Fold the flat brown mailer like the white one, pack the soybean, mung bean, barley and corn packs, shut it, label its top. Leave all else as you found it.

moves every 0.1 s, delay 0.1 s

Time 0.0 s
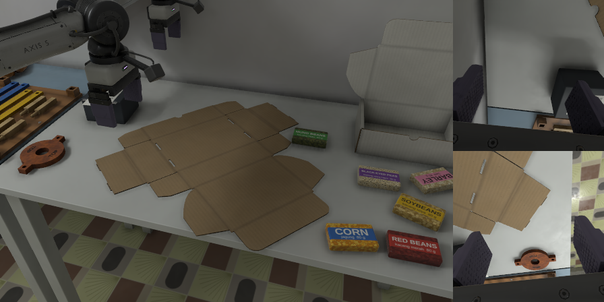C537 R448596410500600500472500404094e379555366 L457600517500600500472500404094e385581546

hold
R500497500 L500497500
R500491500e500491500 L500491500e500491500
R500482500e500482500 L500483500e500482500
R501476500e500476500 L501476500e501477500
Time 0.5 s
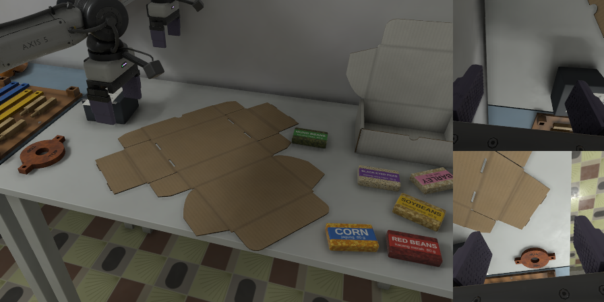C537 R448592410500600500472500404094e379551366 L456596517500600500472500404094e385578546

R500474500e501477499 L500474500e502478500
R500475500e500478499 L500475500e502478500
R500477500e500479500 L500477500e501478500
R500480500e500479501 L500479500e500479500
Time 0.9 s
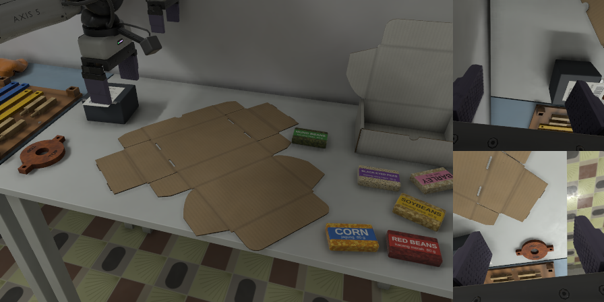C537 R448582410500600500472500404094e379542366 L457586517500600500472500404094e386569546

R500482500e499480500 L500482500e499479500
R500487500e499482501 L500487500e497480500
hold
hold
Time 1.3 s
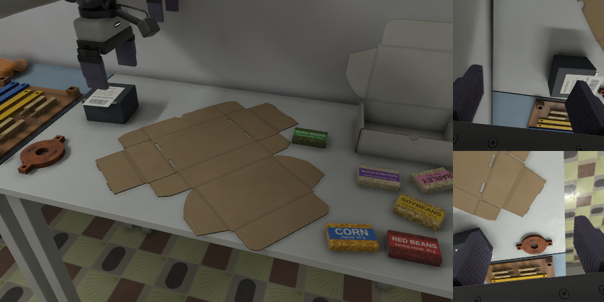C537 R448576410500600500471500404094e379535366 L457580517500600500472500404094e385561546

hold
hold
hold
R491504503500497500460 L490502487500500500460
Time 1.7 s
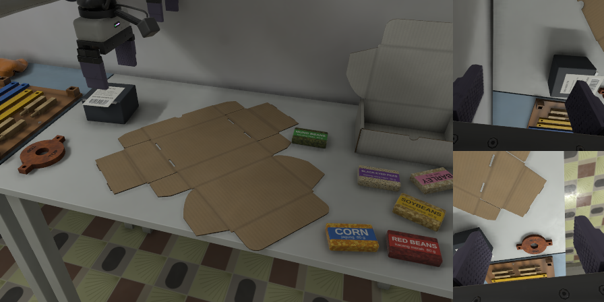C537 R448577410500600500472500404094e379535366 L457580517500600500472500404094e385562546

R481510506500494500460 L479505473500500500460
R472515508500491500460 L467509462500500500460
R469517509500490500460 L462511460500499500460
R469517512500490500460 L457512462500495500460
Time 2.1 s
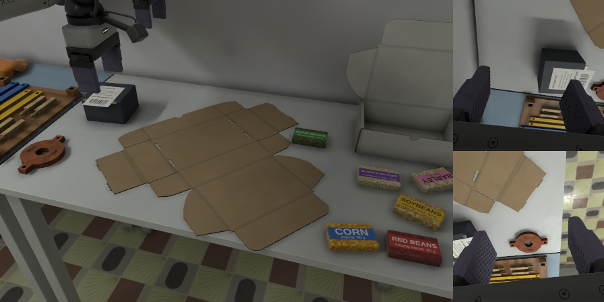C537 R438582413500600500483500402074e373538364 L445583504500600500472500404071e376564539

R468517511500490500460 L453513466500490500460
R468517511500489500460 L450514471500488500460
R468517511500489500460 L449515476500488500460
R469517511500489500460 L447516481500488501460
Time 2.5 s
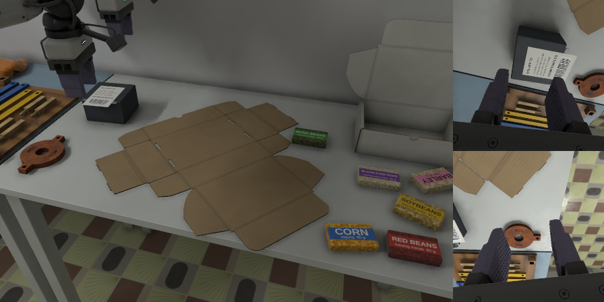C537 R425589417501600500498500400038e365541362 L425589491501600500487501401035e358565532

R468517511500490501462 L445516485500487501465
R468517511500490501500 L444516489500487500500
R468517511500489500500 L443517492500488500500
R468517511500489500500e485503497 L443517496500488500500
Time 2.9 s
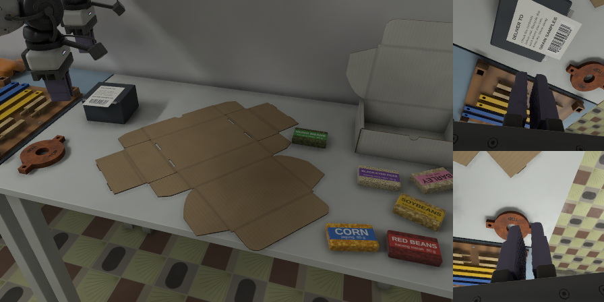C537 R413595421500600500511500401006e359543362 L405595486500600501503501400003e340563530

R468517511500490500500e486502497 L444517499500488500500
R469517511500490500500 L444517502499488500500
R469517511500489500500 L444517505499488500500
R468517511500489500500 L443517507500488500500
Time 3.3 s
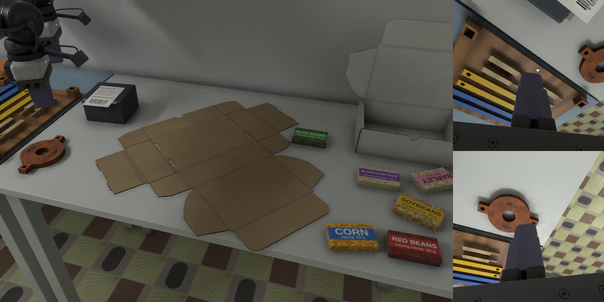C537 R398603426500600499528499404000e351545361 L378603486500600500523500403000e312549533

R469517511501490500500 L444517508500488500500
R469517511500490500500 L444517510500487500500e461465512
R469517511500490500500 L445516512500487500500
R468517511500489500500 L445517514500488500500
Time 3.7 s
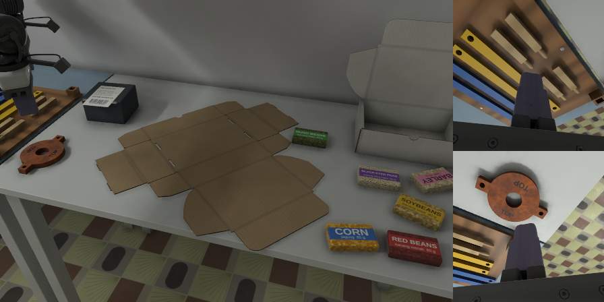C537 R385610431500600500542500409000e345547362 L355610490500600500541500409000e295535537

R469516510500490501500 L447516513500489500500
R474513509500492501500 L456513512500490500500
R483509507500494500500 L469509509500493500500
R492505503 L484505505500496500500
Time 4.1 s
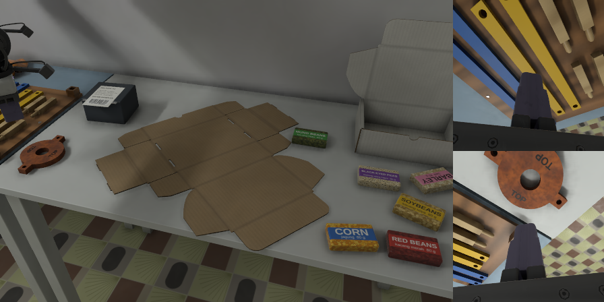C537 R375616434500600500552500415000e341549363 L338616495500600500552500415000e287525539

R498502500500499500500
hold
R500500500
hold
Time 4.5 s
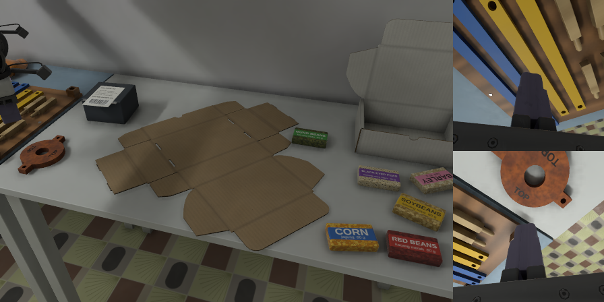C537 R374617435500600500554500416000e340549363 L335616495500600500554500416000e285522539

B502500503
B505500510
B509500518
B513500525
B518500531
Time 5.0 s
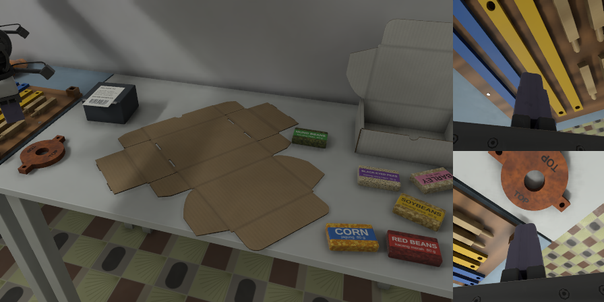C537 R377617435500600500557500418000e349549363 L337616494500600500557500418000e286522536

B522499538
B526498545
B530497551
B534496557
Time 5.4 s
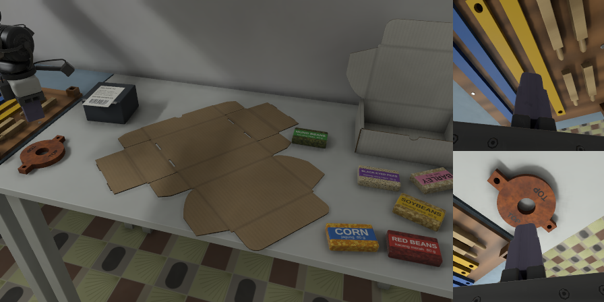C537 R391617437500600500566500425000e373549362 L343616491500600500566500425000e288522525

B538494562
B542491568
B545488572
B548485576
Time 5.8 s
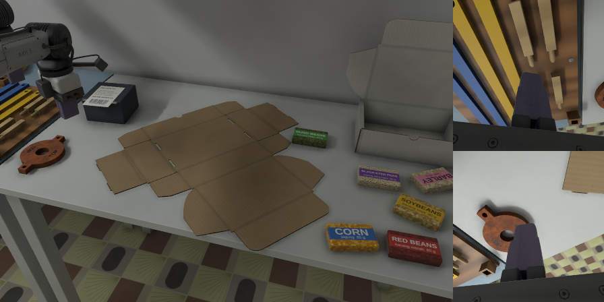C537 R412617441500600500579500438000e410549363 L356616485500600500579500438000e296522507

B551481580
B553477583
B554472585
B554468587
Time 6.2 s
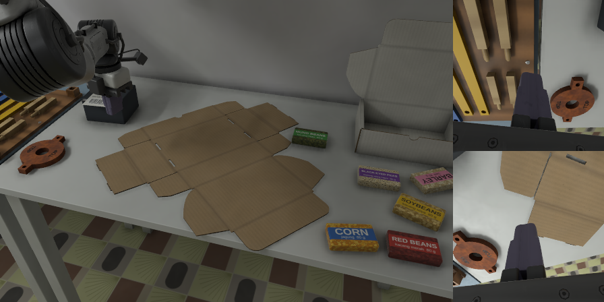C537 R436617446500600500589500455000e444549367 L372616478500600500589500455000e306522490

B553465587
B550461588
B547458588
B544456587
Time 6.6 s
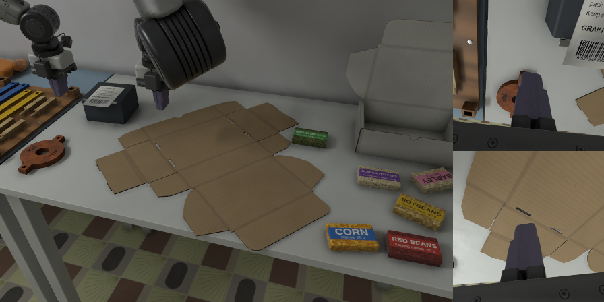C537 R467617453500600500598500482000e502549382 L396616465500600500598500483000e333522454

B541454586
B536452584
B532452582
B527454579
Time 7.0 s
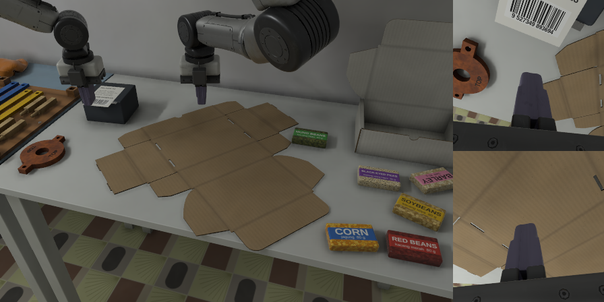C537 R490617459500600500600500507000e541549398 L419616453500600500600500507000e360522427

B523456575
B519458571
B515461566
B511464561
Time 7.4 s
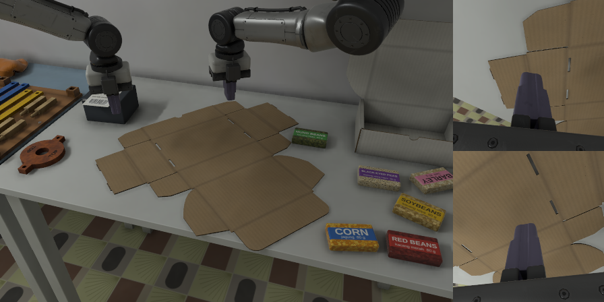C537 R504617464500600500597500526000e562549411 L435616445500600500597500526000e378522410

B508468555
B506472549
B505476543
B503480536
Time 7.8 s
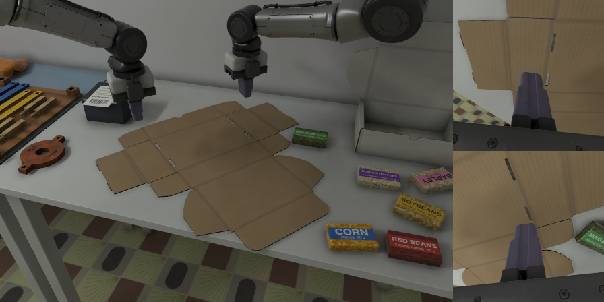C537 R515617468500600500590500543000e582549427 L450616437500600500590500543000e402522392

B502484529
B501488522
B500492515
B500496508
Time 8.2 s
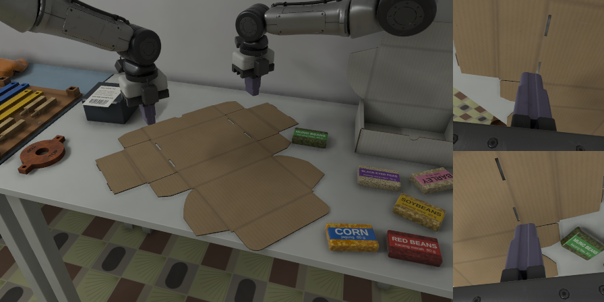C537 R518617469500600500587500550000e588549433 L456616434500600500587500550000e410522385

hold
hold
hold
hold
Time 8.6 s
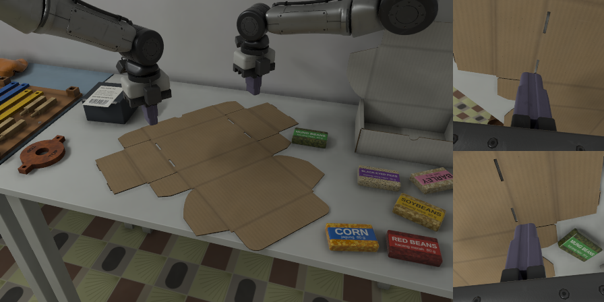C537 R518617470500600500586500551000e588549434 L456616433500600500586500551000e411522385

hold
R499502501 L500502500
R496512502500498500500 L498513499500498500500
R494524504500497500500 L497525499500497500500
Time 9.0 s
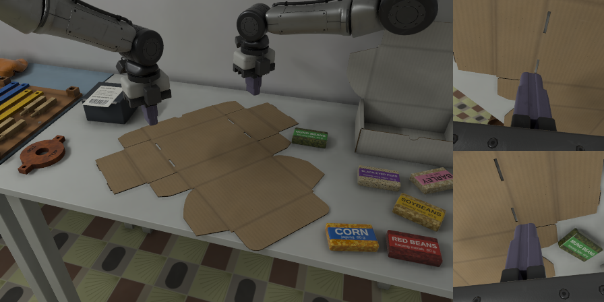C537 R518617470500600500586500551000e587550434 L456617433500600500586500551000e411523385

R494536505500497500500 L497536500500497500500
R495541504 L498540500
R498536501 L499535500
R499526500 L499525500
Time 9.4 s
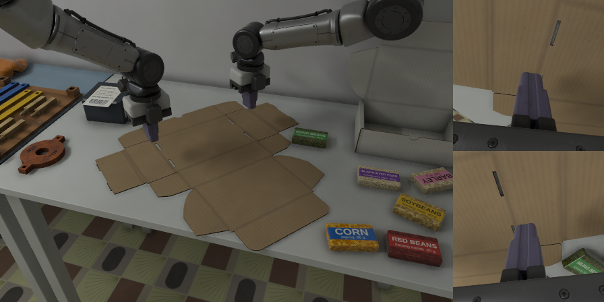C537 R516632471500600500584500554000e581554436 L455632433500600500584500554000e414531391

R500514500 L500514500
hold
hold
hold
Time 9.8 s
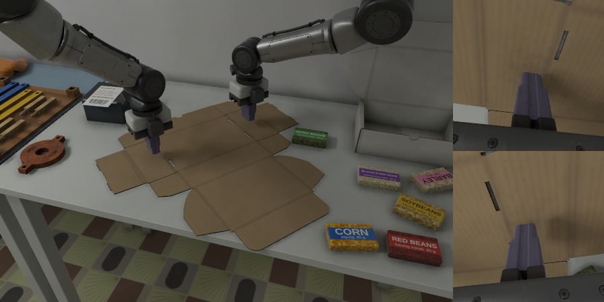C537 R516637471500600500584500554000e579554436 L455637433500600500584500554000e415533392

R499507500 L499507499
R499514500 L498515498e499509508
R499515500 L499515499
R499510500 L500510500
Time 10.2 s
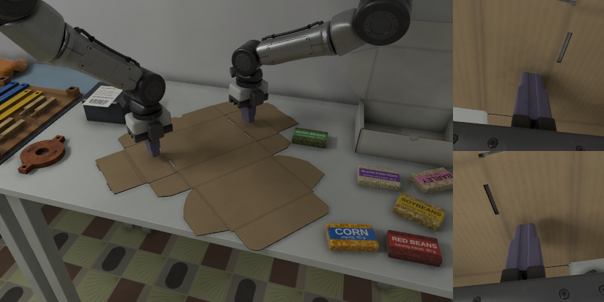C537 R515641471500600500584500554000e577556436 L455641432500600500584500554000e415535394

R500507500 L500507500
R500506499 L499506499
R495504495 L495504495
R490503489e496503497 L491504489
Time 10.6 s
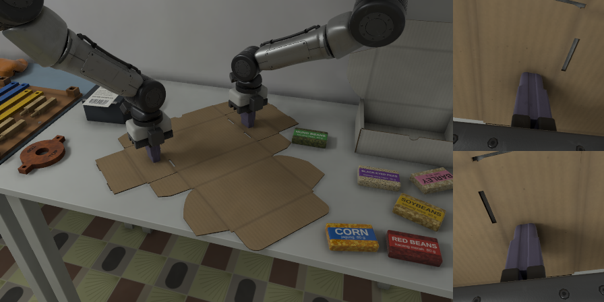C537 R515643471500600500584500554000e576556436 L455643432500600500584500554000e415536395

R485503482e494504495 L485503482
R481504476e492505492 L480504477
R480504474 L479504475
R480503473499501501500 L478504476
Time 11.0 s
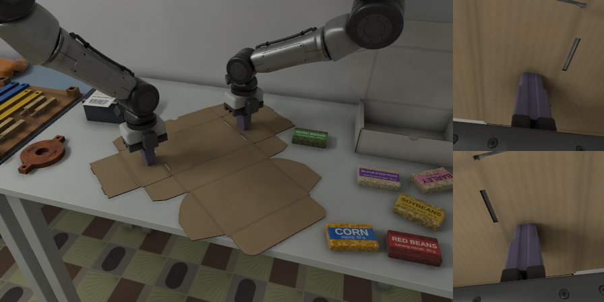C537 R511643466501600501584499554000e573558433 L450643427501600501584499554000e411532392

R481503473500502501500 L477504477499502501500
R483503473500504501500 L477504481499504501500
R486504474499506500500 L476504487499507501500
R489504474499508500500 L477504492499508501500
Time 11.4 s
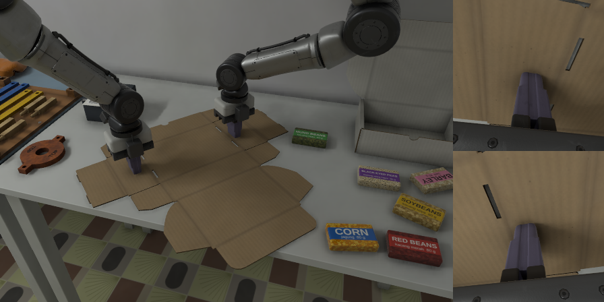C537 R504643457500600501586500551000e570559427 L443643420501600500586499551000e406529391

R491504474500510500500 L477504496499509501500
R494504471500511501500 L479504497500510501500
R499504468499512501500e501498478 L484504498500512500500
R504504465499513500500e504496476 L490504499499514500500
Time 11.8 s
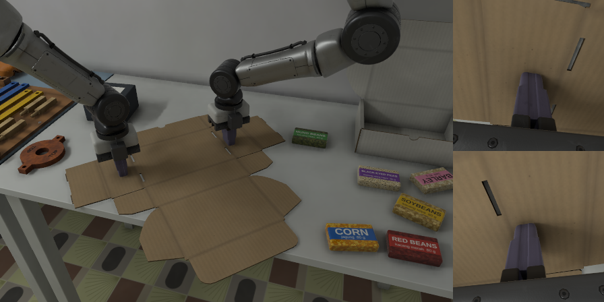C537 R502643448500600501592500538000e569559418 L436643419500600500592500539000e399529393

R508504463499514500500 L495504500500514501500
R510504461499514500500 L499504500500514501500e489507511
R512504460499514500500 L502504500500515500500
R511504460500514500500 L502504500500515500500
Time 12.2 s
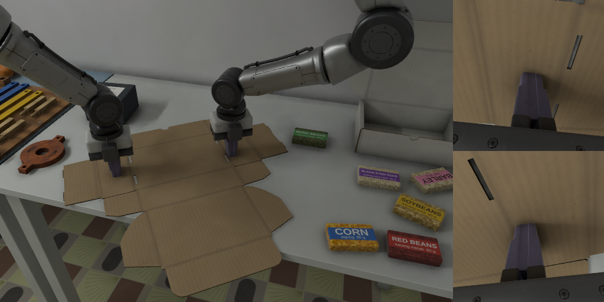C537 R504643434500600500598500520000e571556407 L435643419500600500598500520000e393530396

R510504459500515500500 L504504500500515500500
R509504458499515500500 L506504499500514500500
R510504461499515500500 L510504502500515500500
R512504463499516500500e504489476 L514504507500517500500
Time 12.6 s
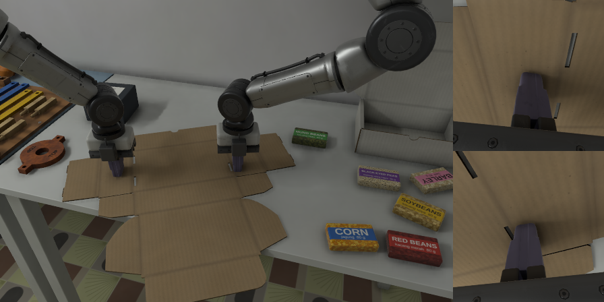C537 R508643420499600500600501499000e573552395 L436643419500600500600500500000e391532400

R515504469500517500500e506489480 L520504514500517500500
R518504476500517500500 L525504521500517499500
R519504481499516499500 L529504524500516499500
R518504484500515499500 L529504524500515499500
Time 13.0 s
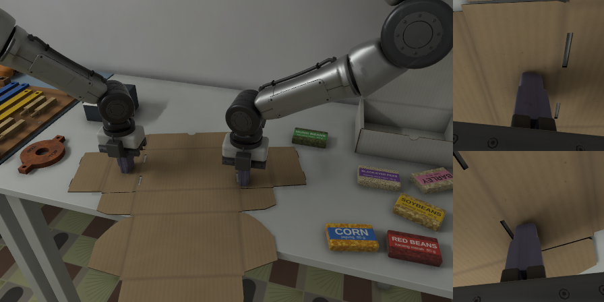C537 R513643409499600500597501476000e576547387 L443643424500600500597500476000e391539406

R515504485500514500500 L527504521500514500500
R514504485499513500500 L526504519500513500500
R512504486499512499500 L524504516500512499500
R511504487500511499500 L523504515500511499500
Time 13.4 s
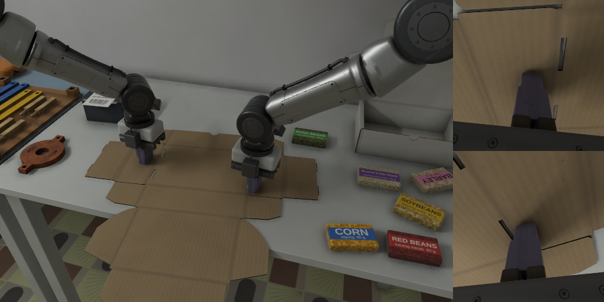C537 R517643403499600500591501458000e577544382 L453643432500600500591501458000e395545412

R509504488500510500500 L520504512499509500500
R509503489499508500500 L518503510500508500500
R507498493 L513498507
R505493496500502499500 L504492503
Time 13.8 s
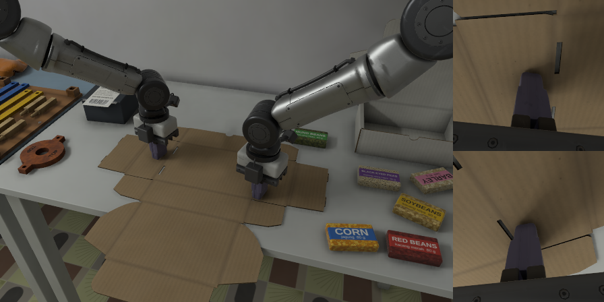C537 R520643399499600500585501447000e577541378 L460643436500600500585500447000e398549415

R505487495 L490484499e484492499
R508484489 L475481496500498500500
R511486480500499500500e515485494 L463485487500493500500
R512490472500498500500 L458493477500487500500
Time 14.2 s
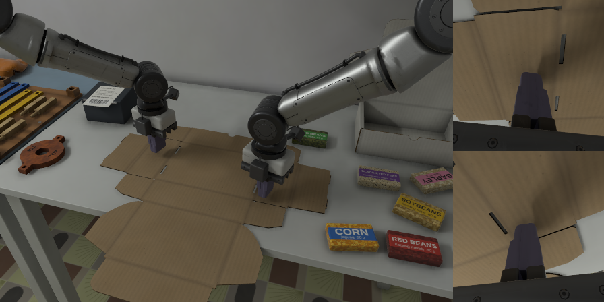C537 R523638396500600500584500446000e582536376 L454637436500600500586500449000e389543413

R511495466500498500500 L454498470500484500500
R509498467500498500500 L455500470500483500500
R507501473 L462501477500488500500
R505502481500499500500 L474502484500494500500
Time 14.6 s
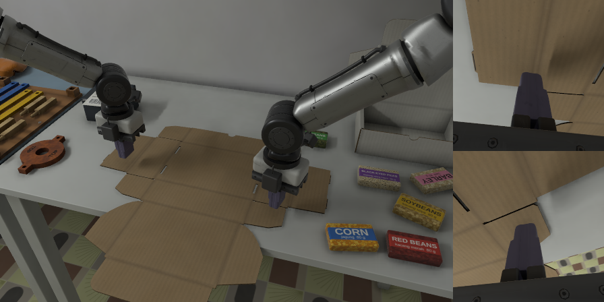C537 R527636382500600500586500449000e584531371 L436636424500600500595500469000e380531405

R503502491 L487502492
L496501497
hold
hold
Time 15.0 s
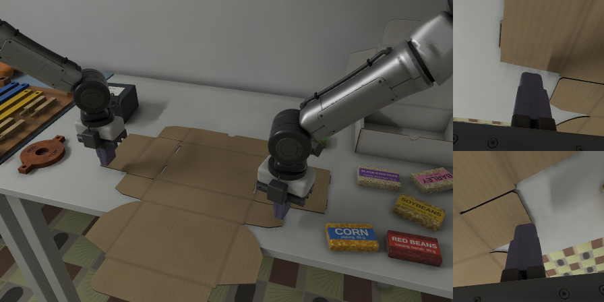C537 R528636379500600500586500449000e584530371 L431636421500600500596500471000e379529404

hold
hold
B500498505
B500493518
B501486534
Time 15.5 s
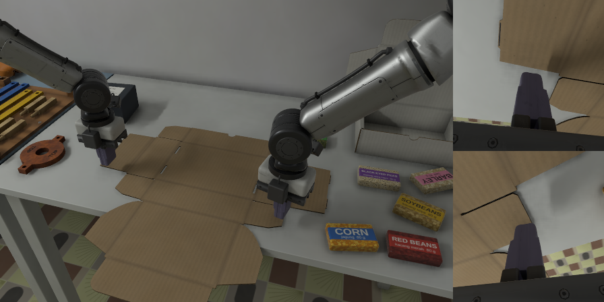C537 R530636380500600500587500451000e586530372 L431636420500600500596500473000e380529402

B501483540
B500487532
hold
hold
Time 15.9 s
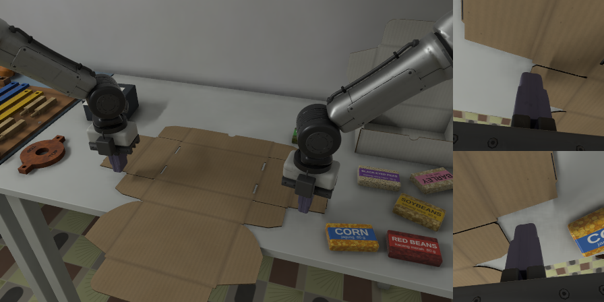C537 R541636383500600500591500459000e596530381 L439636414500600500598500482000e389529392

hold
hold
hold
hold
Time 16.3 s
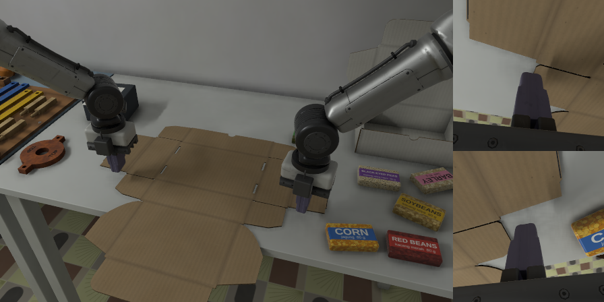C537 R540636383500600500591500458000e595530381 L438636415500600500598500481000e388529393

R492501499 L492501499
R486501499500499500500 L486502498500499500500
R487501499 L487501497
hold
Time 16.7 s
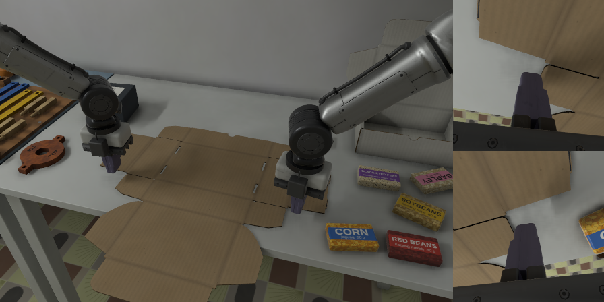C537 R535637383500600500591500459000e593532380 L434637414500600500598500482000e386528393

L501500500
hold
R499502500 L499502500
R500513500 L500513500
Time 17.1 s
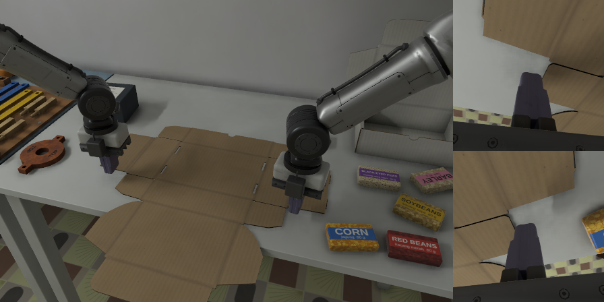C537 R536637383500600500591500459000e593532380 L434637414500600500598500482000e386528393

R501523500 L502523500
R500520500 L502520500
R498511500 L503511499
R496504500 L504504498
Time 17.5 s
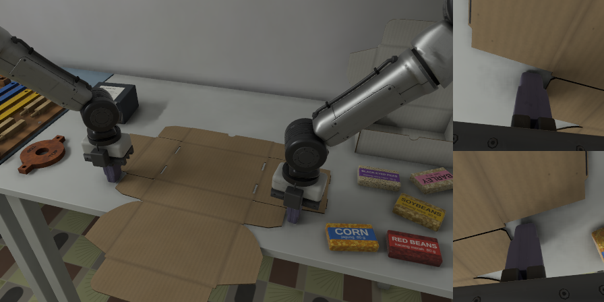C537 R536644383500600500591500459000e589536380 L435644414500600500598500482000e390532395

R494502502 L506503498
R492503503 L508503497
R491502503500501501500 L510502497
R491500503499501502500 L510500497499500499500
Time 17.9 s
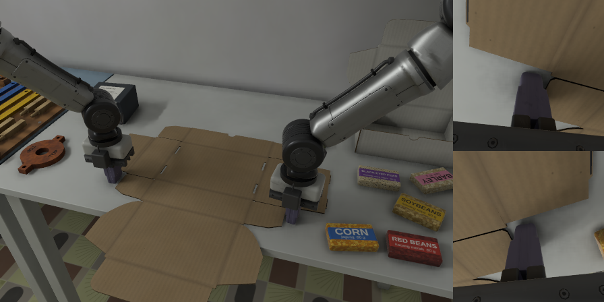C537 R535644383501600500591499459000e588536380 L436644413499600500598501482000e391533394

R493498502498500502500 L505498498497500500500
R496494502494500504500 L502494500492500501500
R495490502489500506500 L504490500488500502500
R494488503486500507500e516502520 L507488499485500502500
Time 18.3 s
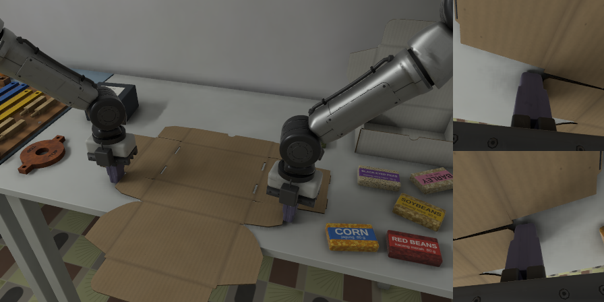C537 R534642383497600491591499459000e591536383 L437642413497600491598501482000e390534396

R493487503485498507500e515503523 L508487497484501502500
R490486503486495507500e512505522 L510486497484505502500
R487485504487493507500 L513484496485507502500
R484484505491494505500 L516484496490507501500
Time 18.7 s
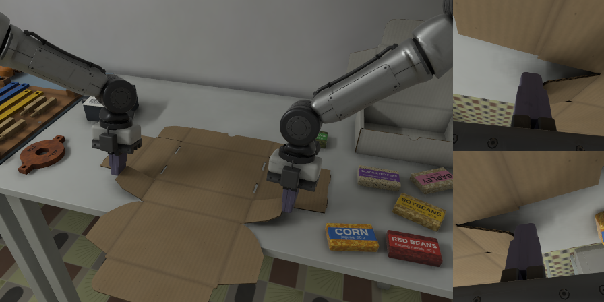C537 R532637384491596473594498465000e595537390 L439637413492596473597502476000e389536399

R482484506497496503500 L518484495496505500500
R481485507500498502500 L519485494
R479488507 L520488493
R478494506504501500500 L521494492503499497500e507498493
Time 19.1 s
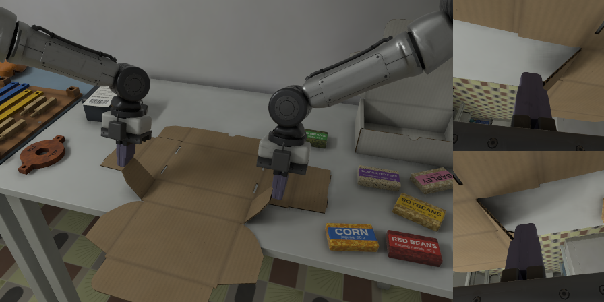C537 R525630386490594467596500470000e595539393 L446630411489594468595501470000e392537398

R480497503508500498500 L518497492507500497500e506496492
R479501502511500497500 L519500490511500496500e508494490
R477504505513500497500 L522504491513499495500
R477507507515500498500 L523507492513499493500
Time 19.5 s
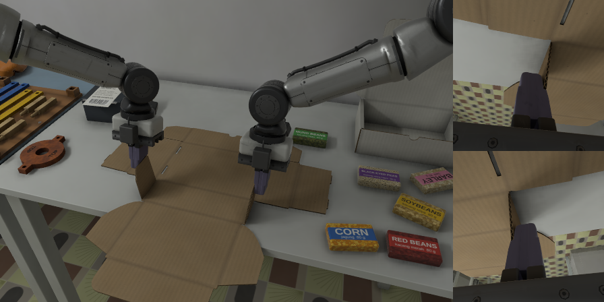C537 R516630388493598481595501470000e588541388 L455630407495598481596499471000e395535395

R477510506515501500500 L522510492512500491500
R477513506514501502500e480508493 L521515492510500491500
R480514506511500503500 L520515494508499491500
R484517507507500503500 L516517496504499493500
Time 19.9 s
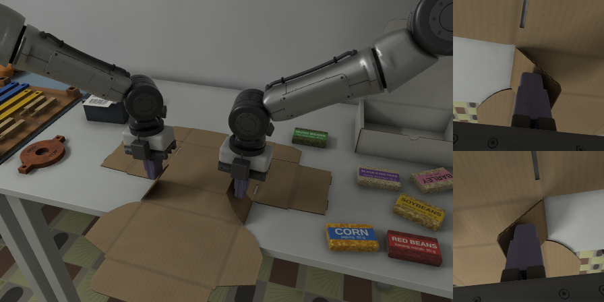C537 R507635391492600500595508470000e579545384 L464635404507600496595492471000e400535392

R488519505504500504500 L512518497501500494500
R492518503502500504500 L508518498499500496500
R497512502501500503500 L504512499499500497500
R500489500500500502500 L501489500499500498500
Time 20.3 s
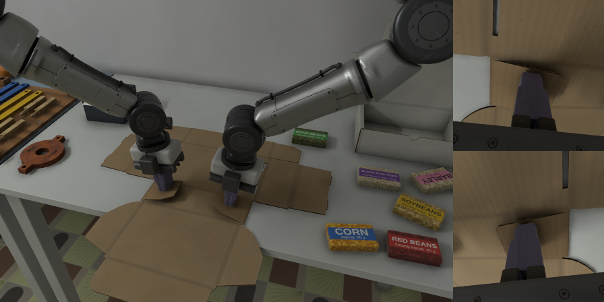C537 R503641392487599504595514471000e575547385 L467642403513599496595486471000e403539395

R504464500500500501500e520487495 L497464502
R513449505e532481496 L493449512500501500500
R525450516500499499500e538479501 L490450527501501501500
R539467531500498497500e540482513 L486468548501502503500
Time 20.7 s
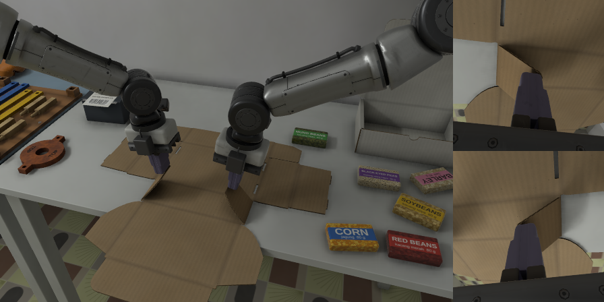C537 R508624395486599504595515471000e586540384 L465624408514599496594486470000e394532392

R550487541499496495500 L483488562502504505500
R555500547499495494500 L482499571502505505500e487524535
R556502547499495494500 L481501571502505505500e489526539
R555502546498496494500 L481502570502504506500e491525540
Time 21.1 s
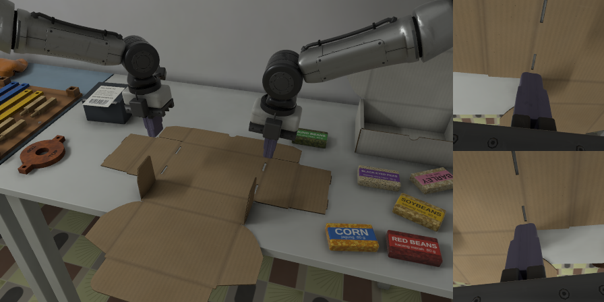C537 R529621413493600502597507477000e602535395 L457621435507600497593493464000e388540404

R554504545498496495500 L482505568502504506500
R549516541499496496500 L484516562502504504500
R541530533499497497500 L486529551501503503500
R524536520 L490536530
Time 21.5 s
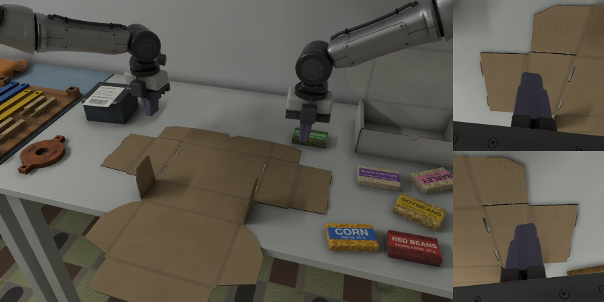C537 R550628430499600500598501482000e610532406 L450628461500600500591500459000e387549421

R509533508500500499500 L496533512
R501521499 L499521500
L500508498
hold
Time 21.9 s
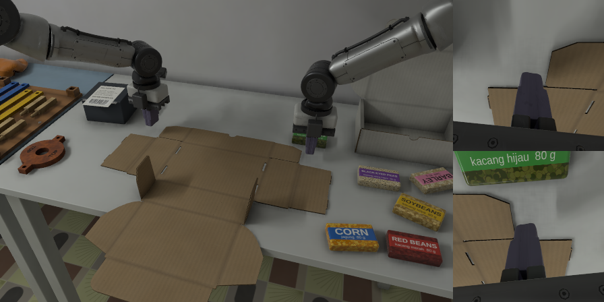C537 R552637432500600500598500482000e607535408 L449637464500600499591500459000e390552424

R500500500
hold
hold
R499512499e496506504 L501512500501500500500
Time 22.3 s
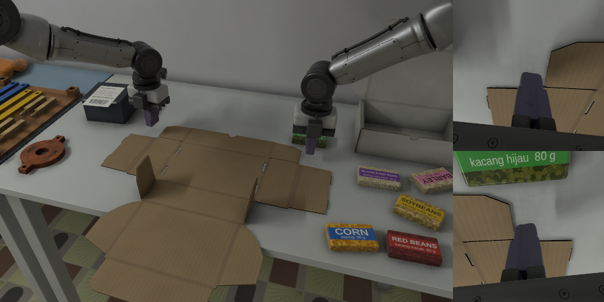C537 R552637432500600500598500482000e607535408 L450637464500600500591500459000e390552424

R499523498 L503522499
R498521499 L503520499
R498511501 L503511499
R496504502 L504505499
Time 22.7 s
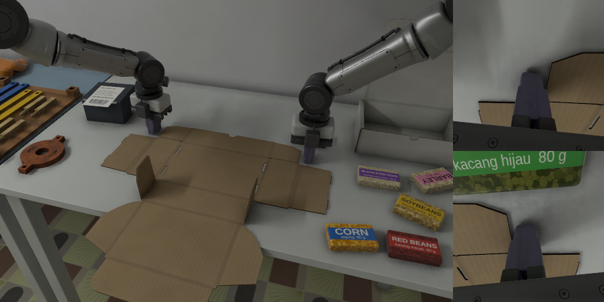C537 R551644431500600500598500482000e604539409 L451644463500600500591500459000e393554425

R494502503 L506502498
R491502504 L508502497
R490502504 L509502497
R494500502501500501500 L506500498501500499500
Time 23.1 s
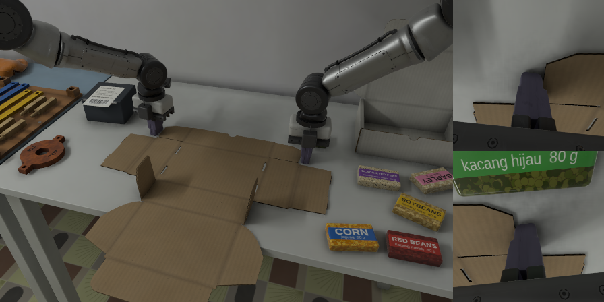C537 R549644432501600500598499482000e602540409 L452644463499600501591501459000e395554425

R497497501503500501500 L505497499502500498500
R497493501508499500500 L505493499506501496500
R495490502512499498500 L505490498511501494500
R493489501515500498500 L505488497514499493500
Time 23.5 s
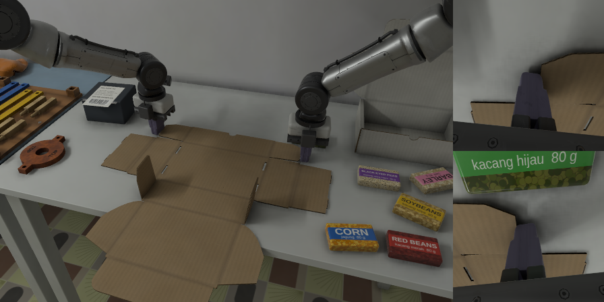C537 R550642432502600507598499482000e603540407 L453642463502600507591501459000e394554423

R491487502516502498500 L507487496515498492500
R489485502516505498500 L510486497515496492500
R486484504515507498500 L513485495513493493500
R484484504510507499500e491501488 L515484494508493495500
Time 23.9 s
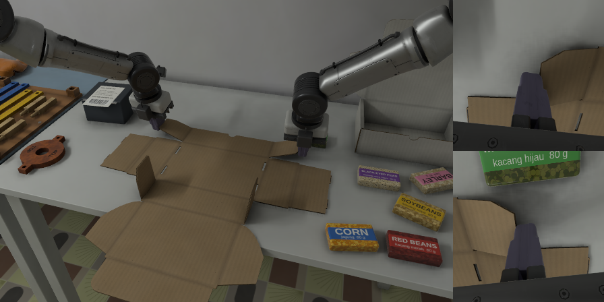C537 R547636433509595530597499475000e599538396 L455636462510595530594501466000e394547411

R482484505504505500500 L517484493503495498500
R481486506501502501500 L518486494
R480488506 L519488493e509501495
R480493508496500502500 L520493495496501500500
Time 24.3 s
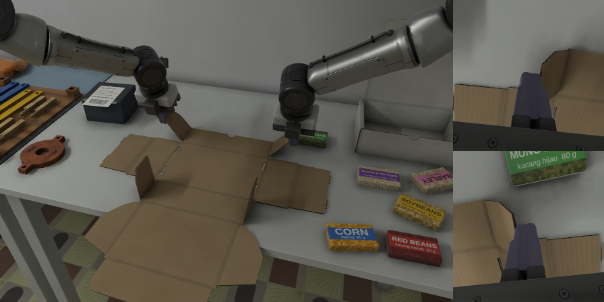C537 R540630435510594533595500470000e596539395 L462630459510594533595501470000e399546405

R482496509492500503500 L519496497493500502500
R481501510490500504500 L521501497489500503500
R479504508488500506500 L523505494486500503500
R476508508487499508500 L523507493485500501500
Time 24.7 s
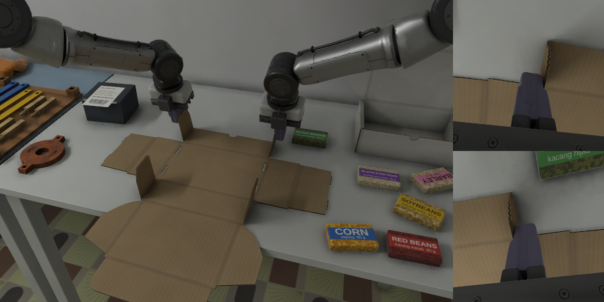C537 R533629438506597522595501470000e594542398 L469629458507597522595500470000e403548407

R477510508488499509500 L523510494485500500500
R479512508490499509500 L523514494487501499500
R481514506492500508500e491511518 L521514494489501497500
R483517505496500507500 L516517494492500496500
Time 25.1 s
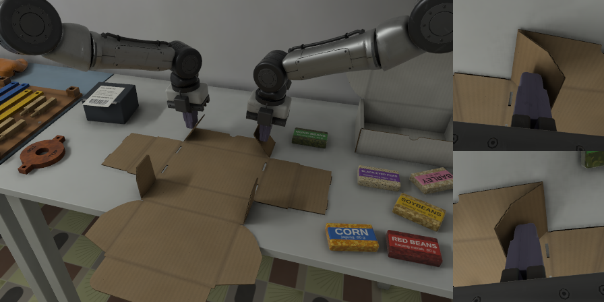C537 R523635441493600505595508470000e590549406 L480635455508600500595492470000e414554413

R487519504499500506500 L511519497496500496500
R492518502501500504500 L507518497498500496500
R496512500501500503500 L504512498499500497500
R499493500 L500491499500500498500
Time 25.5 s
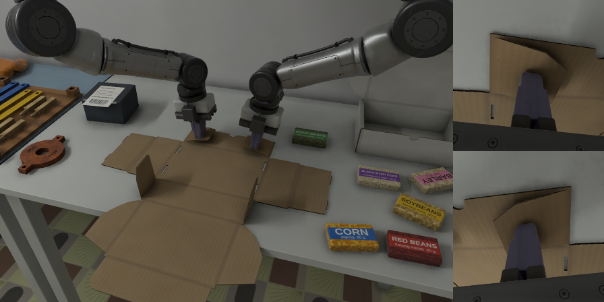C537 R519641442486599505594514470000e586552409 L483641454513599496594486470000e417556416

R503472499 L499468499
R506455498 L499452494500503500500e484490485
R509451497500498500540 L500450488501508500540
R509464499502486498540 L501464481503521501540
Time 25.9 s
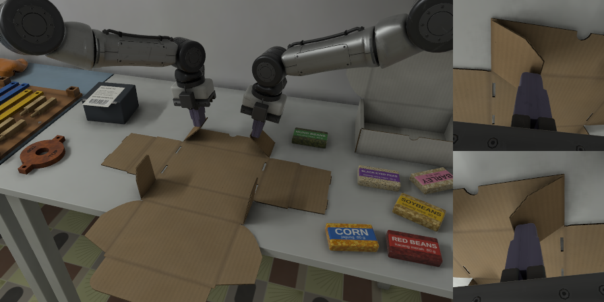C537 R521626442485599504595515471000e593546406 L483625451514599496593485465000e412553411

R508482499503473496540e517493516 L503482476505532502540
R506492500503467495540e513497522 L504494477506539503540
R506495500503466496540e511497521 L505498478506540503540
R506497498502465496540 L505499478505540503540
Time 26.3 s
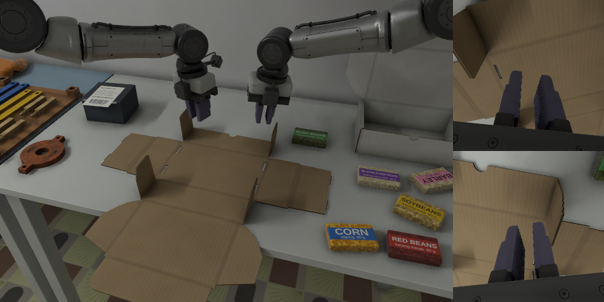C537 R523620441489599503599510514023e599544413 L485620442509600498564493424027e407554415

R507498498502465496540 L504500477504540503540
R506498499502465496540 L504500478503540503540
R506498499501465496540 L505501478502540503539
R506499499501465496534 L505503477502540503500
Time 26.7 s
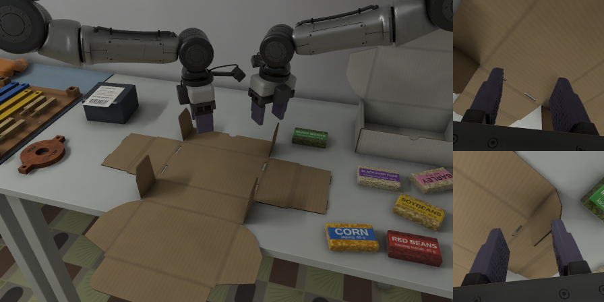C537 R526619441494600502580504560059e602543420 L487620432503600499512499401063e406557423

R507500499500465496500e506498522 L505508475502538503500
R508500498500465496500e506497522 L503523473501527502500
R508502499500467497500e505497520 L501538473500515501500
R508507498500476498500 L499540480499506501500
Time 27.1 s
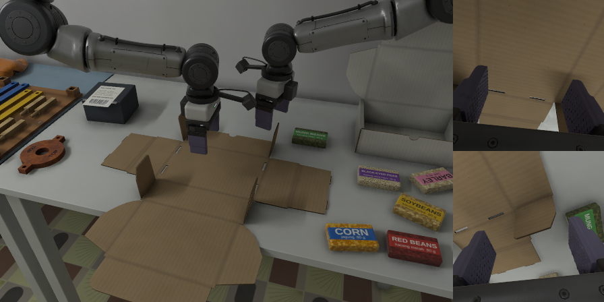C537 R529620440499600501541500591084e604542429 L488629422500600501471501404084e410560427

R508511498499487499500 L498533488
R505508499499495499500 L499518496
L499507499
hold
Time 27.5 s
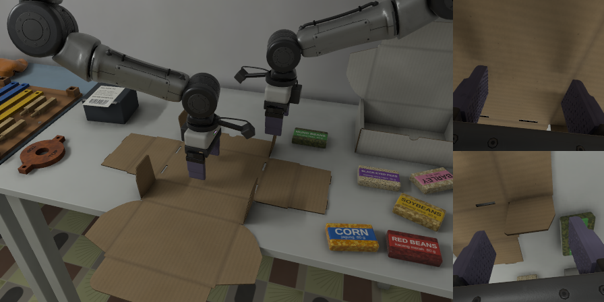C537 R531623440500600500529500596084e605542431 L488638419500600500470500405084e413560427

hold
R501517499500501500500 L500507500
R501533499 L500514500
R500534498501501500500 L500514501
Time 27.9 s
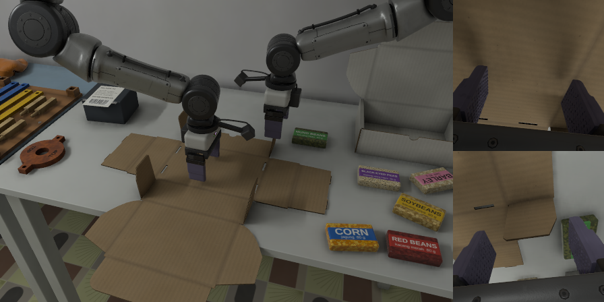C537 R532629440500600500530500595084e602544430 L488641419500600500470500405084e414561428

R499523498 L500510501
R499512496 L500508500
R499503495 L500507499
R498496495 L500508500
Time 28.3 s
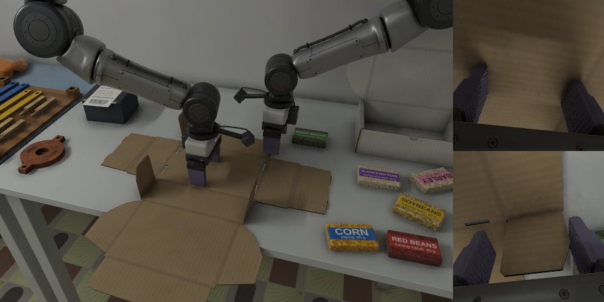C537 R531636438500600501531499595084e600546429 L488643419500600500470500405084e415561428

R498491494 L500509500
R497488491
R497487488
R496487485
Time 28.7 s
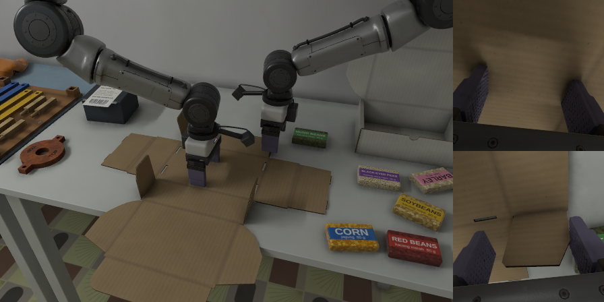C537 R530632437500600502531498595085e600545428 L488643419500600500470500405084e416561428

R495488483
R493489480
R493490477e499500494
R493492476
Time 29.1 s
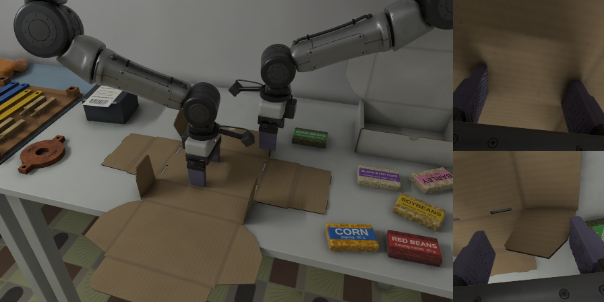C537 R527627431500600502531498595085e601545425 L488643419500600500470500405084e415561428

R493494476
R491497475
R492499475
R492502477
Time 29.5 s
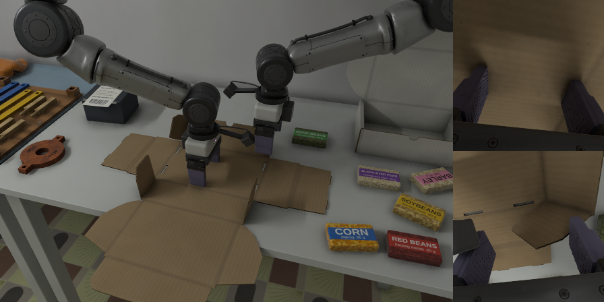C537 R525624424501600502531497595085e600545422 L488643419500600500470500405084e416561428

R493505479
R494506482498500501500
R495507484 L499505500500501500460
L496484502500501500460
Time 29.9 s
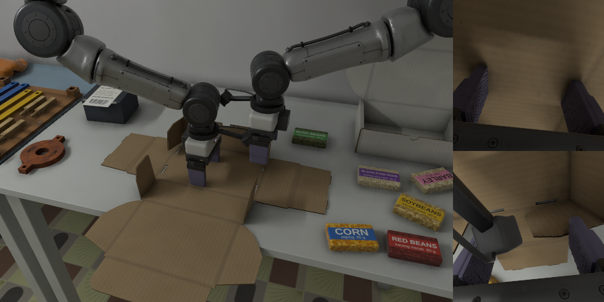C537 R521626415500600502531498595084e596547417 L488643419500600500470500405084e415561428

R499503496 L494459507500501500460
L500443522e479497506
L509444540
L518465556499500500460
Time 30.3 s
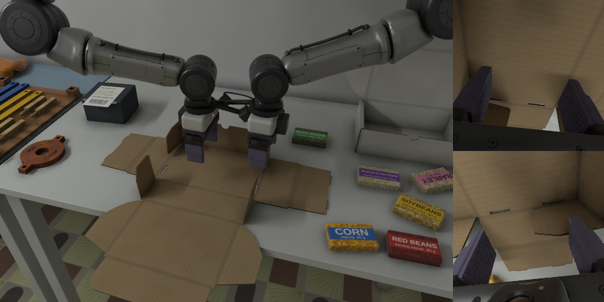C537 R521626414500600501531499595084e596547416 L488624427500600500469500405067e408560430

L520489560498500501467
L514514542498500501500
L506530517499500501467
L499533500
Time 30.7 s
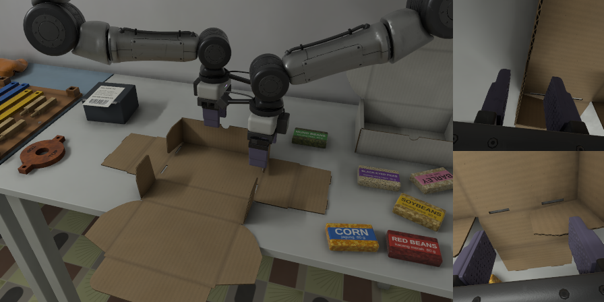C537 R521626415500600501531499595084e596547416 L494627444499600498469497405031e414563439

L498526497500499500469
R500502500 L499514499
L500505499
hold
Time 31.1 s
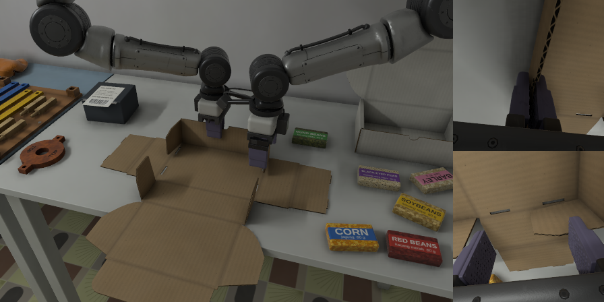C537 R521626414500600501531499595084e596547417 L493634444499600497470497405003e416564440

hold
hold
R499488490 L500505500
R497477476 L500509500
R491481454e496498478 L500510500
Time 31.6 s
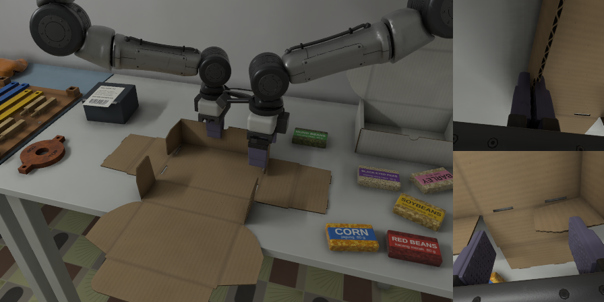C537 R520622410499600501531500595084e597546414 L493634444499600497470496405002e416564440

R486495442e485504473
R484515444e477509475
R488531457e474511482
R494538477e478512493
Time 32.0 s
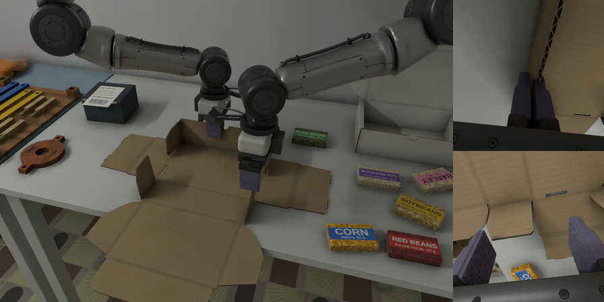C537 R515627389500600501531499595084e589549404 L493634444499600497470497405003e416564440

R499533493
R502520504
R503506506
R504496506
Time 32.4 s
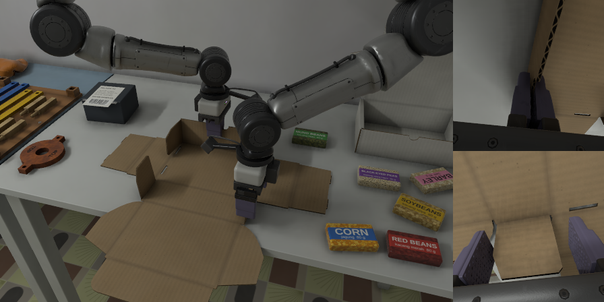C537 R514636388499600501531499595084e585551404 L493634444499600497470496405002e416564440

R504491507
R503489509
R503488512
R504488515
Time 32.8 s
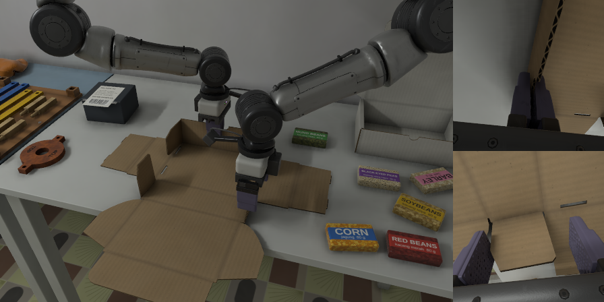C537 R515631390499600500531501595085e588550405 L493634444499600497470497405002e416564440

R506488517
R507489520502500499500
R507490522504500498500
R507492525505500498500 L500510499
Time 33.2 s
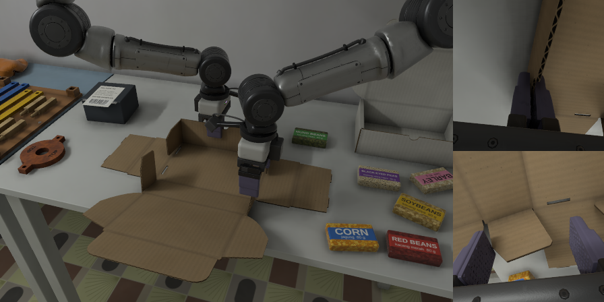C537 R516626396500600500531500595085e591548407 L493634444499600497471497404002e416564440

R508494525506500498500e506499509
R508497526506500498500e505499510
R508499525506500498475e504499509
R508503525
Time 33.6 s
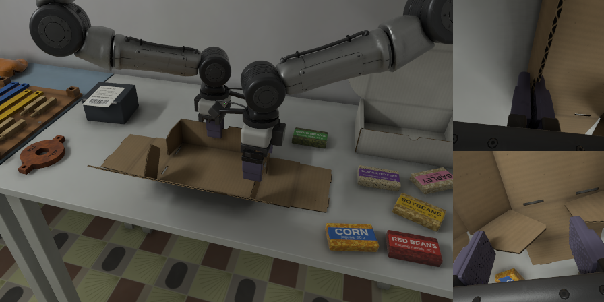C537 R518623404501600505531495595085e593547410 L493634444499600497471497404002e416564440

R508506524
R507508521
R505508515
R504505510
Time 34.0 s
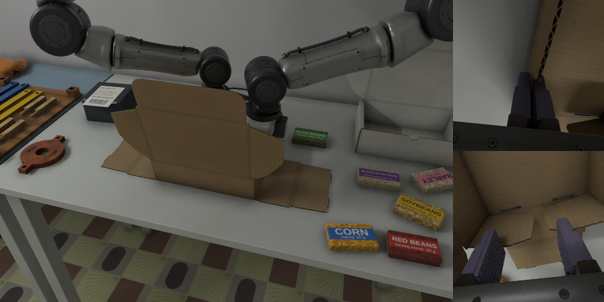C537 R520625411502600507531493595060e595547414 L493634444499600497471497404002e416564440

R503505508501500500500
R502506507497500501500
R501508507494500502500
R499510506495500502500
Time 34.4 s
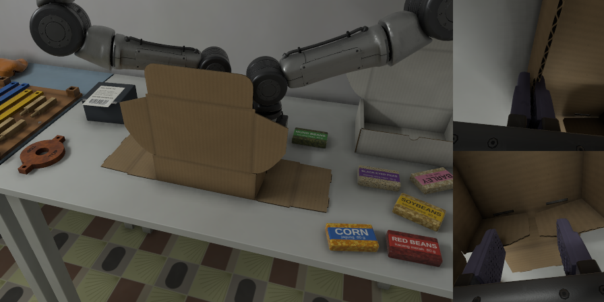C537 R520627414500600502531498595060e595548416 L493634444499600497471497404002e416564440

R497512505 L500510499501502499523
R498514505 L500508500
R500515505 L500505500
L500502500
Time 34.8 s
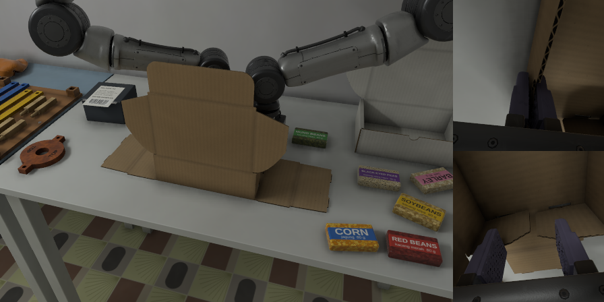C537 R519627414500600500531500595056e594548417 L493635443500600498470498405014e416564440

L500493501
L498479502
L494465503500501500500
L478460504500509500500
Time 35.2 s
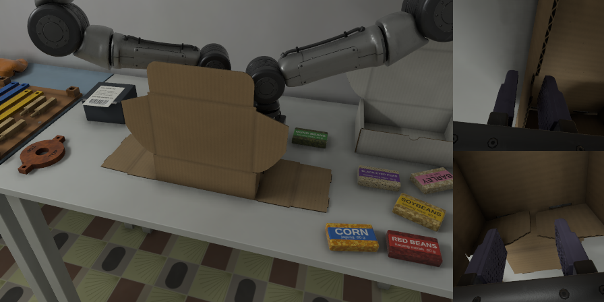C537 R519627414500600500531501595057e594548417 L493627443500600498469498405025e413563439

L461464506500518500500
L448477507501528500500
L444490507501535500474
L443497507501539500500
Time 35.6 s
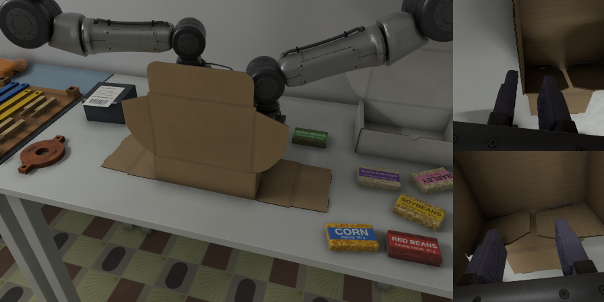C537 R519627414500600500531501595057e594548417 L475617445500600499437499422025e394559448

L446498505500540500500
L448500502500540500500
L449503498500539500500
L449505493500539500500
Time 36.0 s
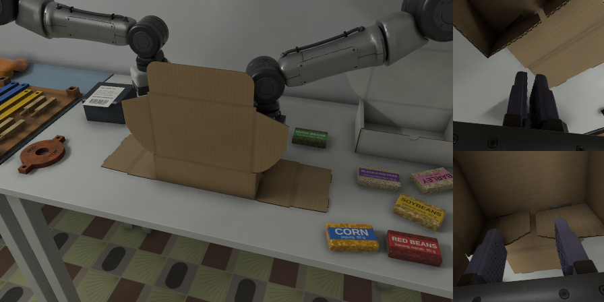C537 R519627414500600500531501595057e594548417 L453617445500600499405499469000e376550462

L450507490500538499500
L448509487501538499500
L446513487501537500500
L451525487500530500500
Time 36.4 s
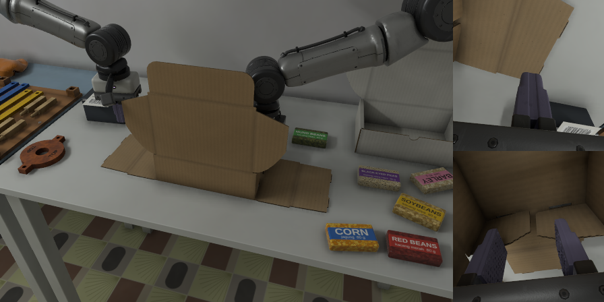C537 R519627414500600500531500595057e594548417 L432621440500600500403500523000e364540469

L461536491500521500500
L477539495500511500500
L491532499
L499518501
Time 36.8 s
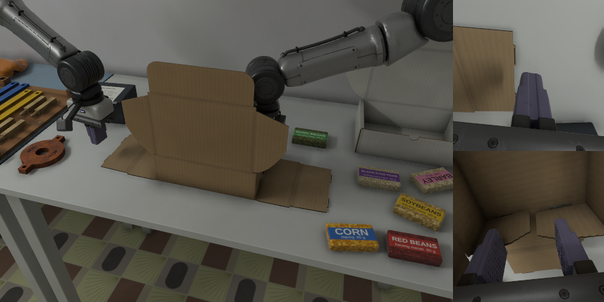C537 R519627414500600500531501595057e594548417 L421636437501600500409501542000e364540469

L499506501
hold
L499500502
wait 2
L498500503
hold
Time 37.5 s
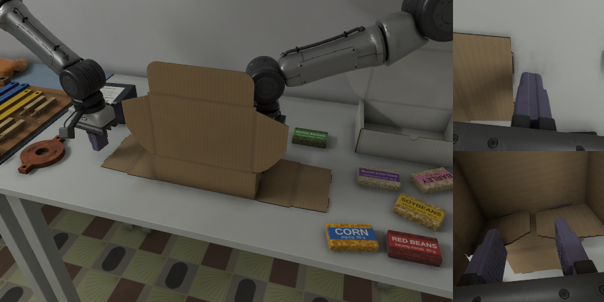C537 R519627414500600500531501595057e594548417 L421637437501600500409501541000e365541469

hold
L499499502
hold
hold
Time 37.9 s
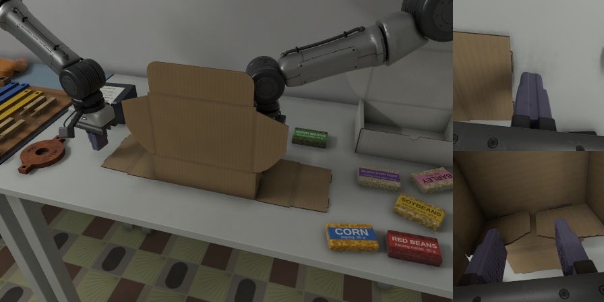C537 R519627414500600500531501595057e594548417 L421637437501600500409501541000e364541469

L499512499501499500500
L499522497501498500500
L501519497
L501510500
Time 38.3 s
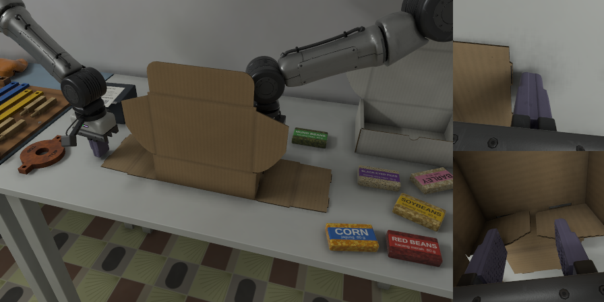C537 R519627414500600500531501595057e594548417 L421643436501600501408500540000e367544467

L503504500
L505502499
L508502499
L509502498
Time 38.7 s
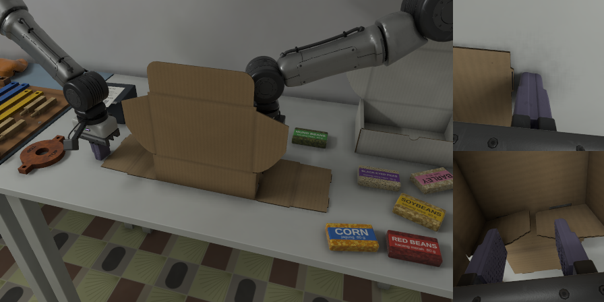C537 R519627414500600500531501595056e594548417 L422644436500600501408499540000e368544467

L508500499
L504497500502499498500
L505494500507499496500
L506490500511500494500e496498490
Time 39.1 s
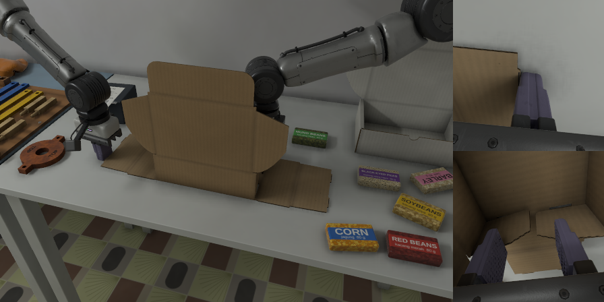C537 R519627414500600499531501595056e594548417 L423643435501600505408499539000e368545465

L507488499514500493500
L509487499515498492500
L511486497515495492500
L515485496513492493500
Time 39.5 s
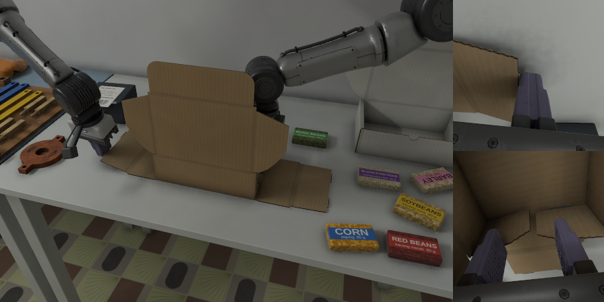C537 R519627414500600499531501595057e594548417 L424638435508596526407499536000e367544458

L518484496508493495500
L521484495503495497500
R504514504 L523485495
L526489495499499498500
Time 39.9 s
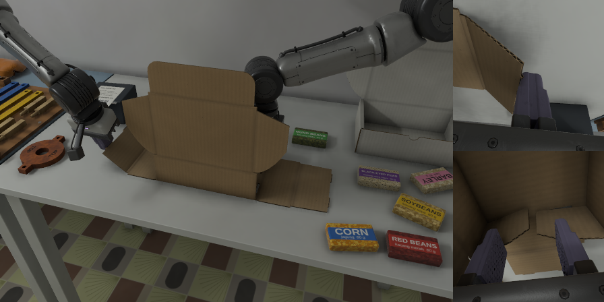C537 R518627414499600499531501595057e594548417 L429631433508594533404498529000e367544454

L528495497493499500500
L532501499487500502500
L538503504483500504500
L546507508482499504500
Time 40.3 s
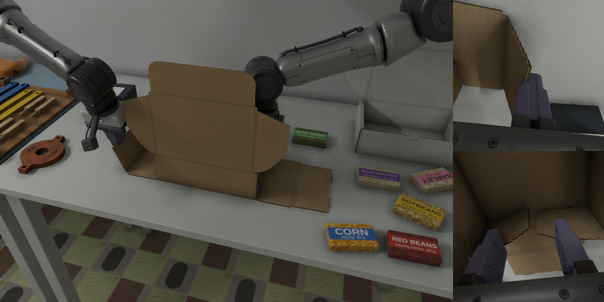C537 R518627414499600499531501595057e594548417 L439628431505598519404499529000e372547455

L519508519483499504500
L486506527487498506540
L459502529492496509540
L450496526494495508540
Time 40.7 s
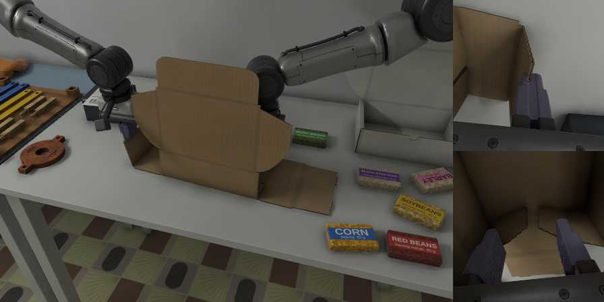C537 R519627415499600499532502595059e594549417 L438629439506600504405505531001e368544464

L463486513496497507540
L488482504498498504540
L510488497499499502537
L517497494
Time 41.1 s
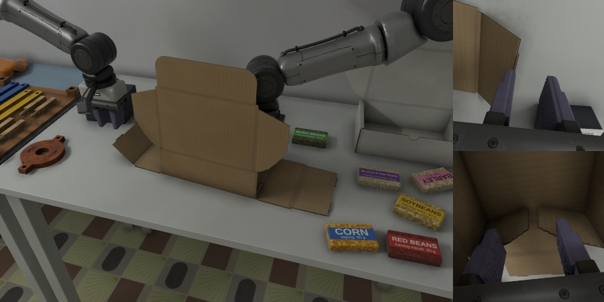C537 R519627415499600499531502595059e594548418 L430623442501600501404501528039e362539467

L514501496
L505501498
hold
hold
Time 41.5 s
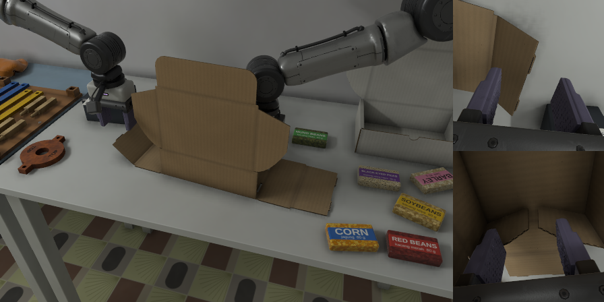C537 R519627415499600499531502595059e594548418 L434624441500600501404500528058e365542466

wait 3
L499500499
hold
hold
L500501499
hold
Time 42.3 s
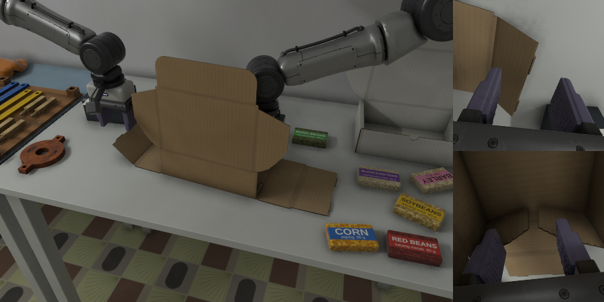C537 R519627415499600499531502595059e594548418 L434624441500600501404500528058e365542466

R506514501502502499500 L506508507498503497500
R511514503502505499500 L515520522496508491500
R514514505502506499500 L520529526496508486500
L517529515496505486500
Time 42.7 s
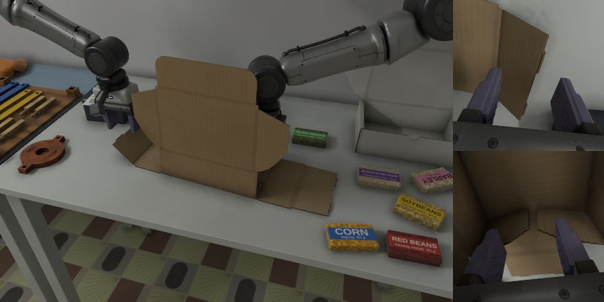C537 R520627415498600499535502594058e595548417 L438629446508600497407509534058e367542469

L516521500497502493460
L520509494501500502460
L522502493504499509460
L520503493505500514500
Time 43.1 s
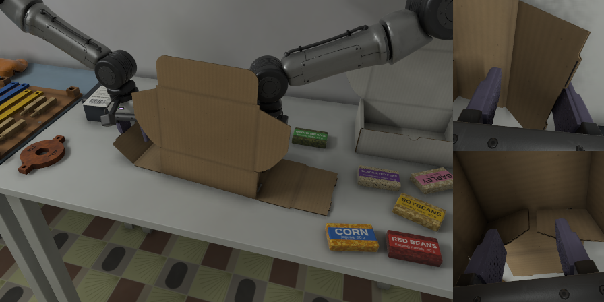C537 R520627415498600499537501593058e596547416 L446636445511599496408512536053e374548470

L515504496505500512460
L511504498503500506460
L503501501501500502466
R508514506501500498500
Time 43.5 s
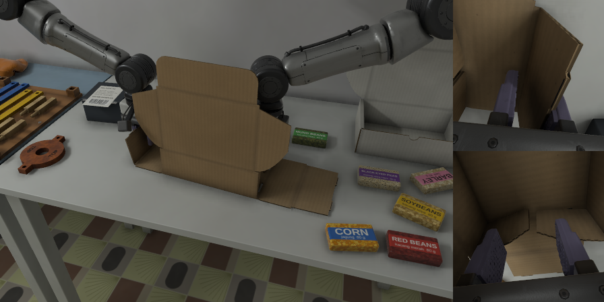C537 R521627415498600499537501593058e596547416 L449637444500600500407500537016e381553467

hold
hold
R507514506
hold
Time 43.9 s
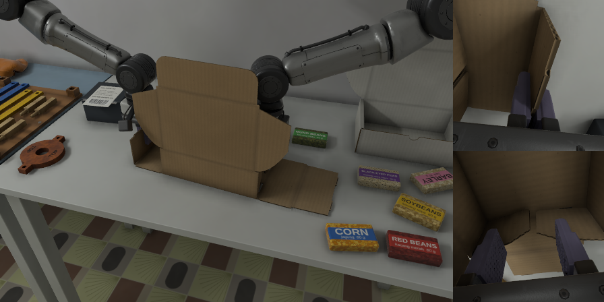C537 R521627415499600499537501593057e596547416 L450637443501600500407501537002e381553467

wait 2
L500497503
L501491502
L504484501
L506479500
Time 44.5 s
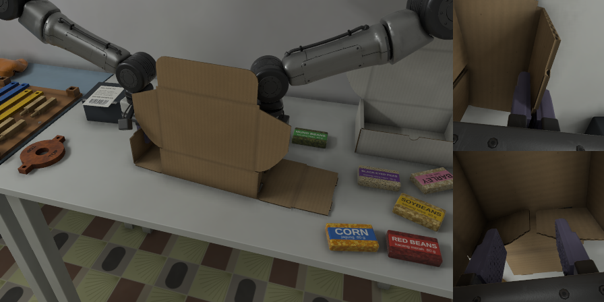C537 R521627415499600499537502593058e596547416 L450634443500600500407500537002e381553467

L511477498e501501502
L515477496e505503501
L521478494
L524481493
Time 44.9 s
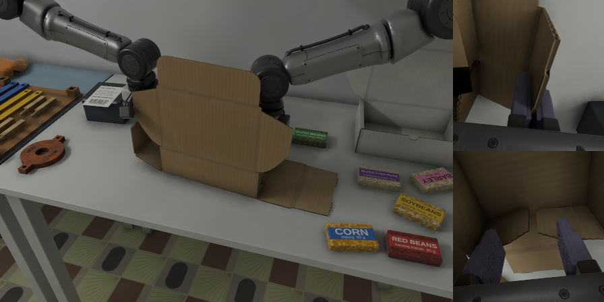C537 R521627415499600499537501593058e596547416 L454625442498600501407498537002e382554468

L524485492
L526489492
L531492489
L532494487499500496538
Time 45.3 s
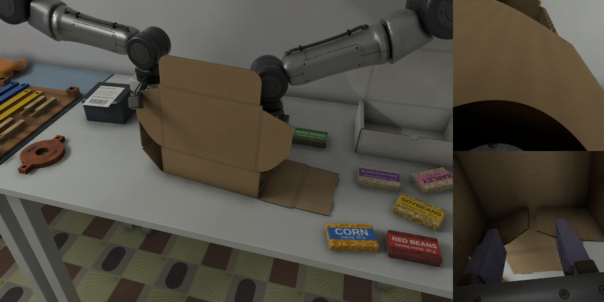C537 R522627415500600498537502593061e597546417 L460620440496600501407496537002e388557466

L526496489
L519497491
hold
hold
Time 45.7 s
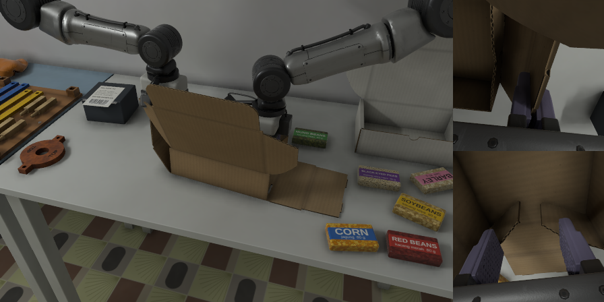C537 R523627415501600498537502593063e596547417 L467619437499600500407499537005e392559464

hold
hold
hold
hold
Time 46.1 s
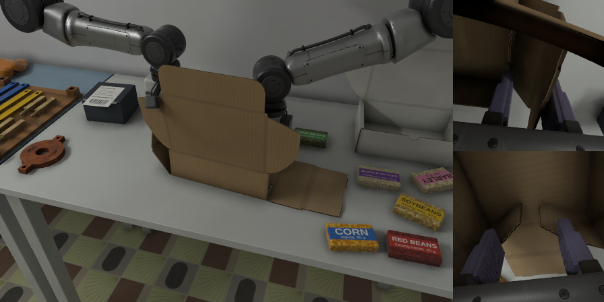C537 R523627415501600498537502593063e597547417 L468618436500600500407500537040e392559464

hold
L497498502
L492483504
L484469508
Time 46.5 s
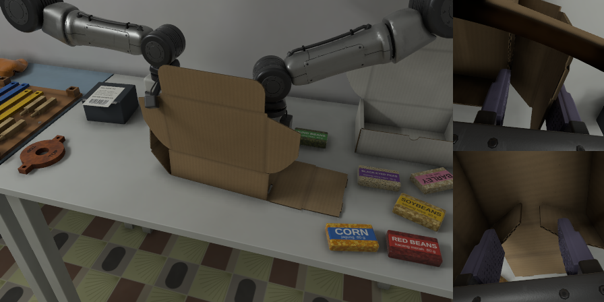C537 R523627415500600498537502593063e597547417 L468618436500600500407500537040e392558464

L467470515499500497500
L451481521497500493500
L439493525496500489500
L442500524495500487500
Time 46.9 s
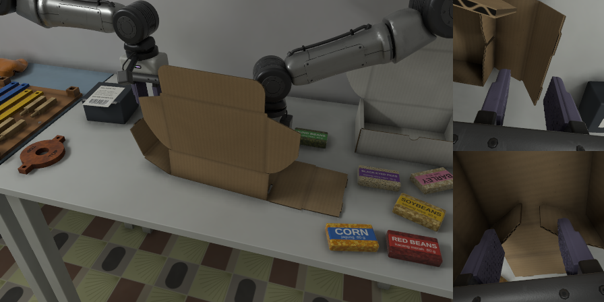C537 R523627415500600498537502593063e597547417 L454607442507600497407508537040e377550469

L461502517496500491500
hold
L498500502500500499500
hold
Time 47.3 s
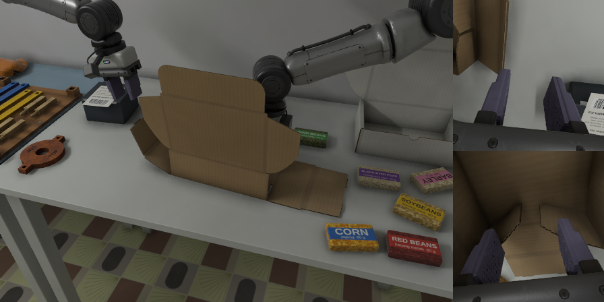C537 R523627415500600498537502593063e597547417 L441608447518598493409520536040e359534475

hold
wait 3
L497500503
hold
hold
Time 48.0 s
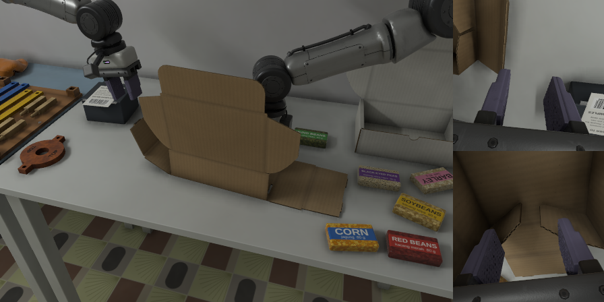C537 R523627415500600498537502593063e597547417 L441608447518598493409519536040e359534475

L498500502
hold
L496507504499500497500
L490523507496500489500
L490535508493500482500
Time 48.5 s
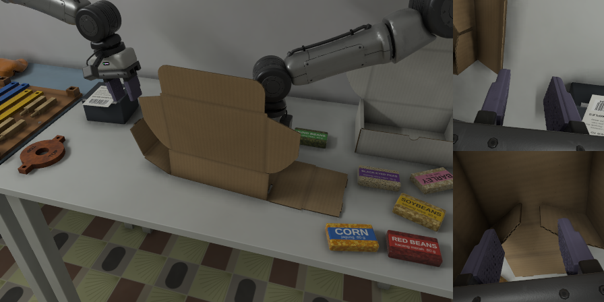C537 R523627415500600498537502593063e597547417 L440612448524597491410526536040e358532476

L499540503491500479500
L515535496491500479500
L531525489493500482500
L540516485495500487500
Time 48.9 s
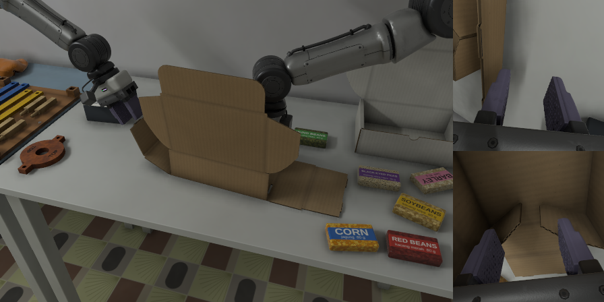C537 R523627415501600498537502593063e597547417 L445626447551584480422554531040e362536477

L544511483497500492500
L541507485498500495500
L536501486
L531496488501499501500
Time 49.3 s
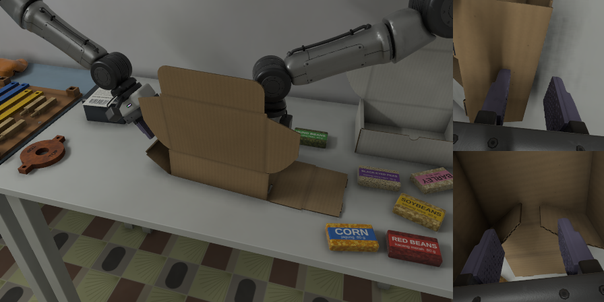C537 R523627415501600498537502593063e597547417 L463629440558578477427562529040e373546474

L528491490502499503500
L526492491502500506500
L525496491504500510500
L520500493504500510500
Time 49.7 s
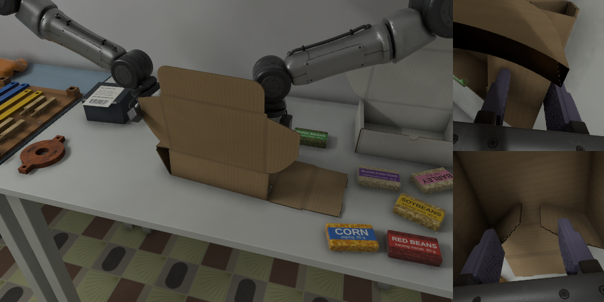C537 R523627415501600498537502593063e597547417 L474627435551584480422555531041e381552469

L513500496502500506500
hold
hold
hold
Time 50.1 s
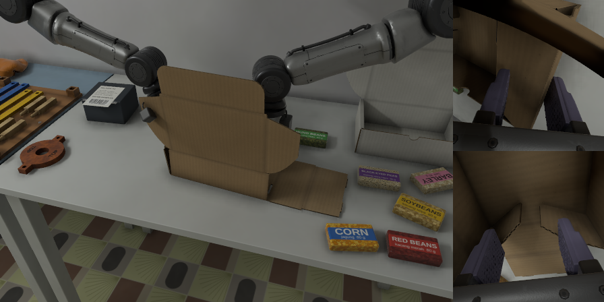C537 R523627415501600498537502593063e597547417 L477627434545587482419549532042e385555468

L503508500505500510496
L503515500509500521500
L502519500511499526500
L499521501510499524500
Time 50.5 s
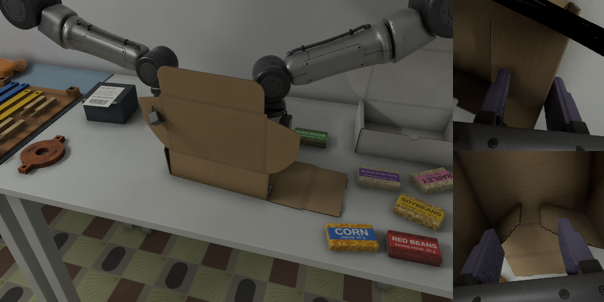C537 R523627415501600498537502593063e597547417 L477629434527596489411529535041e390557466

R498514506503501501507 L496521503509500521500
L492522504508500519500
L488525506507500516490
L484528507506500516500
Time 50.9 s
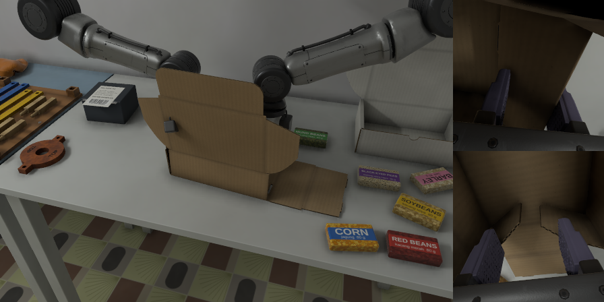C537 R523627415501600498537502593063e597546417 L478632434504600499407505537041e402562461

L480528509507500516500
R498500501500500500500 L498500502500500499500
hold
L498500501500500499490
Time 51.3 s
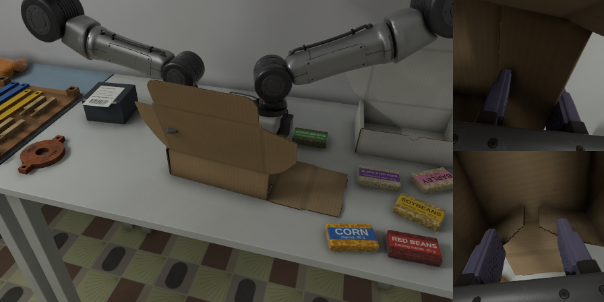C537 R522627415500600498537502593060e597547416 L478632434503600499407503537037e402563461

L500502500501500502490
L500500499501500502490
L499501501501500502490
R500501501
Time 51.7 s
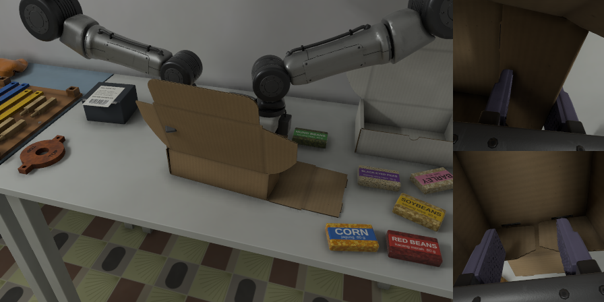C537 R523627415501600498537502593060e597547416 L478632434503600499407503537036e403563461

hold
hold
hold
hold
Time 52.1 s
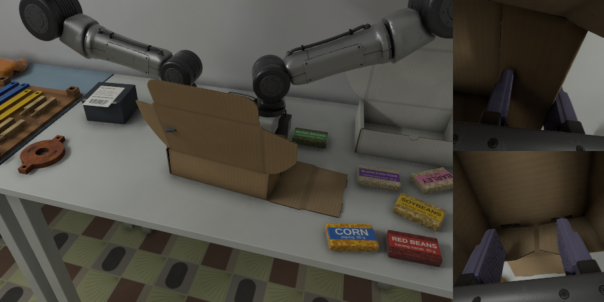C537 R523627415500600498537502593060e597547416 L478632434503600499407503537035e403562461

R503496500501500500500
R507493500502501501500
R516495497 L500501500500500501490
R522499496501500500500
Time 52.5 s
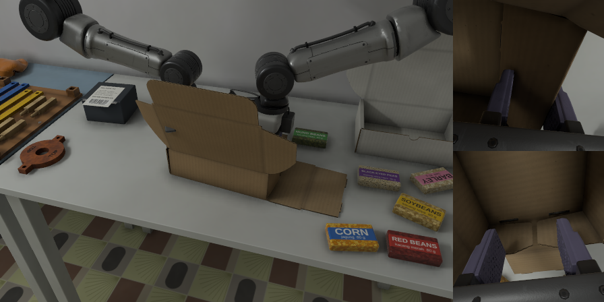C537 R526625415500600500537501593060e600544415 L478632434503600499407503537034e403562461

R518503497
R509506498
R501508500
R498508501 L499501500500500500510
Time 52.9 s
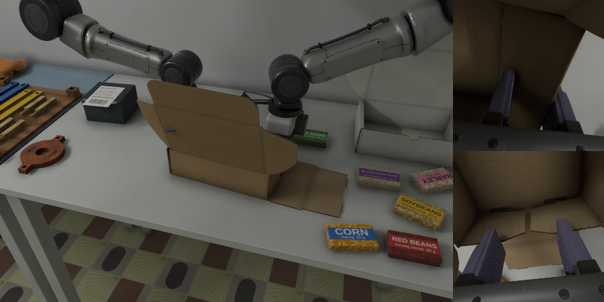C537 R531627414500600500537500593060e603542415 L478632434503600499407503537032e403562461

R496509502 L501499500497500494508
R495512502 L502495501494500487500
R495514502 L501491501491500480500
R497515502 L499488502490500475500
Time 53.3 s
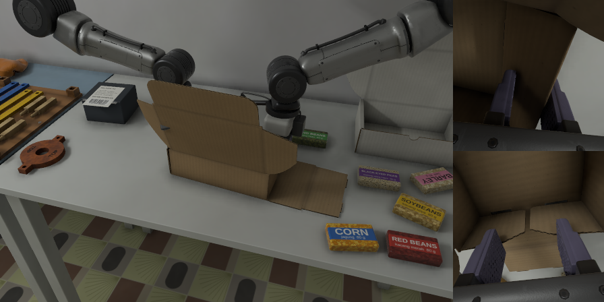C537 R529627414500600500537501593060e601542415 L478630434520598492409521536038e395560464

R498515501 L492488504490500476500
L488491505492500480500
L490495503495500488500
hold
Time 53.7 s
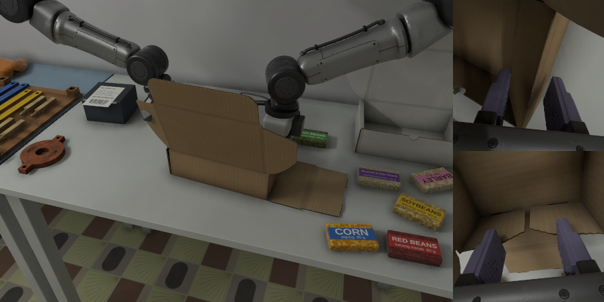C537 R529627414500600500537500593060e601543415 L475627436546587482419549532040e383554469

hold
L499500501500500500500
L498500501
hold
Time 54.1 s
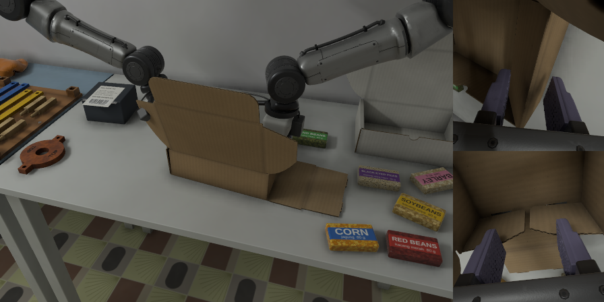C537 R529627414500600500537500593060e601543415 L476627436547586481420550532040e383554469

hold
hold
L497499499
hold
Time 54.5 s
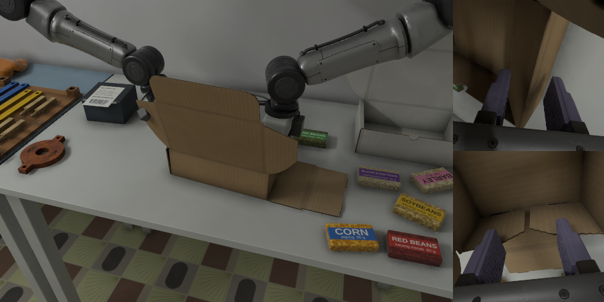C537 R529627414500600500537500593059e601543415 L475626436547586481420550532040e383554469

L498500499
hold
hold
hold
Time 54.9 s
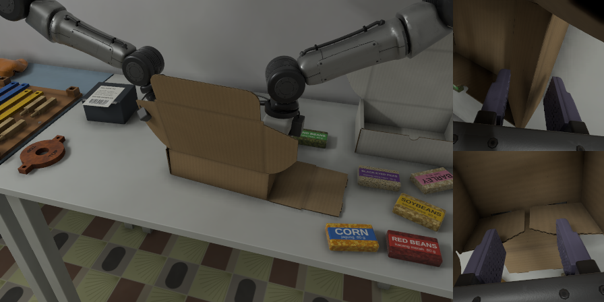C537 R529627414500600500537500593059e601543415 L476626436547586481420550532040e383554469

hold
hold
hold
R499514500500500500505 L499500499
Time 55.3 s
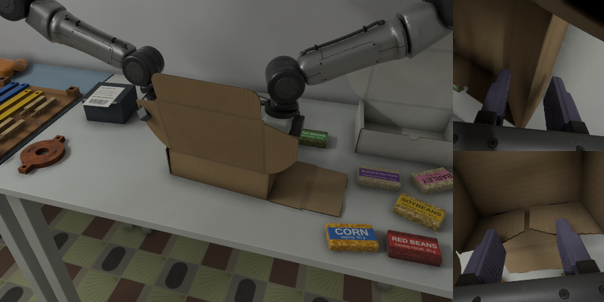C537 R529627414500600500537500593059e601543415 L476626436547586481420550532040e383554469

L500500498500500501500
R498513500 L503502497502500504500
L504504497503500508497
L503508497505500513500
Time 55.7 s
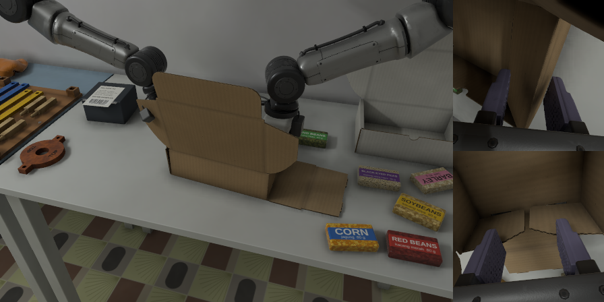C537 R529627414500600500537500593061e601543415 L477627435542589483417545533041e386555468

L502512498507500517500
L501515499508500519490
R501514499 L498513500507500518500
R501514499 L499510500504500511500
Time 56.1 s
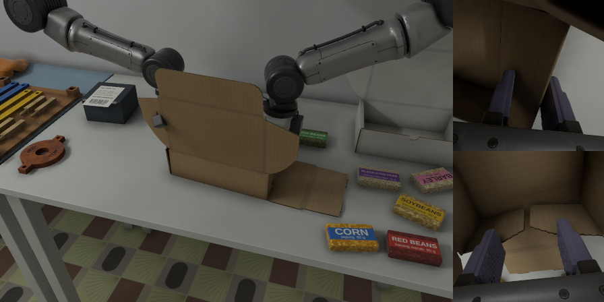C537 R528627415499600500537500593061e601543415 L477631434518598493409520536033e396560464

hold
hold
hold
L498501500503500507506
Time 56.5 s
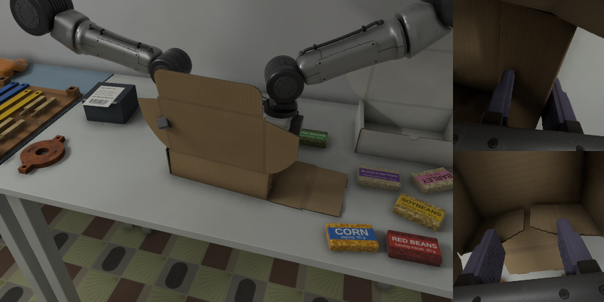C537 R528627415499600500537500593061e601543415 L477631434515599494408516537033e397560463

L499494500506500513500
L500492499506500516500
L502495498506500514500
L502501499505500512500
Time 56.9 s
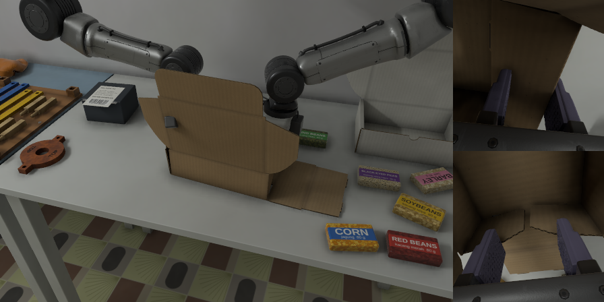C537 R528627415499600500537500593061e601543415 L478629434496600502407496537040e405563460

L501503499504500510496
L500504499503500508500
L499506499503500507492
L498509500502500505500
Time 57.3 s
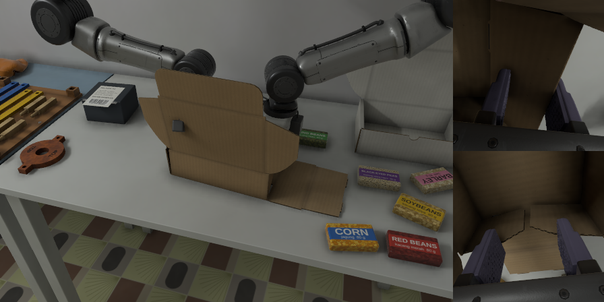C537 R528627415499600500537500593061e601543415 L477630435483598507409482537040e410564458

L497511500
hold
L497511500500500501500
hold
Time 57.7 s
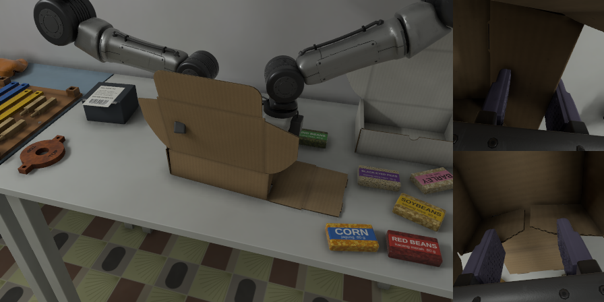C537 R528627415499600500537500593061e601543415 L477630435482598507409480536040e411564458

hold
hold
hold
hold
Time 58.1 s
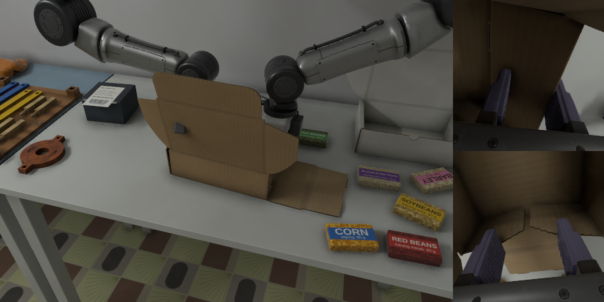C537 R528627415499600500537501593061e601543415 L477630435481598507409480536040e411564458

hold
hold
hold
L497510500500500501504
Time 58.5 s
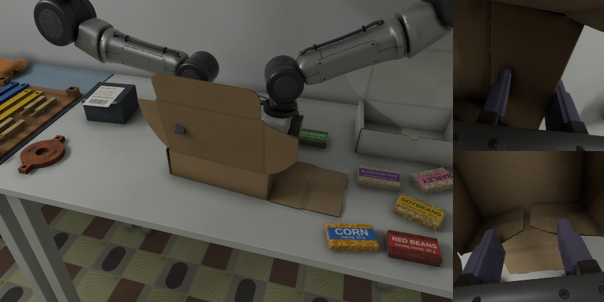C537 R528627415499600500537501593061e601543415 L477630435482598507409480536039e411564458

hold
hold
L497509500
hold
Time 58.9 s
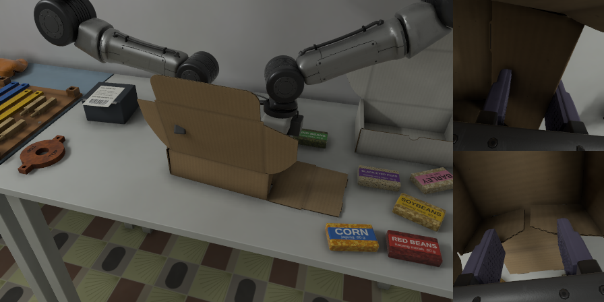C537 R528627415499600500537501593061e601543415 L477630435481598507409480536039e411564458

hold
hold
L499502500499500497510
L500495499497500494505
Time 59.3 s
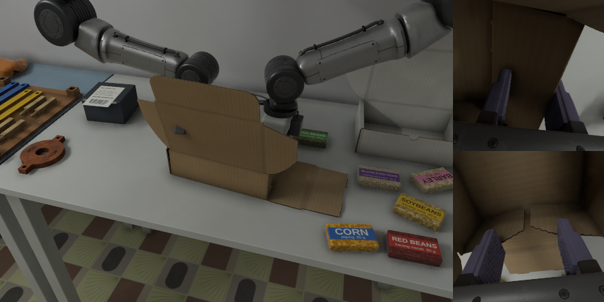C537 R528627415499600500537501593061e601543415 L477631434483598507409482536047e411564458

L500486499493500491500
L498481499489499491500
L494477498486499495500
L489475496484500499500
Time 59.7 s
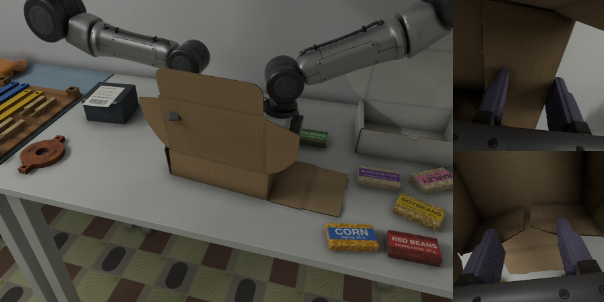C537 R528627415499600500537500593061e601543415 L477623434494600493407497537044e403562462

L475478494483500503500
L461483493482500506500
L455489490483500507500
L458494488484500507500
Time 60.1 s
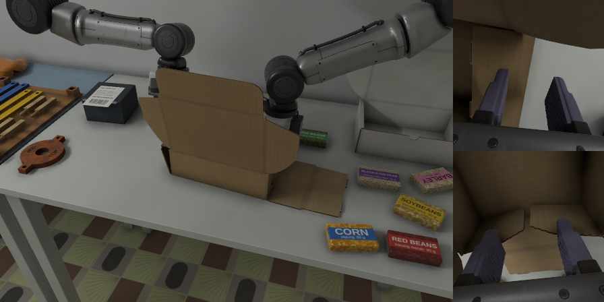C537 R528627415499600500537500593061e601543415 L464615431488594469407500537044e391558465

L469498486488500505500
L481500484493500503500e488494493
L489501482497500502500
L491501481
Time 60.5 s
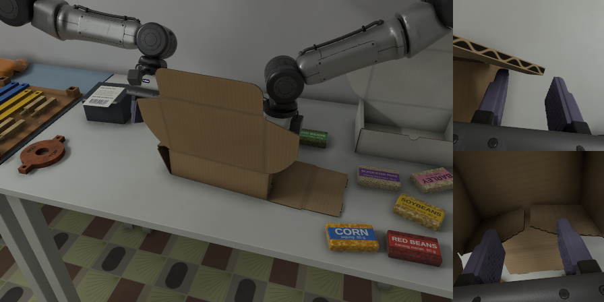C537 R528627415499600500537500593061e601543415 L455615425483589458407500537044e385555463

L493502482
L494502483
L496501488
L498500496
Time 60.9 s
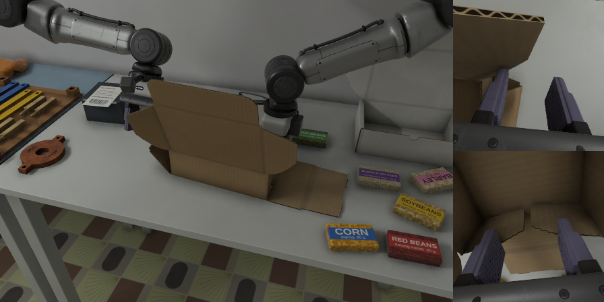C537 R528627414499600499537501593062e601543415 L453615419483589458407500537044e384555460

L505499509501500499500
L514498521504500498500
L527498526509500496500
L535499523513500495500
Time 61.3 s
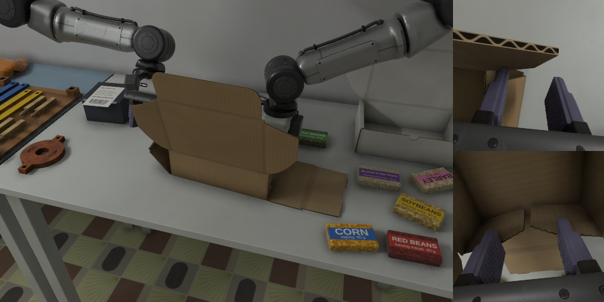C537 R528627415499600500537501593061e601543415 L458615426486592463407500537044e387556463

L537502515515501494500
L533505509515500494500
L520504505510500496500
L506502501
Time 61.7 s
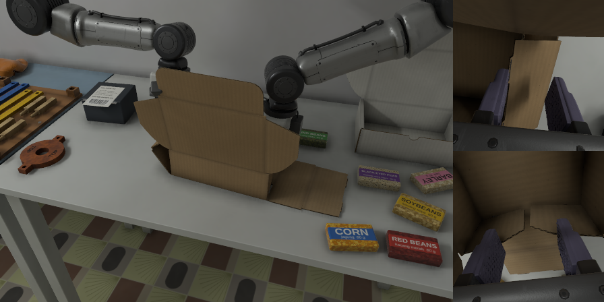C537 R528627415499600500537500593061e601543415 L471616430493598481407500537044e396560462

hold
hold
L499500500
hold
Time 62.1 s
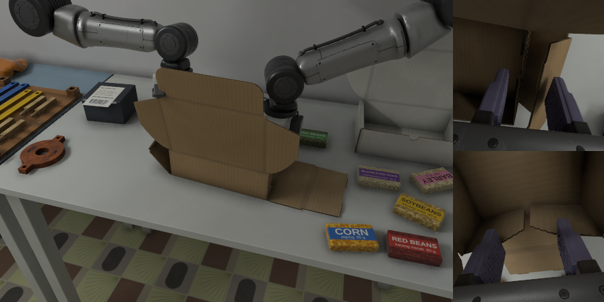C537 R528627415499600500537500593061e601543415 L471616430493598482407500537044e397560462

L500500500
hold
hold
hold
L500490503507499497500
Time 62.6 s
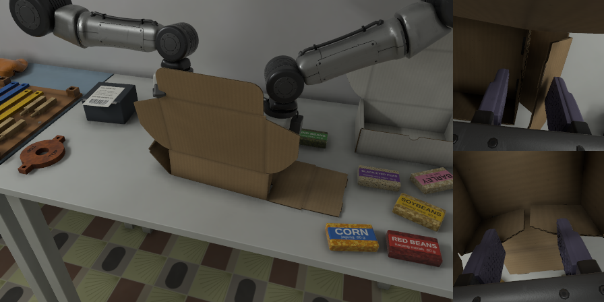C537 R528627415499600500537500593061e601543415 L472616430493598482407500537044e397560462

L497481508512499494500
L482483516511499489500
L466494525506499484500
L458507527500500482500
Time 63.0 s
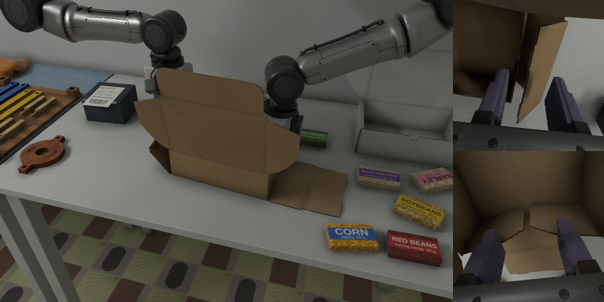C537 R528627415499600500537500593061e601543415 L465610437508600495407509536044e385555466

L461517523495500482500
L474524515493500482500
L487526506492500482500
L502527499492500482500
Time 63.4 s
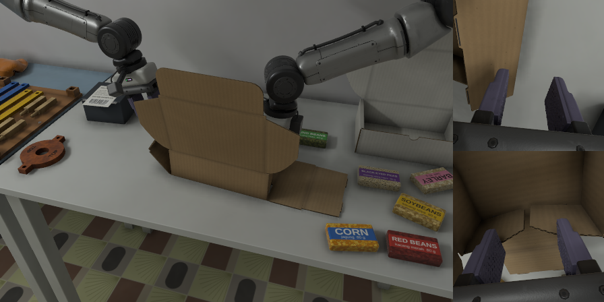C537 R528627415499600500537500593061e601543415 L454618443530595489412532535044e370544472

L511526495493500482500
L518520492493500483500
L521513491494500484500
L523506491496500490500
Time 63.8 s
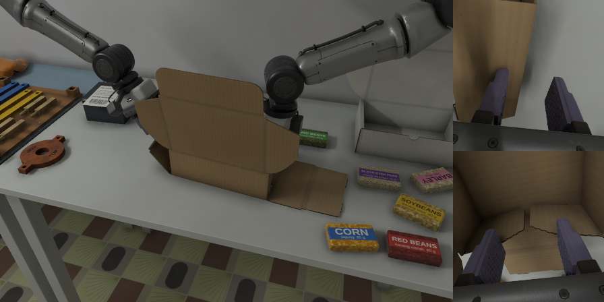C537 R528627415499600500537500593061e601543415 L461628441555581479425559530044e371545473

L524500490
L525495489501500502500
L525492489502500504497
L523495490503500507500e519514486
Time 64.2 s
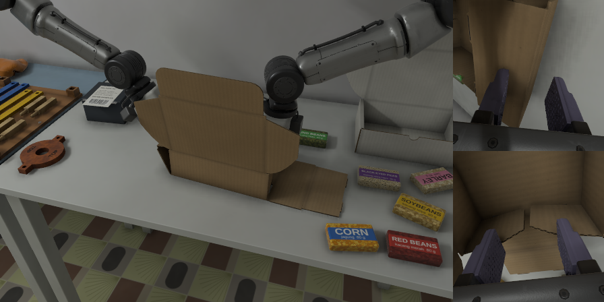C537 R528627415499600500537500593061e601543415 L471626437555581479425559530044e378550471

L520500492504500510500
L514505493505500513500
L509508496506500515496
L503511498507499517500
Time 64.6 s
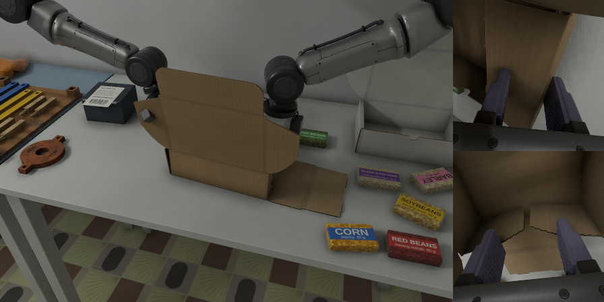C537 R528627415499600500537500593061e601543415 L478627434540590484416543533037e387556466

L500512500507499518494
L497514500507500518500
L498514500507500516497
L498510500504500511500
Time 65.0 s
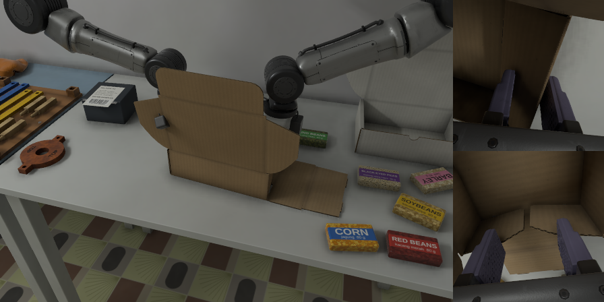C537 R528627415499600500537500593061e601543415 L477632434517598494408518536029e396560462

hold
hold
hold
L497509501504500508486
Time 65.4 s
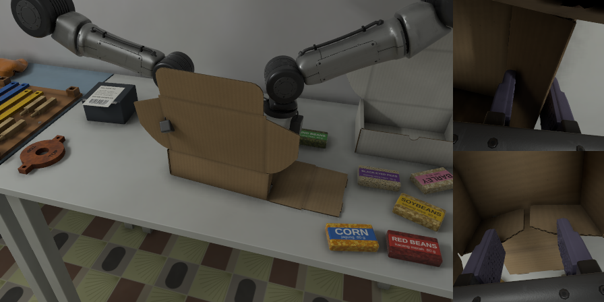C537 R528627415499600500537500593061e601543415 L478633434513599495408514536029e398561461

L494516502507500515500
L494518502506500515500
L491519503504500511504
L488514504504499510500
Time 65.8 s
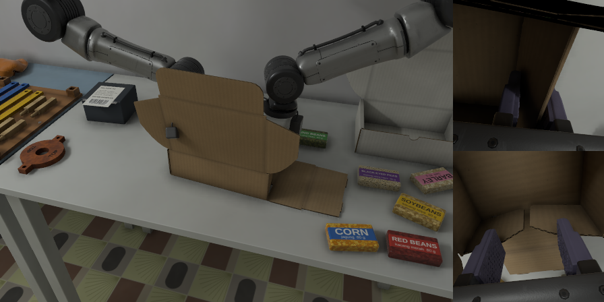C537 R528627415499600500537500593061e601543415 L476637435494600502407494537018e405563459

L486509505505499510512
L485504505505500510500
L484503506504500511500
L488506504503500508500
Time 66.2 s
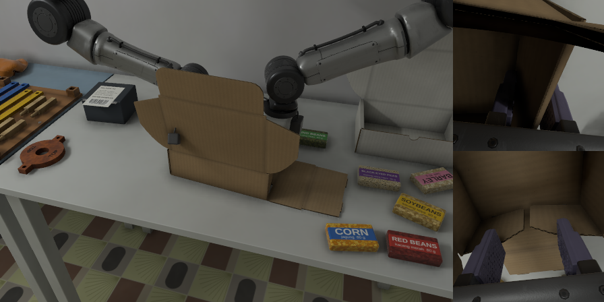C537 R528627415499600501537500593061e601543415 L473638436482598508409481536032e408564458

L491510503502500506500
L491513503
L492514502
L494513501
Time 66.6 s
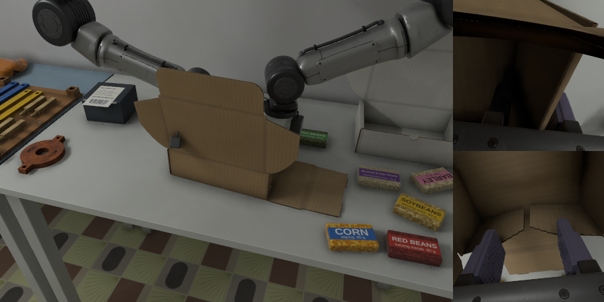C537 R528627415499600501537500593061e601543415 L473640436479597509409477536031e411564457

L495515501
L496515501
L498516500
L498513500
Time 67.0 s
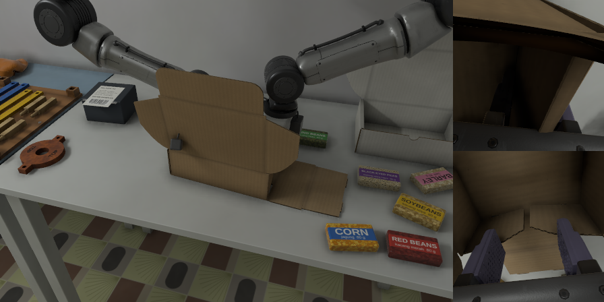C537 R528627415500600501537500593061e601543415 L473641436478597509410477536030e412564457

L500511499
L500505499500500501500
L500500499500500500500
L499499500
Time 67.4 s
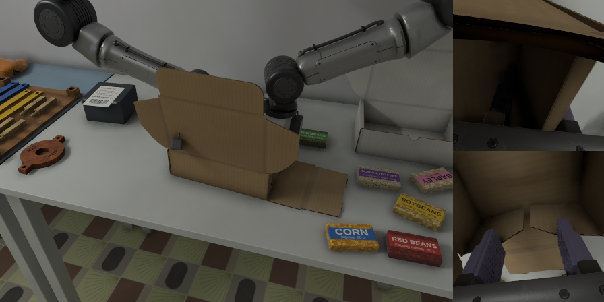C537 R528627415499600501537500593061e601543415 L473641436479597508409478536030e412564457

hold
hold
hold
R508498496e506495502 L502499498495500488478
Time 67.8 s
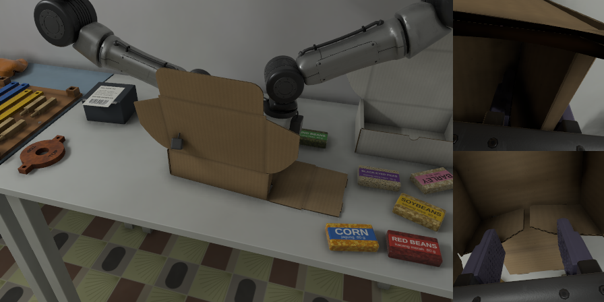C537 R528627415499600501537500593061e601543415 L474640436479597509409477536030e412564457

R515484492499495499460 L504497497491500478500
R523480486500481500460 L502497499493500483500
R528485481500466500460
R533494479500459500460
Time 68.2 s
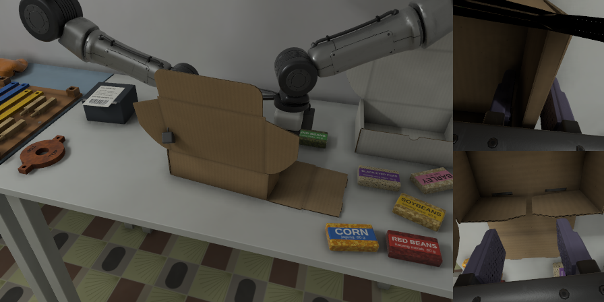C537 R537621409500600500512500599051e609536416 L474639435499600500407500537021e403562460

R530498481500457500460e516483511 L501502500
R527501482500457500460e514486512
R526501483500457500467e512488511 L499503500500500500497
R527501483500458500500e511487505
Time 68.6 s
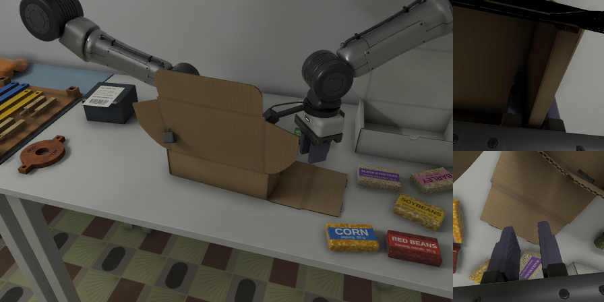C537 R549620402500600500452499588015e615529420 L475639435500600500407500537009e403562460

R528501483500458499500e511485498
R529502481500458499500e510483491
R529506480500458500500e509484487
R528521481500466500500e502495489
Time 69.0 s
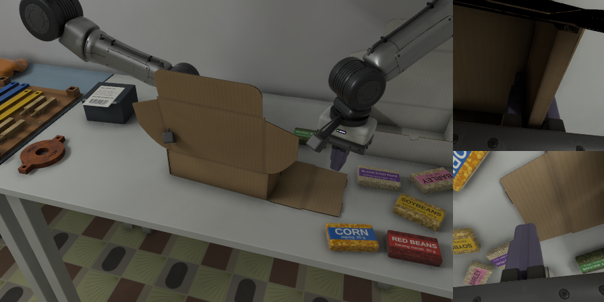C537 R561621394500600500411500545000e619522417 L475639435500600500407500537009e403562460

R525536484500477500500
R514541491500489500500
R505536497
R500521500
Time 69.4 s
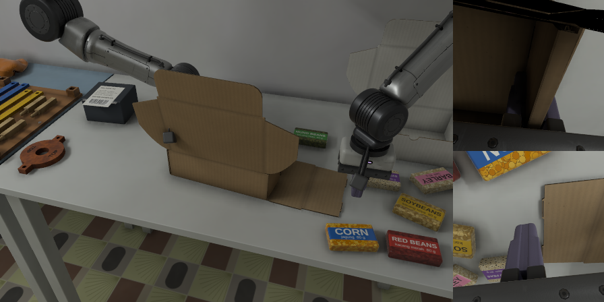C537 R568636390500600501403500525000e615528416 L475639435500600500407500537009e403562460

R500507501
hold
hold
R499512499
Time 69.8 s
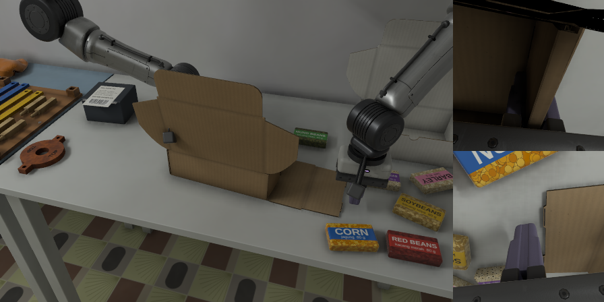C537 R568638390500600500403500525000e614530417 L475639435500600500407500537009e403562460

R499522498
R497520499
R498511500
R497505502
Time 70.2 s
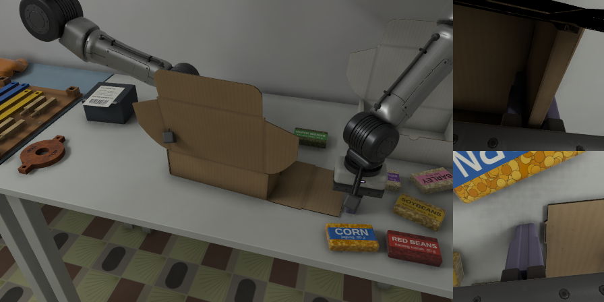C537 R567644390500600500403500525000e610534416 L475639435500600500407500537009e403562460

R494504503
R492504504
R490504504
R490502505501500501500
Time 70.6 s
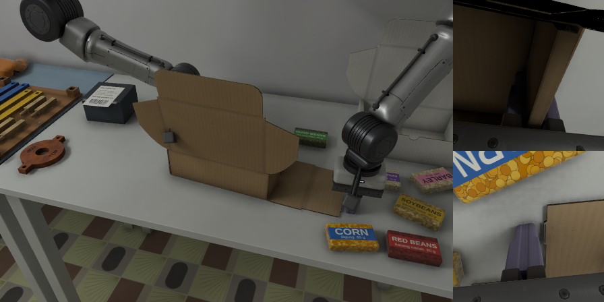C537 R567644390501600500403501525000e610535417 L475639435500600500407500537009e403562460

R490499505503500501500
R493495504508500499500
R494492502512500498500
R493489502515501497500
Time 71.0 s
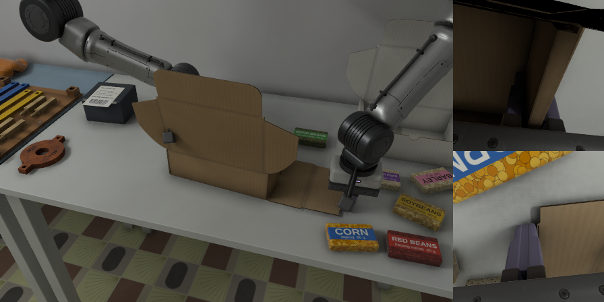C537 R565642391503600509403501525000e609534414 L475639435499600500407499537009e403562460

R492488503517502496500
R489486505516505496500 L500503500
R487486506514508497500
R484485507510507499500
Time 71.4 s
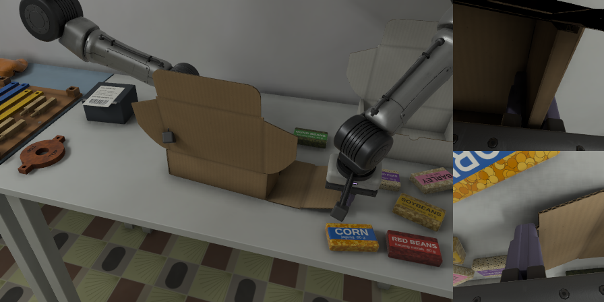C537 R563637391511595528405501532000e607535407 L475639436499600500407499537009e403562460

R482485508505505500500
R479486510502503501500e498502502
R477489511500501502500e498504505
R476495514495500504500
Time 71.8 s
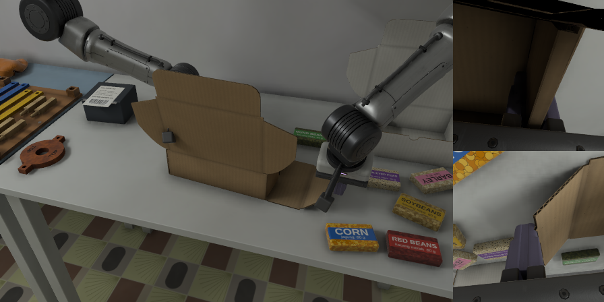C537 R558630393514594531407502536000e607534407 L474639436499600500407499537009e403562460

R475502519489500507500
R471504526484500507500
R468506533483500508500
R494507526484501508500
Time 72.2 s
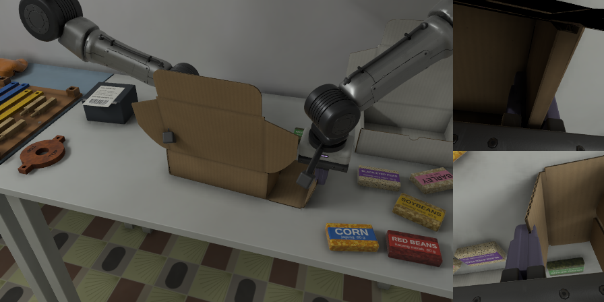C537 R548628398507599515407501536000e608535411 L475639435499600500407499536009e403562460

R532507509486502507540 L500502499500501500504
R555502494488502505540
R557498486491501501540
R534488491494501500540
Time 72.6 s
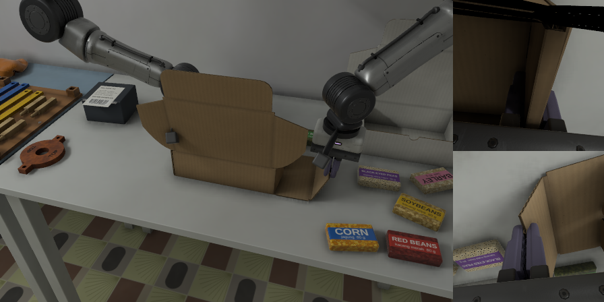C537 R559629401499600504407498536004e615528416 L476639435501600499406501533011e403563459

R511482497496501500540
R491488503498500500540e502498506
R482497506
R485502506499500500500
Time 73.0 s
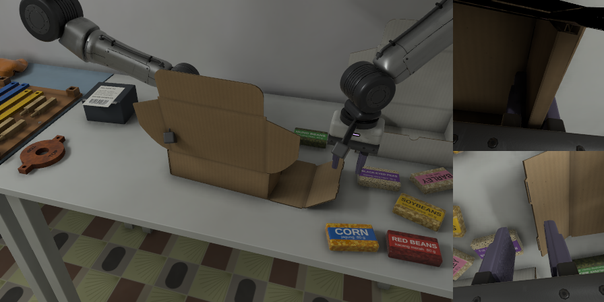C537 R562624401500600501407500536045e619522417 L475639435500600500407500536009e403562460

hold
R500500500
hold
R500502501501500501500
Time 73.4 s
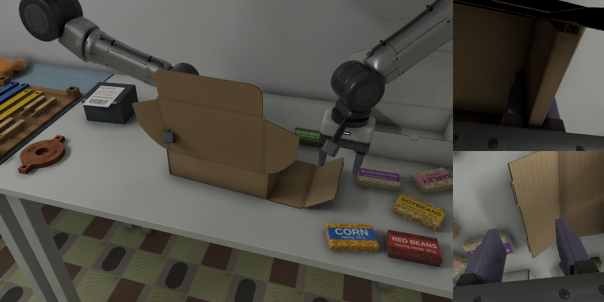C537 R560624402500600500407500536058e619523417 L475639435500600500407500536009e403562460

R499514502503500506500
R498527504505499512500
R495531505505499514500
R492526504504500511460
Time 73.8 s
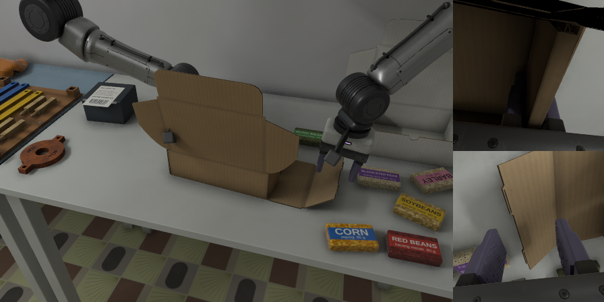C537 R559633403486599505408485535058e617526416 L475639435500600500407500536009e403562460

R484514506501500502460
R480504507497500493460
R479502509495500488500
R483504506494500487460
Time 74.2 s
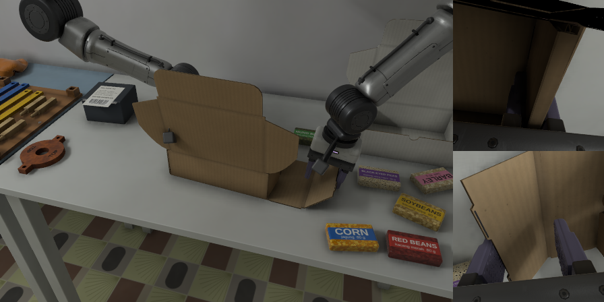C537 R553636405492600503407491536046e612533419 L475639435499600500407499536009e403562460

R487505505497500491460 L500502500
R496502502499500496463
R501501499
hold
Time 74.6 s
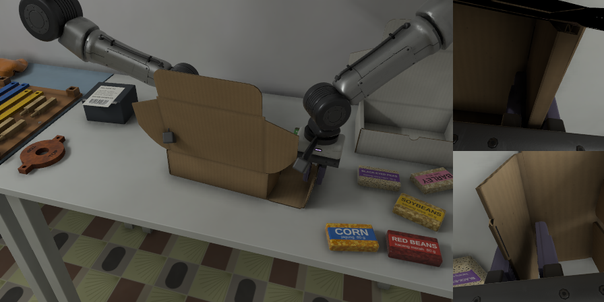C537 R550638407500600500407500536010e609537421 L475639435500600500407500536009e403562460

hold
hold
hold
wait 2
R500495500
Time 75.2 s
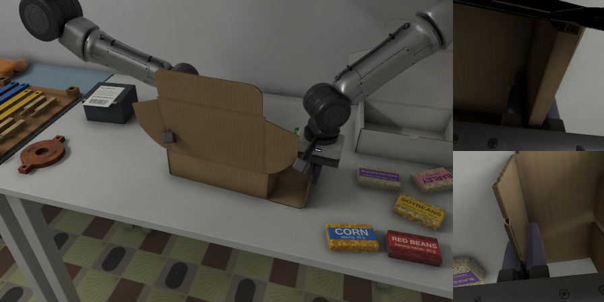C537 R549638407499600501407499536003e609537421 L475639435500600500407500536009e403562460

R499490501
R496484502
R493480503
R489477504
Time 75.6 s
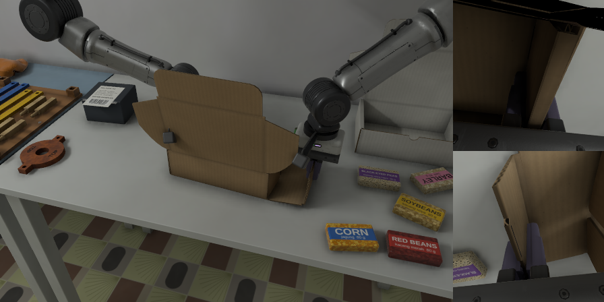C537 R549633407501600500407501536003e610535421 L475639435500600500407500536009e403562460

R485477506500500501500e503498505
R481479508
R479482509
R476485509
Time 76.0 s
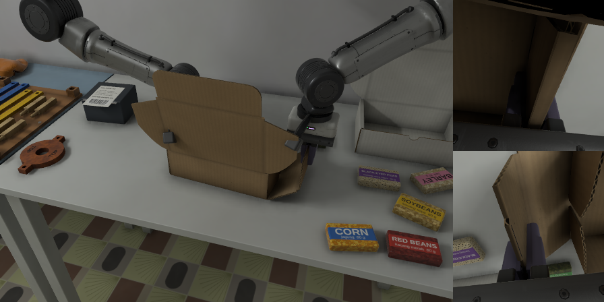C537 R543624409501600500407501536003e611535422 L475639435499600500407499536009e403562460

R475489509
R474493510
R476497509500500502538
R483501506
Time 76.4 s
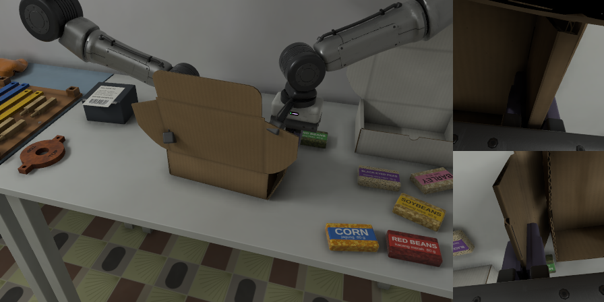C537 R535618412502600500407502536003e607539424 L475639435499600500407499536009e403562460

hold
R497504501
hold
hold
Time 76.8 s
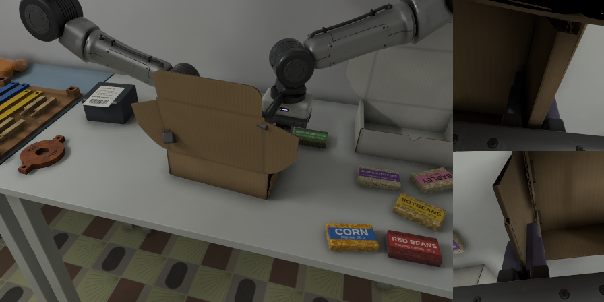C537 R532618413501600500407501536003e606540424 L475639435499600500407500536009e403562460

hold
hold
hold
hold
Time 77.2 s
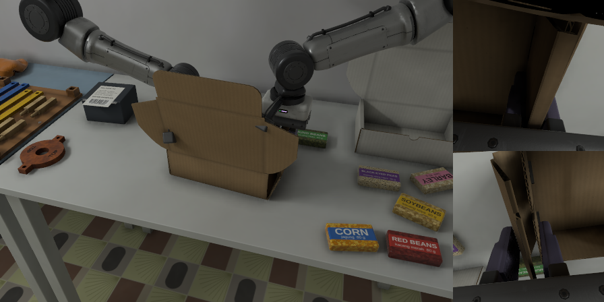C537 R531619414500600500407500536034e606540424 L475639435500600500407500536009e403562460

hold
hold
R501497499
R506483497
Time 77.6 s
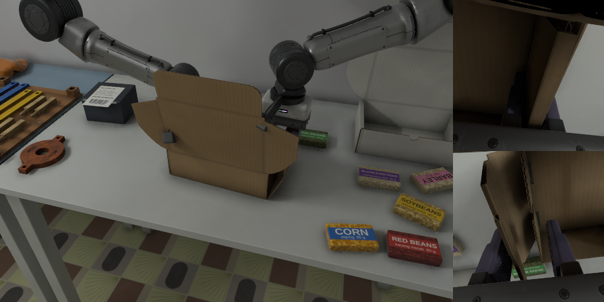C537 R532619414500600500407500536041e606540424 L475639435500600500407500536009e403562460

R514469494501500501500
R532470488502500504500
R547481482503500507500
R557493478505500511500
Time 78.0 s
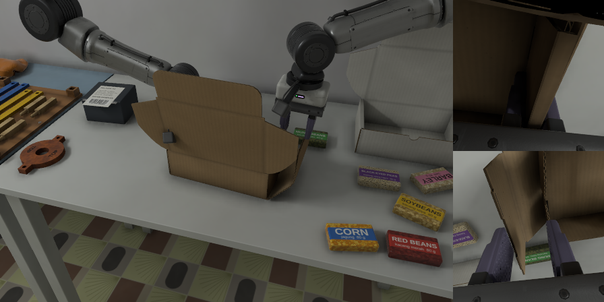C537 R543608409495600502407494536041e618525419 L475639435500600500407500536009e403562460

R555501478505500513500
R537502484503499509500
hold
hold
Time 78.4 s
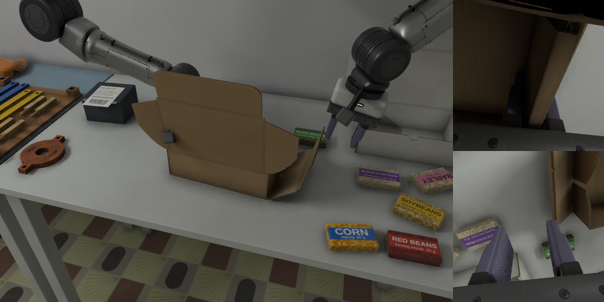C537 R559608403482598507408481535041e626508413 L475639435500600500407500536009e403562460

hold
R512512496503501507500
R523524492506501514500
R521528491506500516500
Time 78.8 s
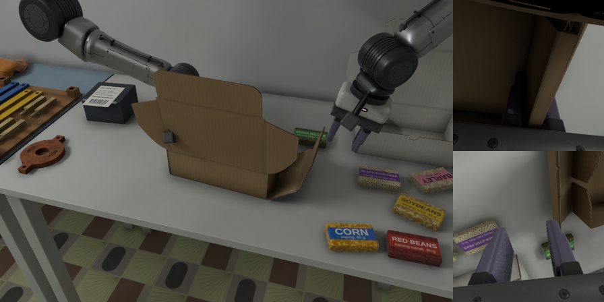C537 R563613402473596511411471535041e627507412 L475639435500600500407500536009e403562460

R505525497505500514500
R494522502505500513500
R489521504505500513500
R477519508505500513500
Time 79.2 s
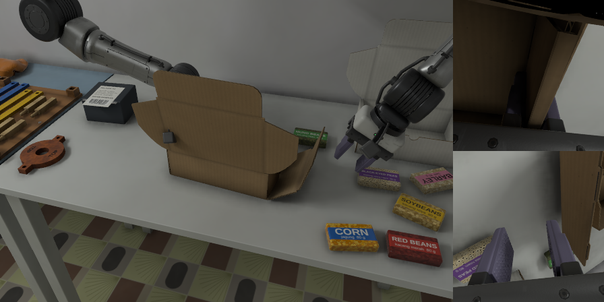C537 R563623401455587518418452532041e623512409 L475639435500600500407500536009e403562460

R463517514504500512500
R456514518504500510500
R458510517503500506500
R462504515501500503500
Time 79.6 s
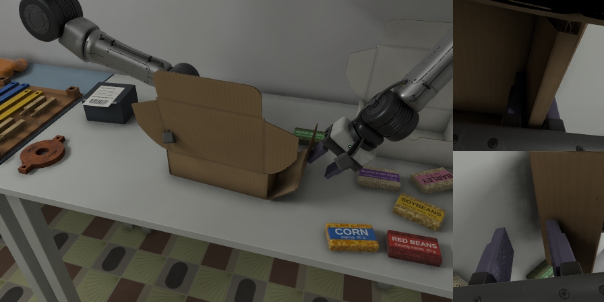C537 R547629407443579522426439529041e617524410 L475639435500600500407500536009e403562460

R464500514
R468495513499500498500
R470492513499500496500
R473495512497500492500
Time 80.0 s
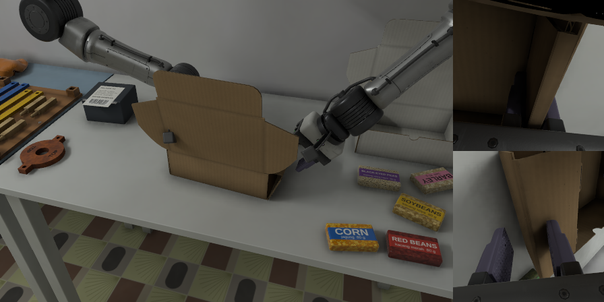C537 R533627413444580522425440529041e613529410 L475639435500600500407500536009e403562460

R476501511495500488497
R484509507492500481500
R494515502490500474490
R500518499489500472500
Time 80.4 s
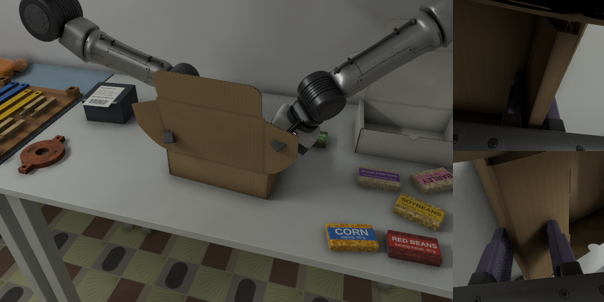C537 R527629415466593513413463534037e608538421 L475639435500600500407500536009e403562460

R501520499489500474490
R501520499491500478490
R502519499493500482488
R504517499495500486500
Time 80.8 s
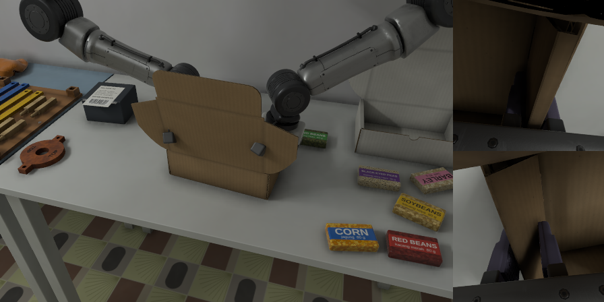C537 R528635415498600500407498536020e598547427 L475639435499600500407499536009e403562460

R506517498496500490504
R509512497497500491500
R512508496496500490511
R513505495496500489500
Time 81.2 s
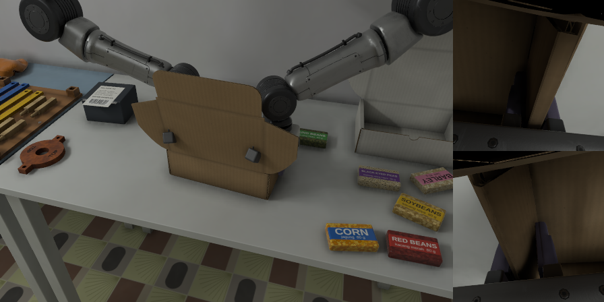C537 R530638414511599496407512536018e594550428 L475639435500600500407500536009e403563460

R514503495496500490500
R511505496497500492500
R508507498498500494500
R506510499
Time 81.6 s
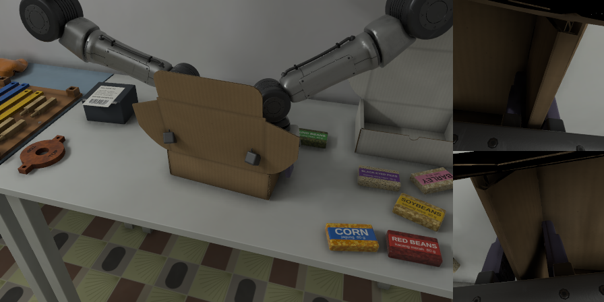C537 R532639413520598492409522535031e592551428 L475639435500600500407500536009e404563460

R505511499
R503512499
R501514500
R500513501
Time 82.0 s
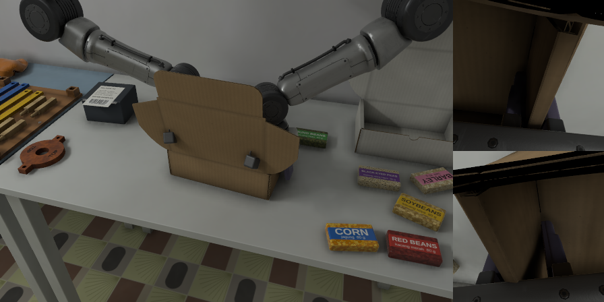C537 R532641413522597492409523535030e590552428 L475639435500600500407500536009e403562460

R499513501
R498512501
R497511502
R496506502e496503505
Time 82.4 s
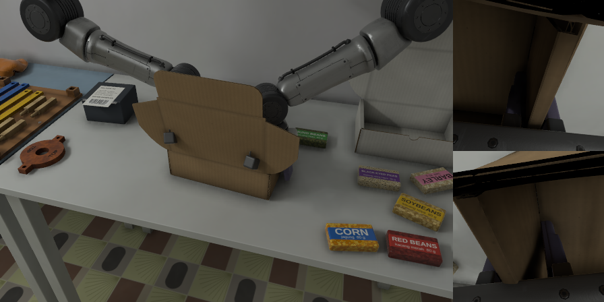C537 R532641413521597492409523535030e590552428 L475639435500600500407499536009e403562460

R496500502500500500500
R498499502
hold
hold
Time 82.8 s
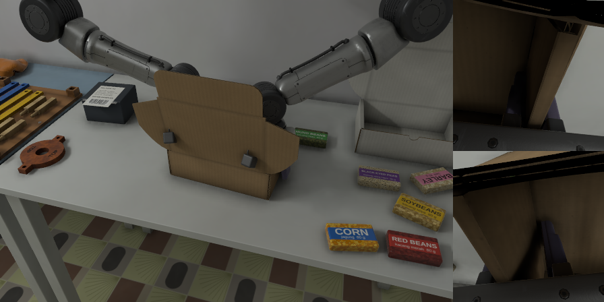C537 R531641414521598492409522535030e590553429 L475639435500600500407500536009e403563460

hold
R498493500504500512497 L498502500500500500519
R496483501508500522497 L498500499
R499464500507500517500 L499495499
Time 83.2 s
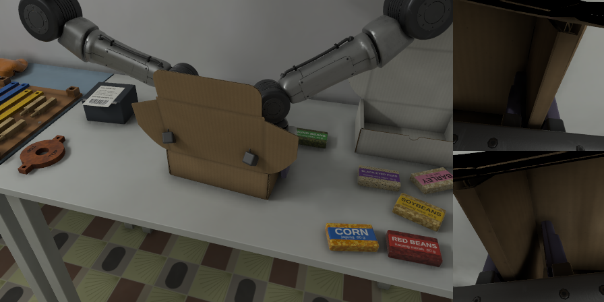C537 R530637414506600497407507536030e596548428 L474639435500600500407500536012e403562460

R500450501503500507500 L499487499
R505446505 L498469501
R513453508 L499452502
R513471506 L499446508
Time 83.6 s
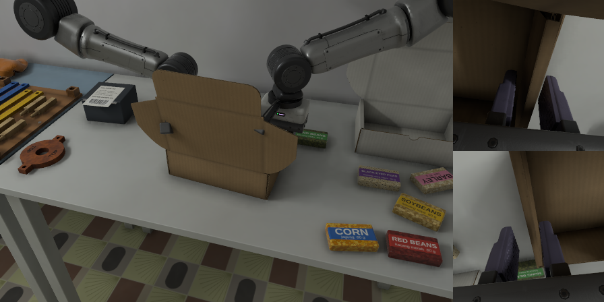C537 R532617416500600500407500536027e607539426 L474627435500600500407500536028e399561461

L496453514
R499499501 L494471513
hold
hold
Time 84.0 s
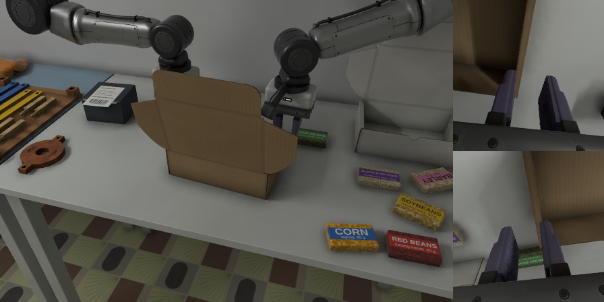C537 R533614417500600500407500536027e609537426 L473614439500600500407500536028e395560464

hold
hold
hold
hold
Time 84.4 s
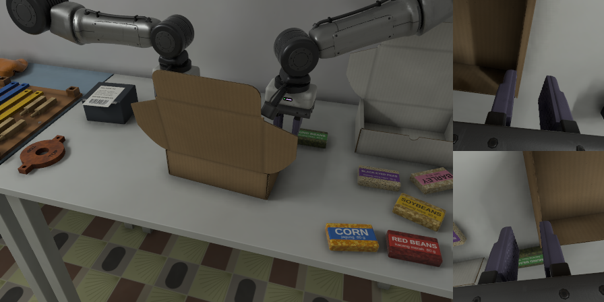C537 R534614416500600500407500536027e609537426 L473614439500600500407500536028e395560464

L501500500
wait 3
R518500492500491500540
R538501483500480500540e523474500
R555501475500469500540
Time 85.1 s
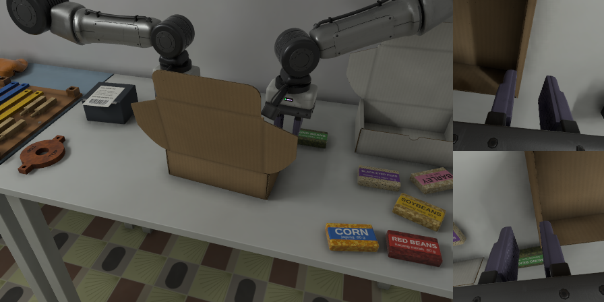C537 R538614414500600500404500528027e613532426 L473614439500600500407500536028e395560464

R560500473500462500540e530457487
R560500472500459500540e528453477
R560500472500458500540e523455476
R561500473500457500534e518458481
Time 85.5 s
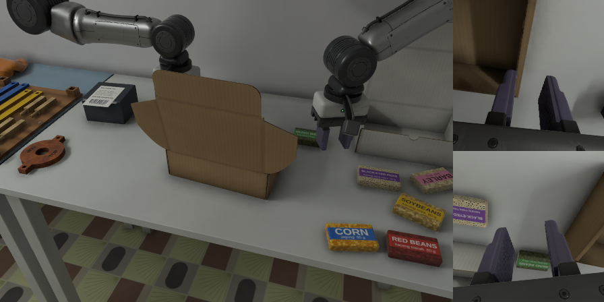C537 R562614403500600500403500475047e625514419 L473614439500600500407500536028e395560464

R561502473500458500500e514462483
R559510473500464500500e508474487
R553519475500471500500
R534527484500483500500
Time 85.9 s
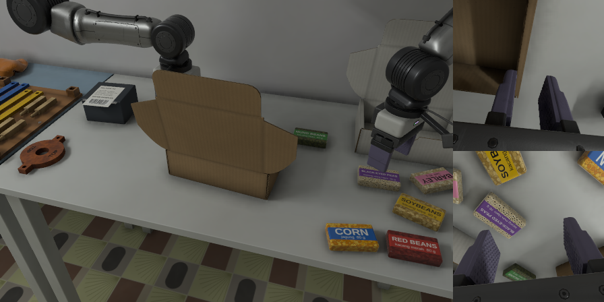C537 R585616394500600500428500431076e628504414 L473614439500600500407500536028e395560464

R515529494
R502521500
hold
hold
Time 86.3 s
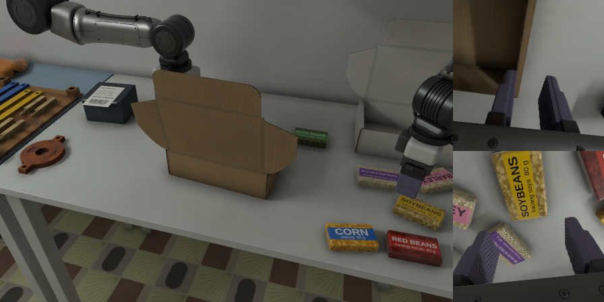C537 R594627390500600500439500421076e626509414 L473614439500600500407500536028e395560464

R500500500500500500500
hold
R501503499
R509514494
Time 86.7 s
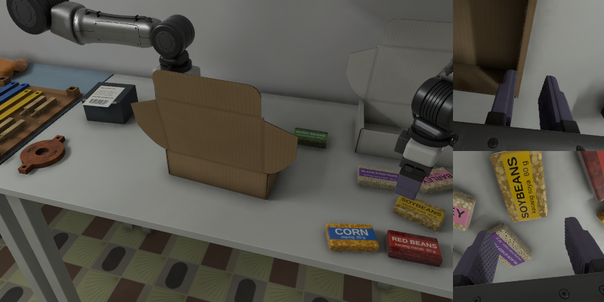C537 R594627390500600500439500421076e626509414 L473614439500600500407500536028e395560464

R516526489
R515532489
R511531491500500500497
R506525495
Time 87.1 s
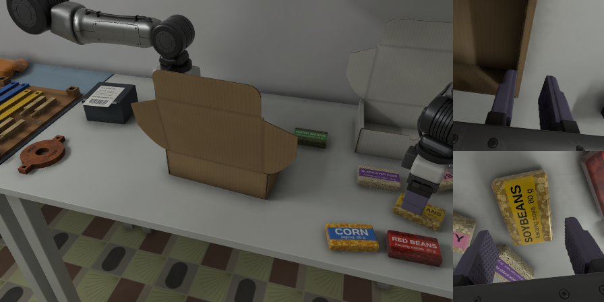C537 R600637386500600500439500421076e621518413 L473614439500600500407500536028e395560464

R502517498
R500508501
R500502501500500500497
hold
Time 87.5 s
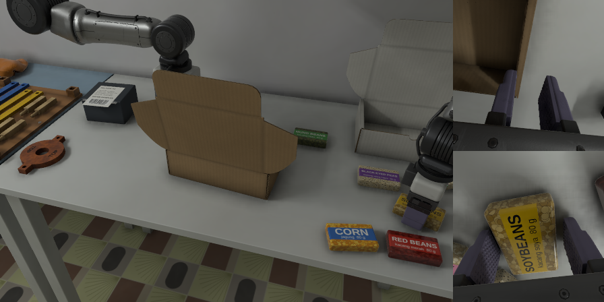C537 R600643385500600500439500421070e619522412 L473614439500600500407500536028e395560464

R500500499500500500497
hold
R500500500500500500497
hold
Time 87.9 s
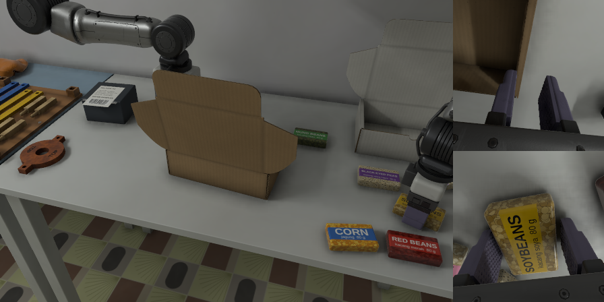C537 R600643385500600500439500421064e618522412 L473614439500600500407500536028e395560464

R500500500500500500497
hold
R500500500500500500497
hold
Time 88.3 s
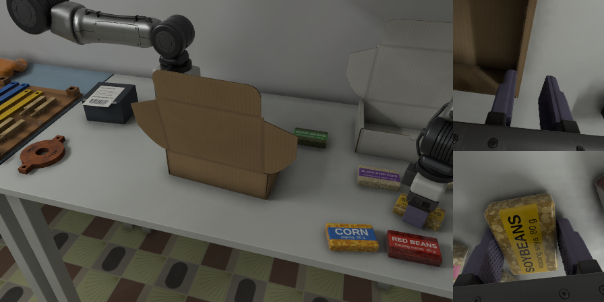C537 R600643385500600500439500421058e618522412 L473614439500600500407500536028e395560464

R500500500500500500497
hold
R500500500500500500497
hold
R500497500
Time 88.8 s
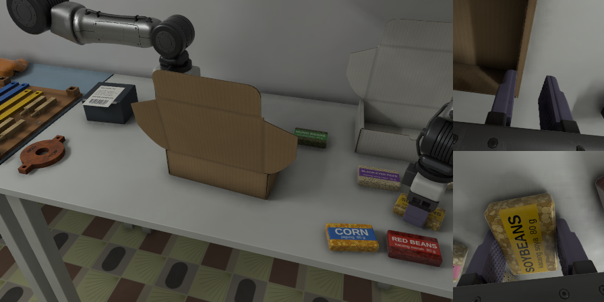C537 R600643385500600500439500421056e619522412 L473614439500600500407500536028e395560464

R500483500
R501466500
R502451500
R501444500
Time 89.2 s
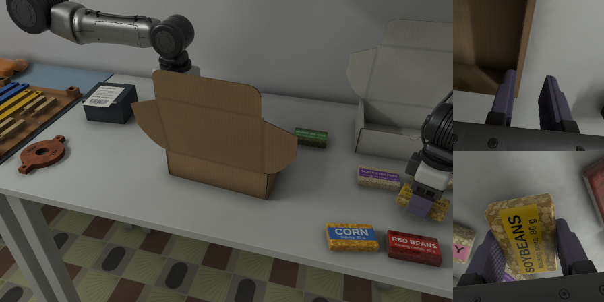C537 R601631385500600500439500421056e625511412 L473614439500600500407500536028e395560464

R500447499
R500457500
R499475501 L500500500
R499491501
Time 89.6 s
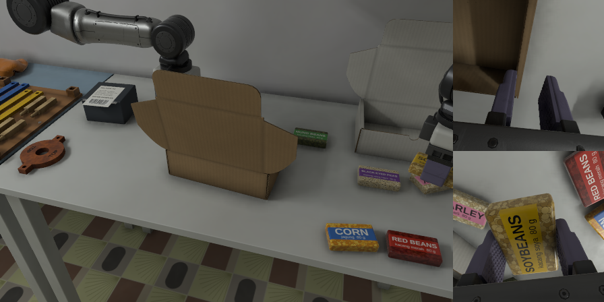C537 R601613385500600500439500421056e630495410 L473614439500600500407500536028e395560464

hold
hold
hold
hold
B500504504
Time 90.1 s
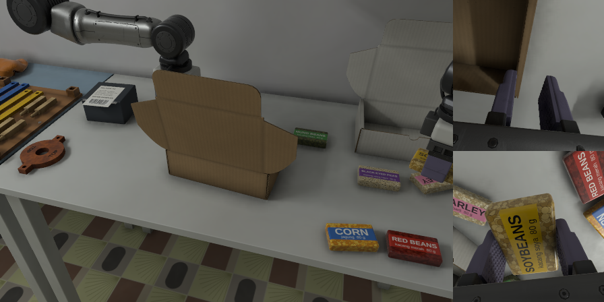C537 R600613385500600500439500421056e630495410 L473614439500600500407500536028e396560464

B501516516
R499500500 B502533532
B503547546
B506553552
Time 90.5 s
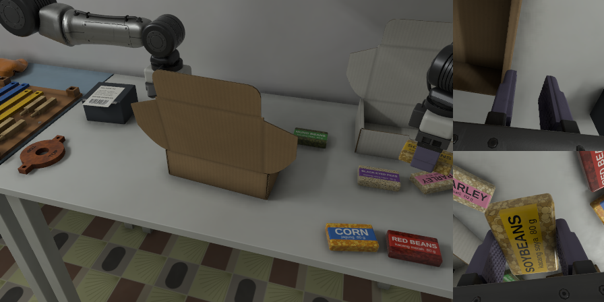C537 R593613397499600500446500416056e620495425 L462614442500600500404500529028e382560460

B508550550
B507541540
B505526526
hold
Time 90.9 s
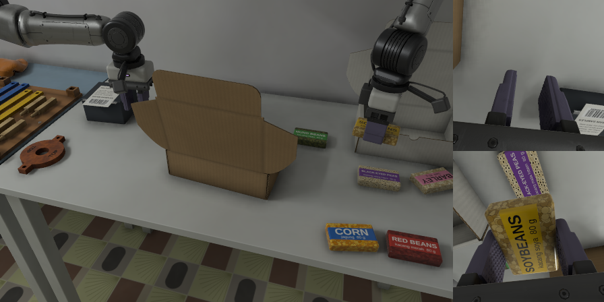C537 R578614417499600500456500410056e604495447 L443614445500600500401500517028e363560454

hold
hold
hold
hold
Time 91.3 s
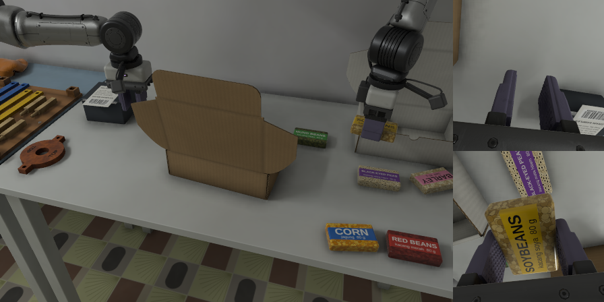C537 R580613417499600500456500410056e604495448 L444614445500600500401500517028e363560454

hold
hold
hold
R482500503500507500500
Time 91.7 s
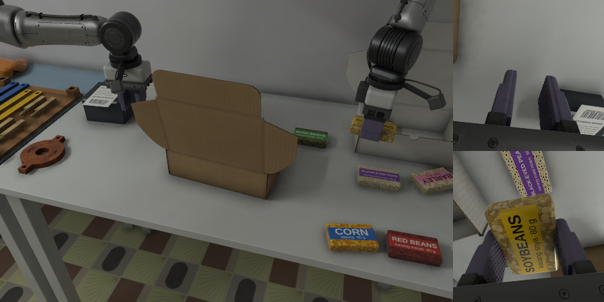C537 R580613417499600500456500410056e604495448 L444614445500600500401500517028e363560454

R463499505500515500500
R446499507500522500500
R440499508500527500500
R437499509500531500500
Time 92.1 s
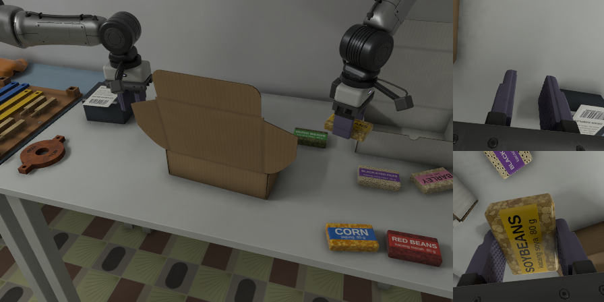C537 R564613420500600501436500423056e603499448 L444614445500600500401500517028e363560454

R437499509500533501500
R437499509500535501500
R437499509500535500500
R437499509500535500500e476543497
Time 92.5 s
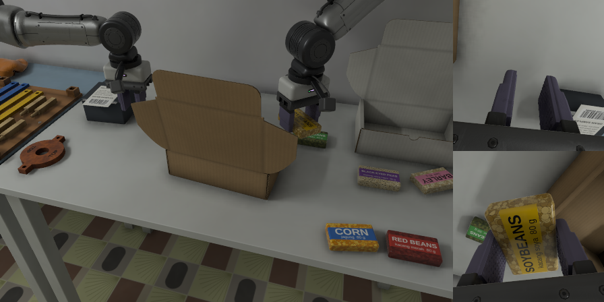C537 R534612424500600501405500468056e595517447 L444614445500600500401500517028e363560454

R437499509500534501500
R437499509500533501500
R437500509499531500500
R438505508499527500500
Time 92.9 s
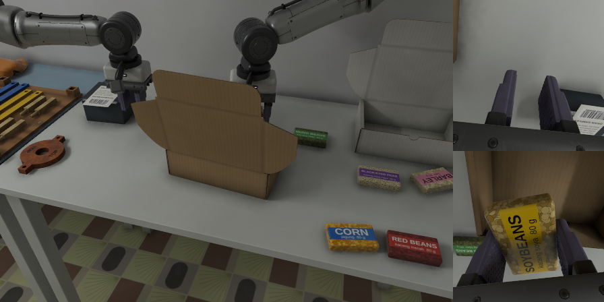C537 R508612427499600500401499515056e582535443 L444614445500600500401500517028e363560454

R443511506500522500500
R460519501500514500500
R480523497
R495517498
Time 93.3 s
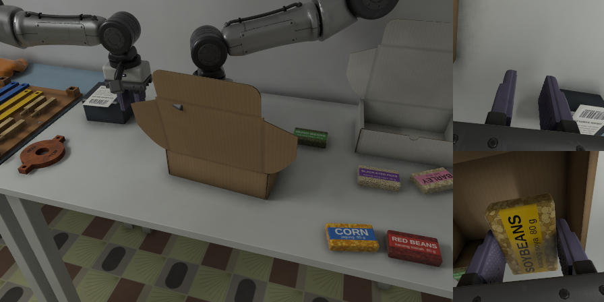C537 R490619428500600500407500536056e568547439 L444614445500600500401500517028e363560454

hold
hold
hold
hold
R501521500501500500500
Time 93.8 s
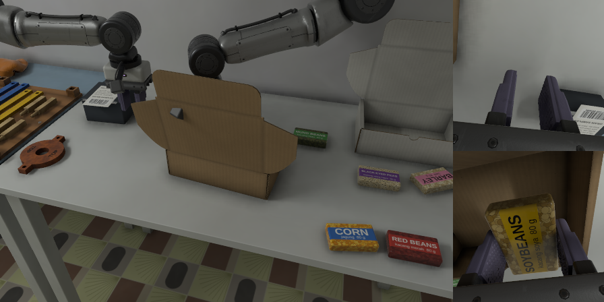C537 R490621428500600500407500536056e567548439 L444614445500600500401500517028e363560454

R501541501
R500546501
R500537501
R501527500
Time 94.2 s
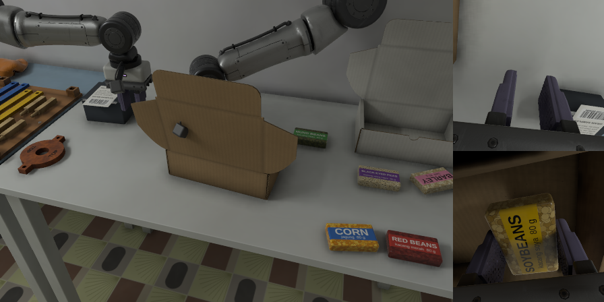C537 R490636428500600501407499536056e561552440 L444614445500600500401500517028e363560454

R500518500500500500514
R500509500
hold
hold
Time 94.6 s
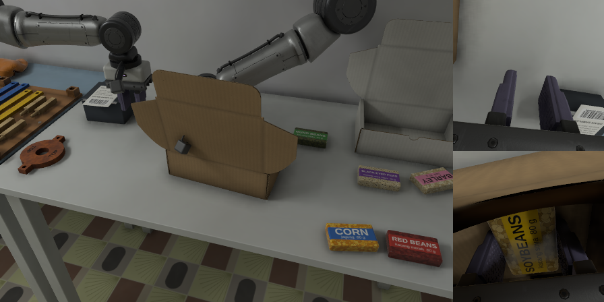C537 R490643428500600501407499536057e559553440 L444614445500600500401500517028e363560454

hold
hold
R500499500
R500493500
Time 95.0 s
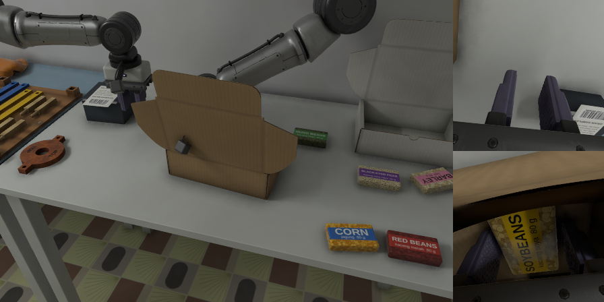C537 R491642428500600501407499536070e559553440 L444614445500600500401500517028e363560454

R500485500
R501472501
R502461502
R505450504e521486504
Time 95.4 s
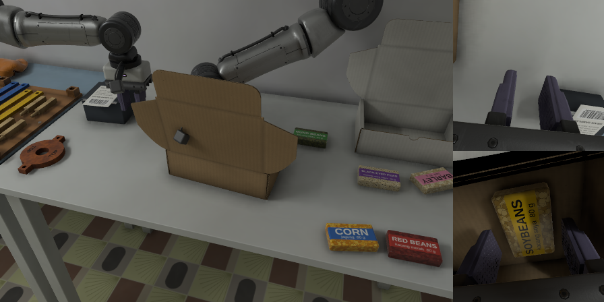C537 R491632429500600501407499536070e564550440 L444614445500600500401500517028e363560454

R511446506500502500506
R530458511500512500500
R548476514500523500500
R559490516500532500500
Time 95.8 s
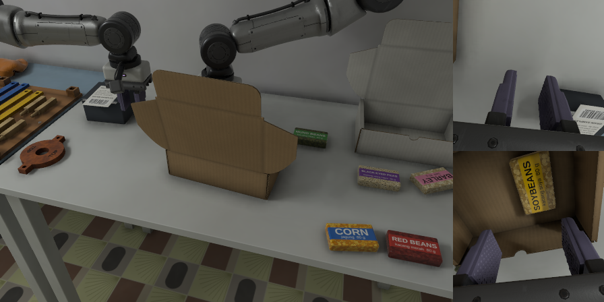C537 R502615433500600501414499551076e578539440 L444614445500600500401500517028e363560454

R560497516500536500500
R558500515500538500500
R557501514500539500500
R557501514500539500500
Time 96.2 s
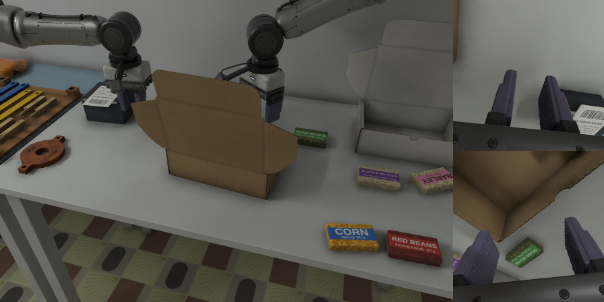C537 R526614439500600500452499588076e593520440 L444614445500600500401500517028e363560454

R557500515500539500500
R558500515500539500500
R559502515500537500500
R556511515500531500500
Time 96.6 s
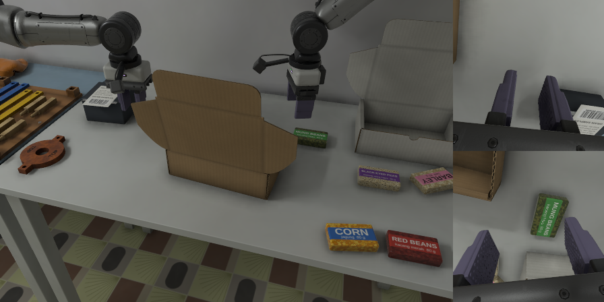C537 R550614445500600501506499600076e601504442 L444614445500600500401500517028e363560454

R550521514500525500500
R531528509500514500500
R513528504500505500500
R502519500
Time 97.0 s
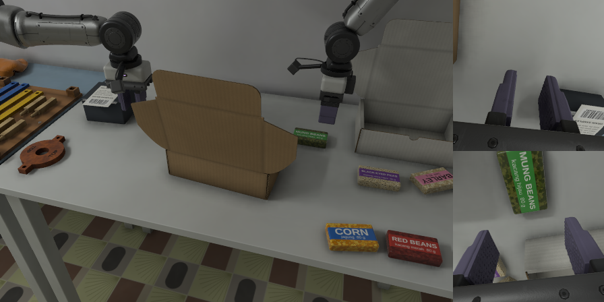C537 R565624449500600500529500596076e600505442 L444614445500600500401500517028e363560454

hold
hold
hold
R487515504
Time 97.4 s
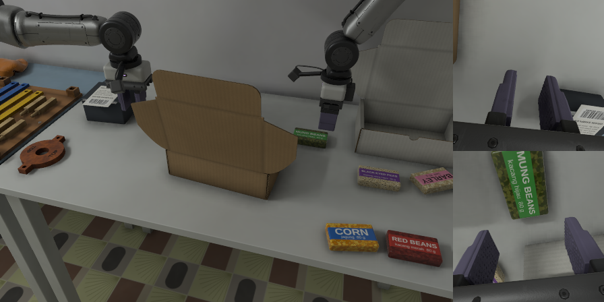C537 R565626449500600501528500596076e600506442 L444614445500600500401500517028e363560454

R477529508
R475535508
R484531505499500499497
R494524502
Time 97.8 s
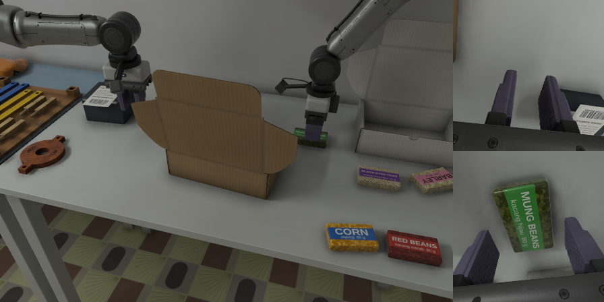C537 R557639452500600500528500596076e593520441 L444614445500600500401500517028e363560454

R498517501
R500508500
hold
R500500499500499500497
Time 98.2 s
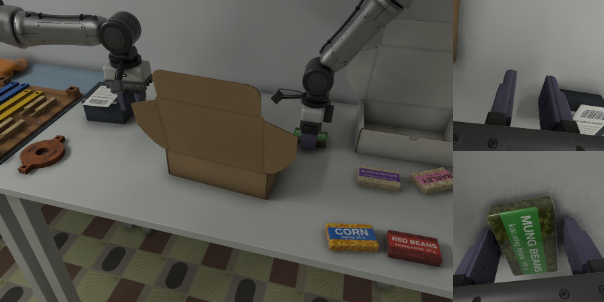C537 R556643452500600500528500596073e591524442 L444614445500600500401500517028e363560454

hold
R500500500500500500497
hold
R501500500500500500497
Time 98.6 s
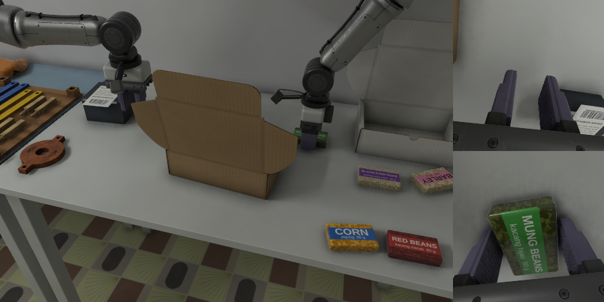C537 R556643452500600500528500596067e591524442 L444614445500600500401500517028e363560454

R500500500
R500500500500500500497
hold
R500500500500500500497
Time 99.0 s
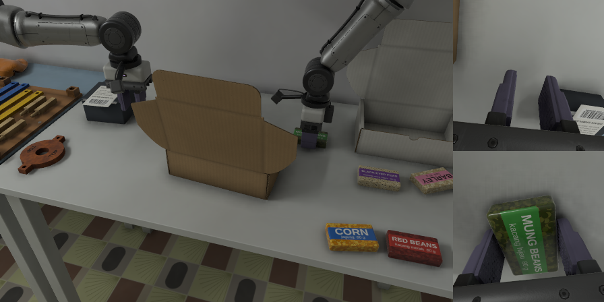C537 R556643452500600500528500596061e591524442 L444614445500600500401500517028e363560454

hold
R500500500500500500497
hold
R500500500500500500497
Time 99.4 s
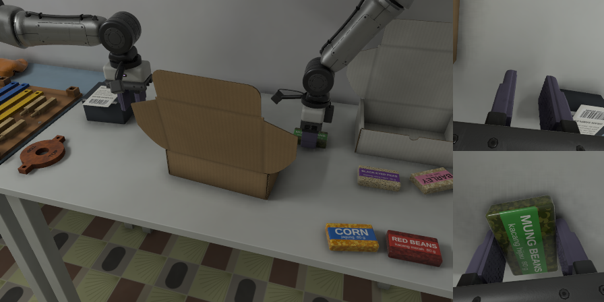C537 R556643452500600500528500596056e591524442 L444614445500600500401500517028e363560454

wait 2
R500496500
R500480500e510484503
R500460500e519469504
R500443499
R496437496500498500500
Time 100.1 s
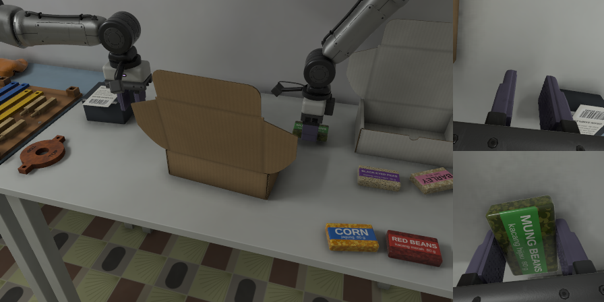C537 R556632452500600500528500596056e597513443 L444614445500600500401500517028e363560454

R481448487500486500500
R466466477500473500500
R458484472500463501500
R459495472500459501500
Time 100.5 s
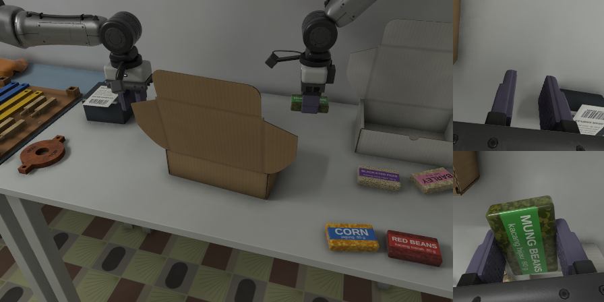C537 R547613446501600500503500600056e600506442 L444614445500600500401500517028e363560454

R462499474500457500500
R462499474500456500500
R462499474500456500500
R462500474500457500500
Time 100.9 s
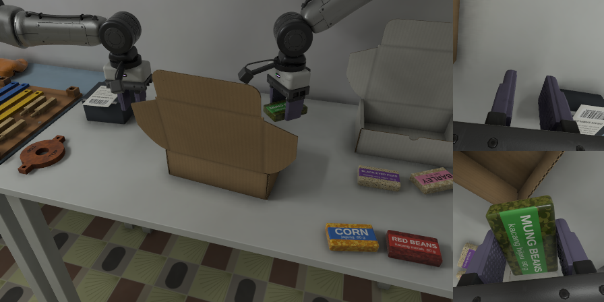C537 R531612434500600500443500582056e594517439 L444614445500600500401500517028e363560454

R459505472499458500500
R459511470499461500500e472539497
R468519475500475500500
R483524484
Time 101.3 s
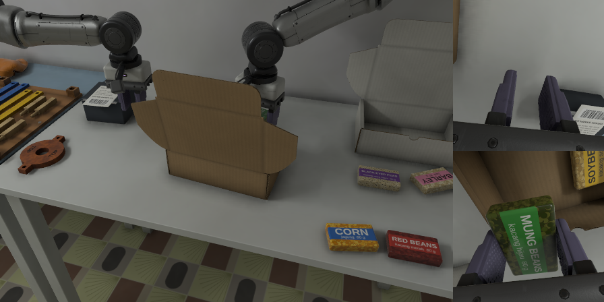C537 R514616423500600500408500539056e584532437 L444614445500600500401500517028e363560454

R494517492
R499506498
hold
hold
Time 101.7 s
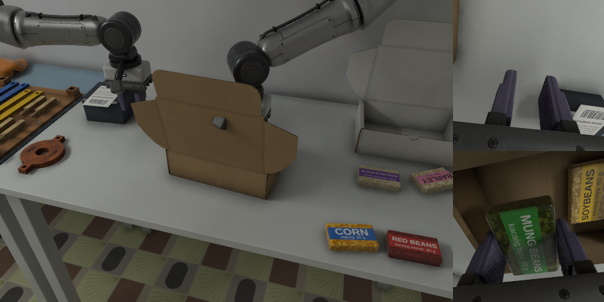C537 R512621420500600500407500536056e581535436 L444614445500600500401500517028e363560454

hold
hold
R500520500
R501540500499499501500
R499545500
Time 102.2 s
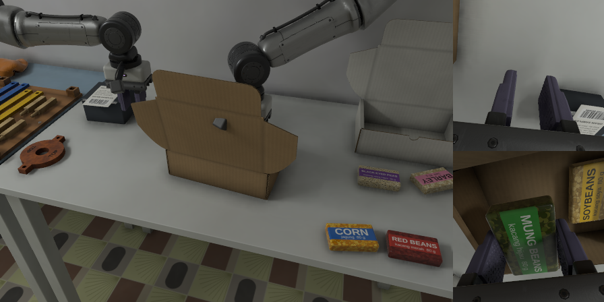C537 R512624420501600500407500536056e580536436 L444614445500600500401500517028e363560454

R500537500
R500526499
R500518500500500500514
R500509500
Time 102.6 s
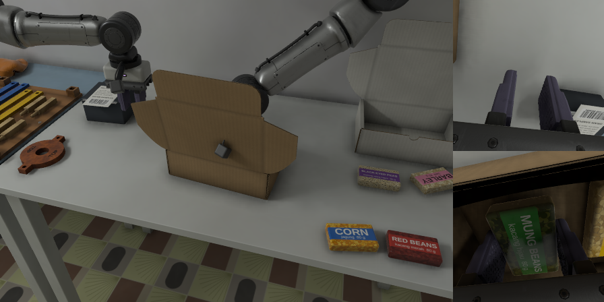C537 R512641420500600499406500535056e572543436 L444614445500600500401500517028e363560454

hold
hold
hold
hold
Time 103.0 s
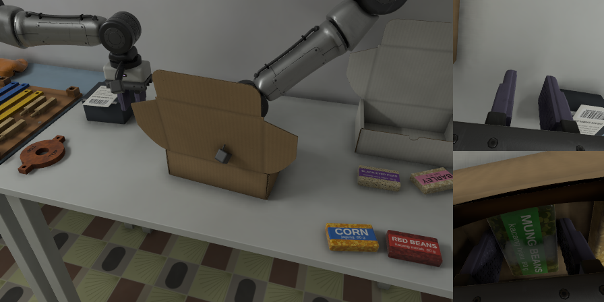C537 R512643420500600500406500535070e572543436 L444614445500600500401500517028e363560454

R500498500
R500493500
R500485500
R501472501
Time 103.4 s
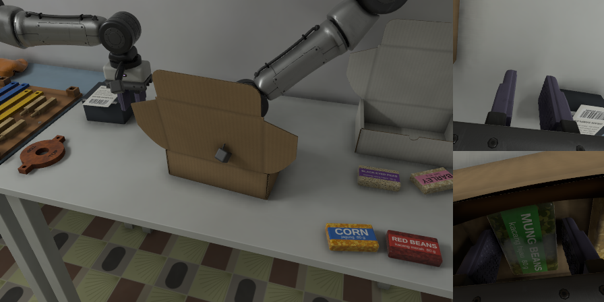C537 R512641420500600500406500535070e574542436 L444614445500600500401500517028e363560454

R502459503
R507448503
R514444502500498500506
R533459498500486500500
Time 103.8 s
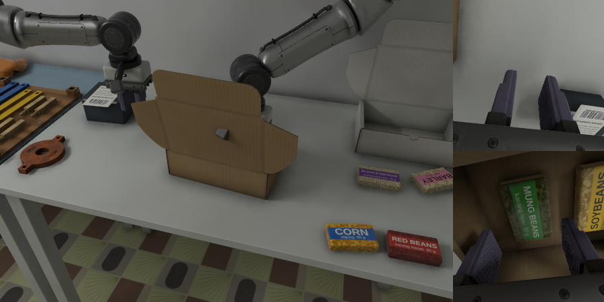C537 R514623421500600499406500535070e584532436 L444614445500600500401500517028e363560454

R552478494501472500500
R562492492501464500500
R562498490500461500500
R558501491500459500500
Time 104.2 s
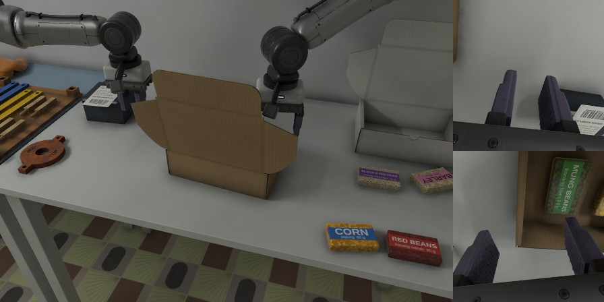C537 R535614418500600500400500496076e596515441 L444614445500600500401500517028e363560454

R556501491500459500500
R555500491500460500500
R554500492500460500500
R552500492500460500500
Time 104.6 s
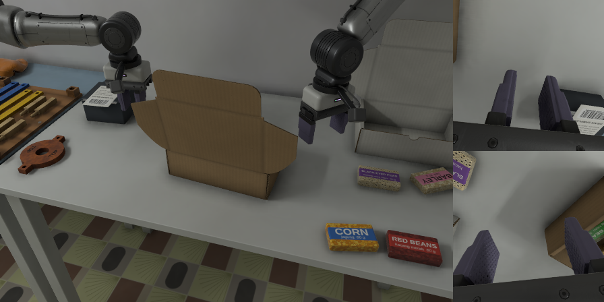C537 R558614415500600500419500441076e601503444 L444614445500600500401500517028e363560454

R553500492500460500500
R554500491500460500500
R556501491500459500500
R558501491500460500500
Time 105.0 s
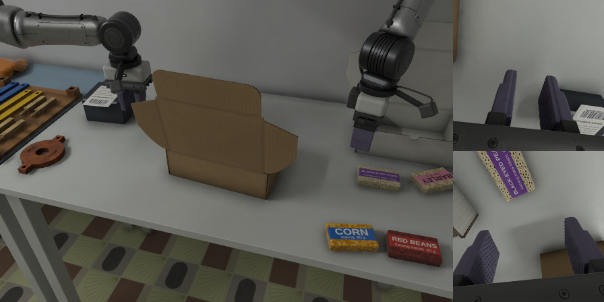C537 R580614411499600500466500406076e603496445 L444614445500600500401500517028e363560454

R560502490500461500500e501496502
R559510490500466500500e497510501
R552520492501472500500
R533528494500484500500
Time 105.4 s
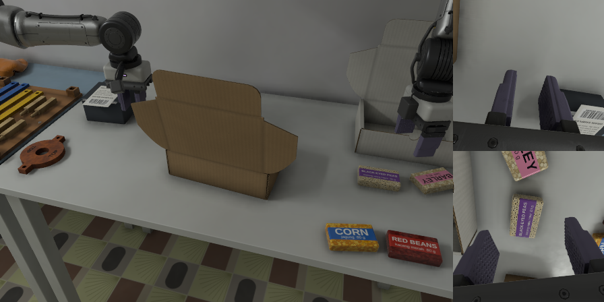C537 R605617408499600500518500402076e602500445 L444614445500600500401500517028e363559454

R514530498
R502521501
hold
hold
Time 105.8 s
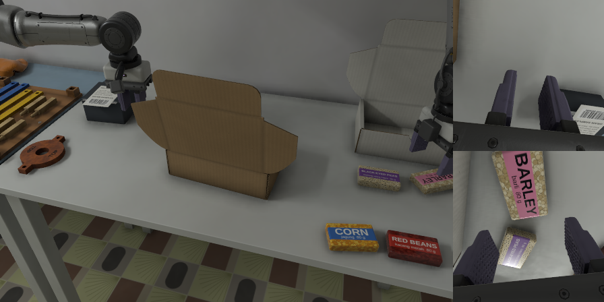C537 R611626407499600500527500404076e599508444 L444614445500600500401500517028e363560454

hold
R511514503
R522528505501500499500
R521535506
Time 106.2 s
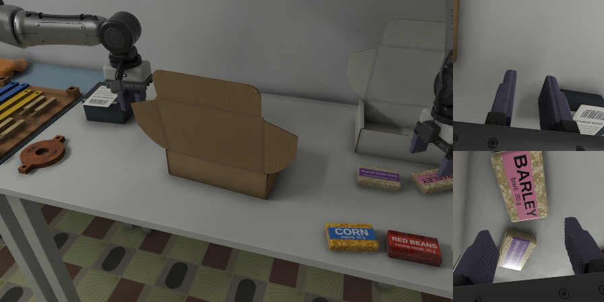C537 R615630407500600500527500404076e596515443 L444614445500600500401500517028e363560454

R514532504500500500497
R508525502
R503518501
R500509500500500499497
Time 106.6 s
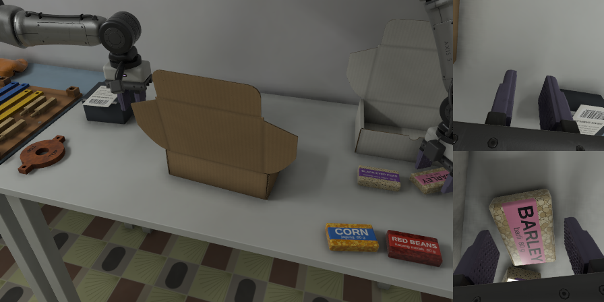C537 R620642409500600500527500404073e587528440 L444614445500600500401500517028e363560454

hold
R500500500500500500497
hold
R500500500500500500497
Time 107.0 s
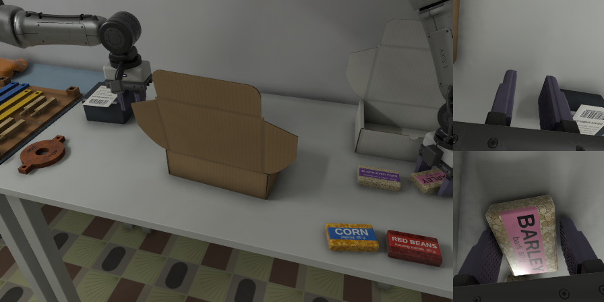C537 R620643409500600500527500404067e586529440 L444614445500600500401500517028e363560454

hold
R500500500500500500497
hold
R500500500500500500497
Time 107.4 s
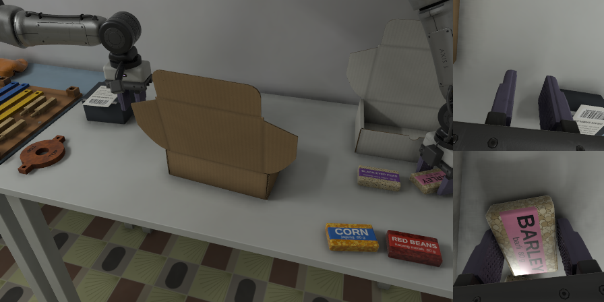C537 R620643409500600500527500404061e586529440 L444614445500600500401500517028e363560454

hold
R500500500500500500497
hold
R500500500500500500497
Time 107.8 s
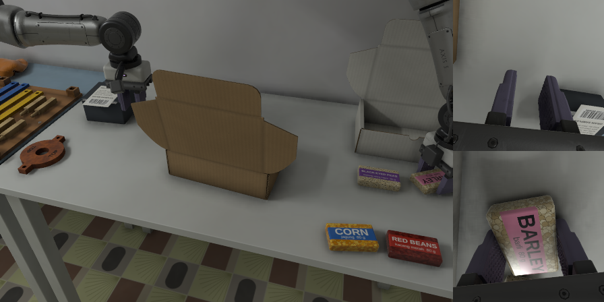C537 R620643409500600500527500404056e586529440 L444614445500600500401500517028e363560454

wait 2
R500497500
R500481500
R501461500
R502442501
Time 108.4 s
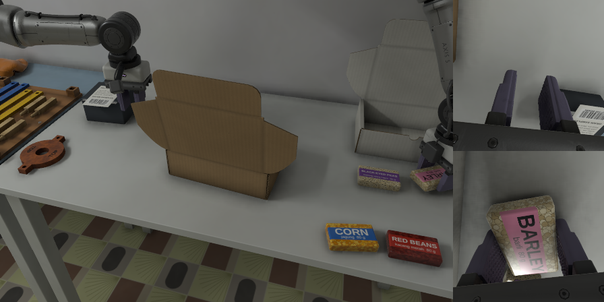C537 R620636409500600500527500404056e593520443 L444614445500600500401500517028e363560454

R495436501500501500500
R474447504500508500500
R453464508501517501500
R437483511501525501500
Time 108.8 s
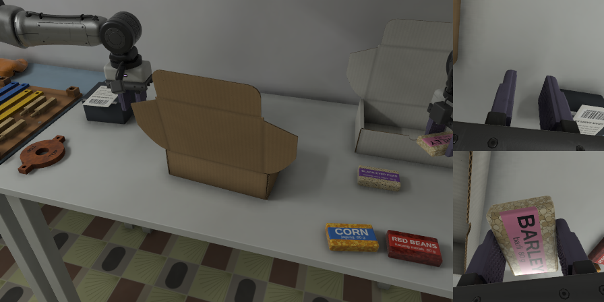C537 R611614410501600500516500401056e604494445 L444614445500600500401500517028e363560454

R432494512500530501500
R429499512500534501500e499505505
R430499512500536501500
R430500512500537500500
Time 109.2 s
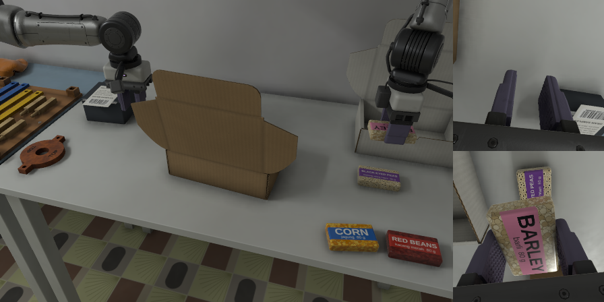C537 R582613415500600500469500405056e604494446 L444614445500600500401500517028e363559454

R430500511500539500500
R431500510500539500500
R432500511500540501500
R432500512501540501500
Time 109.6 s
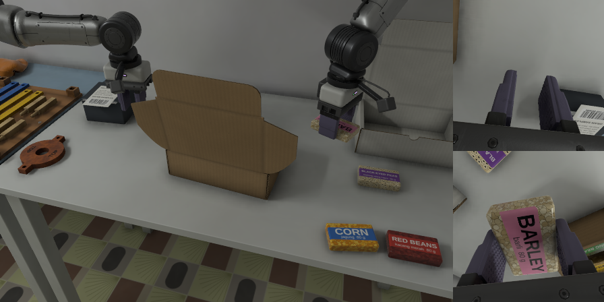C537 R553613420501600500423500436056e600505446 L444614445500600500401500517028e363559454

R431500512501540500500
R431500511500538500500e477545496
R431500511500537501500
R431499512500535500500
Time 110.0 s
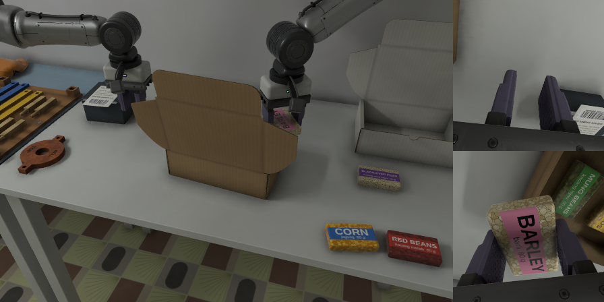C537 R524613425500600500401500487056e591523444 L444614445500600500401500517028e363560454

R431500511500533500500
R432505511500530500500
R437511509501526500500
R455519503501516500500
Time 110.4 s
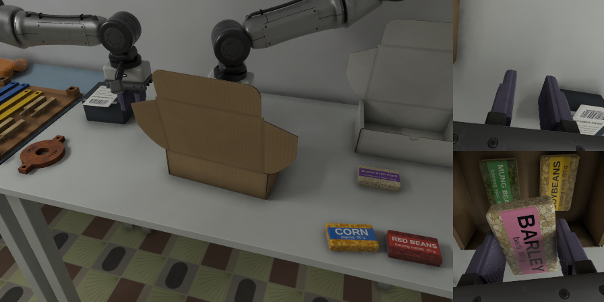C537 R500614428501600500404501527056e578538439 L444614445500600500401500517028e363560454

R477524498
R494517498
hold
R500501500
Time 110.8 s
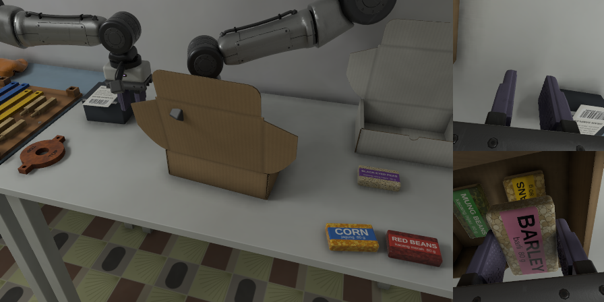C537 R490622428501600501407501536056e566548436 L444614445500600500401500517028e363560454

hold
R500502500
R501514500499500501500
R501528500
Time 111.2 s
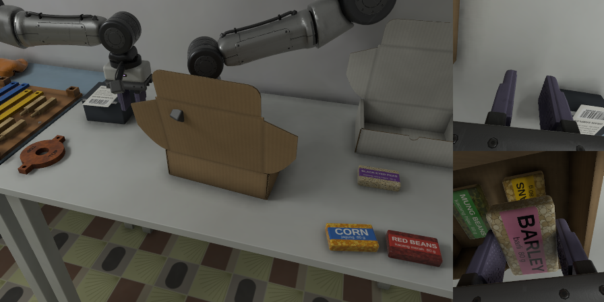C537 R490624428500600500407500536056e566548436 L444614445500600500401500517028e363560454

R500531500
R499526500
R500520500
R501515500500500500514
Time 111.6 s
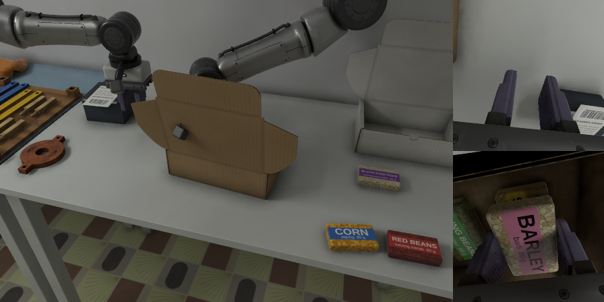C537 R490635428500600500407500536056e562551437 L444614445500600500401500517028e363560454

R501508500
R500503499
hold
hold
hold
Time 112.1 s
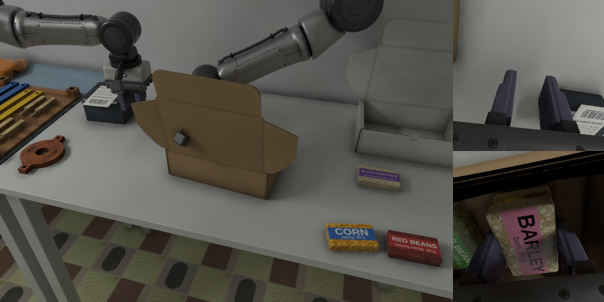C537 R491637428500600500407500536056e561551437 L444614445500600500401500517028e363560454

hold
hold
R500499500
R500493500
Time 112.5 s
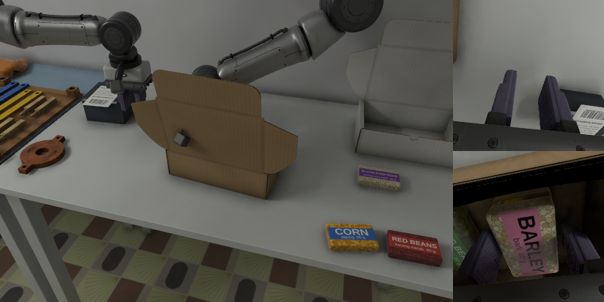C537 R490638428500600500407500536070e561551437 L444614445500600500401500517028e363560454

R500484501
R501470502
R504459503500501500500
R518453504500503500500
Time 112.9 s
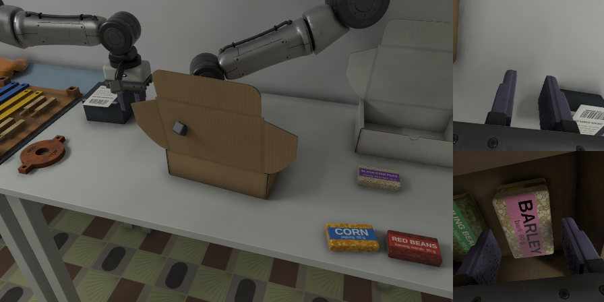C537 R491629428500600500407500536070e564549437 L444614445500600500401500517028e363560454

R534455503500506500506
R553470501500511500500
R565487499500516500500
R571497497500519500500
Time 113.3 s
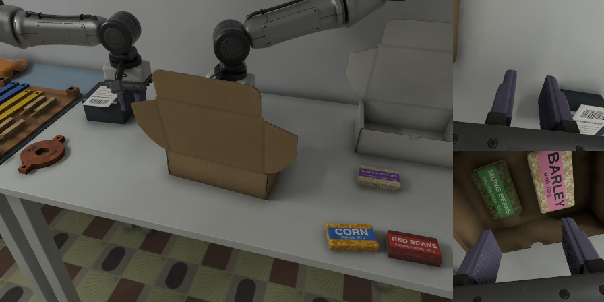C537 R506613429500600499411500547070e579537436 L444614445500600500401500517028e363560454

R571498497500521500500
R571498497500522500500
R569498495500523500500
R566499487500523499500
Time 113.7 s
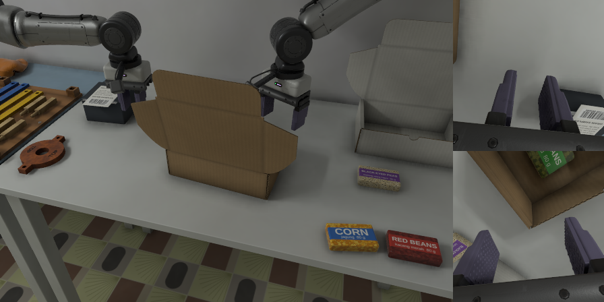C537 R539613428499600500433500574076e598510438 L444614445500600500401500517028e363560454

R561500475500524499500
R546501457500524500500
R531501442500524500500e500493486
R519502433500523500500
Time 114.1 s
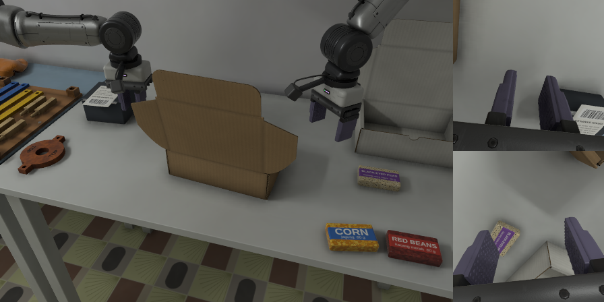C537 R560613412500600500461500592076e601500435 L444614445500600500401500517028e363560454

R514503432500522500500
R514503431500522500500
R514504432500521500500
R513511436499517500500
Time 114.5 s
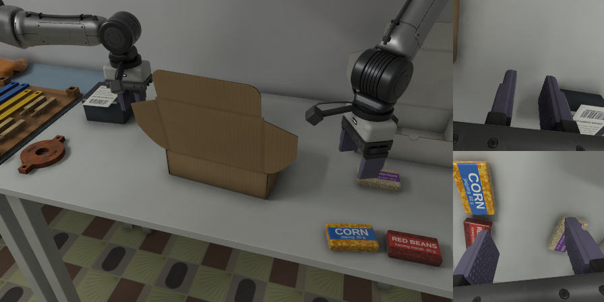C537 R566614383499600500491500600076e597503423 L444614445500600500401500517028e363560454

R512521443499514499500
R507529463500509499500
R503530484
R501521499
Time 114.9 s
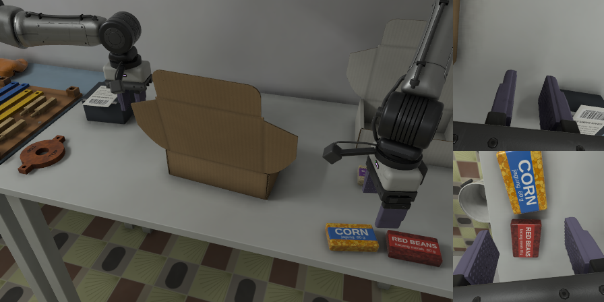C537 R570624366499600500505500600076e588512411 L444614445500600500401500517028e363560454

hold
hold
hold
R488515502
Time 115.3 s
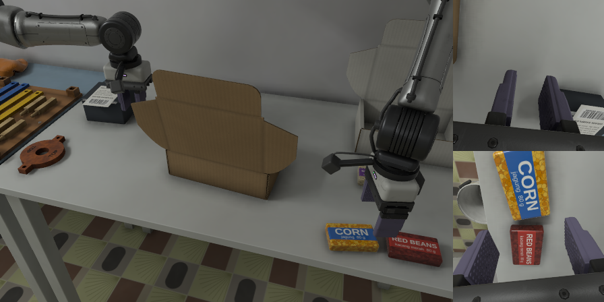C537 R570626367500600500505500600076e587513411 L444614445500600500401500517028e363560454

R477529504
R474535504500499500500
R484532502500499500497e478526497
R494524501
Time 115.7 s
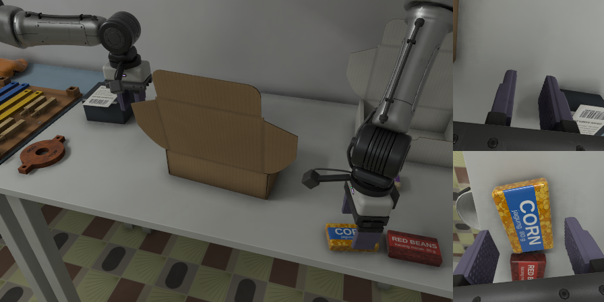C537 R561639368500600500504500600076e579523408 L444614445500600500401500517028e363560454

R498517500
R500508499
R500503500500500500497
hold
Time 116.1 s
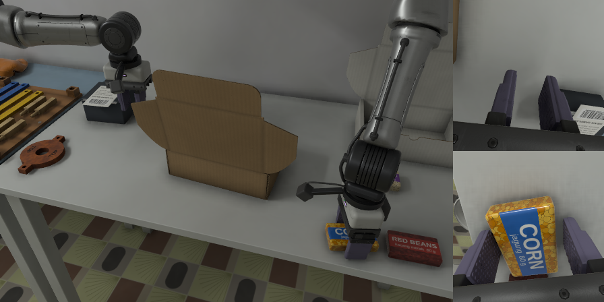C537 R561643368500600500504500600070e575527408 L444614445500600500401500517028e363560454

R500500500500500500497
hold
R500500500500500500497
hold
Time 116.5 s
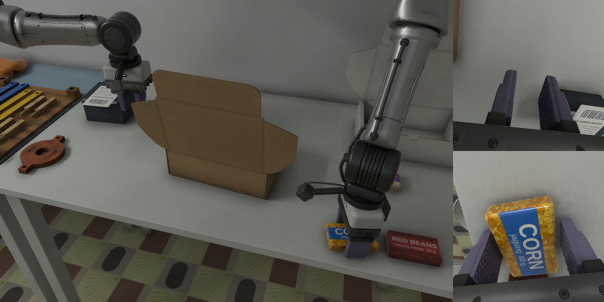C537 R561643368500600500504500600064e575527408 L444614445500600500401500517028e363560454

R500500500500500499497
hold
R500500500500500500497
hold
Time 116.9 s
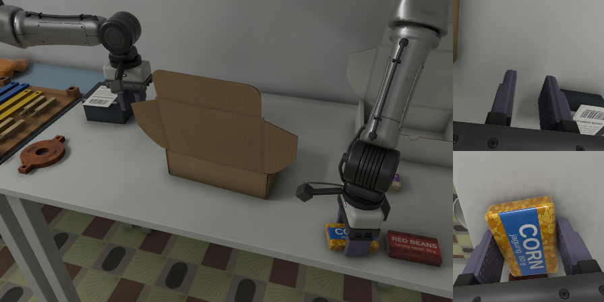C537 R561643368500600500504500600058e575527408 L444614445500600500401500517028e363560454

R501500500500500500497
hold
R500500500500500500497
hold
R500496500
R500480500
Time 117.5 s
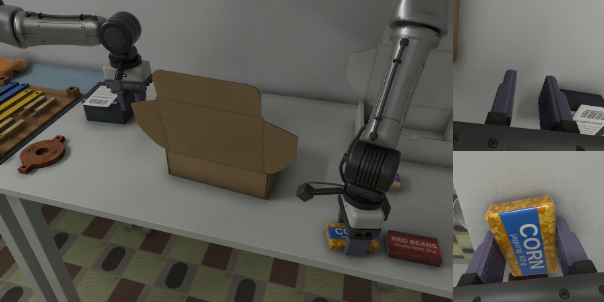C537 R561643368500600500504500600056e576527408 L444614445500600500401500517028e363560454

R500461500
R502444500
R501438505
R498447523500495500500
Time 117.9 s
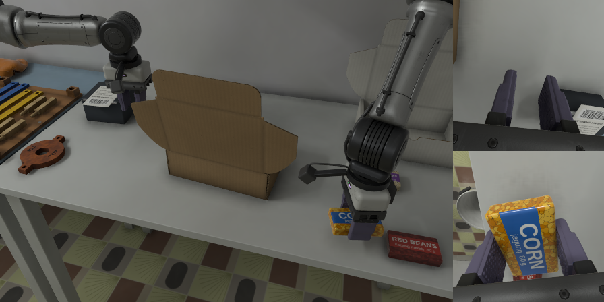C537 R561626368500600500504500600056e588512411 L444614445500600500401500517028e363560454

R496463545500488501500
R495481561500481501500
R495493568501477500500
R494499569501474500500
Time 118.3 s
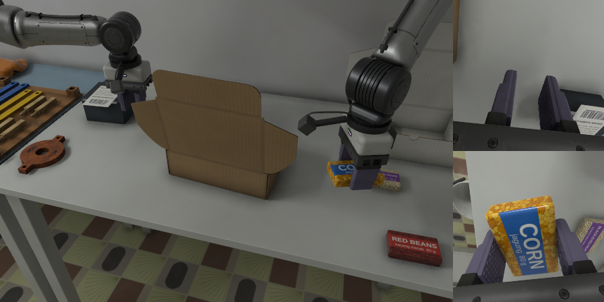C537 R560613387500600499484501599056e598503425 L444614446500600500401500517028e363560454

R494499569500472501500
R492499568500470501500
R485499564500470500500
R466499547500470500500e497515517
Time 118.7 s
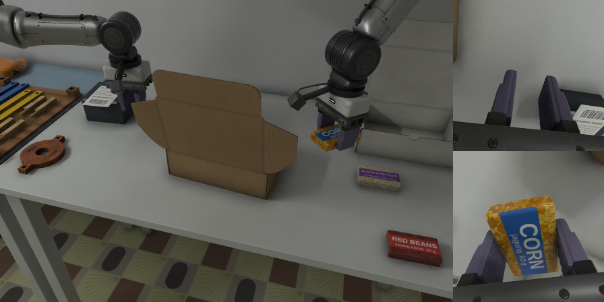C537 R556612415500600500447500585056e601501436 L444614446500600500401500517028e363560454

R447500527500471500500
R435501508501472501500
R432502496500473500500
R434505490500476500500
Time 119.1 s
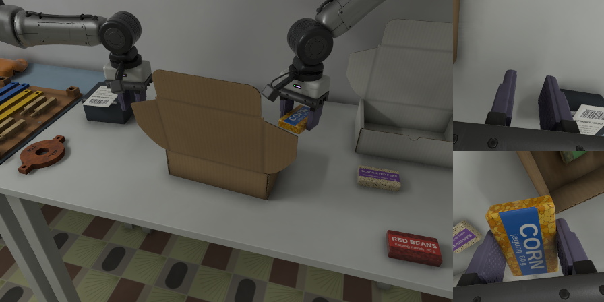C537 R534612425500600500417500557056e594516436 L444614445500600500401500517028e363560454

R438511489500480500500
R457520490500488500500
R477525492
R494518496
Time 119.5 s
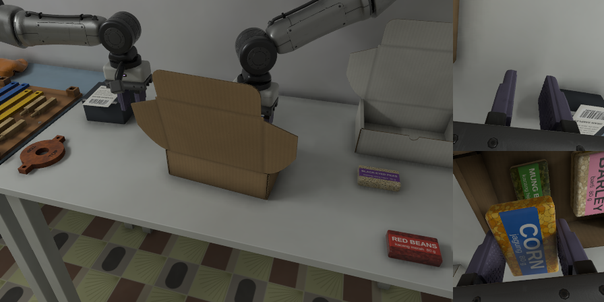C537 R512618421500600500406500535056e582533433 L444614445500600500401500517028e363560454

hold
hold
hold
hold
hold
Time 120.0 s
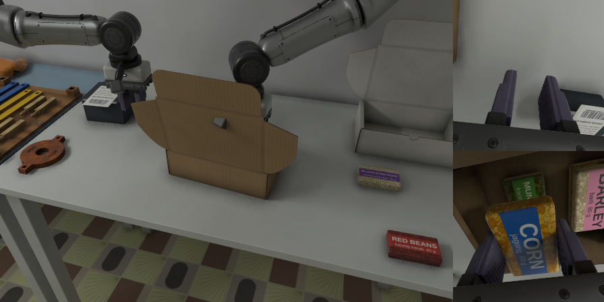C537 R512621420500600499407500536056e581534432 L444614445500600500401500517028e363560454

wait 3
R501515500
R501529500501500501500
R500532501
R499525500
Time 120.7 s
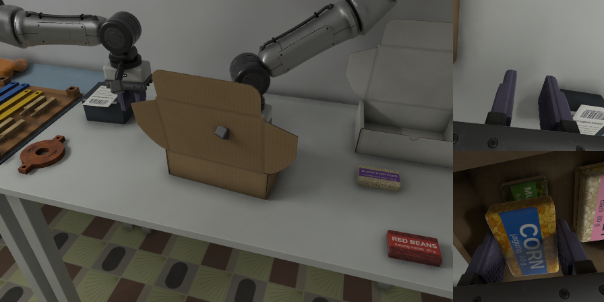C537 R512629420499600500407499535056e579536432 L444614445500600500401500517028e363560454

R500520500
R500516500500501500514
R500509500
hold
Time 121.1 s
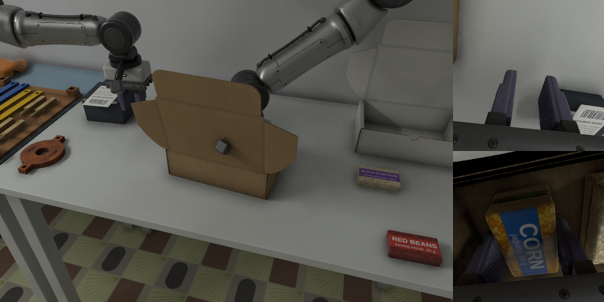C537 R512638420499600501407499536057e575540432 L444614445500600500401500517028e363560454

hold
hold
hold
R500499499
R501493500
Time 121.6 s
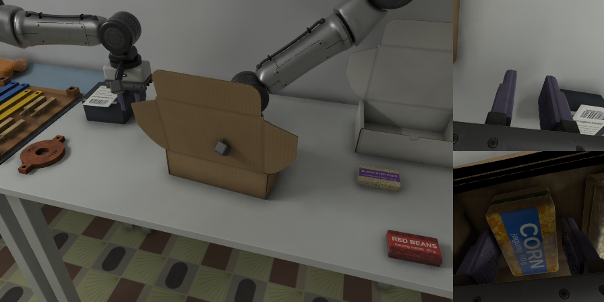C537 R512637420499600501407499536070e575540432 L444614445500600500401500517028e363560454

R501484500
R501470502
R501459503
R502453504e519481505
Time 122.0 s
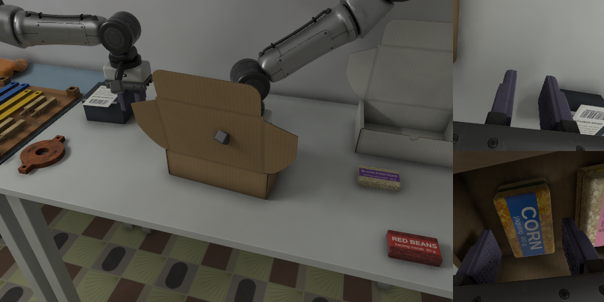C537 R512628420499600500407499536070e578537432 L444614445500600500401500517028e363560454

R502455504
R501472504
R501489501
hold
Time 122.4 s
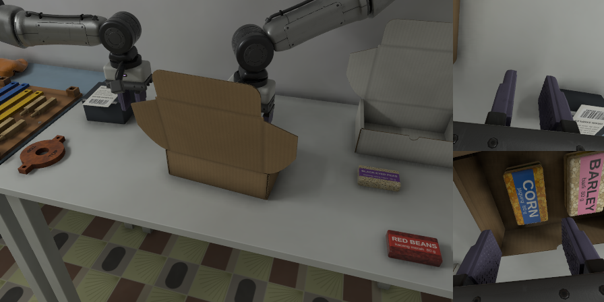C537 R513614422499600500407499536070e585530434 L444614445500600500401500517028e363560454

hold
hold
R500496500e499496500 L500495500e500495500
R499487500e499488500 L500487500e500487500
R500478500e500480500 L500479500e500480500
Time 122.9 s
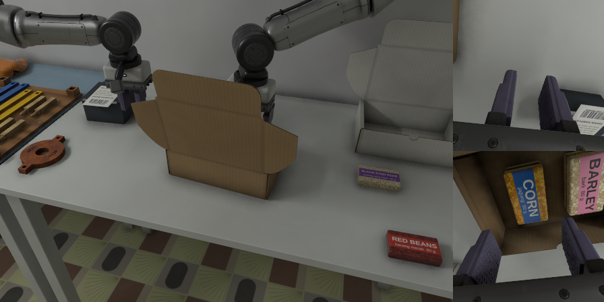C537 R513612422499600500407499536070e585527434 L444613445500600500401500517028e363557454

R500475501e501477500 L500475500e500478500
R501475500e501477500 L500474500e500478500
R500478500e500479500 L500477500e500479500
R500484500e498481500 L500484500e500479500
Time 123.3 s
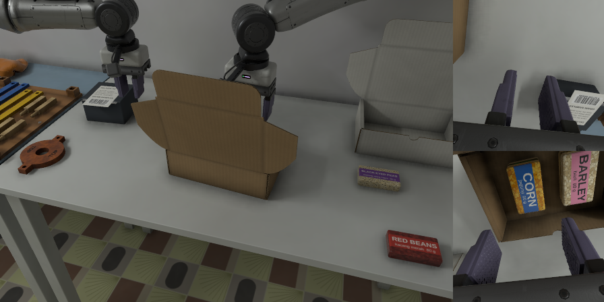C537 R513602422499600500407499536070e585518434 L444602445500600500401500517028e363548454

Re498490500 Le501487500
hold
R500500500 L500500500
hold
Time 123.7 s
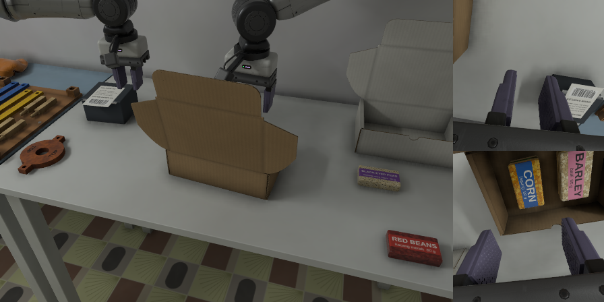C537 R513599422499600501407499536070e585515434 L444600445500600500401500517028e363545454

hold
B500499500
B498494500
B496485500
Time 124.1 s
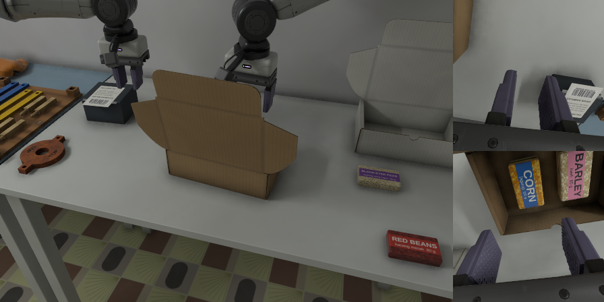C537 R513599422499600501407499536070e585515434 L444600446500600500401500517028e363545454

B493473499
B490463499
B488454499
B486447499
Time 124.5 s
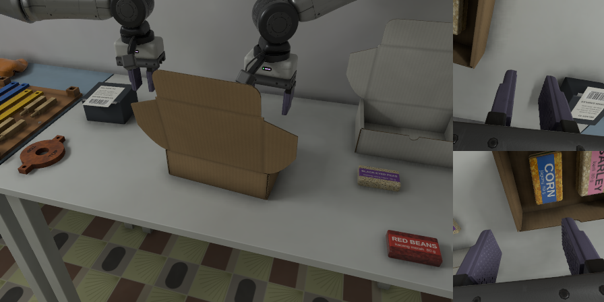C537 R527599417499600500407499536070e599515429 L458600441500600500401500517028e378545450

B484440498
B483436498
B482433498
B482432499
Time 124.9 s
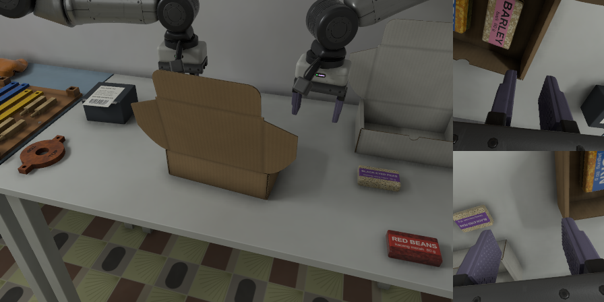C537 R554599410499600501407499537070e625515421 L485600434500600500402500518028e404545443

B483432499
B483435499
B484439498
B486444498
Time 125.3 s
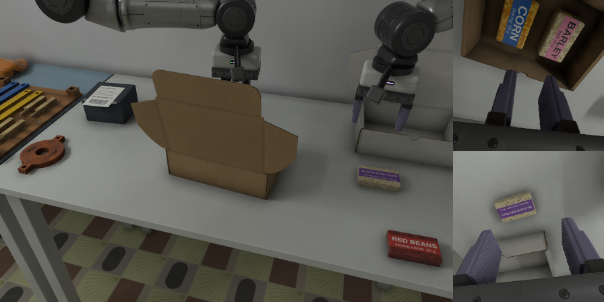C537 R581599401499600500407499537070e653515413 L512600426500600500402500518028e431545435

B487452499
B489460499
B493470499
B495480500
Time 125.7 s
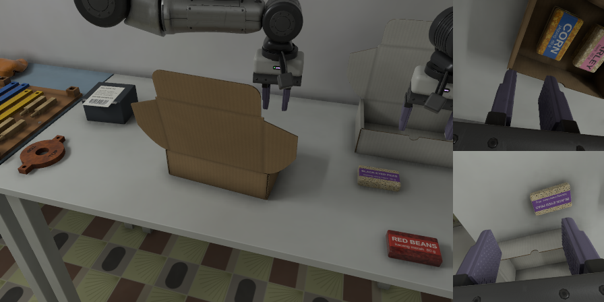C537 R597599396499600500407499538070e667515408 L528600421500600500402500518028e446545431

B497491500
hold
hold
hold
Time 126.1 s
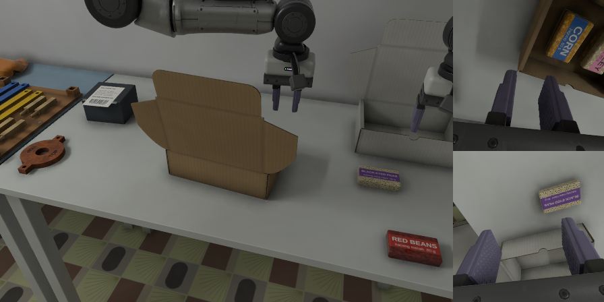C537 R600599396499600501407499538070e672515406 L531600421500600500402500518028e451545430

hold
hold
hold
R487497498501507500497 L483495507501495499522
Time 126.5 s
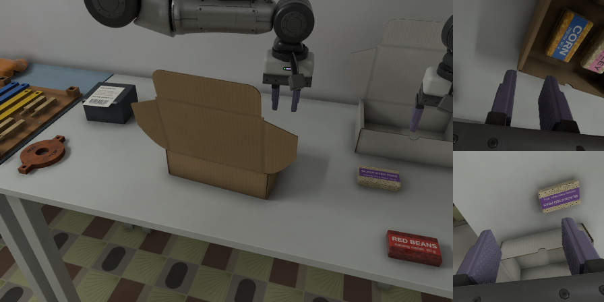C537 R600599396499600501407499538070e672515406 L531600420500600500402500518028e451545430

R473493496502514500500 L466489515501489499500
R459490494503521501500 L448485521502483499500
R457489493503526501500 L443483523502479498500
R458489492504528501500 L442482524502476497500
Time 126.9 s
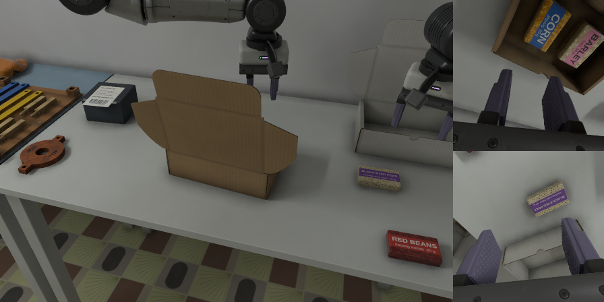C537 R586595393499600504421497562067e663521398 L514594428502600502400502496046e432535430

R458489493504529501497 L441482525502474496500
R460489494504529502500 L441482526503473496500
R461490494504529503497 L441482525503473496500
R461490494504529503500 L441482525502472495500
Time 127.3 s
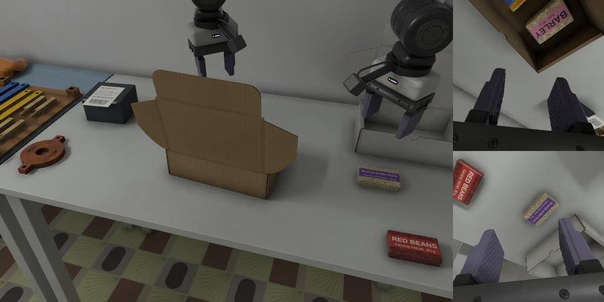C537 R570591390499599510453491588061e649526384 L489586438506600507409509459050e409514429

R461490494504529503497 L441483523501472494500
R460490494505529503500e461503472 L441484513501473494500
R460489493505529504497e460502474 L444487496501474495500
R458488492504528505500 L455494471501475495500
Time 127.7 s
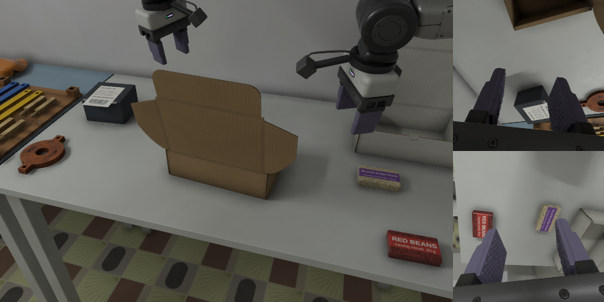C537 R553587388500599517494483598055e633528372 L465579443510599512433516428050e394486429

R458489492504528505497 L470501450501476494500
R456492493504526505500 L481507437500477494500
R457496493503522505500 L485511439500480495500
R469505496502513503500 L490517456500487497500
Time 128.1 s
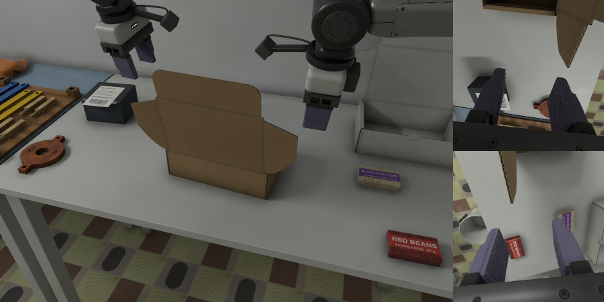C537 R535583385500598522532479593052e615526363 L454582420514598517460521411050e392478423

R484513498 L495522475
R495512500 L499516492
R499505500500500500497 L500506498
R500501500500500500497
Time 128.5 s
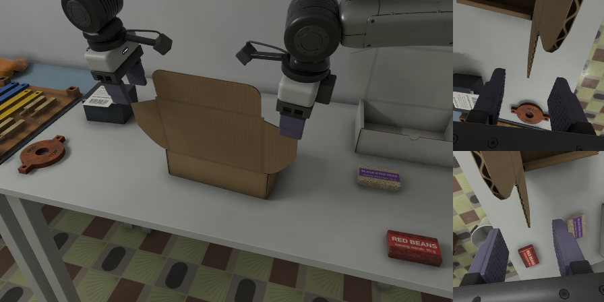C537 R530587384501597523536479591052e610527363 L453588414514598517465521409050e393482419

hold
R500500500500500500497
hold
hold
hold
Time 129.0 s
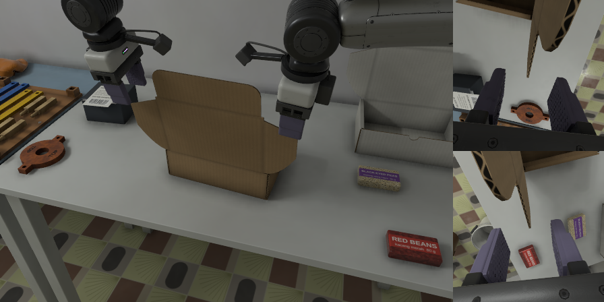C537 R530587384501597523536479591049e610527363 L453588414514598517465521409050e393482419

hold
R499500501 L500500501
hold
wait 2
R501514502499499500460 L502514502500500499460
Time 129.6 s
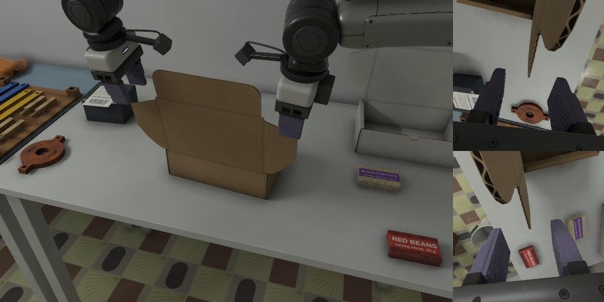C537 R530587384501597523536479591049e609527363 L453588414514598517465521409050e393482420

R501528505499499500460 L504526503500499499460
R501530507500499500460 L505529505500499500460
R500522504500499500460 L503521503
R500514503500500500463 L501514502499500500460
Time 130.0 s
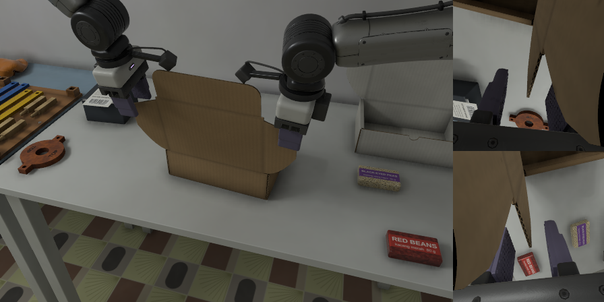C537 R530598386501598522534479592028e608531366 L455598415514597517466521409036e396490417

R500508502 L501508501499500500464
R500503501 L501504501
hold
R500500500
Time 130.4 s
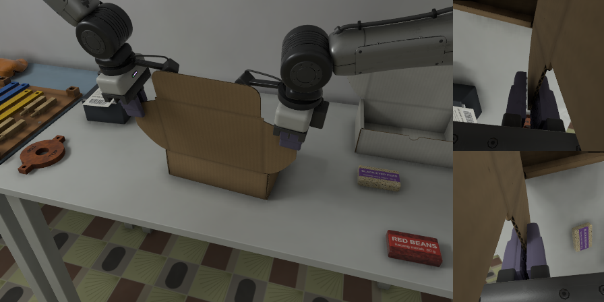C537 R530600387501598522535479591003e608531367 L455600416514598516466520408003e397492417

Re501502503
hold
hold
R501500503499494499500 L501499503500506501500
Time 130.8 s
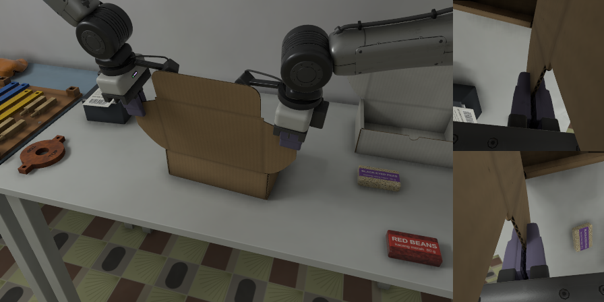C537 R530600387501598522535479591002e608532368 L455600416514598516466520408002e397492417

R502499508497486498500 L503498507500514503500
R503498515495474497500 L507497513499526506500
R503498521493465496500 L511497518498536507500
R502499527490460499500 L516498522494539508500
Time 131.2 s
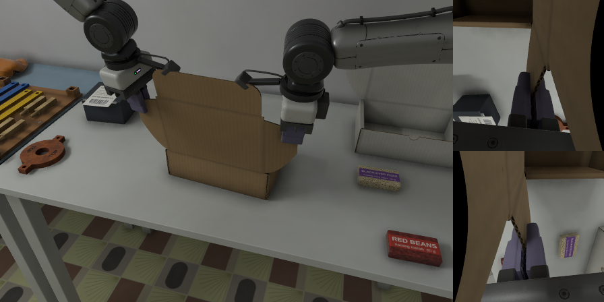C537 R531599392498599515502485599002e611536374 L457599420511599510436515425002e397493422

R502501530487461502500e513523545 L519500523489539508500
R500503531486460503500 L521502522488540507500
R495504530488455504500 L524503519489545505500
R490506528490451506500 L525505514489549502500e519529533
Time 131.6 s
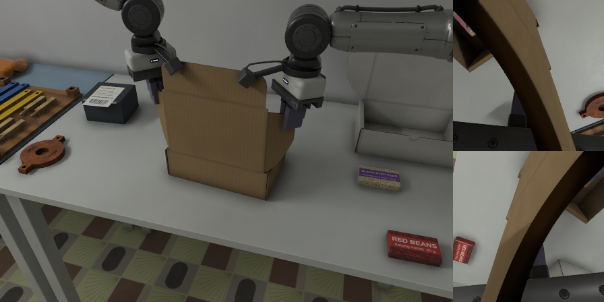C537 R531600404493600493446502584002e615545394 L466600429501600490404498473002e401503433

R488507527491450508500 L527507511488550500500e524530536
R488510525489456511500 L525509510485544499500
R492512522486466513500 L521512511481534500500
R497515519482478513500 L516514512479522502500
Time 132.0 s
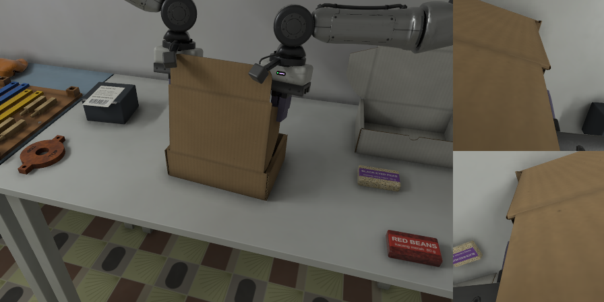C537 R527603414489595471407500536002e613550418 L475603433489595471406500534002e412514448

R502518517480489511500 L511517514478511505500
R504519515479497509500 L507518514478503507500
R505519512480501507500 L505518513481499508500
R504515509484502505500 L503515509485498507500
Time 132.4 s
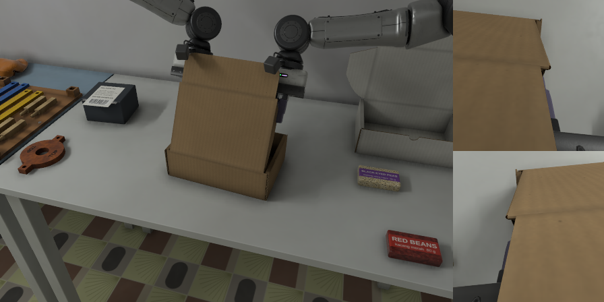C537 R528610420479580444404496529002e613550427 L479610439478580445409504542002e425523459

R502508504491501503500 L502508505492499503500
hold
R499500499
R500500500500500500500
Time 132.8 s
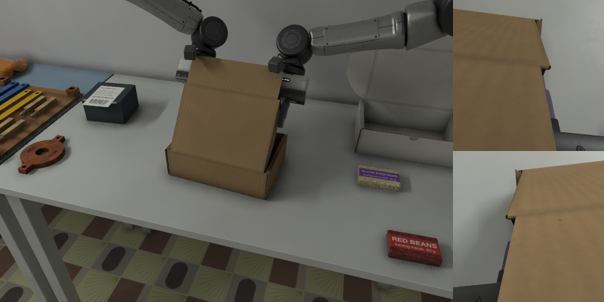C537 R528612421477575438405495530002e613550429 L479612440476575439409504541002e428525461

R500500500500500500534
R501500500499501499500
R501499501
R502497502499502499500 L500500500500500500500
R504491507
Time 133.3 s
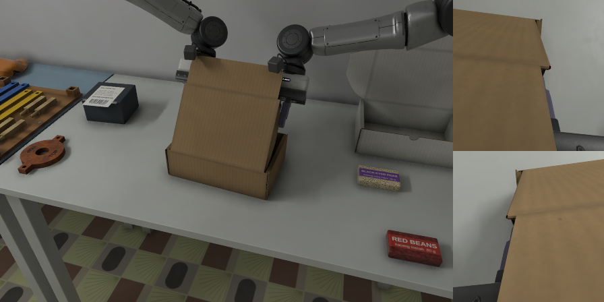C537 R529612422477575438405497532014e614550429 L479612440476576439409504541002e428525461

R507481516500501499500
R509469526
R512458535501500499500e515497517
R510451539505500498500
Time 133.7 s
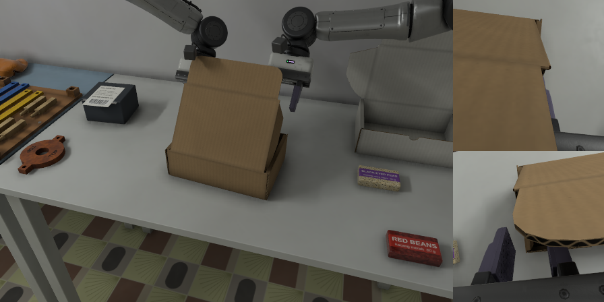C537 R532600431477576439406498533036e619548433 L479612440476576439409504541002e428525461

R502448537515500493500
R489449527525501489520
R472455509530501488500
R459466493530502488500e445505505
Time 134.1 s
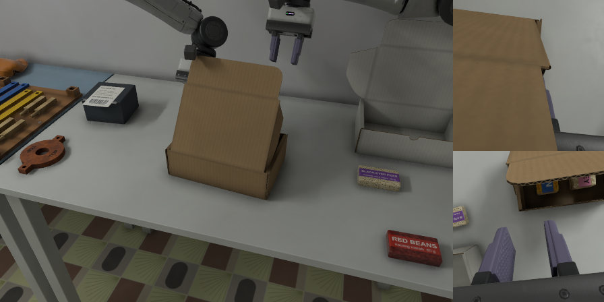C537 R529580442487593465406499533036e614548442 L479612440476576439409504541002e428525461

R450481480529502488500e432504496
R453496477525501490500 L500500500500500500522
R469513483516500495500 L500500500500499500500
R487521493506500498500 L500499501500498501500
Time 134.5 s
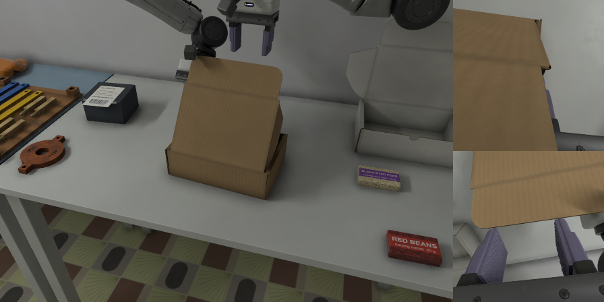C537 R511577434499600499406500535056e591549440 L479612440476576439408504540002e428525461

R498516498 L501496503
L503490509500499501500
L506479518
R500504500 L498474524
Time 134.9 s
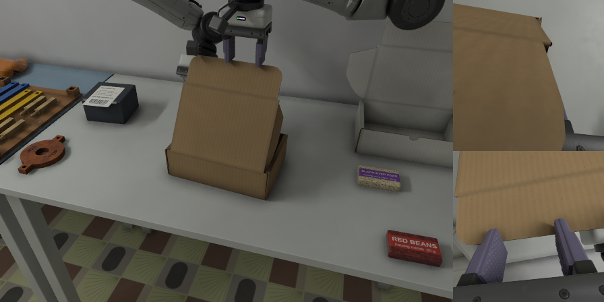C537 R510580434500600500406500535056e590549440 L480608444476576439408502539024e427524463

R501507503 L471479526
R503512508 L448488516504495501500
R506519514 L441491494514485506500
R508525518 L456492470523476509540
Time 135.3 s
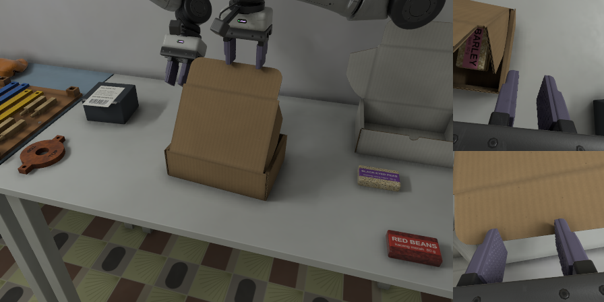C537 R511584438500600500406500535056e592549442 L464601450479580444405496530024e414511459

R509527519 L483496451528469509540
R509527518 L506500443529465507540
R509527518 L519502442529462504540
R508528516 L525504448529461501540
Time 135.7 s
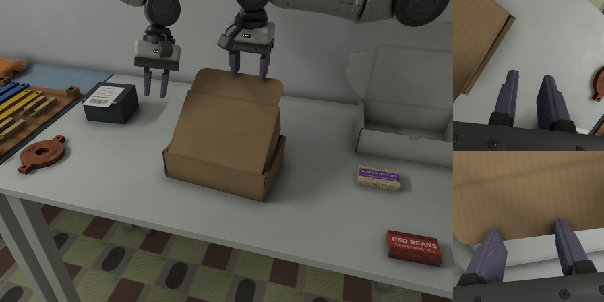C537 R514595446500600500406500535056e596548445 L462601429490596472404483478031e404505440

R507529514 L535509456528459497540
R507531513 L546514465527458493540
R506532511 L554519475525458489540
R505532510 L557524482522460487536
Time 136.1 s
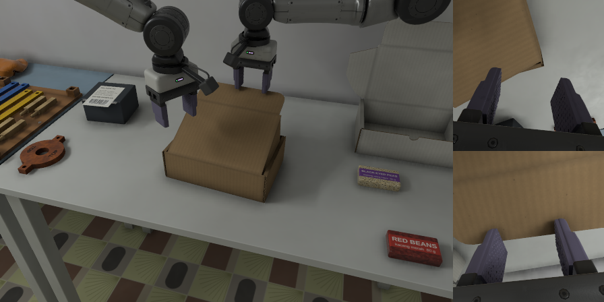C537 R517607451500600500406500535056e597548447 L480606414504600509434509426067e410515418

R504532508 L554533491518467487500
R503531506 L547540498513477489500
R502527504 L530539506507488494500
R501521503 L514531508
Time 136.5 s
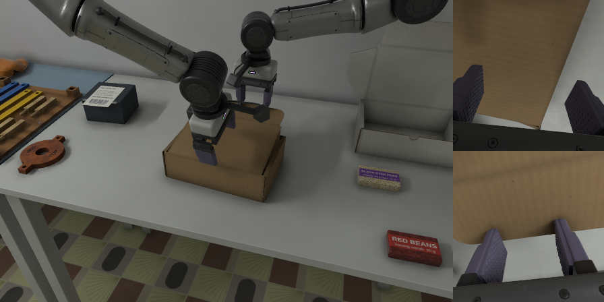C537 R518620454500600500406500535057e595548447 L499621412512595530466533412094e428529403

R500511502 L503517507
hold
hold
R500501500 L500501501499500500500
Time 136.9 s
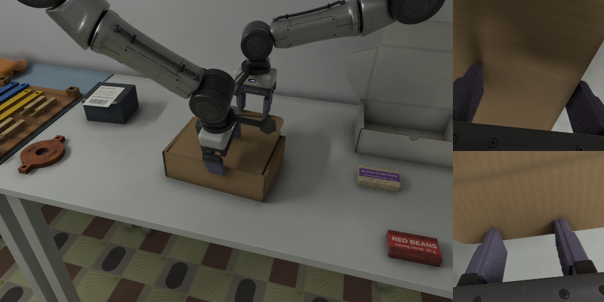C537 R518622454500600500406500535056e594548446 L500625413512595530466533412094e431531404

R500508499 L499504501493500503500
R499515498 L499507501487500505500
R500520499 L500506500489500504500
R500522501 L501503499494500502500
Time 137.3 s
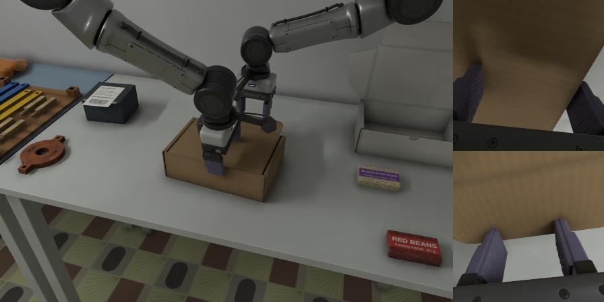C537 R518627454500600500406500535056e592548445 L500627414507598518465520408094e431532408

R501524502
R502525503
R503525502
R503521500 L500502499502500499500
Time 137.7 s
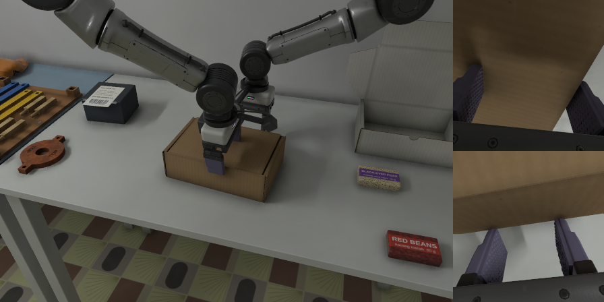C537 R518636455499600499406499535056e587548445 L500627414507598518465519408094e432532408

R502510497 L499499498510500496500
R498496493498500500500 L498494497518500493500e497493483
R497487491496500501500 L498491496522500492500e498492481
R496482490496500502500 L499490498523500491500
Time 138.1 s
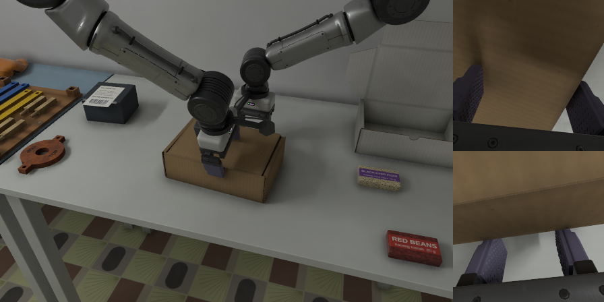C537 R518637454499600497407500536057e587548444 L499625412514591538468541415094e431530402

R495480488496499502500 L500492498521500492500
R494480485 L500493499517500493500
R493480483497500501500 L501496500510500496500
R493481482497500501500 L501498502505500498500
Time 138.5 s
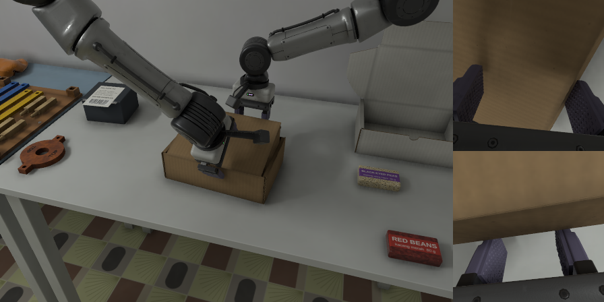C537 R516629449498600493407500536056e591548443 L499622411522579557472562426094e432529397

R493485482497500501500
R493489482498499501500
R493493483
R493494485499500501500 L500501503499500500500
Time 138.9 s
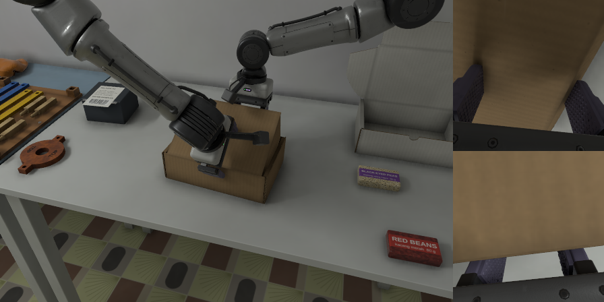C537 R514625443497600491407500536056e591549441 L499622410523577559472563428094e432529396

R495496490 L501505505493500503500
L502508507487499505500
R497497493 L503511509484500506500
R497495493 L503513511483500507500
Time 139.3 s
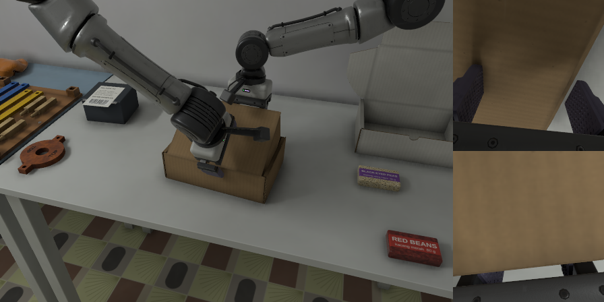C537 R513625442496599490407500536056e591549440 L499621410520584550470554421094e430528397

R500491501 L503514510483500507500
R505489515 L502509505484500506500
R508484522502499499500 L501507504485500506500
R510482526503500499500 L501507503485500506500
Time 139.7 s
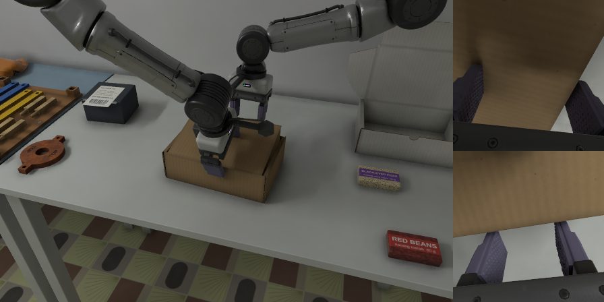C537 R514621444496599490407500536056e593549441 L499625413513593533467536413094e431530401

R507487519502500499500 L501506503486500505500
L501505501487500504500
R500499500 L501503500492500503500
hold
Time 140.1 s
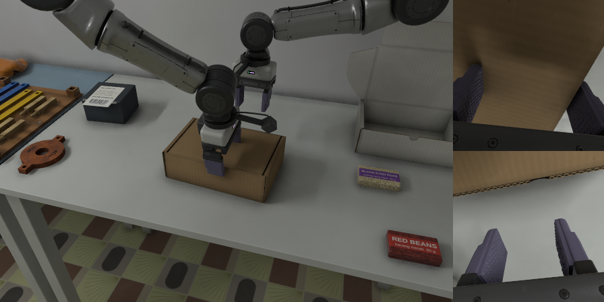C537 R516617451497600493407500536056e596548446 L500627413506599516465517408094e432532407

hold
hold
L499494497499500500500
R501498500 L498486493
R501488502 L495473489
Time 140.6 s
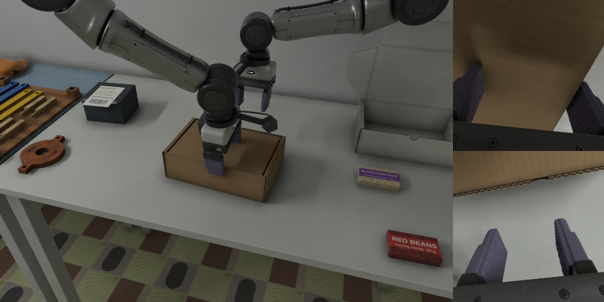C537 R517617451497600493407500536056e596548446 L500626413506599515465516408094e430531406

R501479504 L490464489
R501484504 L473466499503499500500e468474502
L456474512507498499460
R500500500 L444485522510497498460
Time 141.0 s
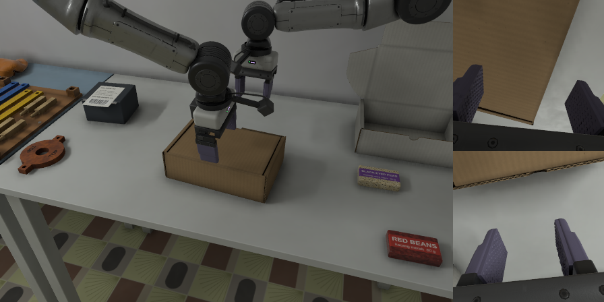C537 R517611452497600493407500536056e598548447 L492613411506598518466519408094e418521406

L441494526512497497460
L440500529513496497500
L440501528514496497500
L441500528515496497460
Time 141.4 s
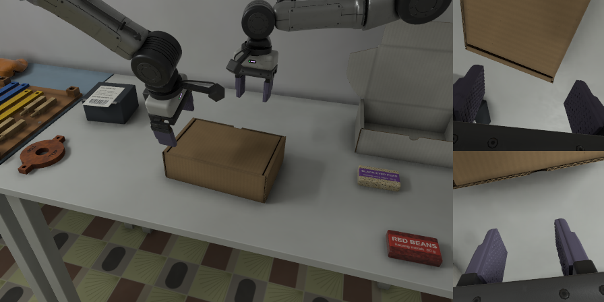C537 R517611452497600493407500536056e598548447 L468610422509593534472535411082e406507409

L441500528515496496460
L441500528515496496463e488481508
L441500529515496496500
L442499529514496496500
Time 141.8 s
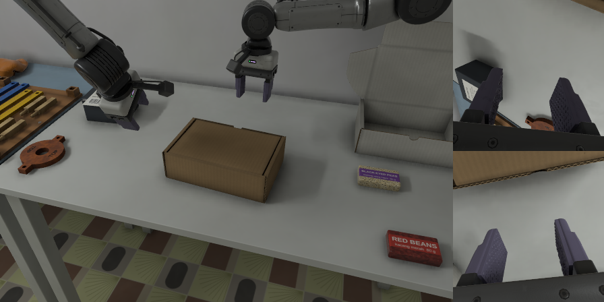C537 R517611452497600493407500536056e598548447 L443610433511583554478555419046e401498412

R500500500 L442500528514496495500
L441500529513497496500
L443502530512497496500
L453512534509498497500
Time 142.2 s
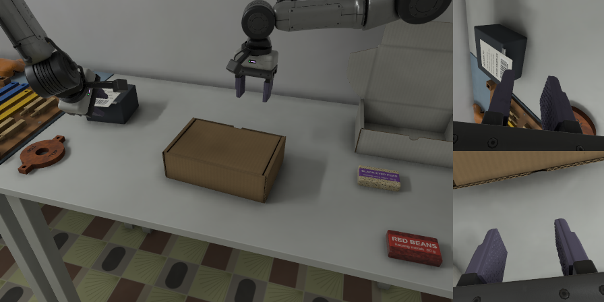C537 R517611452497600493407500536056e598548447 L418610445513571570486571431032e400497415

L466524536506498497500
L484529532503499498500
L497526523
L502516512
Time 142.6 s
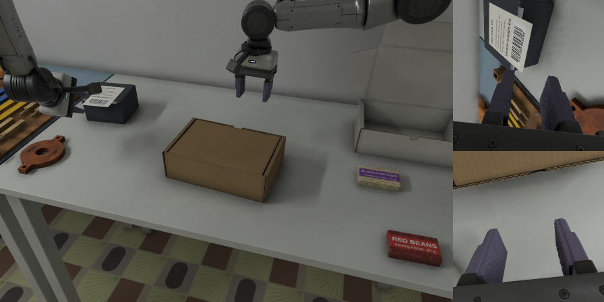C537 R517610452497600493407500536056e598548447 L406619459514564575489577437032e406510419

L501506504500499501500
hold
hold
hold
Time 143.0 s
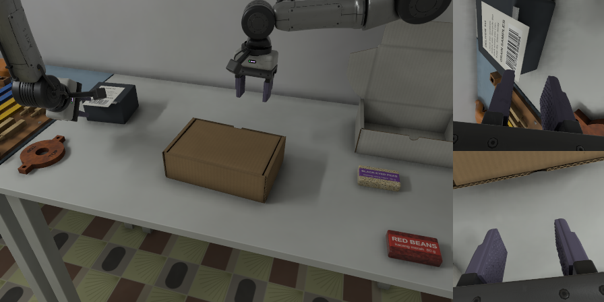C537 R517611452497600493407500536056e598548447 L406622460513564575489577437032e407511420

hold
L509505512500501500500
L516510523500502500500
L516509527
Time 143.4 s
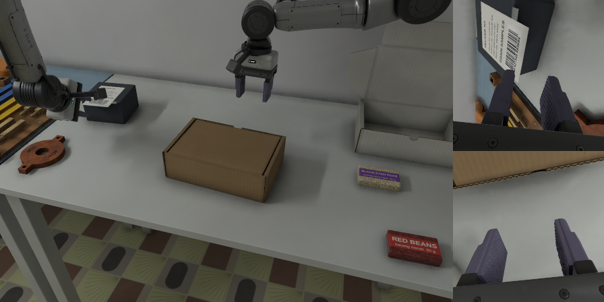C537 R517611451497600493407500536056e598548447 L408623463514564575489576437032e409513421

L508504520500501500492
L502498512
L501494505500500500468
L500495502
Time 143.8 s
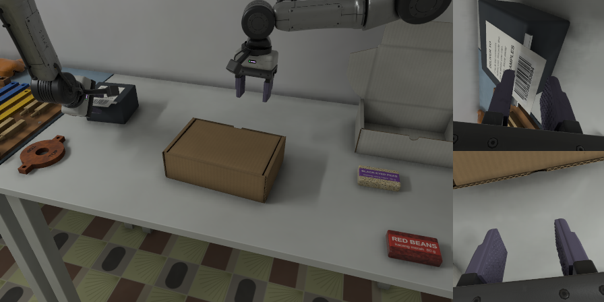C537 R517611452497600493407500536056e598548447 L412624471515564575488577437032e409514424

hold
hold
hold
hold
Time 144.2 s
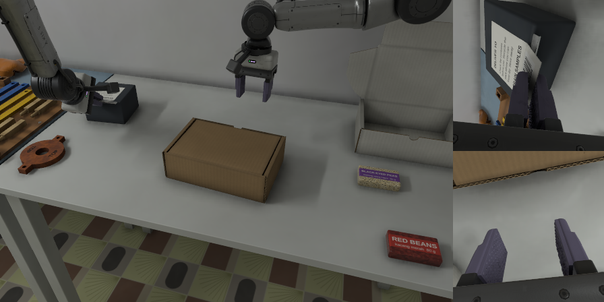C537 R517610452497600493407500536056e598548447 L411623472515564576488577437004e408513424

L500502497
L500497496
L500488495
L499473491
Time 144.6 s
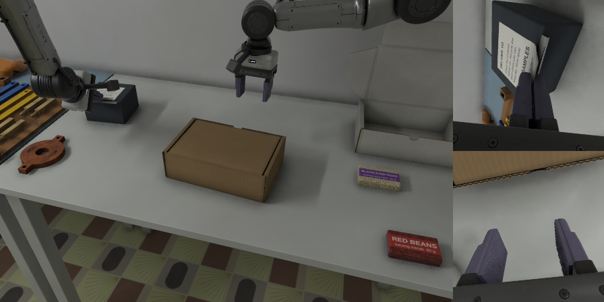C537 R517611452497600493407500536056e598548447 L412621472515563576488577438000e406510423

L498458493
L504447491499499500500
L514446485499497499500
L533461477495490499500
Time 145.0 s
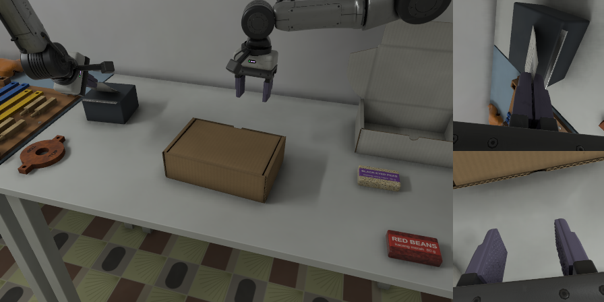C537 R517610452497600493407500536056e598548447 L413603468513565575489576436000e396490422

L550481472492483498500e497491496
L561495469490477498500e505512490
L562499469490474498500
L561500468492472499500
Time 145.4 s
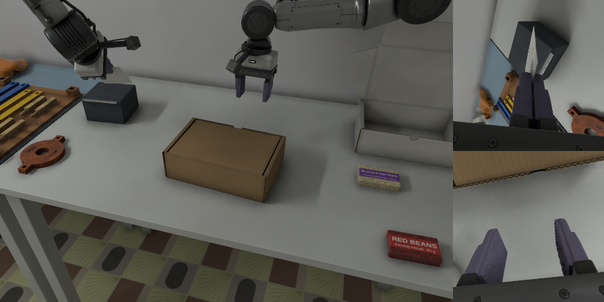C537 R517611452497600493407500536056e598548447 L433595456496573568508568427000e397492418

L561500468493470500500
L561501468495469502500
L560500469498468503500
L560499469501468504500e560556459
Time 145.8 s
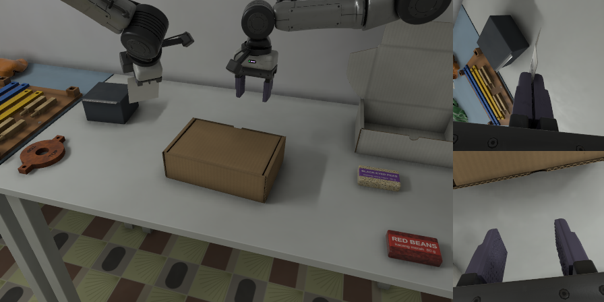C537 R517611452497600493407500536056e598548447 L458595443469578554539562432000e412513403

L561499469503469505500e570551461
L561500469504471507500
L561500469506473508500e588532453
L560502469507476508500e597517445
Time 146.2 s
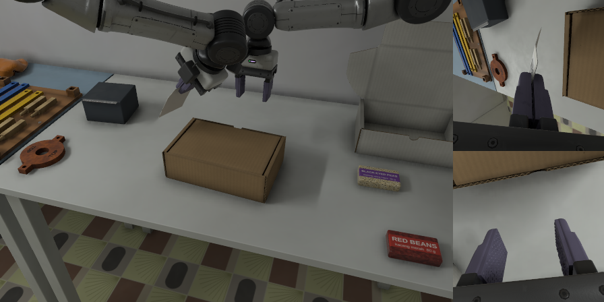C537 R517610452497600493407500536056e598548447 L483595431442573538558569457000e444531386

L556506470507480507500e599502446
L540515478505488505500e575497467
L522521489502495502500e541500490
L507516497
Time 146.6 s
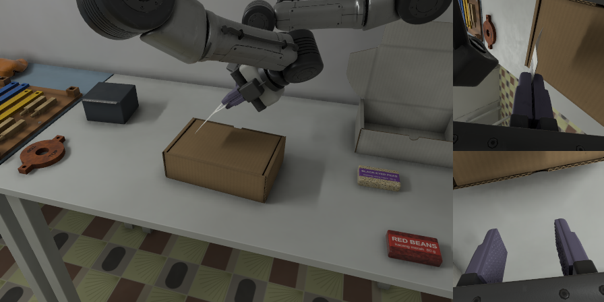C537 R518611451498600493407500536056e598548447 L504599420428564528560577477000e475532372

hold
hold
hold
L502513500
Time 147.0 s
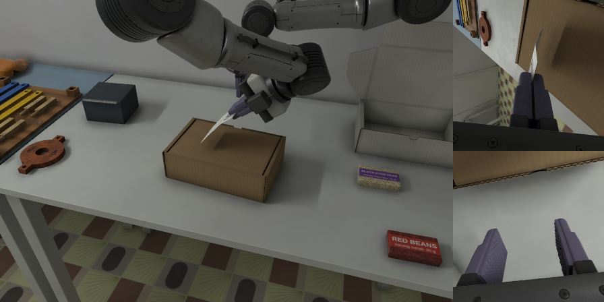C537 R517611452497600493407500536056e598548447 L504602420428564527560577477000e476532372

L506526499
L510529498
L512524496
L511523496
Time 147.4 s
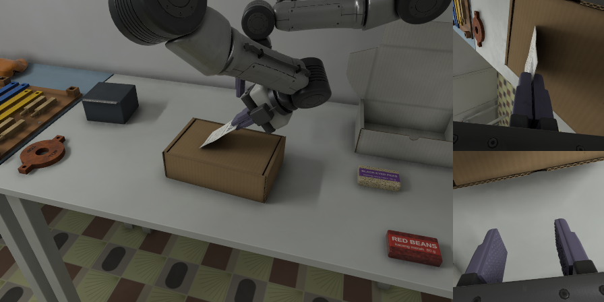C537 R517611452497600493407500536056e598548447 L507611419428564528560577477000e482535376

L509523497499500499528
L505521498
L502517498
L500508499
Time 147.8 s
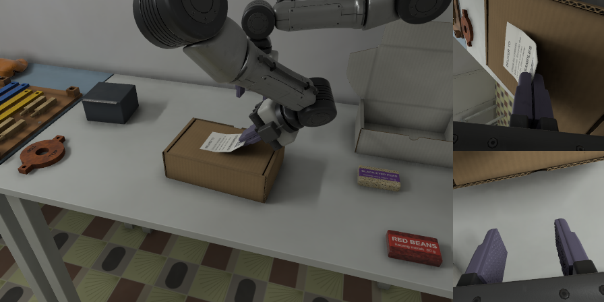C537 R517611452497600493407500536056e598548447 L510620418429565527560576477000e487538381

L500500499
L502495499
L506494498
L519494493
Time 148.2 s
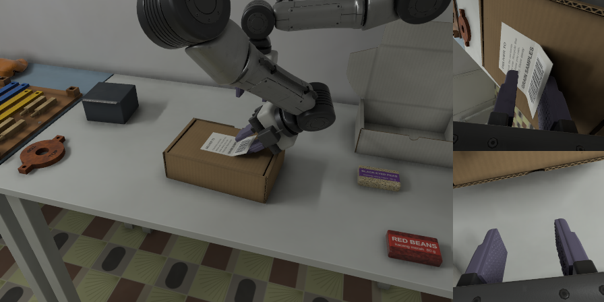C537 R517611452497600493407500536056e598548447 L511621418429565527560576477028e487538380

L526494490500500498500
L513493494496500489500
L490491503491500478500e458490483
L473494509488500471500
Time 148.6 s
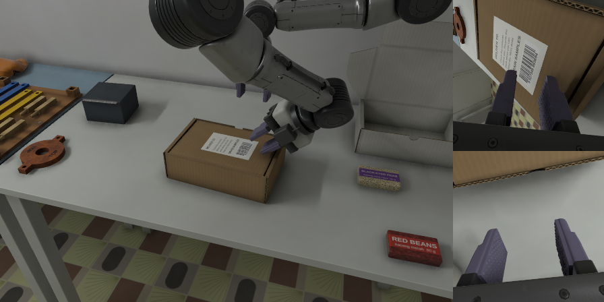C537 R518611452498600493407500536056e598548447 L518618415433570526565572475028e489536378

L472498511488500469500
L479506510488500468500
L483513508489500469500
L489518506490500473500
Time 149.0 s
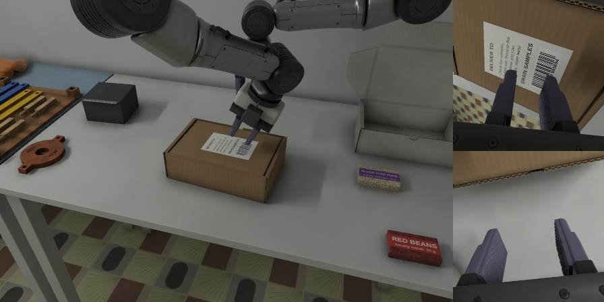C537 R517611452497600493407500536056e598548447 L508618419469595511588533466028e465531374

L494520503492500478500e467502521
L499517500495500487500
L498511500
L494498502
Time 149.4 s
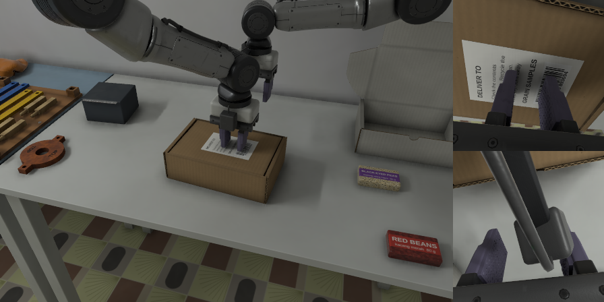C537 R517611452497600493407500536056e598548447 L505625420500600500593500464028e451531381

L485491505
L478493508
L478501508
L487508505
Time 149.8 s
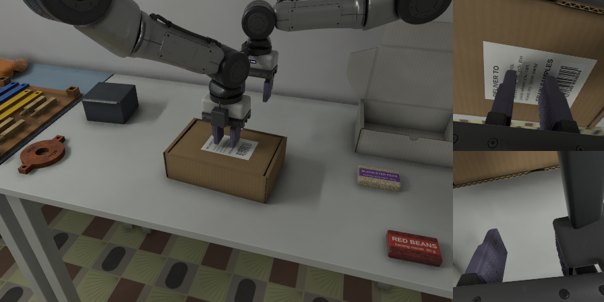C537 R517611452497600493407500536056e598548447 L498623423500600500593500464028e445529382

L495508502500500500540
L500491500500500500540
L500470500500500500540
L502453499500500500540
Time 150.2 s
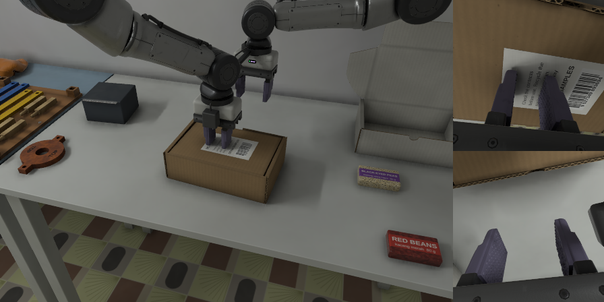C537 R517611452497600493407500536056e598548447 L496622424500600500593499464028e443528382

L505446498500500500540
L507448497500500500540
L506457498500500500540
L503474499500500500536
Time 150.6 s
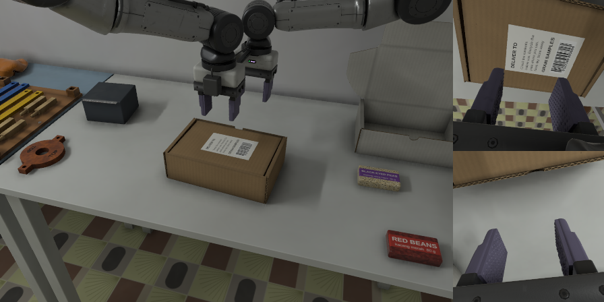C537 R517611452497600493407500536056e598548447 L498603423501600500593499464058e439522377

hold
hold
hold
hold
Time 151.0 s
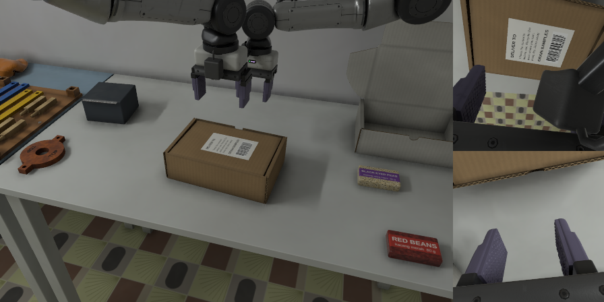C537 R517611452497600493407500536056e598548447 L498597423501600500593499464094e438521376

hold
hold
hold
hold
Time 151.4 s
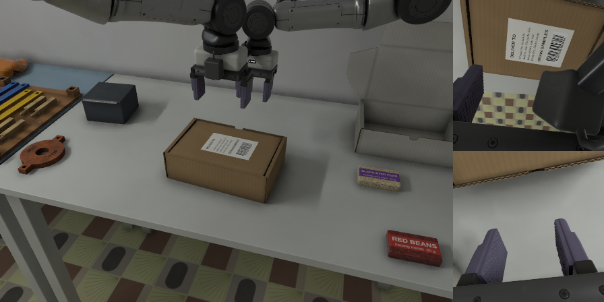C537 R517611452497600493407500536056e598548447 L498597423501600500593499464094e438521376

hold
hold
hold
hold
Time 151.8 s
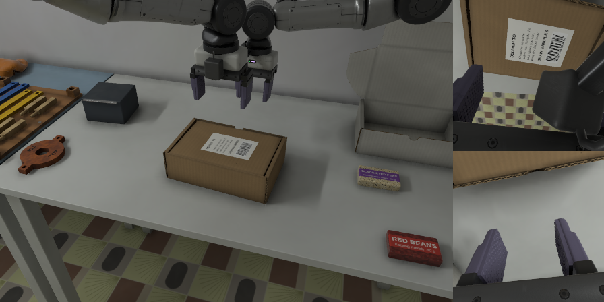C537 R517611452497600493407500536056e598548447 L498597423501600500593499464094e438521376

done
